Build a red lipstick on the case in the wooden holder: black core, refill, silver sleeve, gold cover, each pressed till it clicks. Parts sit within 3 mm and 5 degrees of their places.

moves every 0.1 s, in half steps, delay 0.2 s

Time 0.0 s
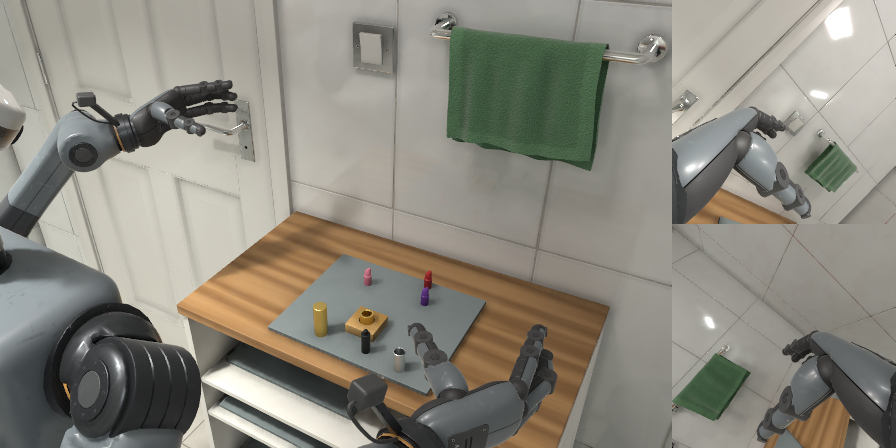C532 R531608366512502599599504488096t517487622i529606624m506607625r482607621e435666305 L444594490596499473473520406096t517513622i529394624m506393625r482393621e328661469

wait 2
Lr501511502
Lr504542495
Lr505563468
Lr504553450
Lr501525456
Lr500505477
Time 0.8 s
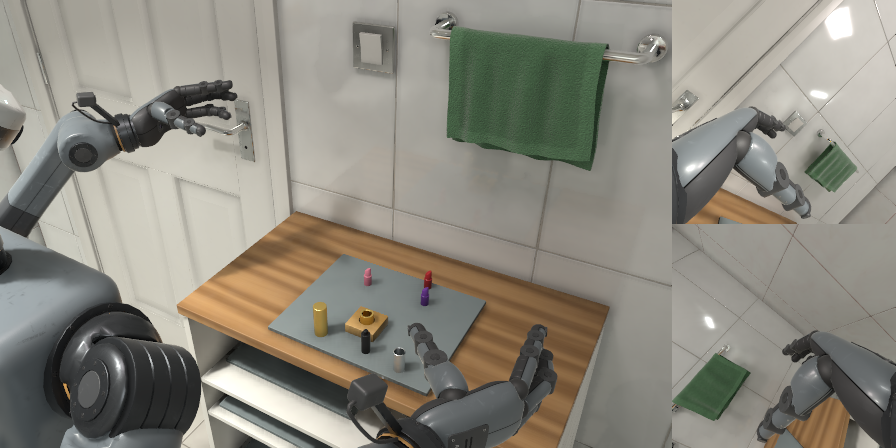C532 R531608366512502599599504488096t517487622i529606624m506607625r482607621e435666305 L444594490596499473473520406096t517513622i529394624m506393625r487448605e328661469

Lr500501493
Lr500499495
L508506494504502505500t500494502i499506501m500506500r500499496
L520514486511506513500t500489502i499511501m500512500
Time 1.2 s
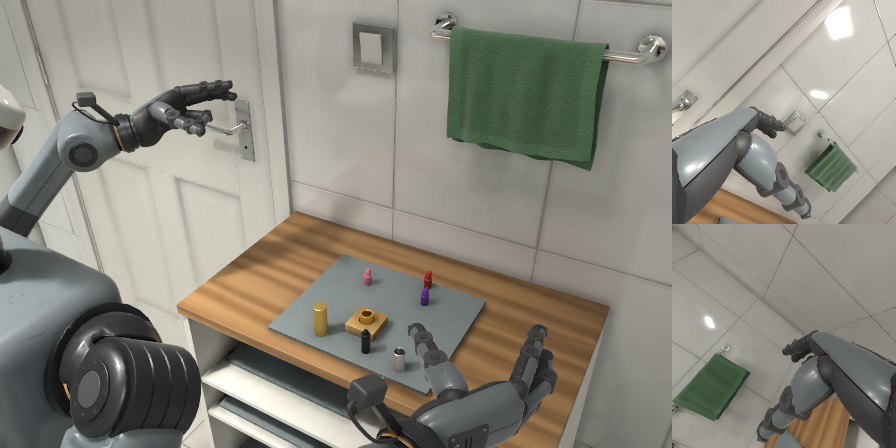C532 R531608366512502599599504488096t517487622i529606624m506607625r482607621e435666305 L444594490596499473473520406096t517513622i529394624m506393625r487461571e328661469

L534522474513510518500t500488502i499511501m500512500
L547532464514512520500t500488500i499512500m500512500
L552538461517512521500t500490500i499512500m500512500
L554540460519512524500t500491499i499511500m500512500
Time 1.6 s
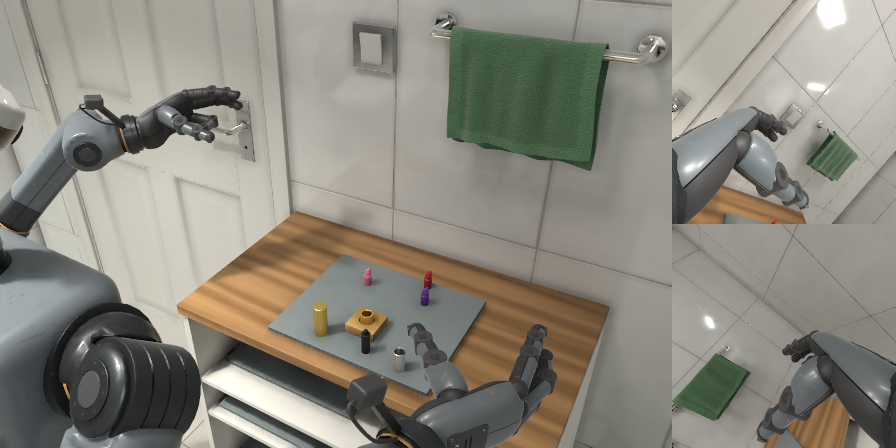C532 R531608366512502599599504488096t517487622i529606624m506607625r482607621e435666305 L449598485594511468466524409080t517502624i528406625m506405625r487460567e329656473

L555540457519512524500t500489500i499511500m500512500
L553540458520512523500t500489500i499511500m500512500e541478529
L553540458521512525500t500489500i499512500m500512500e547478528
L554542460520512528500t500490500i499505500m500505500
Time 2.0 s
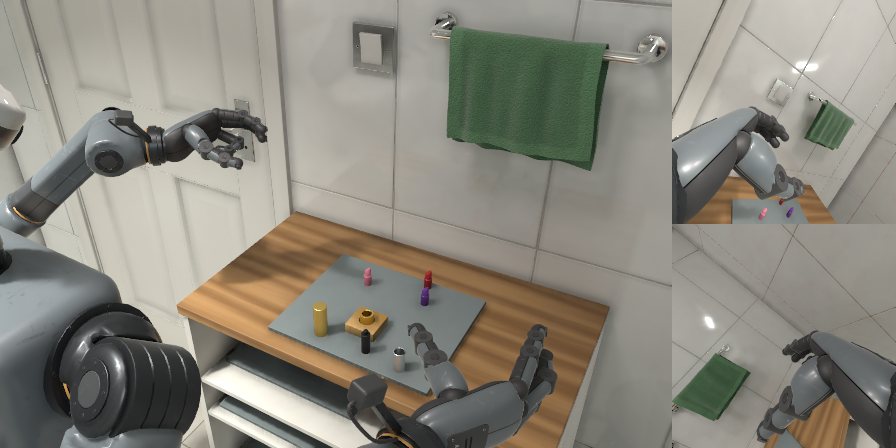C532 R531608366512502599599504488096t517487622i529606624m506607625r482607621e435666305 L461608476587532462453530417053t517489624i527420625m506419625r487460567e336651480

L554542460520514528500t500492500i500504500m500505500
L553544458522514527500t501488498i499508498m500508498r500500499
L553544458522514527500t499500500i500502500m500502500r500501500
L554544460520514528500t500494498i500504499m500503499r500500499
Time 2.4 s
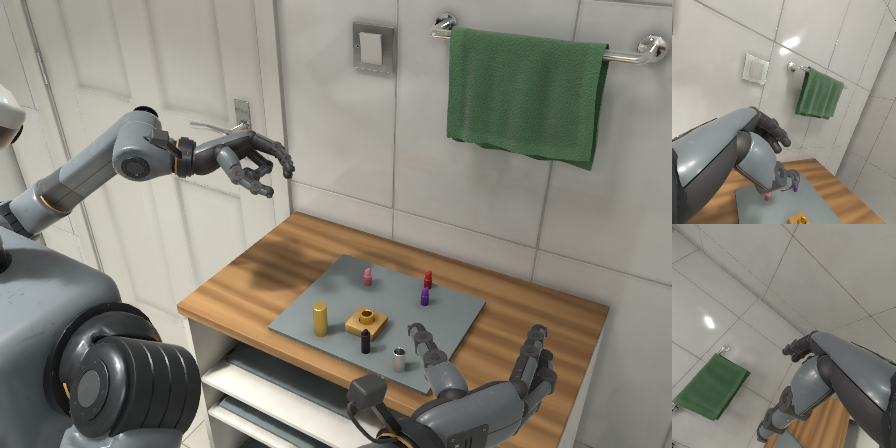C532 R531608366512502599599504488096t517487622i529606624m506607625r482607621e435666305 L473619467574555461439531427033t517478624i526429625m506429625r487460567e348644486

L552546461520514528500t499503501i500497501m500497501r500500501
L551548459522514527500e574476506
L549548460521514525500t500503501
L550550462521514525500
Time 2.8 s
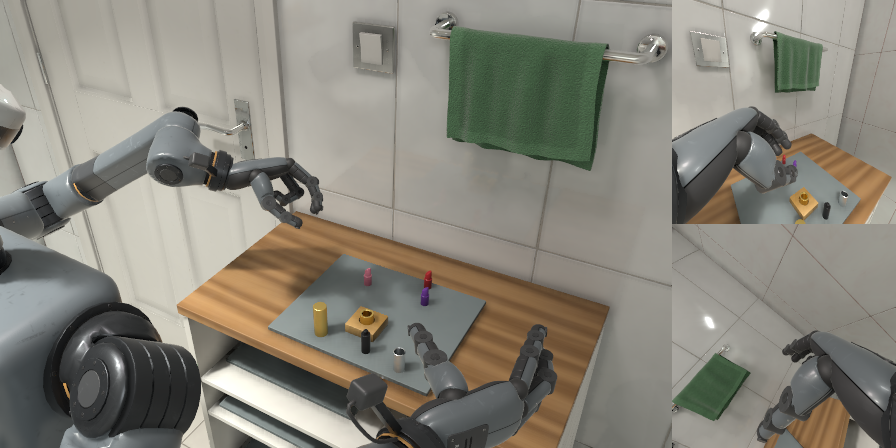C532 R531608366512502599599504488096t517487622i529606624m506607625r482607621e435666305 L484630458556575465425528440027t517474623i525432624m506431624r487460567e364638489

L550552462521512525500
L549554463519512526500r500500499
L545558465519512524500
L541562466518512522500
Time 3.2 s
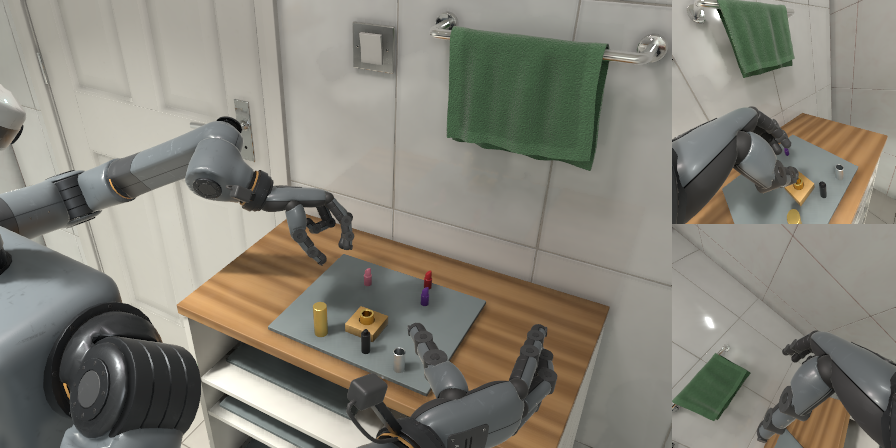C532 R531608366512502599599504488096t517487622i529606624m506607625r482607621e435666305 L494642449537589473415521452030t517476624i526430625m506430625r487460567e381632487

L535560472518512522500e560494473
L527558478517512521500
L518550487516510519500
L510536493516510519500
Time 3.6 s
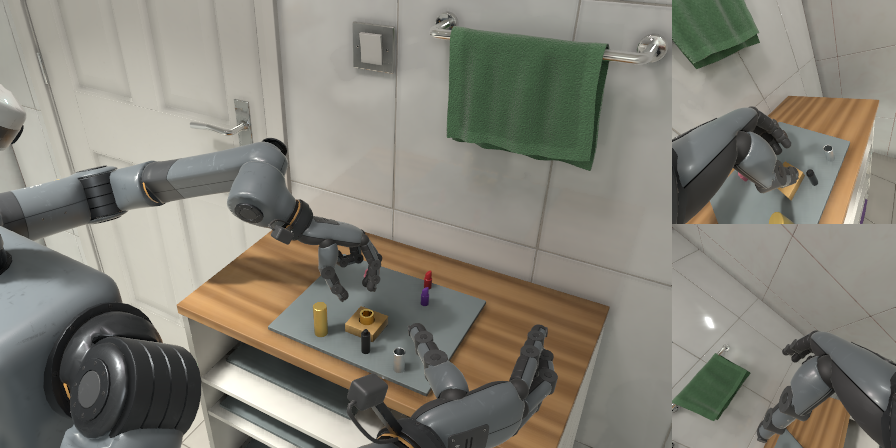C532 R531608366512502599599504488096t517487622i529606624m506607625r482607621e435666305 L502656443518597484408511463030t517476624i526430625m506430625r487460566e394629482

L505520496511506513500
L501508497504502505500
hold
hold
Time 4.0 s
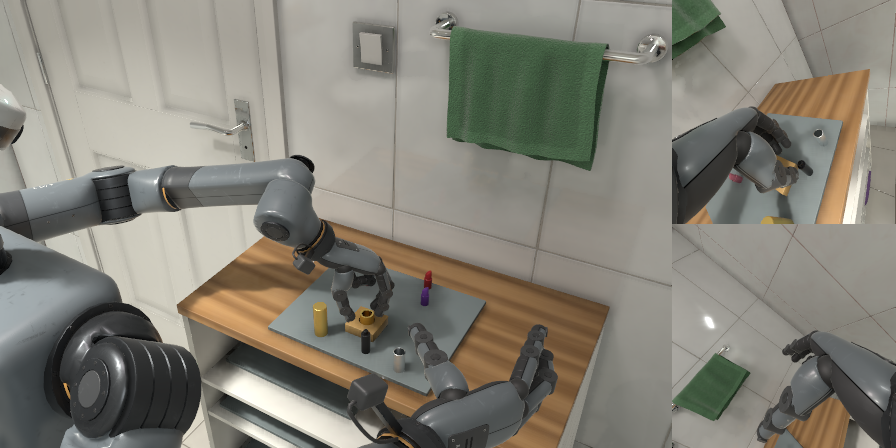C532 R531608366512502599599504488096t517487622i529606624m506607625r482607621e435666305 L504663442506600493405503469030t517476624i526430625m506430625r487460566e399627479

L500502500
L500516496
L501530488
L501534488
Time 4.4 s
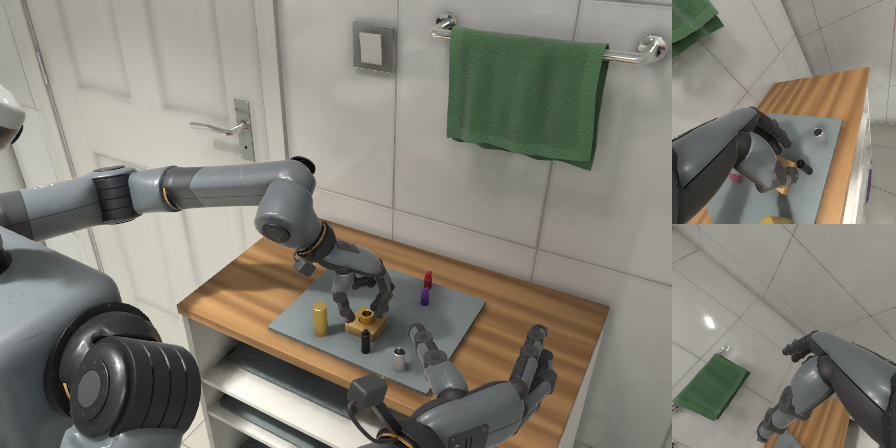C532 R531608366512502599599504488096t517487622i529606624m506607625r482607621e435666305 L504664441506600493405503469030t517476624i526430625m506430625r487460566e399628479

L501532493t500497500i500504500m500503500
L500526496i500502500m500501500
L499520498t501491498i500505499m500504499r500500498
L500512500t500499500i500502500m500501500r500500501
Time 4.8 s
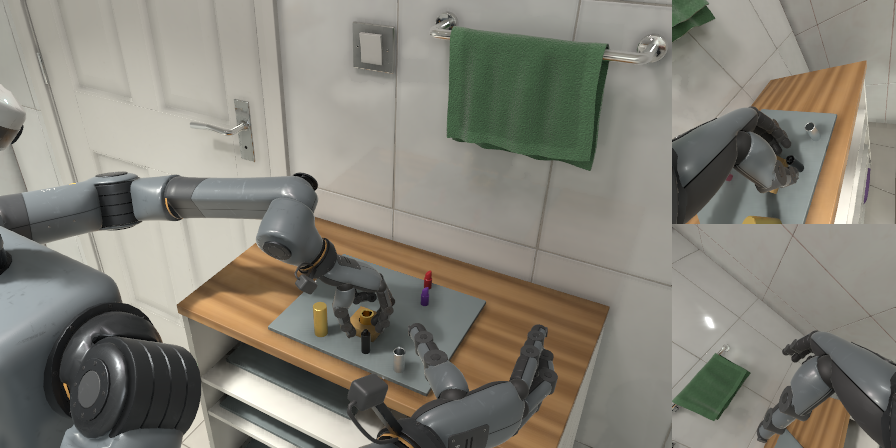C532 R531608366512502599599504488096t517487622i529606624m506607625r482607621e435666305 L504671439506600493405503469027t517475624i525432625m506431625r487460566e399630478

Lt500494499i500505499m500504499r500500499
Lt499502501i500499500m500501500r500500501
Lt500497500i500502500m500502500
Lt500501501
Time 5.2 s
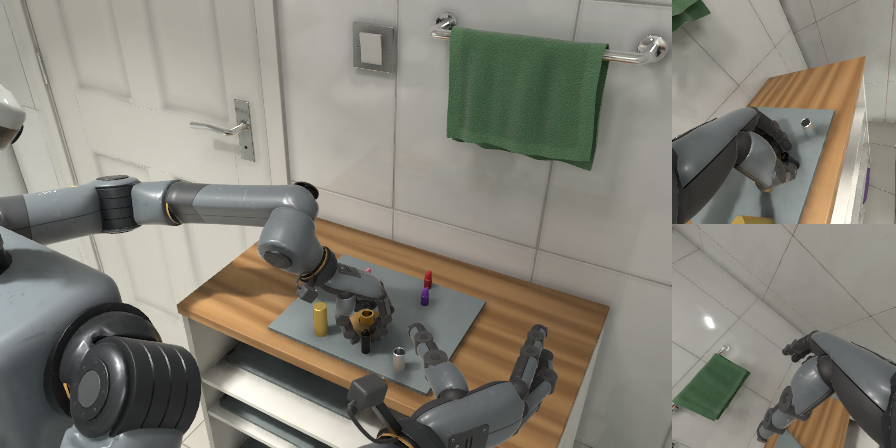C532 R531608366512502599599504488096t517487622i529606624m506607625r482607621e435666305 L504673439506600493405503469019t517470623i525435624m506434624r487460566e399631478

Lt500496500i500504500m500504500
Lt500496500i500505500m500504500
Lt500495500m500504500
Lt500496500i500504500m500504500
Lt500501500i500500499m500504500
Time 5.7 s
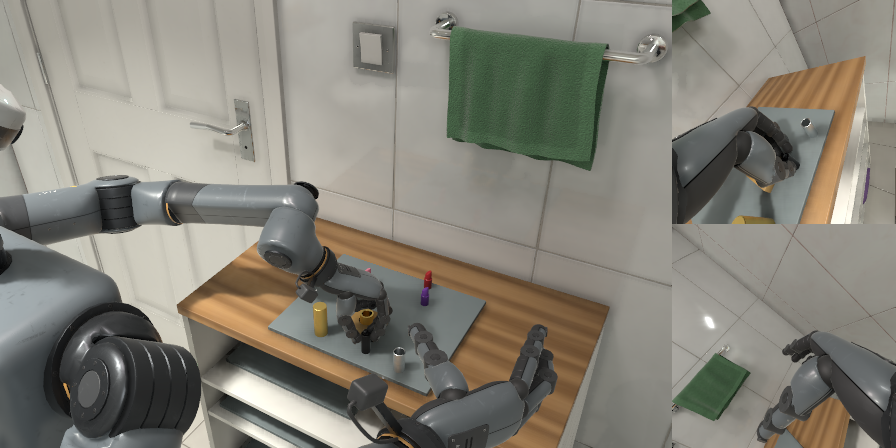C532 R531608366512502599599504488096t517487622i529606624m506607625r482607621e435666305 L504673439506600493405503469011t517467624i525440625m506439624r487460566e399631478

Li500499500m500504500
Lt500494498i500503499m500501499
Lt501486496i499507499m500503498r500500498
Lm500502498r500500497
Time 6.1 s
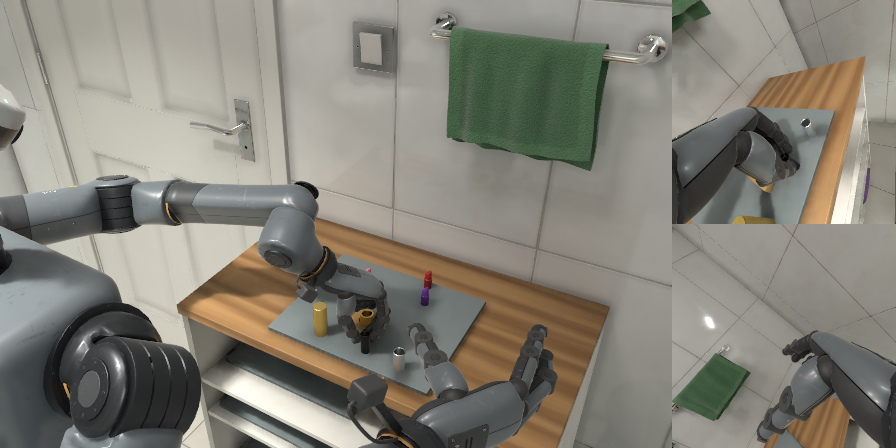C532 R531608366512502599599504488096t517487622i529606624m506607625r482607621e435666305 L504673439506600493405503469010t517467624i525440624m506442625r487460566e399631478

Lm500504498
Lt502488497i499507498m500505498r500500497
Lt502488496m500506498r500500497
Lt502487496i499508497
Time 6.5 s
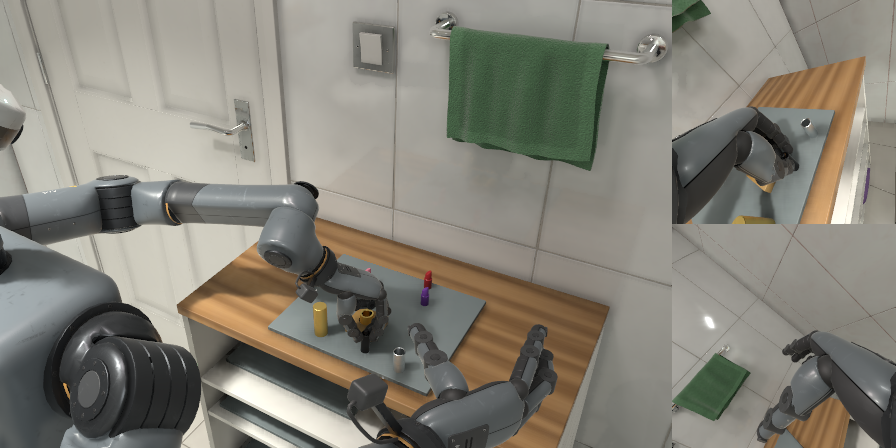C532 R531608366512502599599504488096t517487622i529606624m506607625r482607621e435666305 L504673439506600493405503469007t516464623i525441625m506441624r487460563e399631478

L500496500t503484495i499509497m500507497r500500497
L500472504t503480492i499512495m500509495
L502448513t503478491m500510495r500499497e501480506
L502446539501500502500t504477491i499513495m500511495e495482509
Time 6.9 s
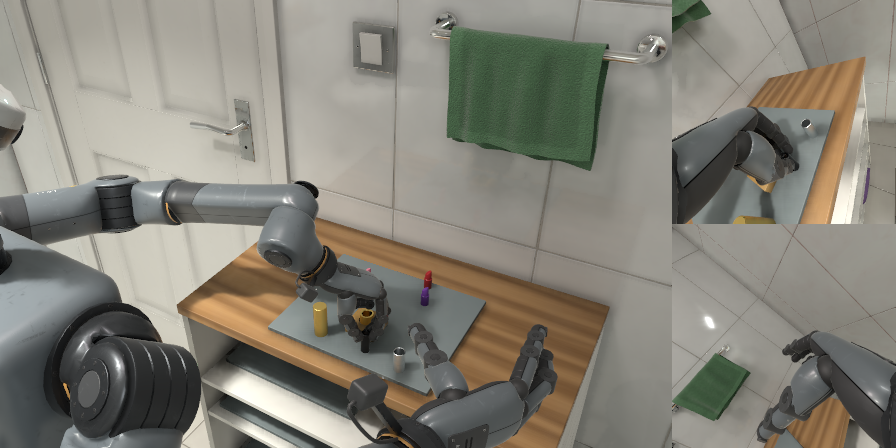C532 R531608366512502599599504488096t517487622i529606624m506607625r482607621e435666305 L505670440506600493405503469006t516464623i525441625m506441624r487460560e399630478

L504458567503500501500r500499498
L504484567503500501500r500499499
L502504546
L500506522t504476490i499514495r500499499
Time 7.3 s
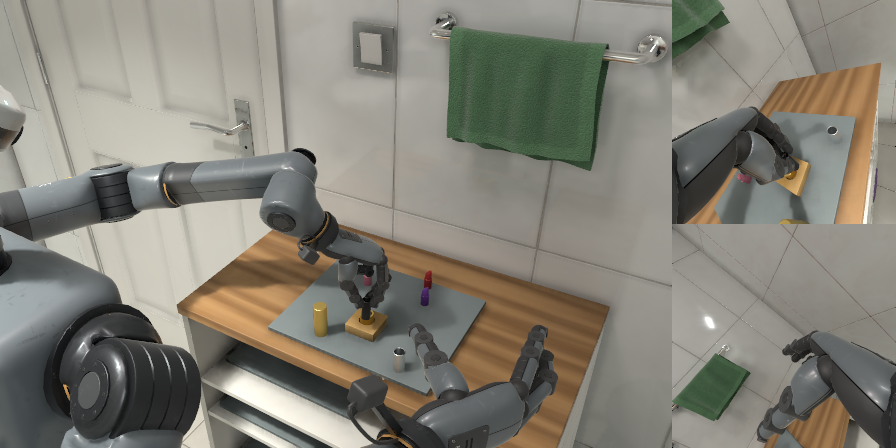C532 R531608366512502599599504488096t517487622i529606624m506607625r482607621e435666305 L505662451505600494405503469006t516463623i525441625m506441624r487458557e397626481

L499502507
hold
hold
L498504496499500494500
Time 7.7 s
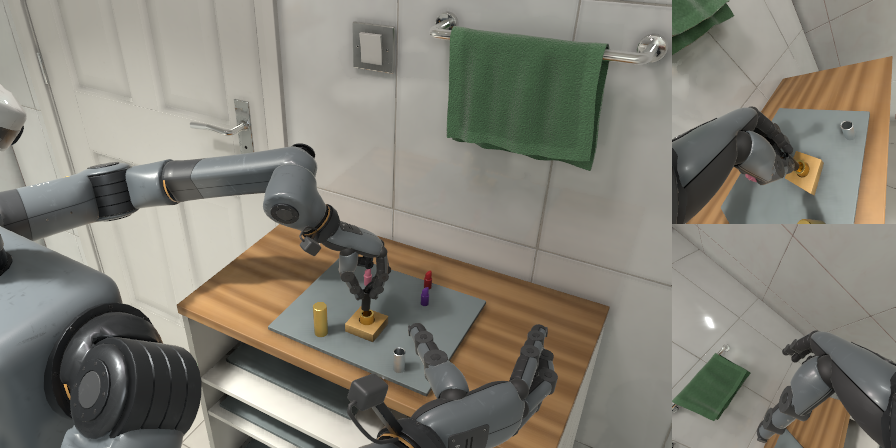C532 R531608366512502599599504488096t517487622i529606624m506607625r482607621e435666305 L505663454505600494405503469006t516463623i525441625m506441624r486457556e396627481

L497508495500500487500
L496508497499500489500
L498506501
L500508500
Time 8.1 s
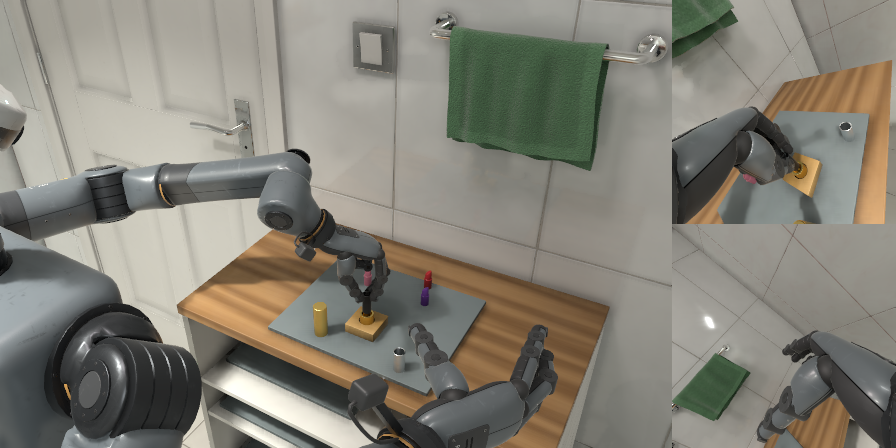C532 R531608366512502599599504488096t517487622i529606624m506607625r482607621e435666305 L505664454512599494405509469006t516463623i525441625m506441624r486457556e394629482

L500508500
L500508500
L500510500
hold
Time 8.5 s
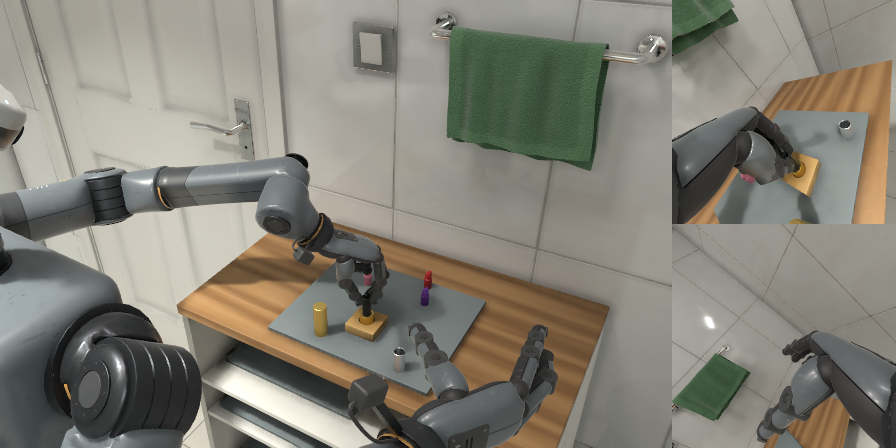C532 R531608366512502599599504488096t517487622i529606624m506607625r482607621e435666305 L505666454512599494405509469006t516463623i525441625m506441624r486457556e393630482

hold
hold
L500508500t506465482i498521490m500517491
L500516500t508456473i498526486m500522487
L500520500t509456472i498527486
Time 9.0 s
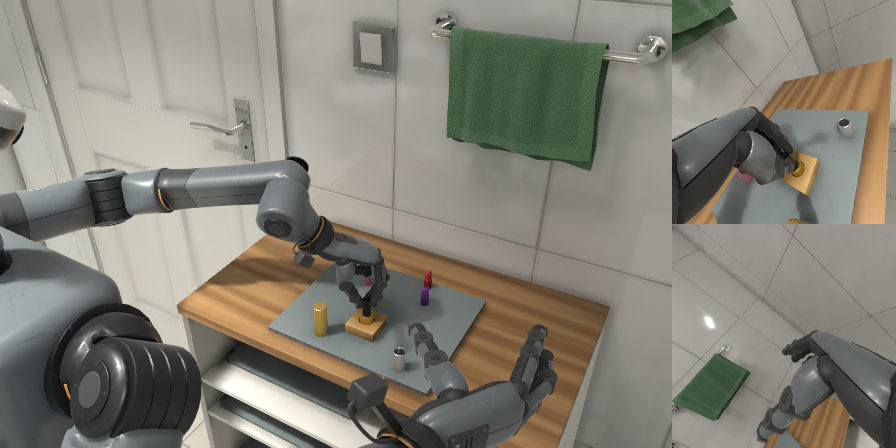C532 R531608366512502599599504488096t517487622i529606624m506607625r482607621e435666305 L505667454512599494405509469006t516463623i525441625m506441624r486457556e393630482

L500518500m500523487
L498518501
L497518499m500524486
L498520501t510455471i498527486m500525485
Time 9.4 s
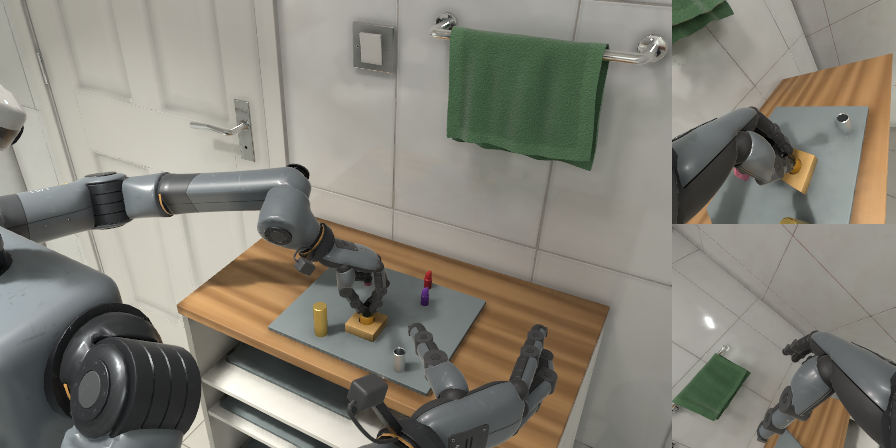C532 R531608366512502599599504488096t517487622i529606624m506607625r482607621e435666305 L505671454512599493405509469004t515462623i524442624m506441624r486457556e393632482

L500524500t511454469i498529485m500526484
L500528500
L500530500t510453467i498527486
L500532500
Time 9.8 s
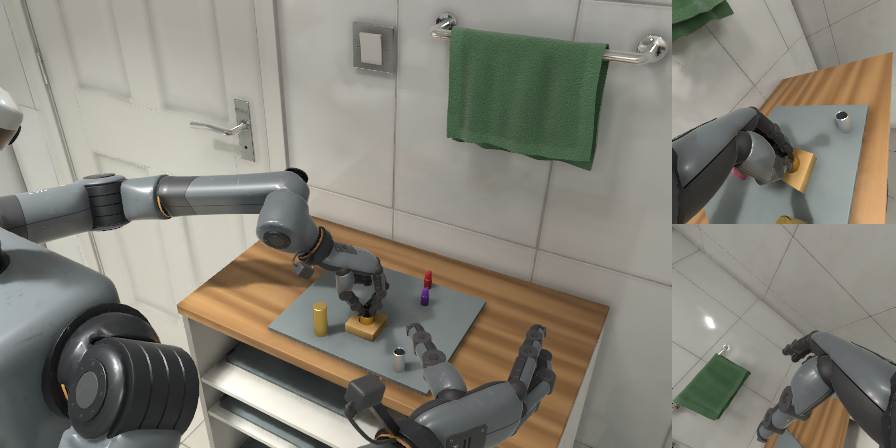C532 R530608366512502599599504488096t517487622i529606624m506607625r482607621e435666305 L505671453513599494405511469004t516462622i524442624m506441624r486457556e393632482

L501534502
hold
L499534503
Le499518494
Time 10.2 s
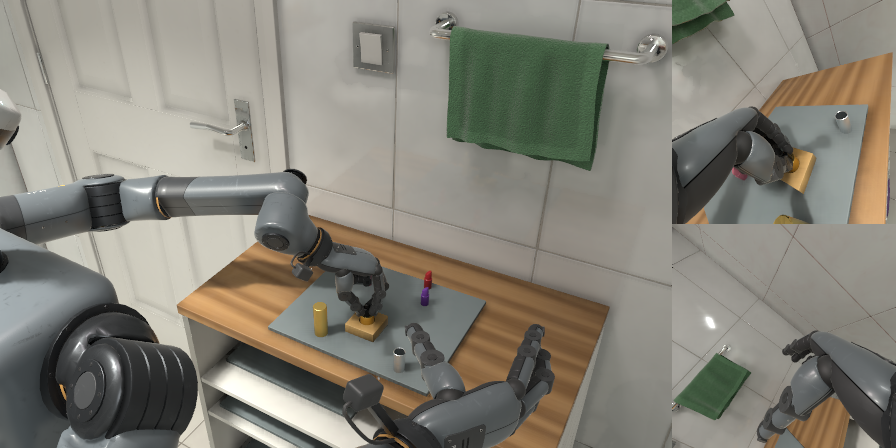C532 R530608366512502599599504488096t517487622i529606624m506607625r482607621e435666305 L505671453514599494405512469004t515461622i524442624m506440624r486457556e393632482

hold
hold
L501518502t510456471i498526487m500525486
L501504502t509460476i498523489m500522488
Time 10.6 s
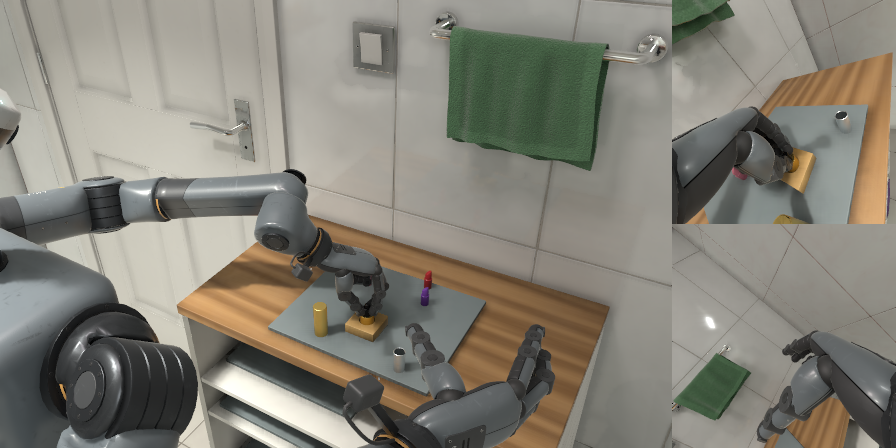C532 R530608366512502599599504488096t517487622i529606624m506607625r482607621e435666306 L505671453514599494406512469004t515461622i524442624m506440624r486457556e392633482

L501492502t508465481i498521491m500520490
L500486500t507467483i498519492m500518491
L498486501t506471486i499517493m500516492
Lt505477490i499514494m500513494r500499499
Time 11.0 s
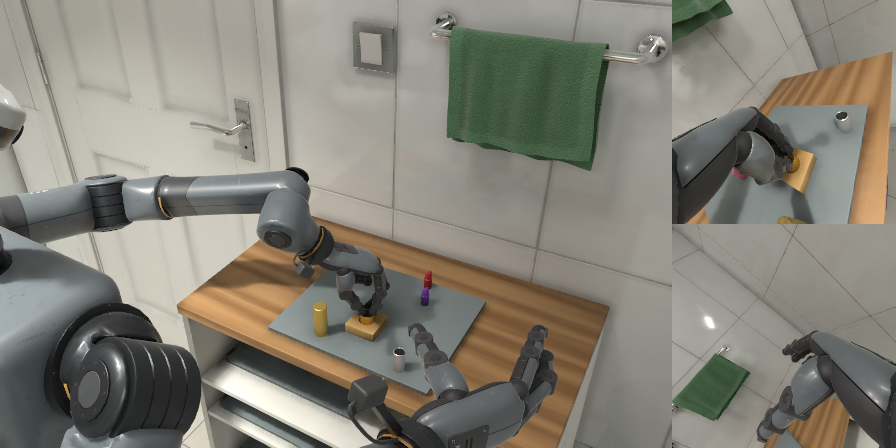C532 R531608366512502599599504488096t517487622i529606624m506607625r482607621e435666305 L505671453512599494405510469004t514461622i525442625m506440625r486457556e393632482

L500498500t505480492i499512495m500511495
hold
Li499512496
Lt504480493i499511496m500510496r500500501
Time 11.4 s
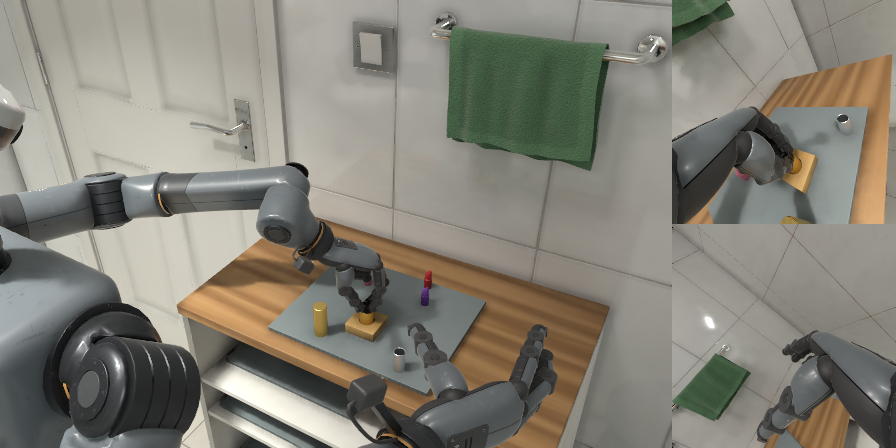C532 R531608366512502599599504488096t517487622i529606624m506607625r482607621e435666305 L505669453512599493405509469005t515462623i525441625m506440625r486457556e393631482

L500500500
L500508500
L500514500t503484494i499509497m500508497
L500512500t501494498i500503499m500503499
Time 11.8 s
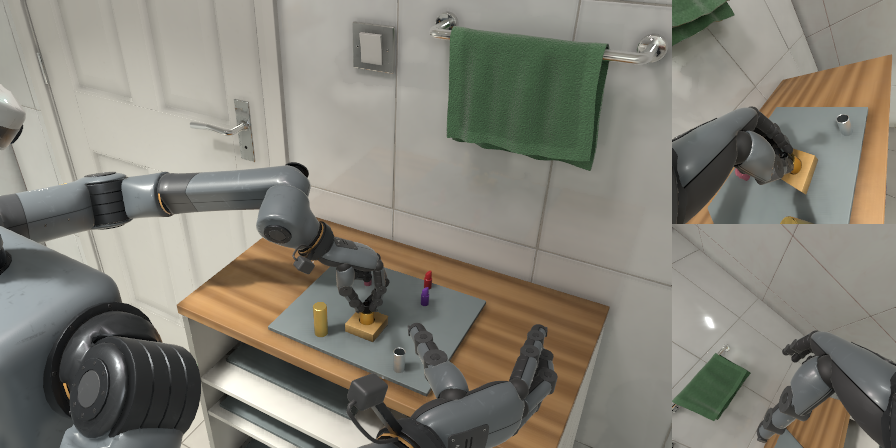C532 R531608366512502599599504488096t517487622i529606624m506607625r482607621e435666305 L505669453512599494405509469006t515463623i525441625m506440625r486456556e393632482

Lt500501500i500499500m500499500
Lt500501500i500499500
Lt500502500i500498500m500498500
Lt500502500i500498500m500498500
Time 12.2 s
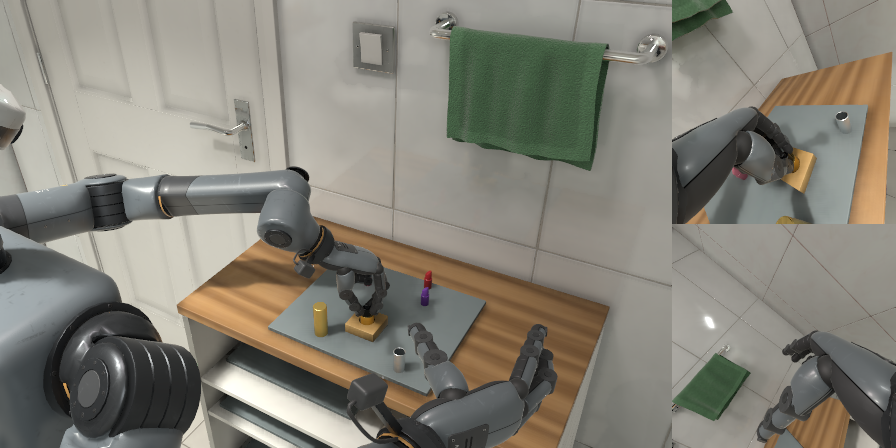C532 R531608366512502599599504488096t517487622i529606624m506607625r482607621e435666305 L505671453512599494405509469010t515465623i525439625m506438625r486456556e393632482

Lt500506500i500495500m500495500
Lt501509500i501492499m500491499r500502504
Lt501507500i501495500m500494500r500503506
Lt501504500m500499500r500501505
L500498500t501503500i500499500m500501500r500501505
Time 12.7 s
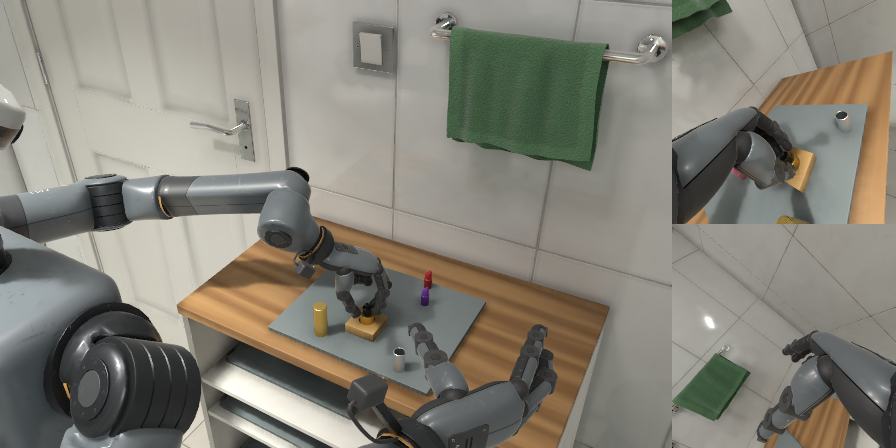C532 R531608366512502599599504488096t517487622i529606624m506607625r482607621e435666305 L505671453512599494405509469025t516473623i525432624m506431624r487458560e393632482

L501478502i500498500m500499500r500501505
L503456505m500499500
L519452524496496497500i500499500m500499500
L539460548493490495500e516492492
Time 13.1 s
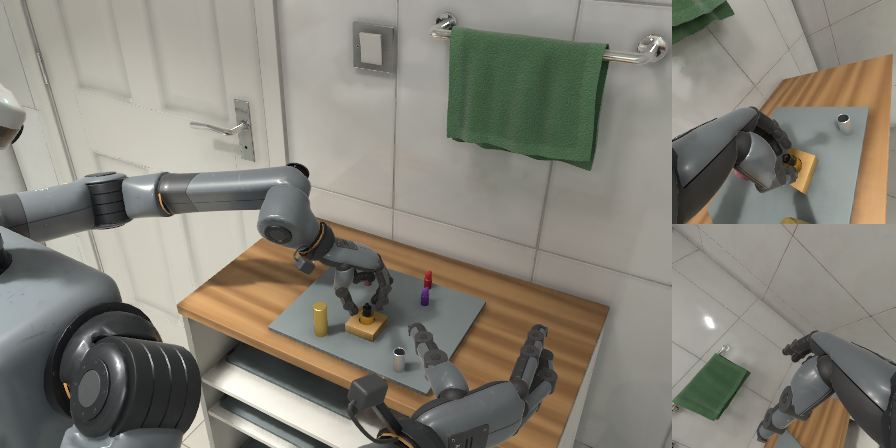C532 R531608366512502599599504488096t517487622i529606624m506607625r482607621e435666305 L505667454512599494405509469028t517475623i526431625m506431625r487460566e393630482

L554482565489486492500
L558504572488482490500
L558516576488480488500
L559520574487478486500
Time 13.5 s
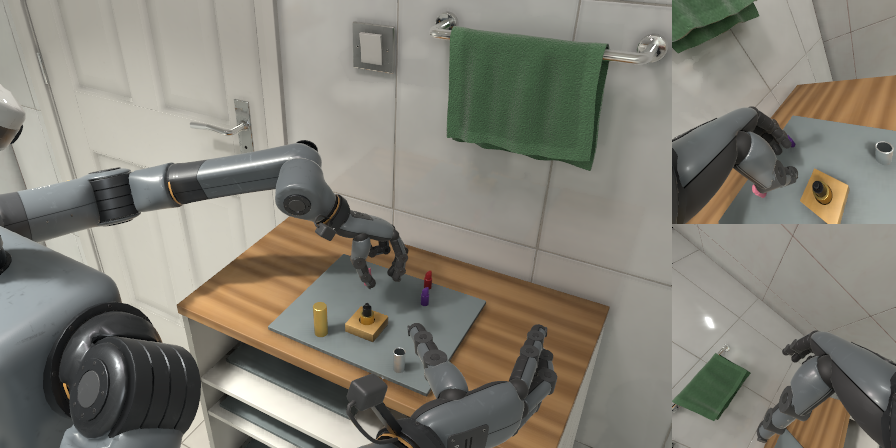C532 R531608366512502599599504488096t517487622i529606624m506607625r482607621e435666305 L516662467518598488409511459029t517475623i526431625m506431625r487460566e398629479

L556520568487480486500
L551520562488480488500
L537522549490484489500
L525518532494488492500
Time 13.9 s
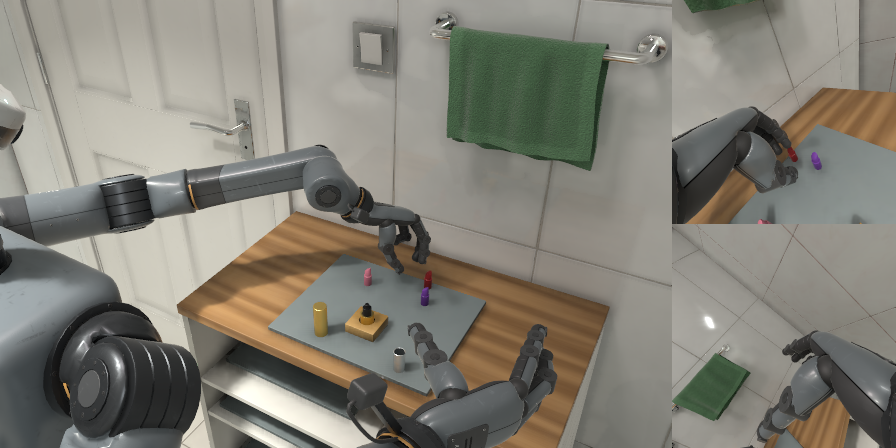C532 R531608366512502599599504488096t517487622i529606624m506607625r482607621e435666305 L529666482528594481418513445029t517475623i526431625m506431625r487460566e407629473

L513508518496492495500
L505500506
hold
hold
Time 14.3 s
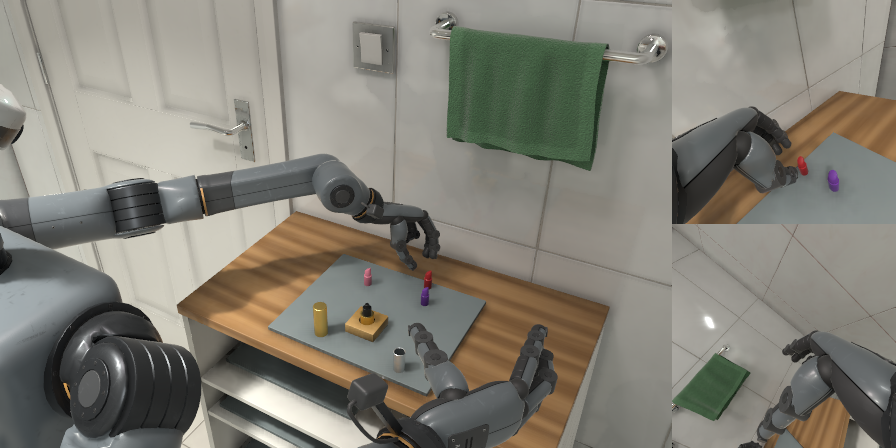C532 R531608366512502599599504488096t517487622i529606624m506607625r482607621e435666305 L533668486532592479421513440029t517475623i526431625m506431625r487460566e410628469

L506516490
L512530483
L514534482
L509532487t500497500i500503500m500503500
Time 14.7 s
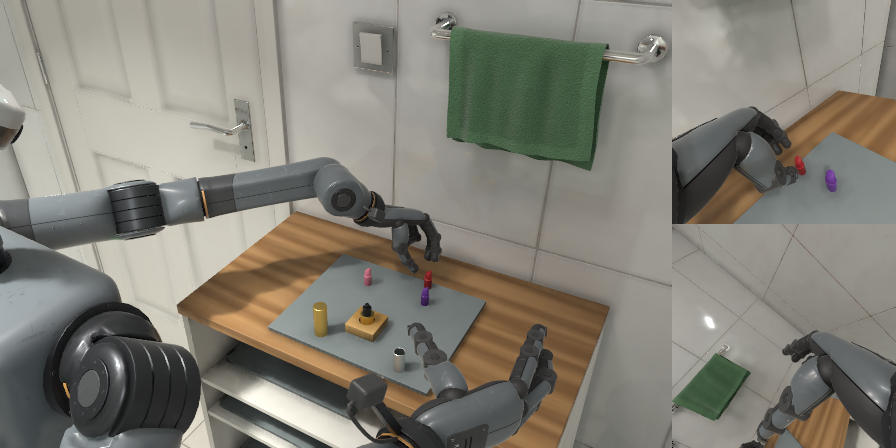C532 R531608366512502599599504488096t517487622i529606624m506607625r482607621e435666305 L534672484532592479422514440029t517475623i526431625m506431625r487460566e411629467

L505528491i500502500m500501500
L500522496t501491498i500504499m500504499r500500498
L500512500t500499500i500501500m500501500r500500501
Lt501494499i500504499m500504499r500500499
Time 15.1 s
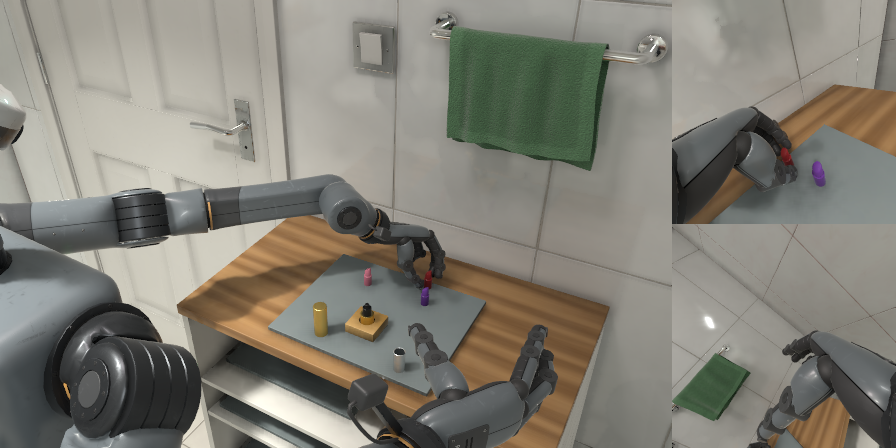C532 R531608366512502599599504488096t517487622i529606624m506607625r482607621e435666305 L535678482532592479422514440023t517472623i525433625m506433624r487460566e413631465

Lt500503501i500501500m500501500r500500501
Lt500498500i500501500m500502500
Lt499502501
Lt500497501i500503501m500504501
Li500504500
Lt500495500i500505500m500505500
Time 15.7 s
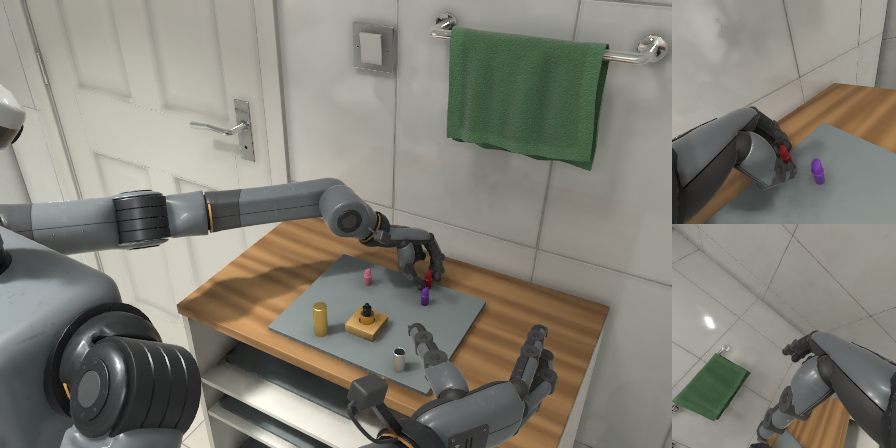C532 R531608366512502599599504488096t517487622i529606624m506607625r482607621e435666305 L536678482532592479422514440018t517470623i525435624m506436624r487460566e413631464

Lt500494500i499506500m500506500
Lt500494500m500506500
Lt500498500i500501500m500501500
Lt501491497i500504498m500503498r500500499
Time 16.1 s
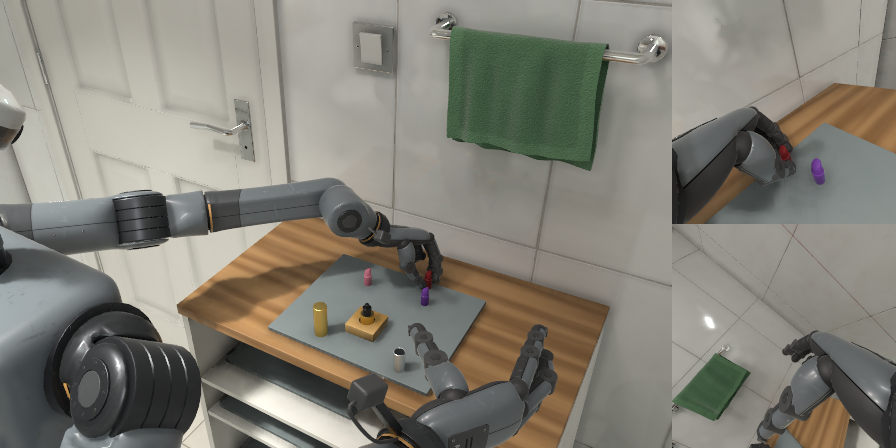C532 R531608366512502599599504488096t517487622i529606624m506607625r482607621e435666305 L536678482532592479422514440009t517466624i525440625m506441625r487460566e413631464

Lt502484494i499507497m500506496r500500497
Lt502480492i499510496m500509495
Lt502482493m500508496r500500497
Lt502482493i499511496m500509496r500500497
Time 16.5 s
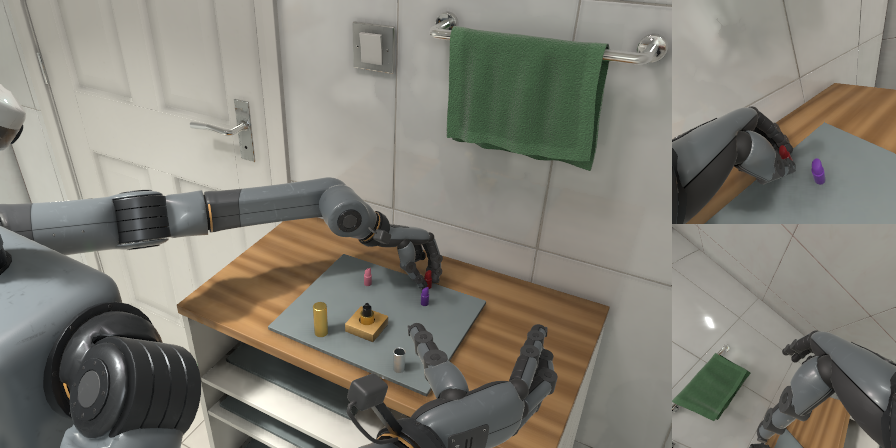C532 R531608366512502599599504488096t517487622i529606624m506607625r482607621e435666305 L535678482532592479422514439007t517464624i525440625m506442625r487460565e413631464

Lr500500497
Lr500500497
L499496498t503479492i499512496m500511495r500500497
L490478489t504473489i499515495m500513494
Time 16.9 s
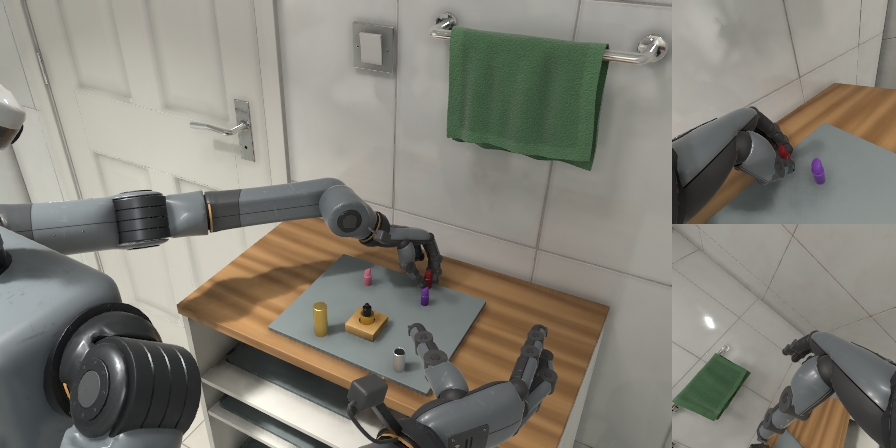C532 R531608366512502599599504488096t517487622i529606624m506607625r482607621e435666305 L535678482532592479422514439006t517464623i525441625m506442624r487460561e413631464

L476458478500502500500t504472488i499515494m500514493r500499498
L454450460501510502500
L436454442504518503500r500499499
L427460433504524503500
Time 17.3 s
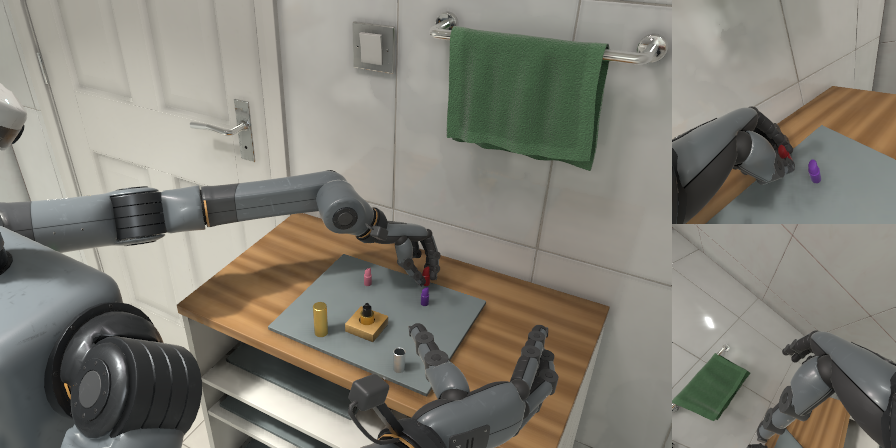C532 R531608366512502599599504488096t517487622i529606624m506607625r482607621e435666305 L532672478532592479421514441006t516463623i525441625m506442625r487459558e406631472

L426468431503526505500r500499499e442512537
L428474431503528505500
L435480436503528505500
L448492450503522505500
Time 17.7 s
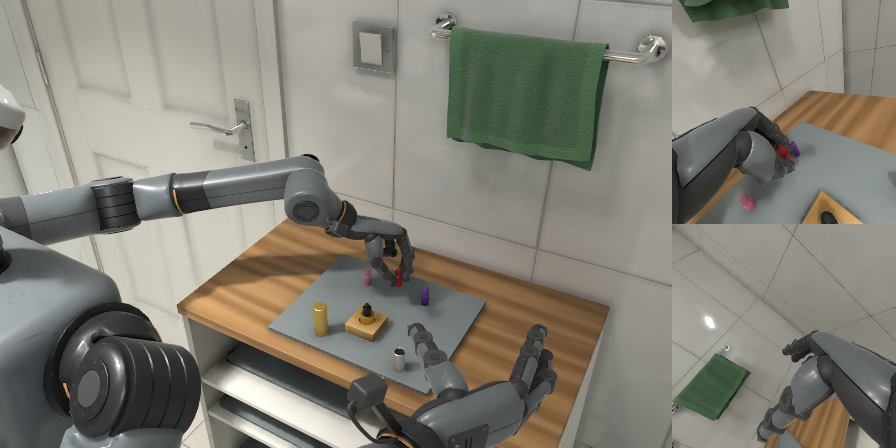C532 R531608366512502599599504488096t517487622i529606624m506607625r482607621e435666305 L516664464526594477411514456006t516464623i525441625m506442625r487458557e393633481

L465502466502518504500
L483504484
L496502495498504501500
hold
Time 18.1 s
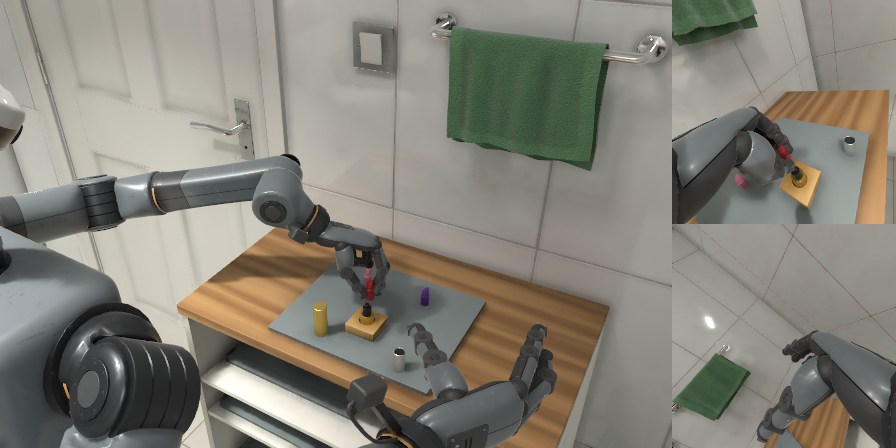C532 R531608366512502599599504488096t517487622i529606624m506607625r482607621e435666305 L506663454521595476406513470005t516464623i525441625m506442625r487458557e388634484

hold
L499502498502500499500
L499506498505500497500
L497508499
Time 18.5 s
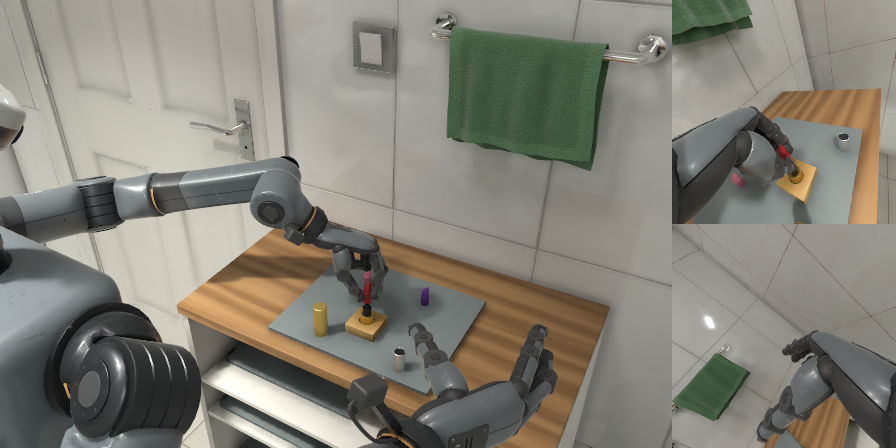C532 R531608366512502599599504488096t517487622i529606624m506607625r482607621e435666305 L505663454520595475405512470005t516464623i525441625m506442625r487458557e388634484

L497508499502500499500
L500508500
L501508502
L500506500
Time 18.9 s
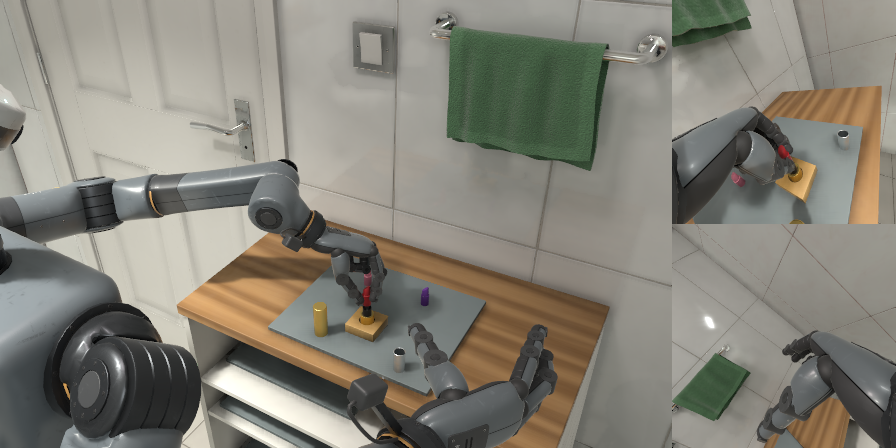C532 R531608366512502599599504488096t517487622i529606624m506607625r482607621e435666305 L505665454521595477405514471005t516464623i525441625m506442625r487458557e387635484

L500506500
hold
hold
Lt505473488r500499499
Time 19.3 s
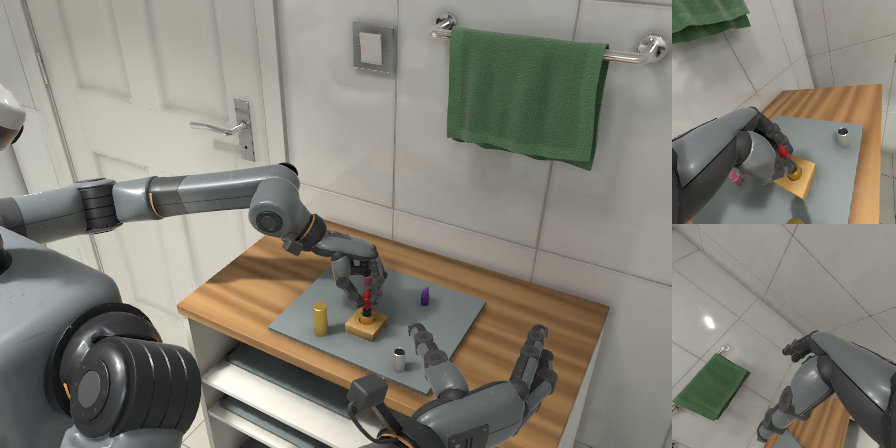C532 R531608366512502599599504488096t517487622i529606624m506607625r482607621e435666305 L505666454522595477405514471005t516464623i525441624m506442625r487458557e387635484

hold
Lt506467484i499517493m500517491
L500504500t509454470i498526487m500524484r500500501
L500508500t510452467i498528486m500526483
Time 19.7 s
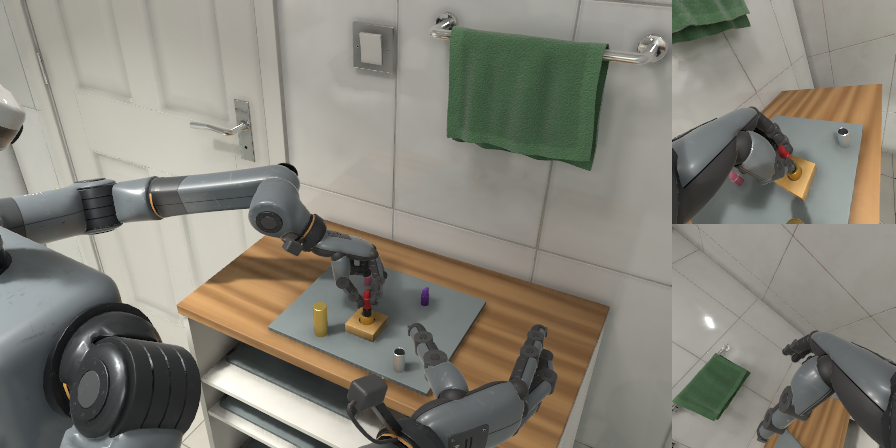C532 R531608366512502599599504488096t517487622i529606624m506607625r482607621e435666305 L505666454521595477405514471005t517463623i525441625m506442625r486457556e387635484

L500514500t510452467m500527483
L500522500i498528485m500527482
L500528500
L500534500
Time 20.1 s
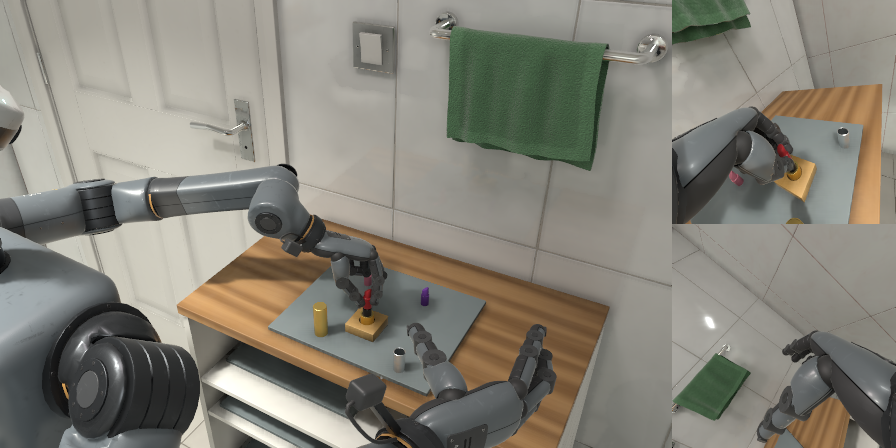C532 R531608366512502599599504488096t517487622i529606624m506607625r482607621e435666305 L505667454523595477406516471004t516462623i525441625m506442625r486457557e387635484

L501536502t509452466m500526483r500500499
L501538502
hold
hold
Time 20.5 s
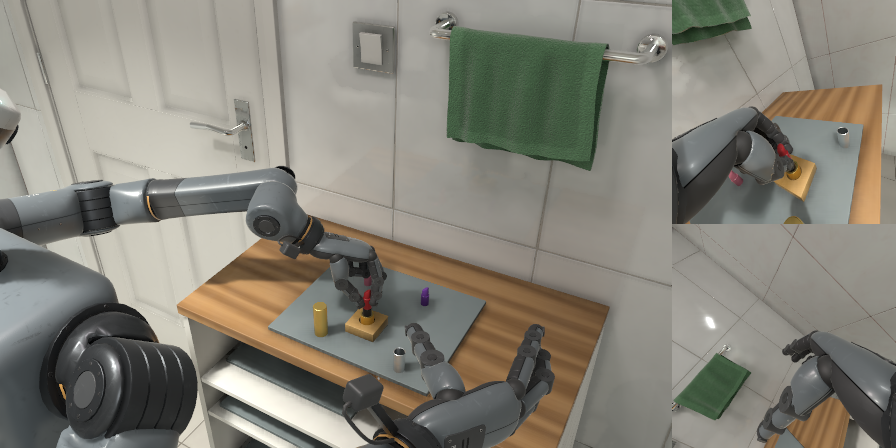C532 R530608366512502599599504488096t517487622i529606624m506607625r482607621e435666306 L505667454524595478406517471004t515461622i525441625m506441625r486457556e386636484

L504538503
hold
hold
L502520504
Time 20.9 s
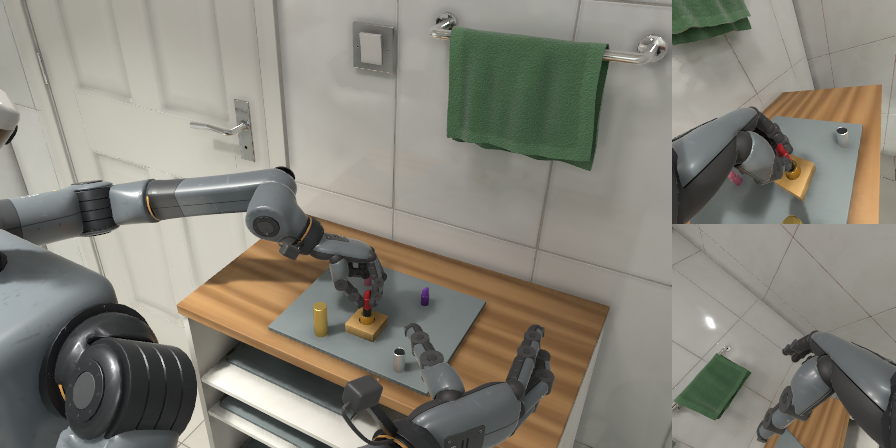C532 R530608366512502599599504488096t517487622i529606624m506607625r482607621e435666306 L505667454524595478406517471003t513460622i525442624m506440625r486457556e386636484

L503502505t511458474i498525489m500526486
L504492505t510464479i498522490m500523488
L503486501t510466482i498519492m500522489e504498498
L499486498t509470486i499517493m500520490
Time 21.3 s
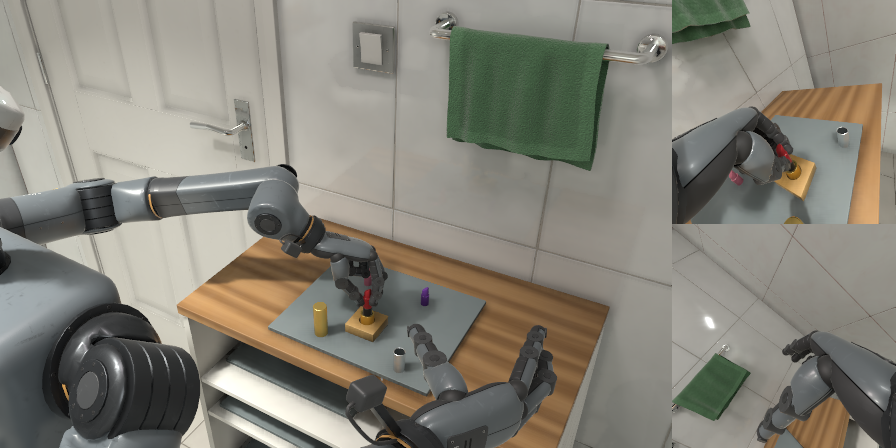C532 R531608366512502599599504488096t517487622i529606624m506607625r482607621e435666305 L505666454521595478405514471003t512460622i524442625m506439626r486457556e387635484

Lt508476490i499514494m500517492
L500498500t507480492i499511496m500514494
Lm500513494
Lt505479492m500512495
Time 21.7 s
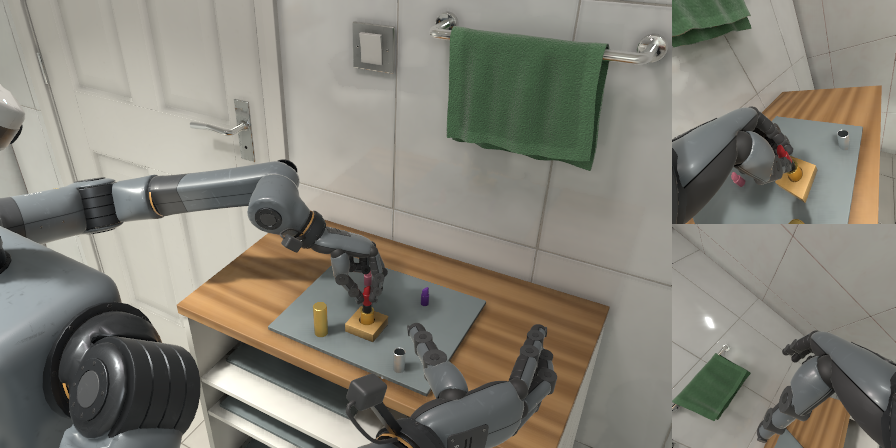C532 R531608366512502599599504488096t517487622i529606624m506607625r482607621e435666305 L505665454521595477405514471005t513462623i524442625m506440625r486457556e387635484

L500500500i499511496m500511495
hold
L500506500
L500512500t503481493i499510497m500510496
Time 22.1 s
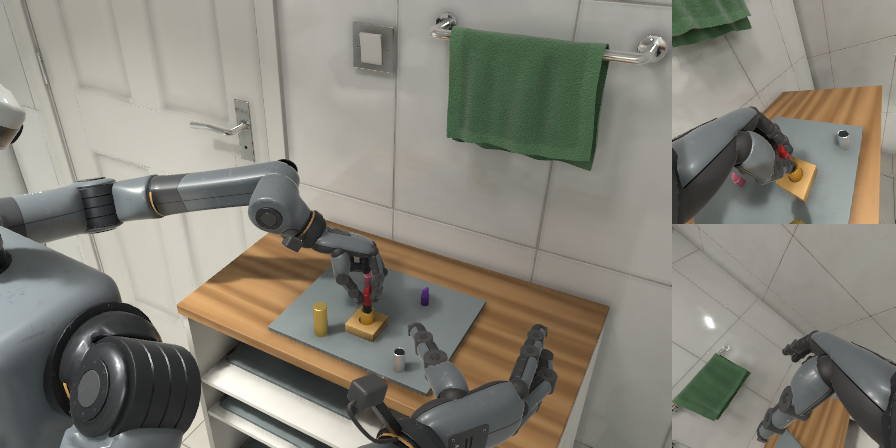C532 R531608366512502599599504488096t517487622i529606624m506607625r482607621e435666305 L505665454521595477405514471005t515463623i525441625m506441625r486457556e387635484

L500512500t501491497i500504498m500504498
Lt500501500i500499500m500499500
hold
Lt500502500i500499500m500499500
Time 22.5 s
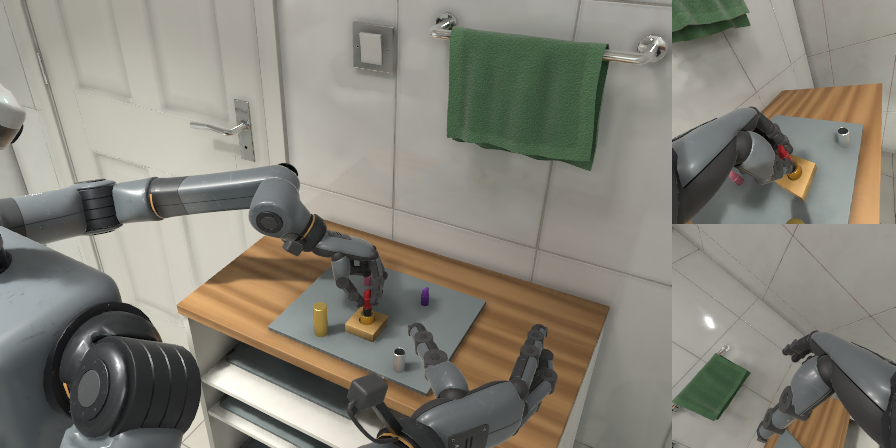C532 R531608366512502599599504488096t517487622i529606624m506607625r482607621e435666305 L505666454521595477405514471007t514463623i525440625m506440626r486457556e387635484

Lt500502500i500498500m500498500
Lt500504500i500496500m500496500
Lt502509500i501492499m500492499r500502504
Lt502507500i501494499m500495499r500503506
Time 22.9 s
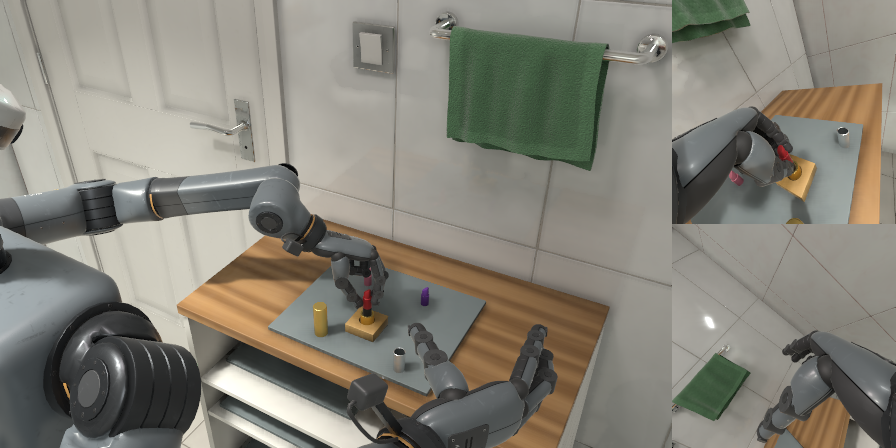C532 R531608366512502599599504488096t517487622i529606624m506607625r482607621e435666306 L505666454521595477405514471013t514466623i525438625m506437626r486457556e387635484

Li500497500r500502507
Lt501502500r500501506
L504492489t501505500i500496500m500496500r500500505
L512482474
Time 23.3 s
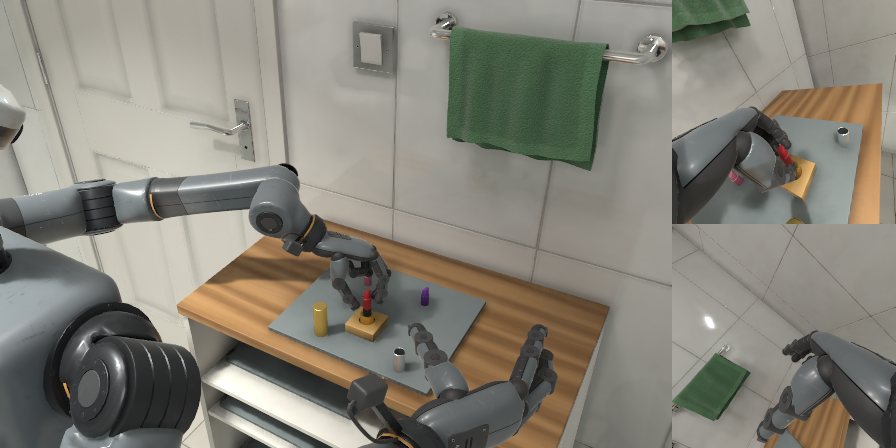C532 R531608366512502599599504488096t517487622i529606624m506607625r482607621e435666305 L505667454521595477405514471025t516473623i525432625m506432625r487460563e387635484

L523484451497500499500
L534492428495500498500
L535504422493500499500
L535512425492500497500
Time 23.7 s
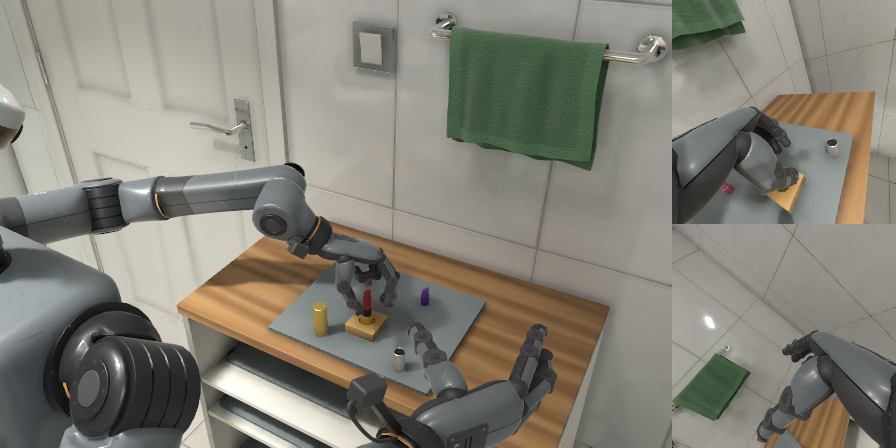C532 R531608366512502599599504488096t517487622i529606624m506607625r482607621e435666306 L510664444522594475406514470033t517478623i526428624m506428625r487460567e394634481

L525520446494500496500e529520472
L515524466495500498500
L505518484
hold
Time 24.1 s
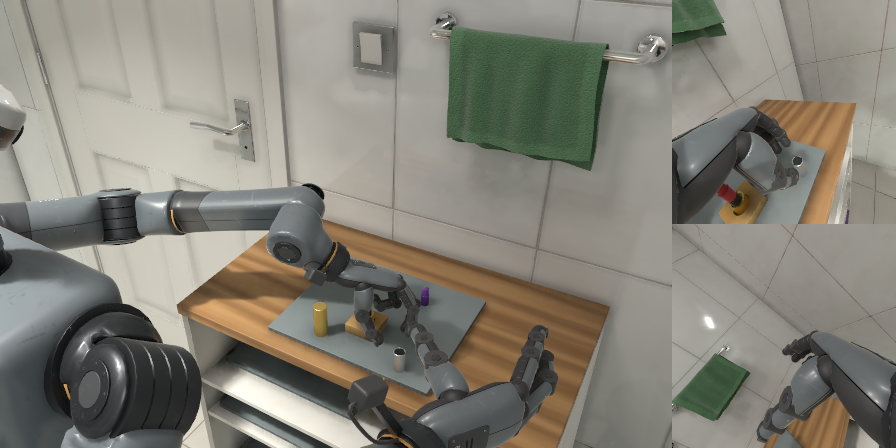C532 R531608366512502599599504488096t517487622i529606624m506607625r482607621e435666305 L516668431523593470406514470033t517478623i526428624m506428625r487460567e400637475

L500500500499500498500
hold
hold
L504510498
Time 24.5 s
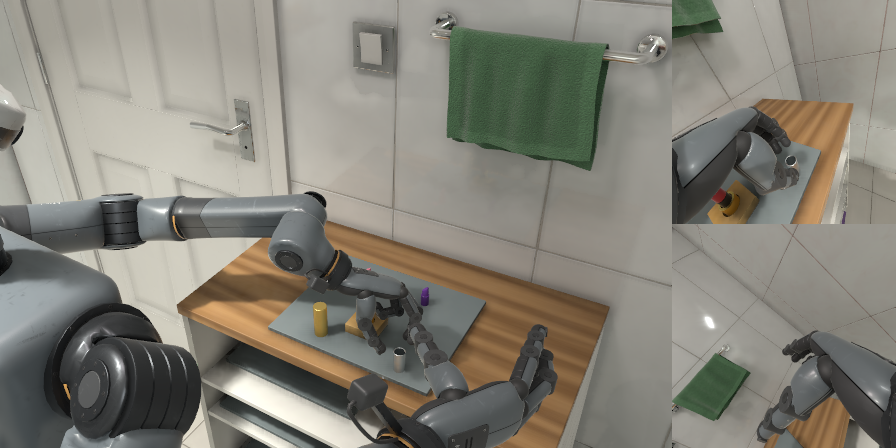C532 R531608366512502599599504488096t517487622i529606624m506607625r482607621e435666305 L516668430524592470406514470033t517478623i526428624m506428625r487460567e400638474

L508524494t500499500m500501500
L508528494t500496500i500504500m500504500
L503524496
L499516498t500500501i500499500m500501500
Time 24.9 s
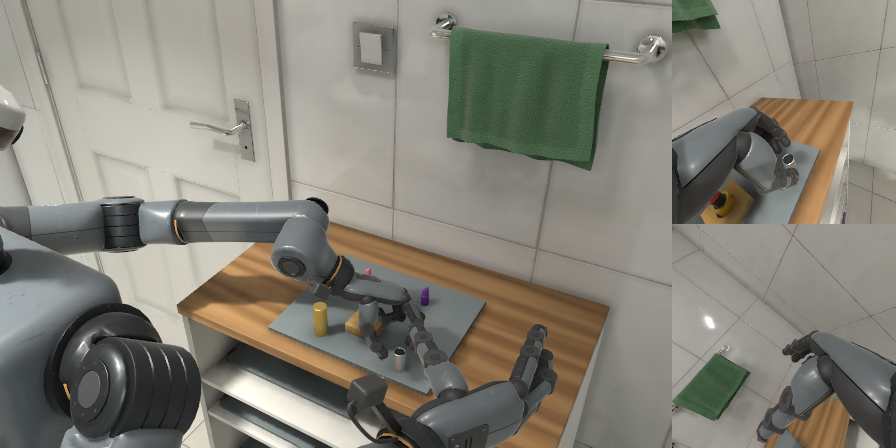C532 R531608366512502599599504488096t517487622i529606624m506607625r482607621e435666305 L517672430524592470406514470031t517477623i526429624m506430625r487460567e401639473

L500506500t500494499i500502500m500503499r500500499
Lt500501500i500499500m500501500r500500501
Lt501492498i500505499m500505498r500500499
Lt500499500i500502500m500502500r500500501
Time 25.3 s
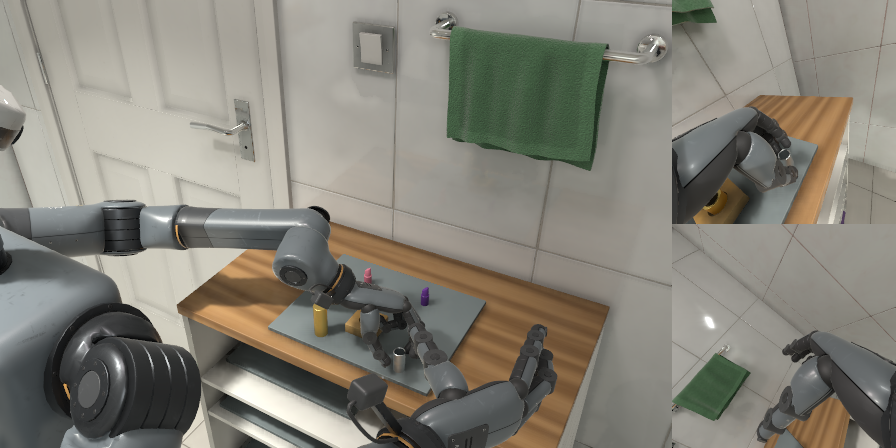C532 R531608366512502599599504488096t517487622i529606624m506607625r482607621e435666305 L517675429524592470406514470024t517473623i526431624m506433624r487460566e401640473

Lt500497501i500503501m500504501
Li500502501
Lt500498500i500504500m500504500
Lt500495500i499506500m500506500
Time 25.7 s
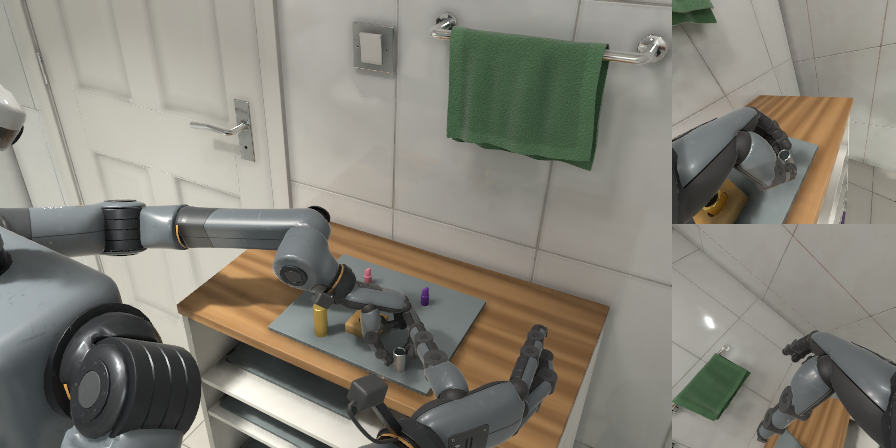C532 R531608366512502599599504488096t517487622i529606624m506607625r482607621e435666305 L517674429524592470406514470019t517470624i525434625m506437625r487460567e401640473

Lt500495500i499506500m500506500
Lt500501500i499505500m500500499
Lt500494498i500503499m500503498r500500499
Lt501484494i500506497m500507496r500500497
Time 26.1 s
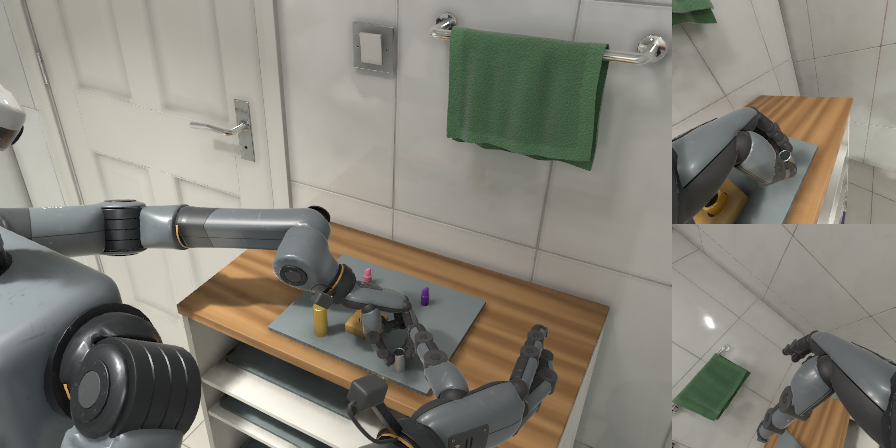C532 R531608366512502599599504488096t517487622i529606624m506607625r482607621e435666305 L517674429524592470406514470014t517470624i525439625m506440625r487460567e401640473

Lt502478492i499508496m500510496
Lt502483495i499507498m500509497r500500497
Lr500500497
Lt501485495r500500497
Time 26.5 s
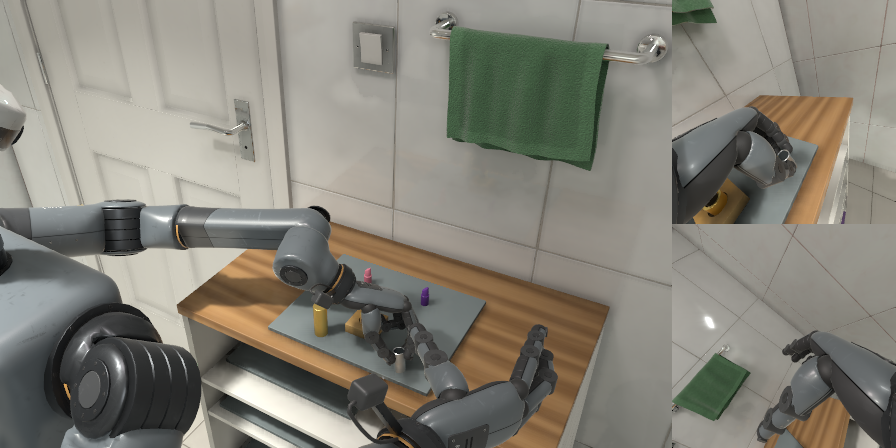C532 R531608366512502599599504488096t517487622i529606624m506607625r482607621e435666305 L517674429524592470406514470011t517467623i525440624m506440625r487460564e401640473

Lm500509496r500500497
Lt501484495i499508497r500500497
L496486506t501482494i499509497m500511495
L492468515r500499497
L485448529503500501500t501481493
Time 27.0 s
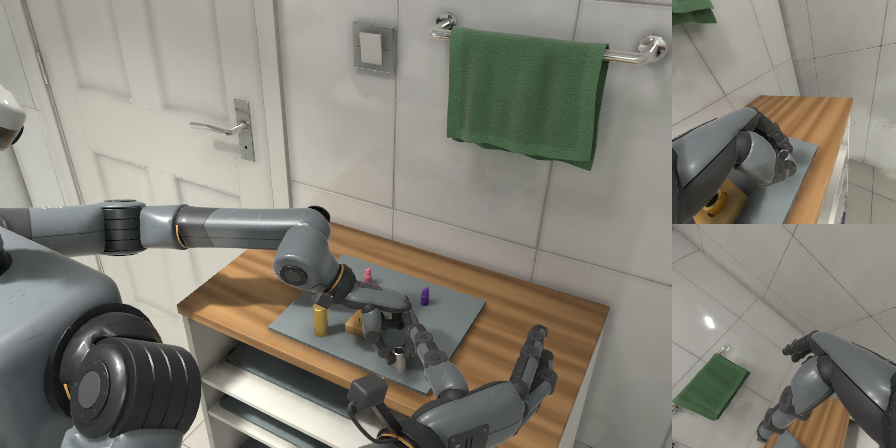C532 R531608366512502599599504488096t517487622i529606624m506607625r482607621e435666305 L517674429524592470406514470011t517467623i525440625m506440625r487460560e401639473

L477438545504500503500
L472434556506500504500r500499499e477468529
L470436562509500505500e475474526
L472442561509502505500t502481493i499509497r500499499e477470525
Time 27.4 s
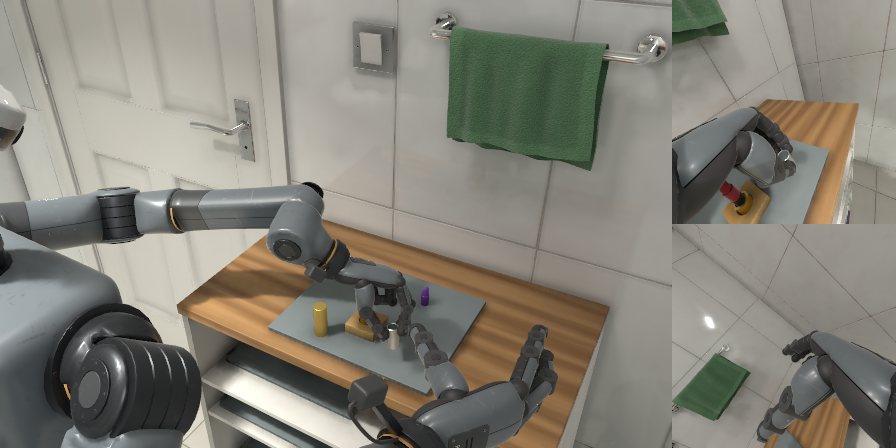C532 R531608366512502599599504488096t517487622i529606624m506607625r482607621e435666305 L513663437523593472406514470010t517467623i525440625m506440625r487459558e397633479

L473454558507502505500r500499499e476472523
L476472547506500504500
L483492533506500504500
L491504518
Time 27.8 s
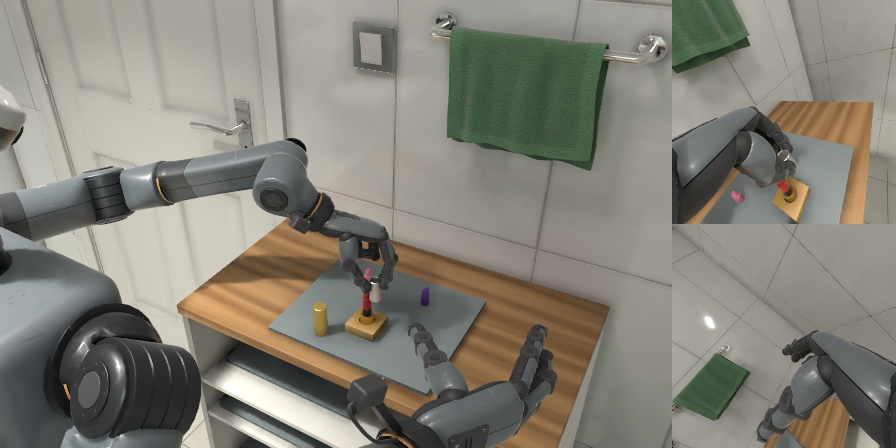C532 R531608366512502599599504488096t517487622i529606624m506607625r482607621e435666305 L507651451520596478405513471010t517467623i525440625m506440625r486457556e391628484

hold
hold
hold
L502502499503500501500
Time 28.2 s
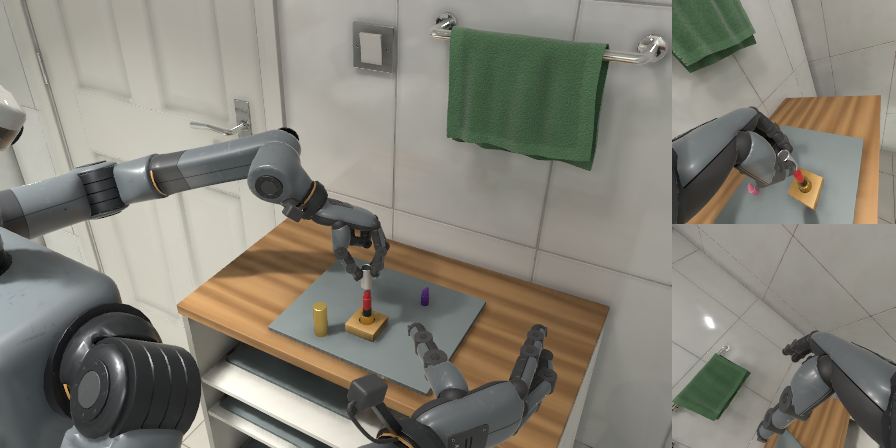C532 R531608366512502599599504488096t517487622i529606624m506607625r482607621e435666305 L505652454518596480405512472010t517467623i525440625m506440625r486457556e390627484

L502508499
L501518497503500501500
L499524498
L500522500
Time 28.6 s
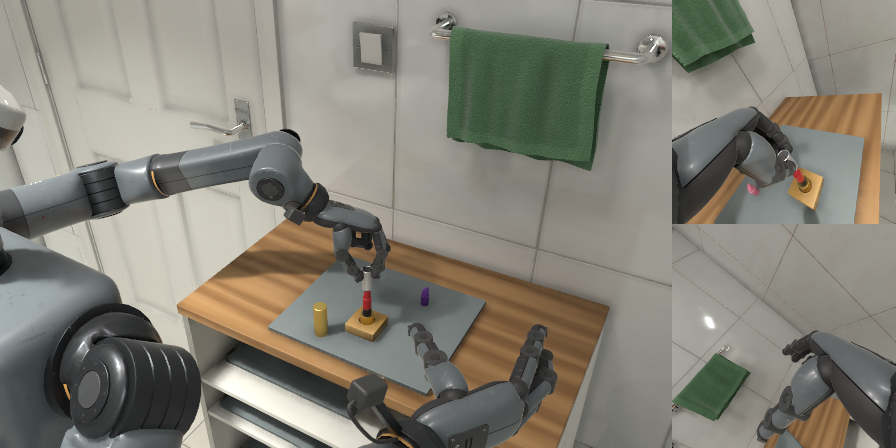C532 R531608366512502599599504488096t517487622i529606624m506607625r482607621e435666305 L506653454518597481405512472010t517467623i525440625m506440625r486457556e391627484

L500518500
L500516500
L500514500
L500512500
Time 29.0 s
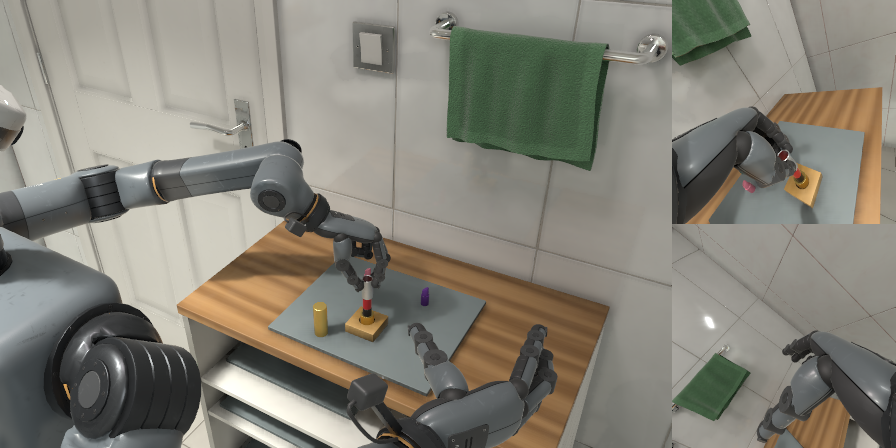C532 R531608366512502599599504488096t517487622i529606624m506607625r482607621e435666305 L506658454518597482405512472010t517467623i525440625m506440625r486457556e390629484

L500512500
hold
hold
hold
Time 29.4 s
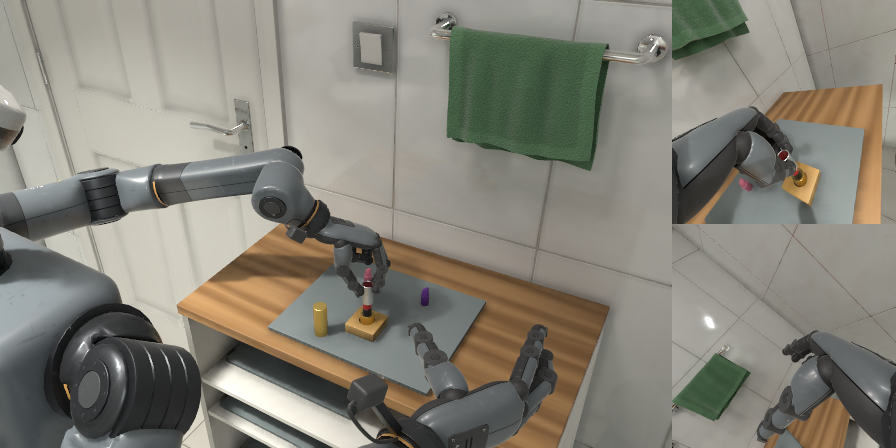C532 R531608366512502599599504488096t517487622i529606624m506607625r482607621e435666305 L506660454518597482405512472010t517467623i525440625m506440625r486457556e390630484

L498512501t503472488i499514494m500516492r500500501
L498524501t504464482i499518492m500519489
L500528500m500520489
L500526500t505463481i499518492
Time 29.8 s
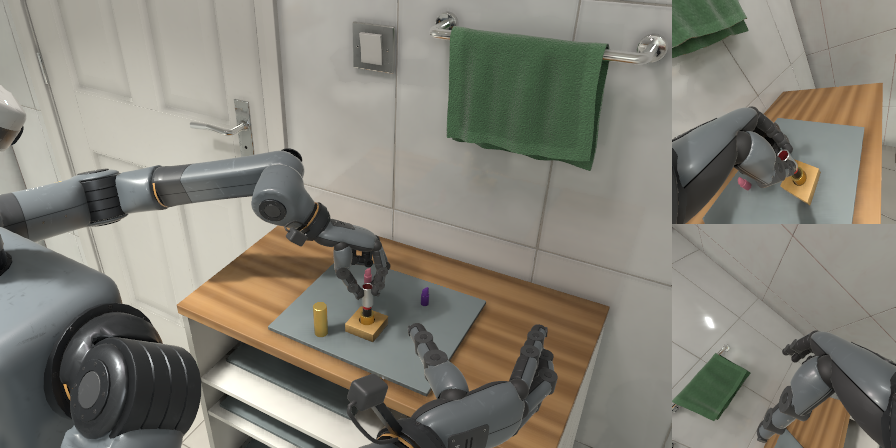C532 R531608366512502599599504488096t517487622i529606624m506607625r482607621e435666305 L506663454518597482405512472009t517466623i525441624m506440625r486457557e390631484

L500524500m500521489r500500499
L500522500
L500524500t505461479i498519491m500522488
L501528502t506458476i498522490m500524486
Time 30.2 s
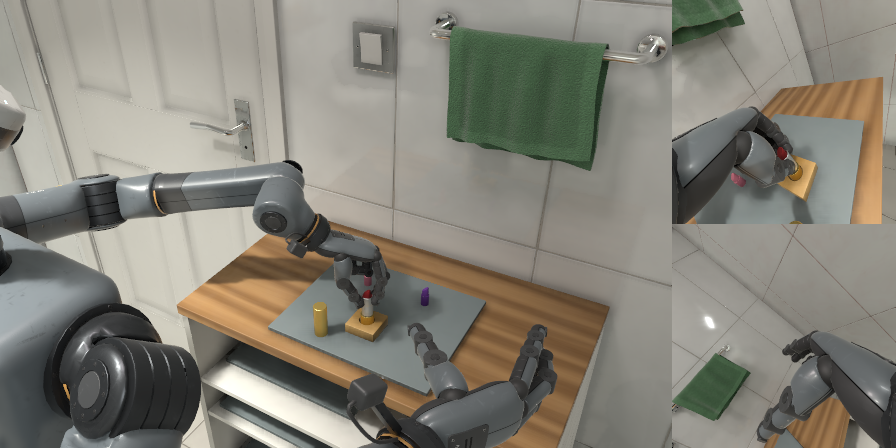C532 R531608366512502599599504488096t517487622i529606624m506607625r482607621e435666305 L506667454518597482405513472009t517466623i525441624m506440625r486457556e389633483

L501532502t508454471i498525488m500527484e499518494
L501536502t508452468i498526487
L501538502
L501540502
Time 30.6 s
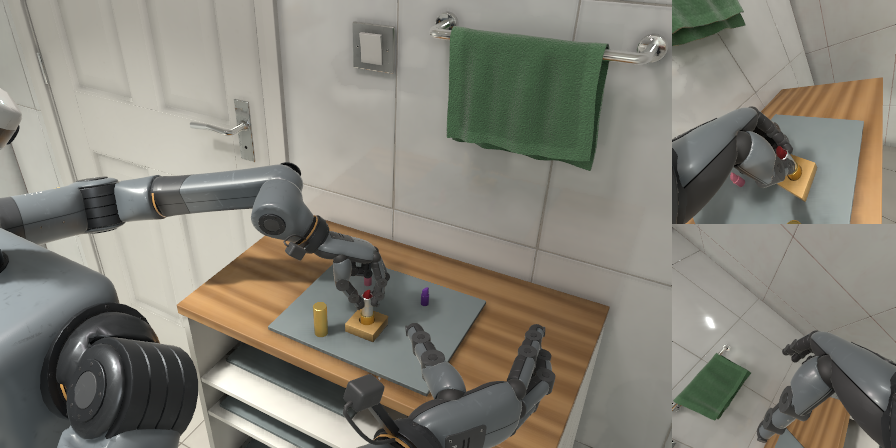C532 R530608366512502599599504488096t517487622i529606624m506607625r482607621e435666306 L506667454520596482405514472008t517465622i525441624m506440624r486457556e389634483

L502538504
hold
hold
hold
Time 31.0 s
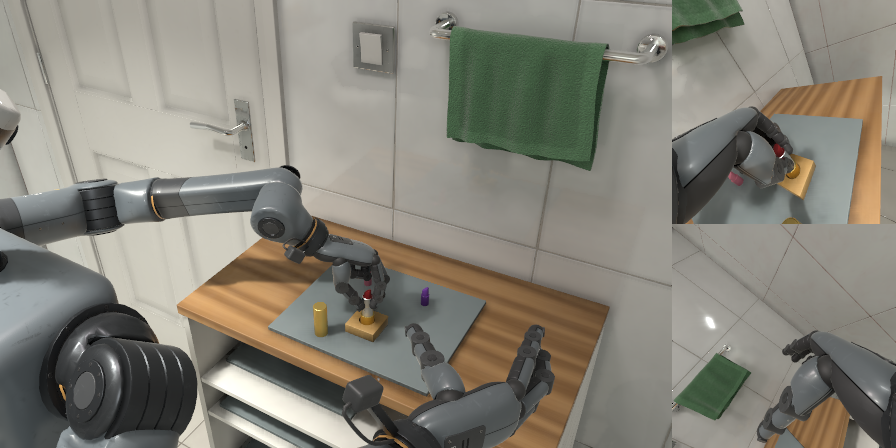C532 R530608366512502599599504488096t517487622i529606624m506607625r482607621e435666306 L505668453520596482405514472007t516463622i524442624m506437625r486457556e389635483

L503516505t508459476i498522490m500527486
L503500505t506464481i498518492m500524488
L503492505t506467484i499517493m500523489
L501486502t505469485i499515493m500521490
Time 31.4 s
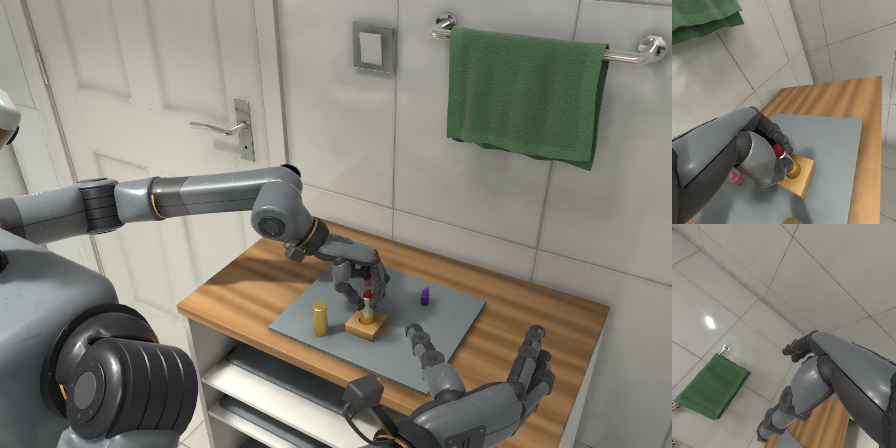C532 R531608366512502599599504488096t517487622i529606624m506607625r482607621e435666305 L506667454518597482405513472007t516463622i524442624m506437625r486457556e389634483

L500486500t505471487i499514494
Lt505472487m500520490
Lt504478491i499510496m500517493
Lt503482493i499508497m500515494
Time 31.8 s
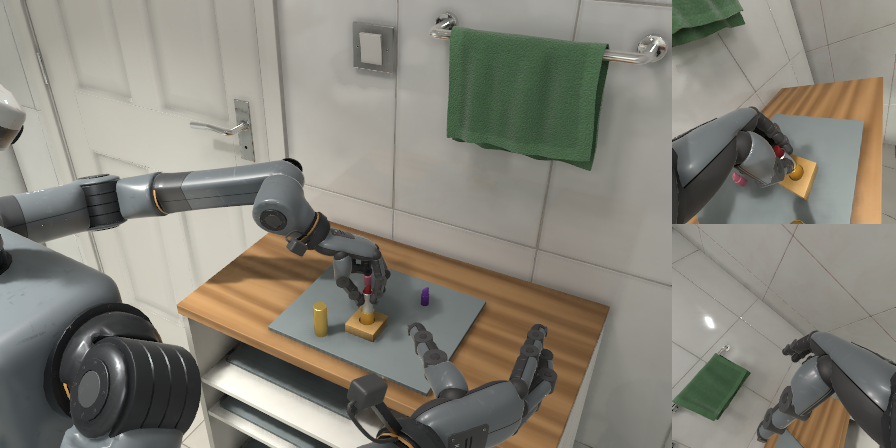C532 R531608366512502599599504488096t517487622i529606624m506607625r482607621e435666305 L505665454517597482405512472008t516464622i524442624m506437626r486457556e389633483

Lt503482494m500514494
hold
L500504500
L502514499
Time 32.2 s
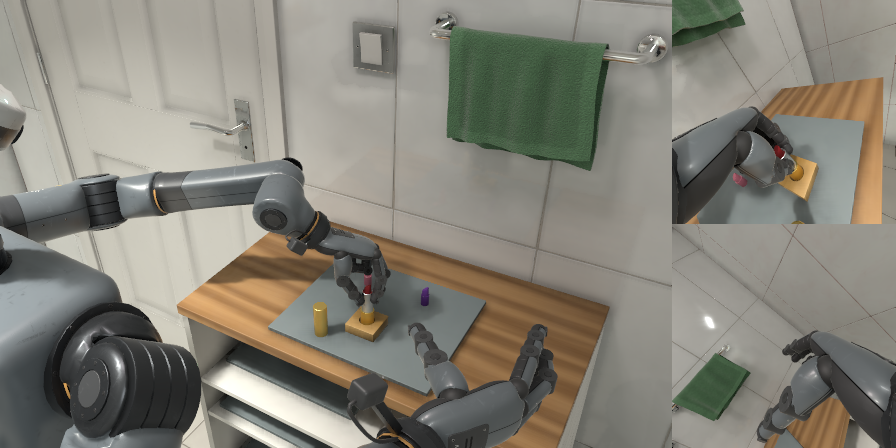C532 R531608366512502599599504488096t517487622i529606624m506607625r482607621e435666305 L506665454518597482405512472009t516465623i525442624m506438626r486457556e389633483

L502516499t501490497i500504499m500507498
L500508500t499500500i500501500m500500501
Lt500501500i500499500m500499500
Lt500502500i500499500m500499500
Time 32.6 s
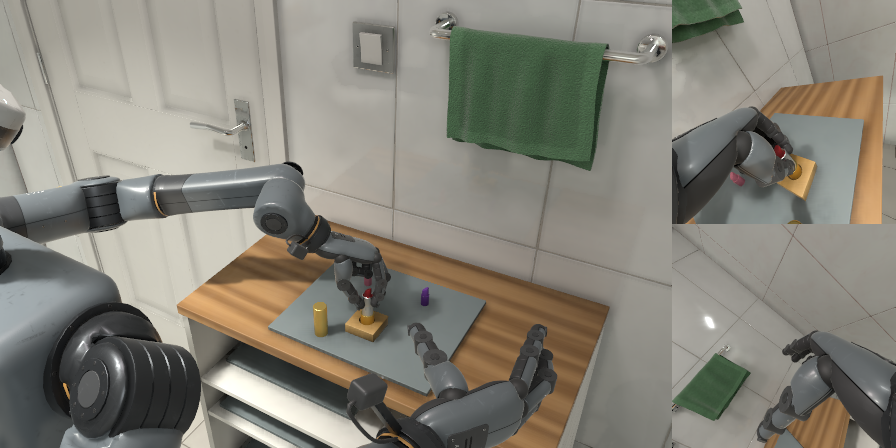C532 R531608366512502599599504488096t517487622i529606624m506607625r482607621e435666305 L506667454518597482405512472011t516466623i525441625m506437626r486457556e389634483

Lt500502500i500497500m500498499
Lt500502500i500497500m500497500
Lt500508500i501491500m500493499r500501504
Li501493500m500495499r500501505
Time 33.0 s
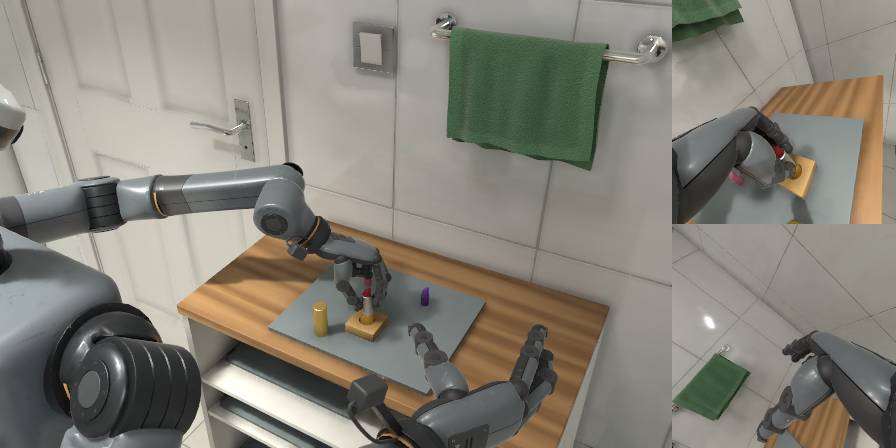C532 R531608366512502599599504488096t517487622i529606624m506607625r482607621e435666305 L506668454518597482405512472016t516469623i525438625m506434626r486457556e389634483

Lm500498499r500500506
Lt501502500i500498500r500501506
L500484500t501504500i500495500m500497499
L498458501t501505500i501495500m500496499r500502504
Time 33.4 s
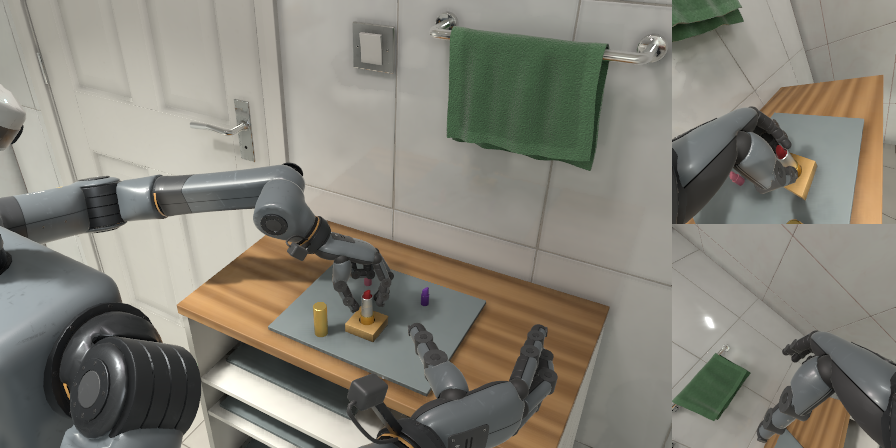C532 R531608366512502599599504488096t517487622i529606624m506607625r482607621e435666305 L506668454518597482405512472029t516476623i525432625m506430625r487458562e389634483

L482444500497500499500m500496500r500501502
L453446501495500498500i500498500e461496519
L431472505492498497500
L418512505489498496500
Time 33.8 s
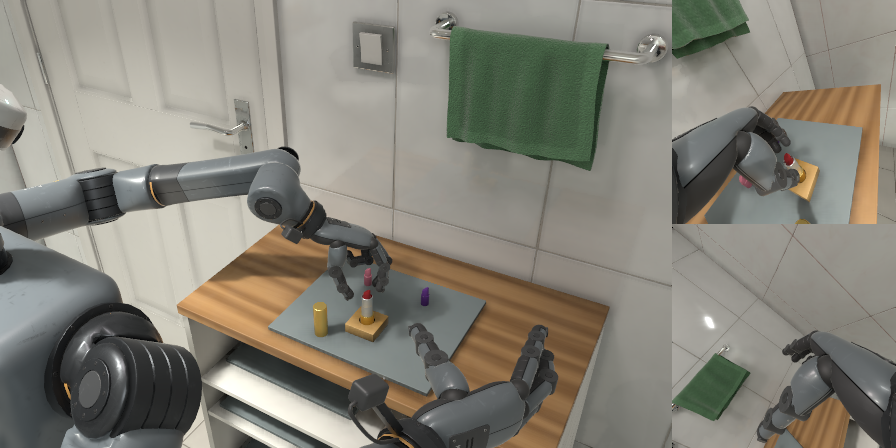C532 R531608366512502599599504488096t517487622i529606624m506607625r482607621e435666305 L501657454519596480405512472038t517480623i526427625m506426625r487460566e386631486

L424534504490500498500
L445534502493500499500
L470524502496500500500
hold
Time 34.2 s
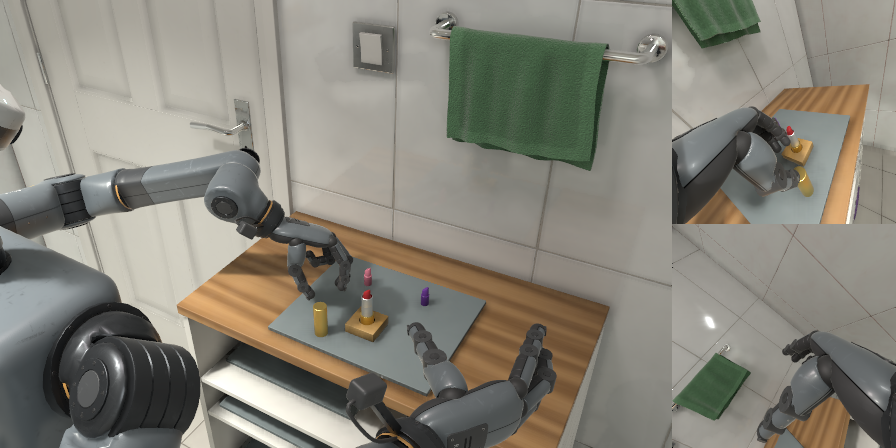C532 R531608366512502599599504488096t517487622i529606624m506607625r482607621e435666305 L486662455521594474406513470038t517480623i526426625m506426625r487460566e370636489

hold
L500500500
hold
L500504496
L504512489
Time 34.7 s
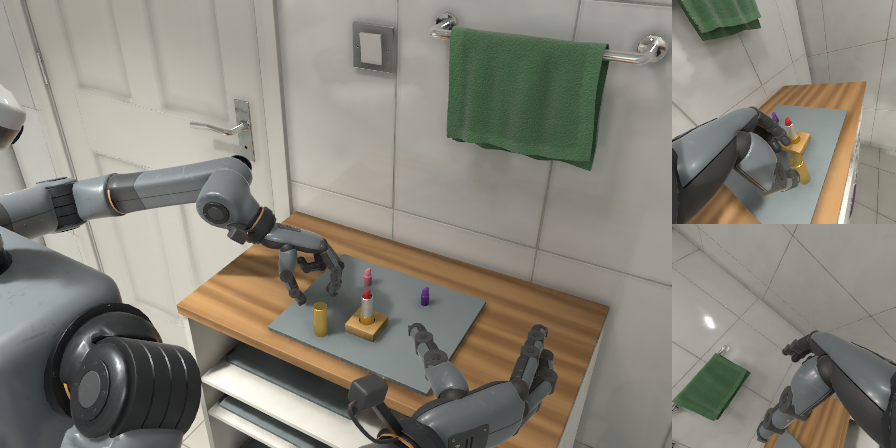C532 R531608366512502599599504488096t517487622i529606624m506607625r482607621e435666305 L484663455521594473406512470038t517480623i526426625m506426625r487460566e368637489

L506520486
L505522487
L501520493t500499500i500501500m500501500
L501518497t500493500i500503500m500504499
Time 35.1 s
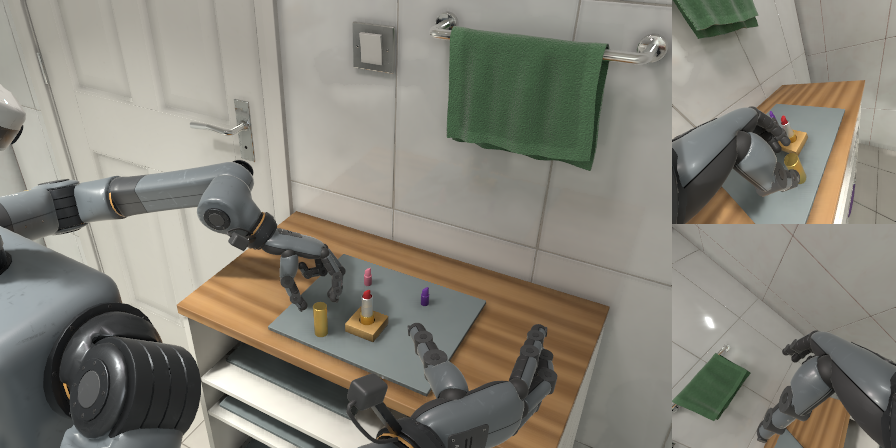C532 R531608366512502599599504488096t517487622i529606624m506607625r482607621e435666305 L485666452521594473405512470038t517480623i526426625m506426625r487460566e369639488

L500512500t500498500i500502500m500503500
Lt500496500i500502500m500503500
L500500500t501488497i499507498m500507498r500500498
Lt500497500i500504500m500504500r500500501
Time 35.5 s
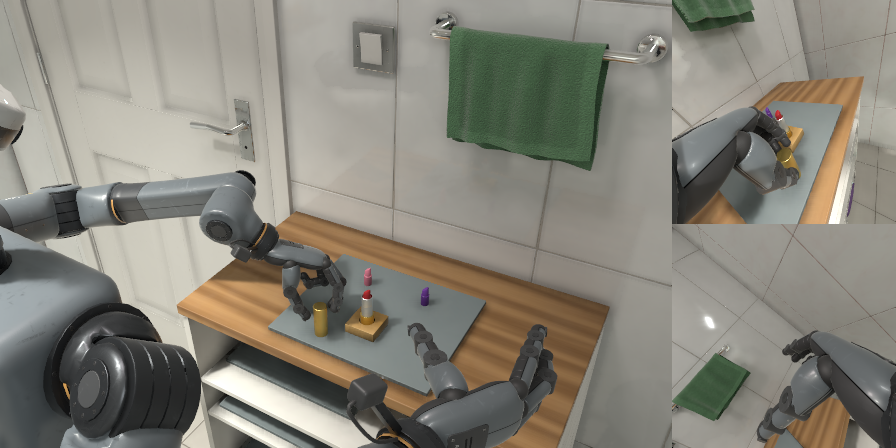C532 R531608366512502599599504488096t517487622i529606624m506607625r482607621e435666305 L485669452521594473405512470032t517477623i526428625m506429624r487460566e369640488

Lt499499501i500503501m500504501r500500501
Lt499506502i500501501m500503501
Li500504500m500505500
Li499506500m500506500
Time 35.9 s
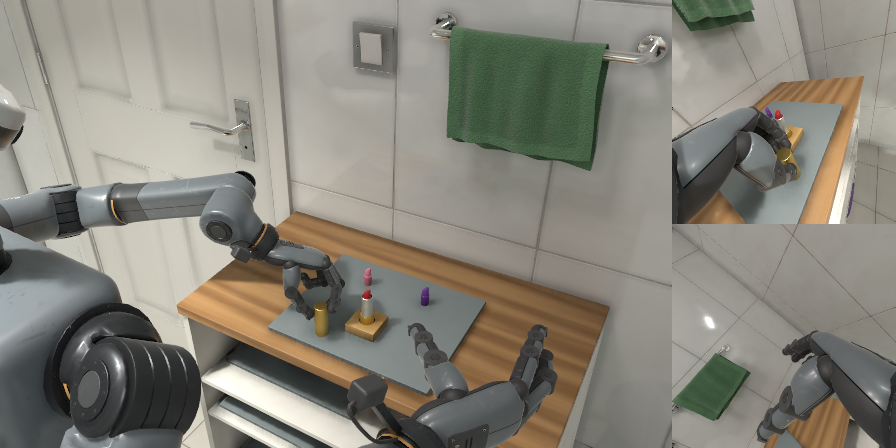C532 R531608366512502599599504488096t517487622i529606624m506607625r482607621e435666305 L485669452521594473406512470023t517473623i525433625m506434625r487460567e369640488

Lm500505500
Li500505500m500505500
Li499506500m500506500
Li499506500m500501500
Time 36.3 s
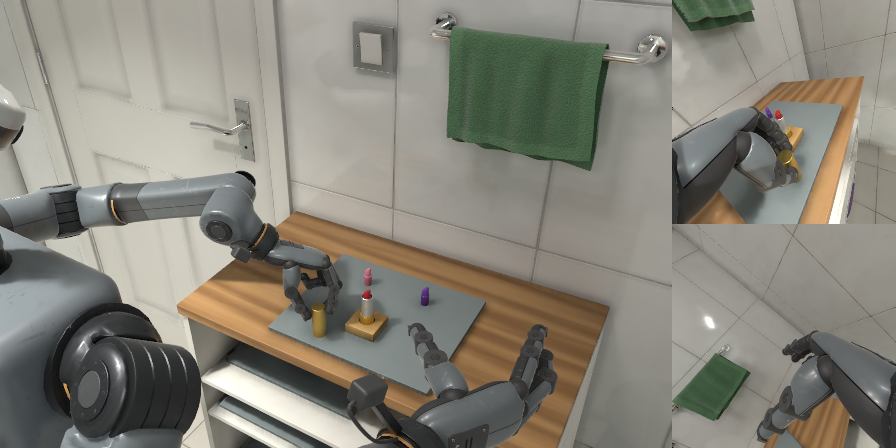C532 R531608366512502599599504488096t517487622i529606624m506607625r482607621e435666305 L485669452521594473406512470021t517476624i525438625m506440625r487460567e369640488

Lt500492499i500502499m500502499
Lt501481496i500505498m500505497r500500498
Lt503472492i499509496m500510495r500500497
Lt503472490i499513494m500513493
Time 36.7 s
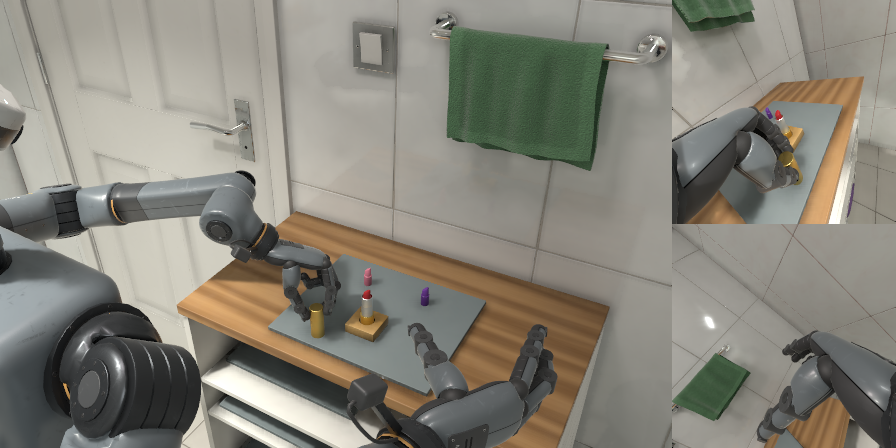C532 R531608366512502599599504488096t517487622i529606624m506607625r482607621e435666305 L485669452521594473406512470018t516476624i525441625m506442625r487460567e369640488

Lt503472490i499515494m500515493r500500497
Lt503473491r500500497
Lr500500497
Lr500500497
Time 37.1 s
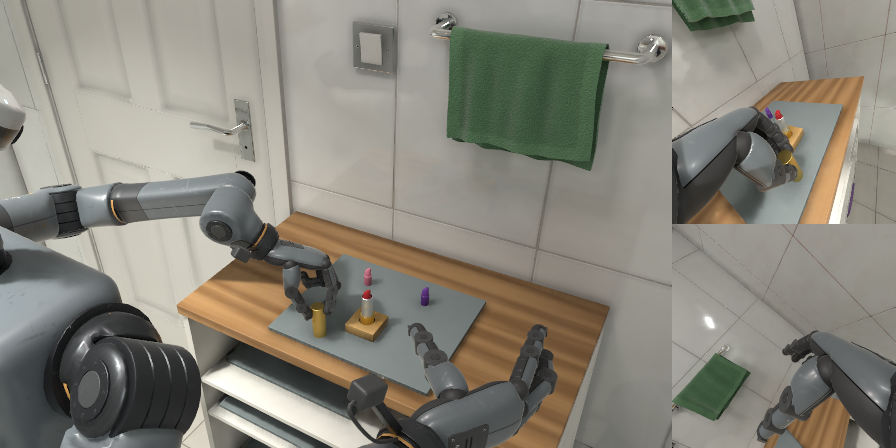C532 R531608366512502599599504488096t517487622i529606624m506607625r482607621e435666305 L485669452521594473406512470015t516473624i525441624m506442625r487460563e369640488

L500496500t503471490r500500497
L503472501t504470489i499515494
L510442502m500515492r500499498
L526420503504500503500
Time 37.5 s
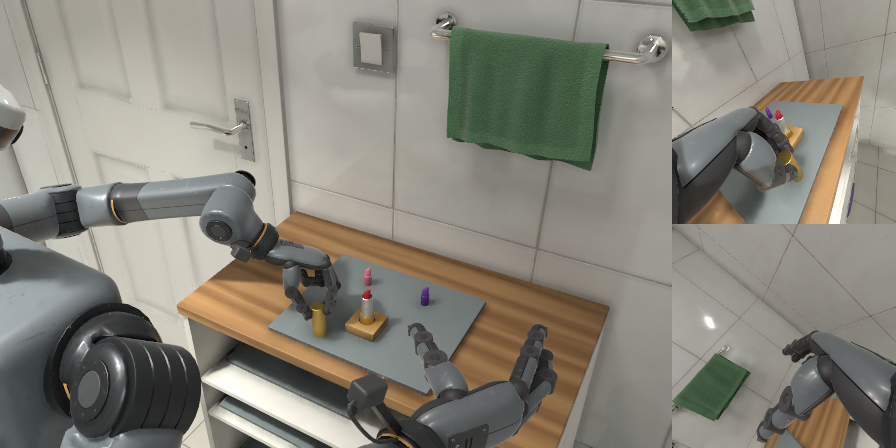C532 R531608366512502599599504488096t517487622i529606624m506607625r482607621e435666305 L485668452521594473405512470015t516473624i525441624m506442625r487460559e370638488

L546410502506500504500e563450500
L566422503506500504500t503470489r500499499e577456489
L577444507508500503500
L566472508508500503500
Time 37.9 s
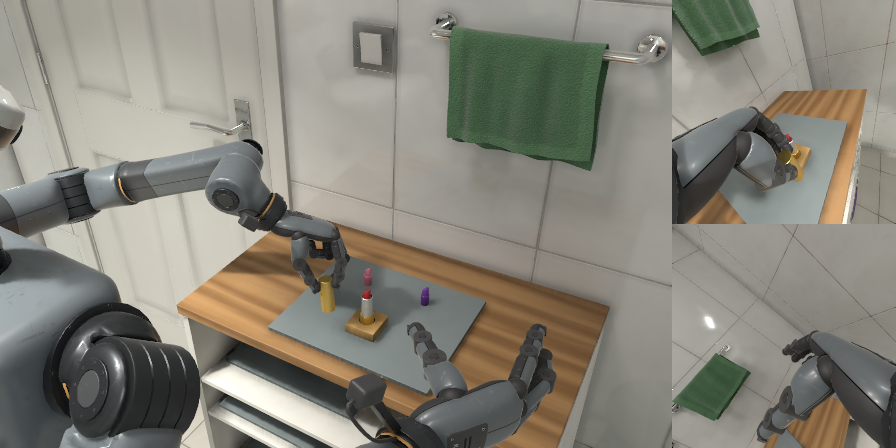C532 R531608366512502599599504488096t517487622i529606624m506607625r482607621e435666305 L493651453519595476405511470015t517473624i525441624m506442625r487459558e382629488

L545496505505500502500
L521504503
hold
hold
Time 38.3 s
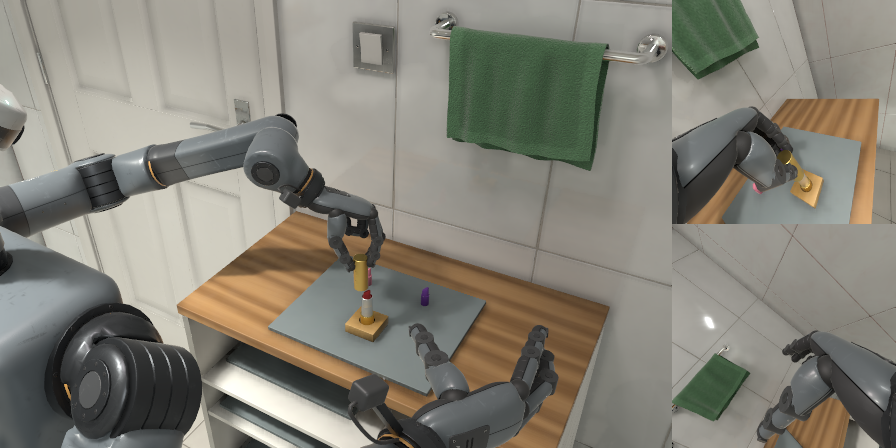C532 R531608366512502599599504488096t517487622i529606624m506607625r482607621e435666305 L505646454517597480405510471015t517473624i525441624m506442625r487458557e392624484

hold
L504504503501500502500
L506508504502500504500
L504514500
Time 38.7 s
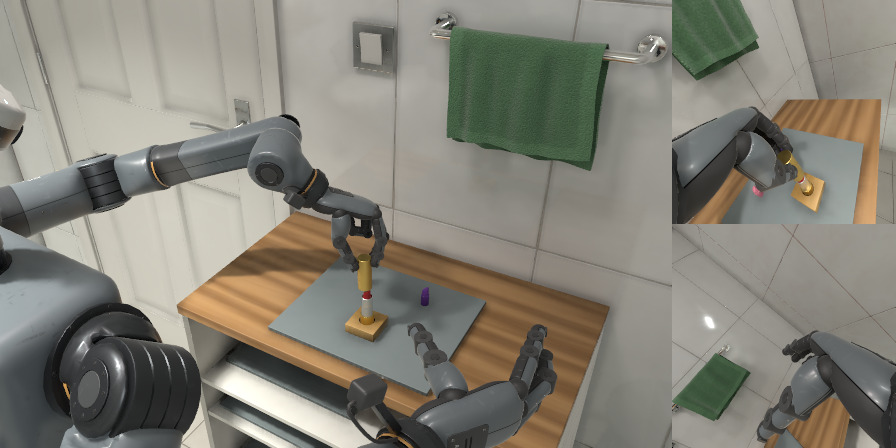C532 R531608366512502599599504488096t517487622i529606624m506607625r482607621e435666305 L506646454517597480405511471015t517473624i525441624m506442625r487458557e392624484

L502516499
L500516500
L498516501
L500516500
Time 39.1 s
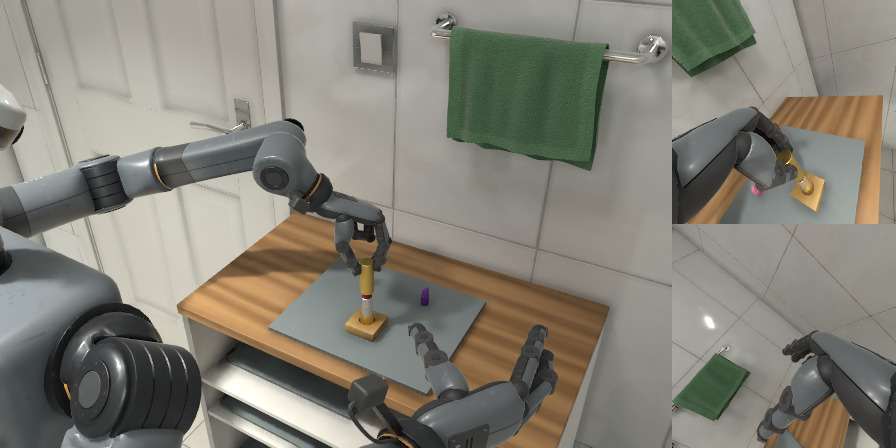C532 R531608366512502599599504488096t517487622i529606624m506607625r482607621e435666305 L506649454516597481405509471015t517473624i525441624m506442625r487458557e393625484

L500514500
L500514500
L500512500
L500508500
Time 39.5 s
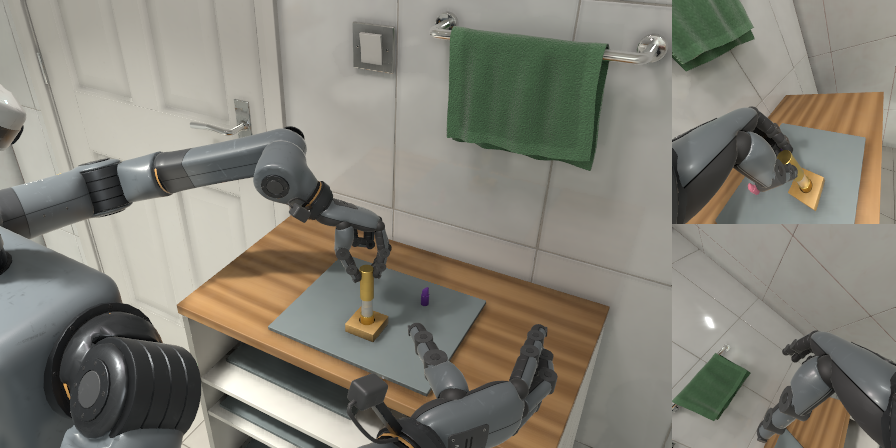C532 R531608366512502599599504488096t517487622i529606624m506607625r482607621e435666305 L506653454516597481405510471015t517473624i525441624m506442625r487458557e392626484

Lm500516492r500499499
hold
hold
L497512499t505458480i498522490m500522487
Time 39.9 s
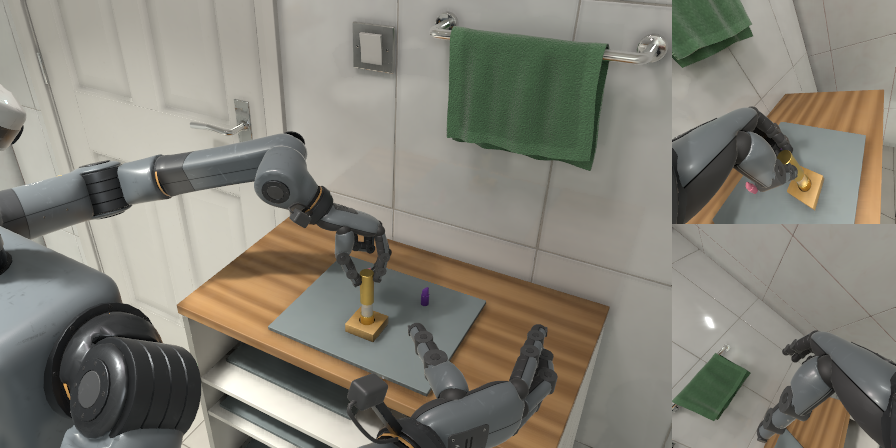C532 R531608366512502599599504488096t517487622i529606624m506607625r482607621e435666305 L507654454516597481405510471015t517473624i525441624m506442625r486457556e392627484

L498526501t508449470i498527486m500527482
L500530500t508448469i498528486
L500528500t508448469i498528486m500529482
L500526500m500529481
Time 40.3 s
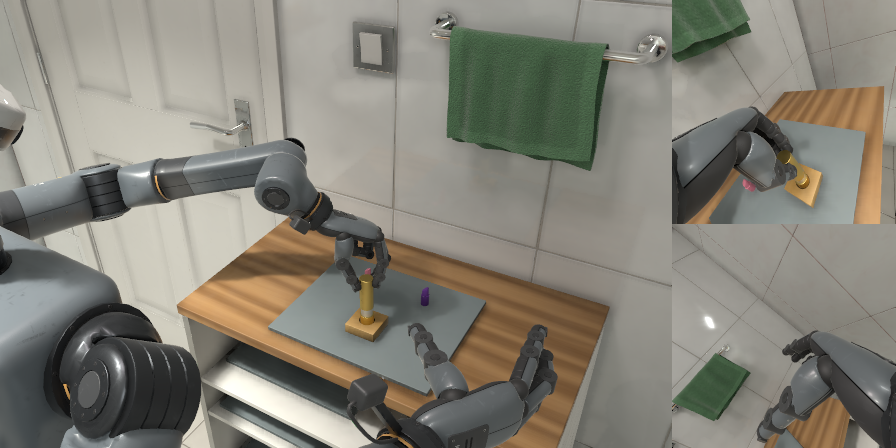C532 R531608366512502599599504488096t517487622i529606624m506607625r482607621e435666305 L506659454516597481405510471014t516472623i525442624m506442625r486457556e392629483

L500522500
L498524501
L499530503501500502500
L499534503t510448468m500529482
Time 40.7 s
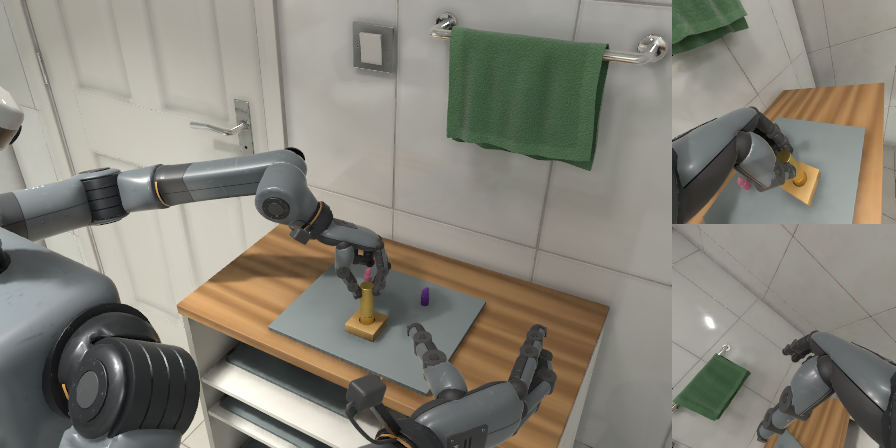C532 R531608366512502599599504488096t517487622i529606624m506607625r482607621e435666305 L506661454517597481405511471014t515472623i524442625m506442625r486457556e391630483

L501538502
L501540502
L502540504
L500540504
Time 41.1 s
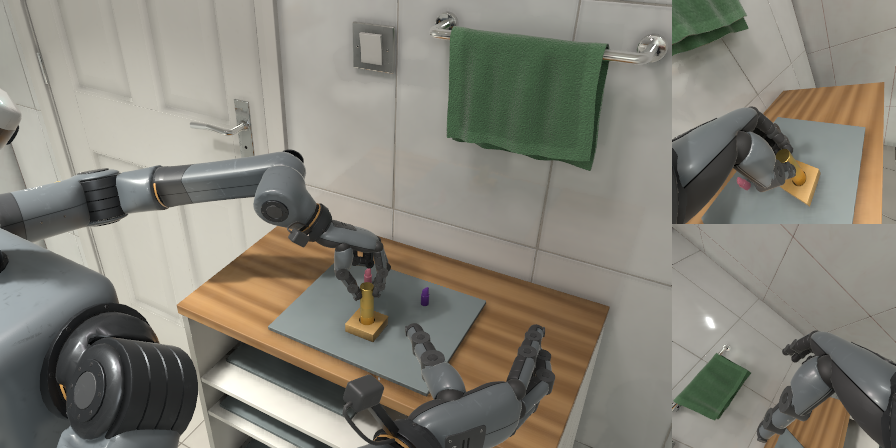C532 R530608366512502599599504488096t517487622i529606624m506607625r482607621e435666305 L506662454517597481405512471013t515471623i525442625m506441625r486457556e391630483

hold
hold
hold
L502518504t508454475i498526488m500527485e503508496
L502500504t507459480i498523490m500524487e504500498
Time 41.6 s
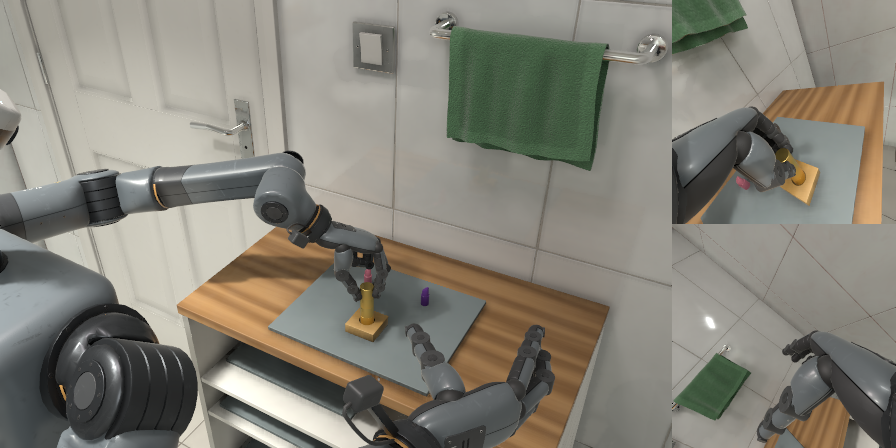C532 R530608366512502599599504488096t517487622i529606624m506607625r482607621e435666305 L506662454517597481405511471013t515471623i525442625m506441625r486457556e391631483

L502490504t506462483i498521491m500522488e500498500
L501484502t506464485i498520492m500521489
L499484498t505466486i499518492m500520490
Lt505467487i499517493
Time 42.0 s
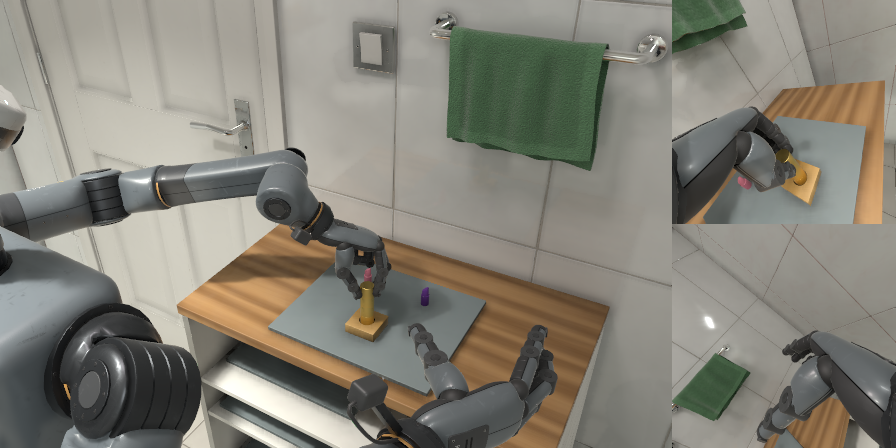C532 R531608366512502599599504488096t517487622i529606624m506607625r482607621e435666305 L507661455515597481405509471014t515471623i525442625m506441626r486457556e391630483

Lm500518491
Lt505468488i499516493
hold
hold
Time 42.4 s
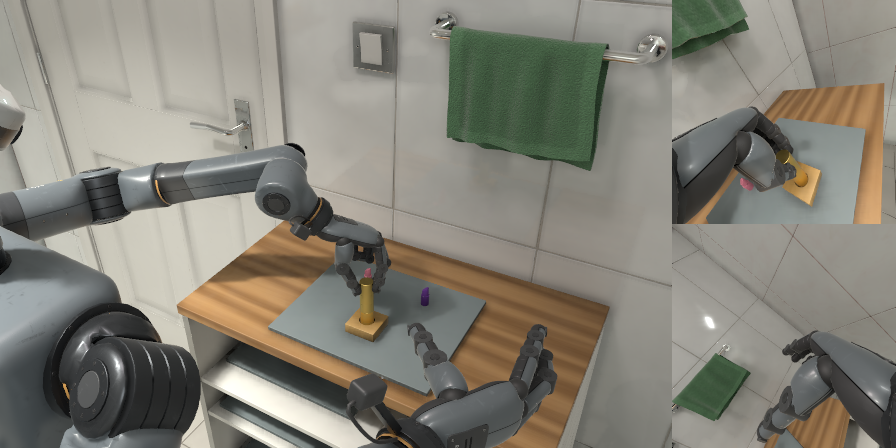C532 R531608366512502599599504488096t517487622i529606624m506607625r482607621e435666305 L506659454516597481405510471014t515472623i524442625m506441626r486457556e392630483

L500508500
L500516500t503476492i499511496m500513494
Lt501492498i500504499m500505498
Lt500501500i500499500m500499500
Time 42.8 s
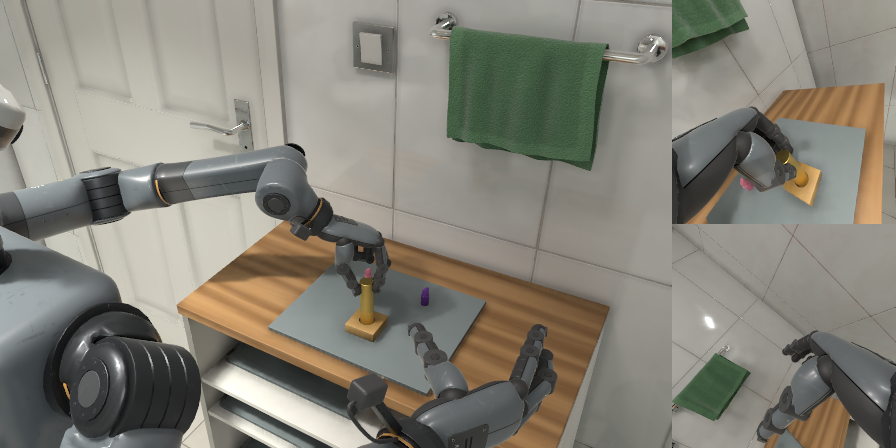C532 R531608366512502599599504488096t517487622i529606624m506607625r482607621e435666305 L506661454515597481405510471015t515472623i524442625m506441626r486457556e391630483

Lt500501500i500499500m500499500
Lt500501500i500498500m500498500
Lt500501500i500498500m500498500
Lt500504499i501493499m500493499r500501502
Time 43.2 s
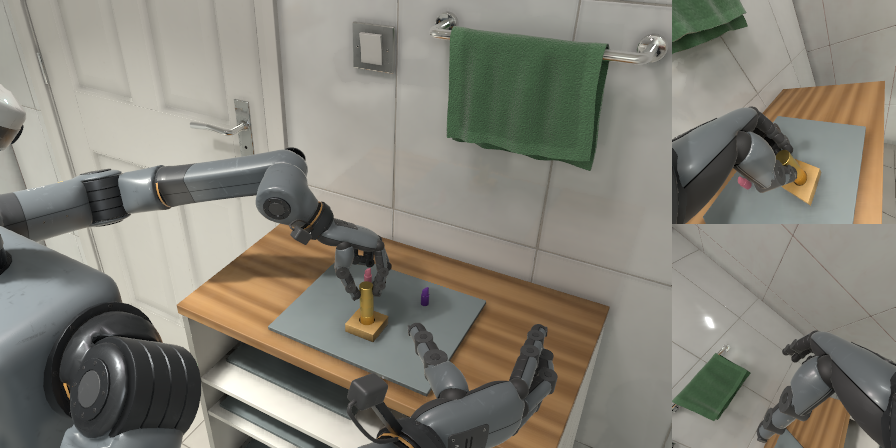C532 R531608366512502599599504488096t517487622i529606624m506607625r482607621e435666305 L506661454516597481405510471019t515475624i525440625m506439626r486457556e391630483

Lt501508499i501487499m500487498r500501505
Lt501505500i501490500m500491499r500503507
Lt501500500r500502507
L500496500t501500500i500497500m500497500r500501505
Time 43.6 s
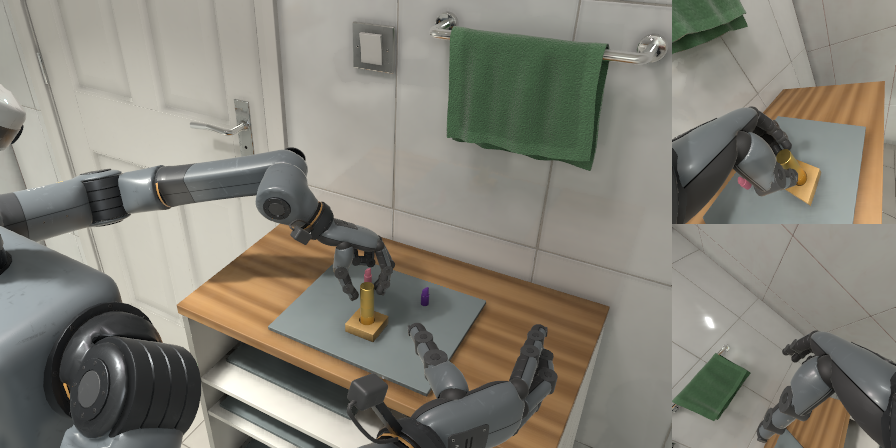C532 R531608366512502599599504488096t517487622i529606624m506607625r482607621e435666305 L506661454516597481405510471036t516481623i526429624m506428624r487459561e391630483

L497474499t501505500i501492500m500493500r500500503
L493448495i501493500m500493500
L479428484r500500501
L463416474
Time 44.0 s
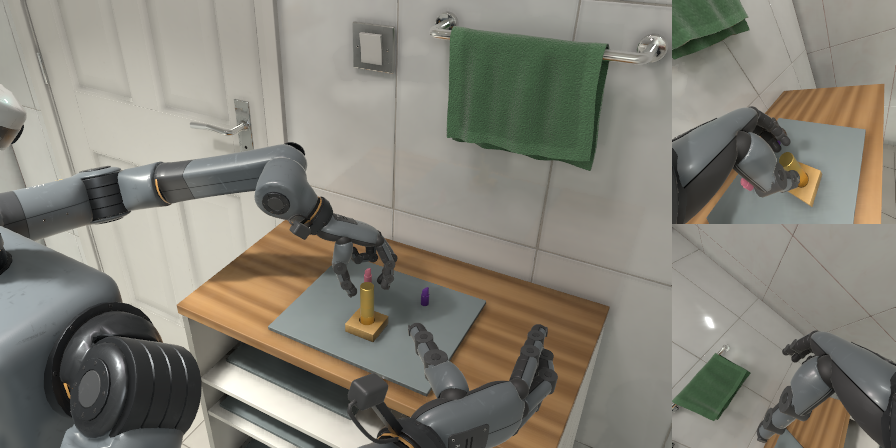C532 R531608366512502599599504488096t517487622i529606624m506607625r482607621e435666305 L506656454516597481405510471046t517484623i526422625m506422625r487460566e391628484

L448430463
L441446458e478484513
L448466463
L463480474
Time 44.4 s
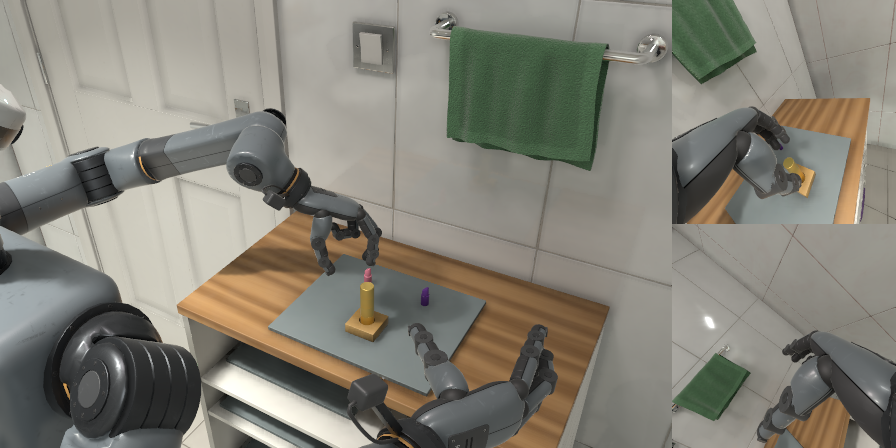C532 R531608366512502599599504488096t517487622i529606624m506607625r482607621e435666305 L495641446516597482405510471049t517486623i526421625m506420625r487460566e387621487

L480492486
hold
hold
hold
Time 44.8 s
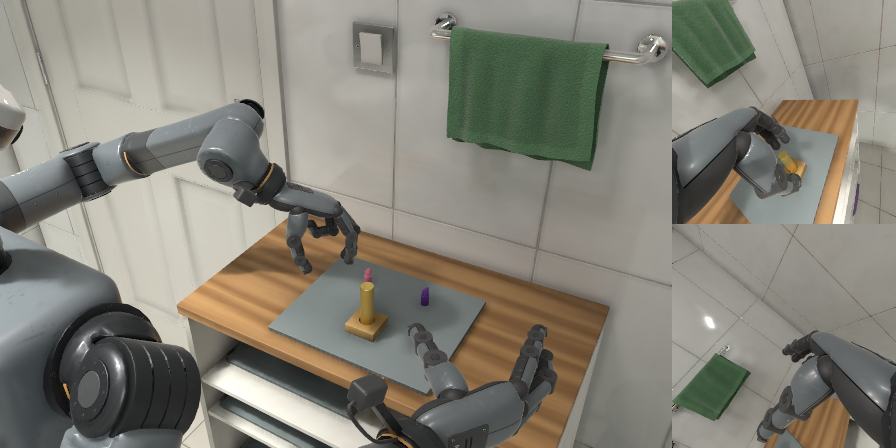C532 R531608366512502599599504488096t517487622i529606624m506607625r482607621e435666305 L490638443516597482405510471049t517486623i526421625m506420625r487460566e385620488

hold
hold
hold
hold
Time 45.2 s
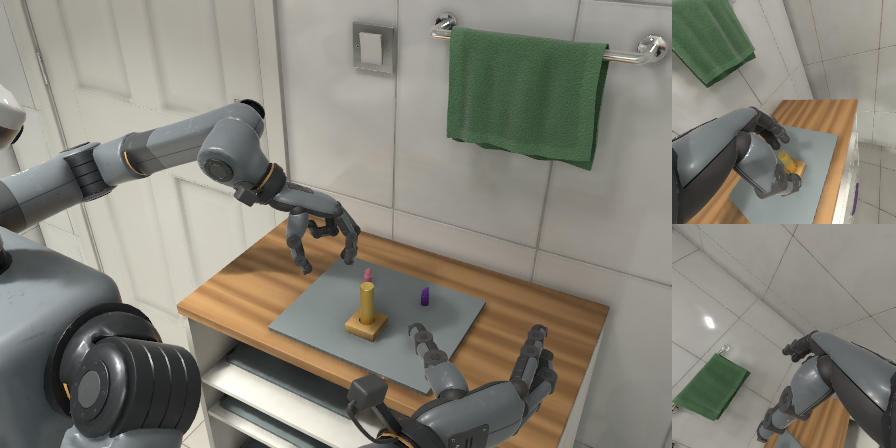C532 R531608366512502599599504488096t517487622i529606624m506607625r482607621e435666305 L490638443516597481405510471049t517486623i526421625m506420625r487460566e385620488

hold
hold
hold
hold
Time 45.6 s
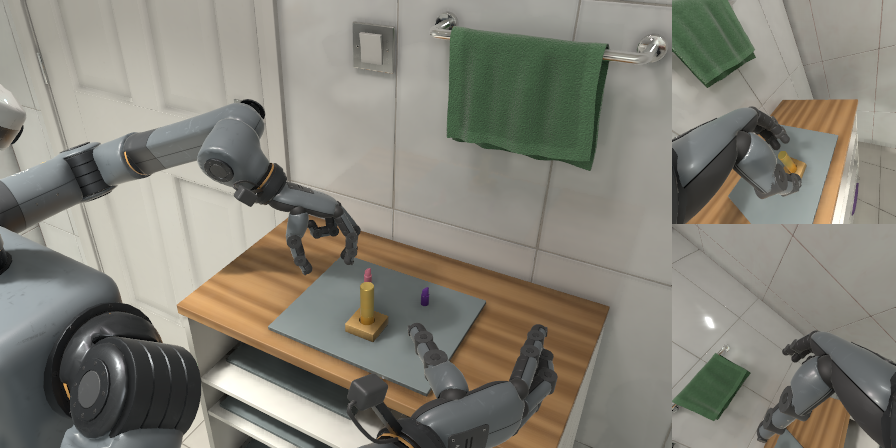C532 R531608366512502599599504488096t517487622i529606624m506607625r482607621e435666305 L490638443515597481405510471049t517486623i526421625m506420625r487460566e385620488

done
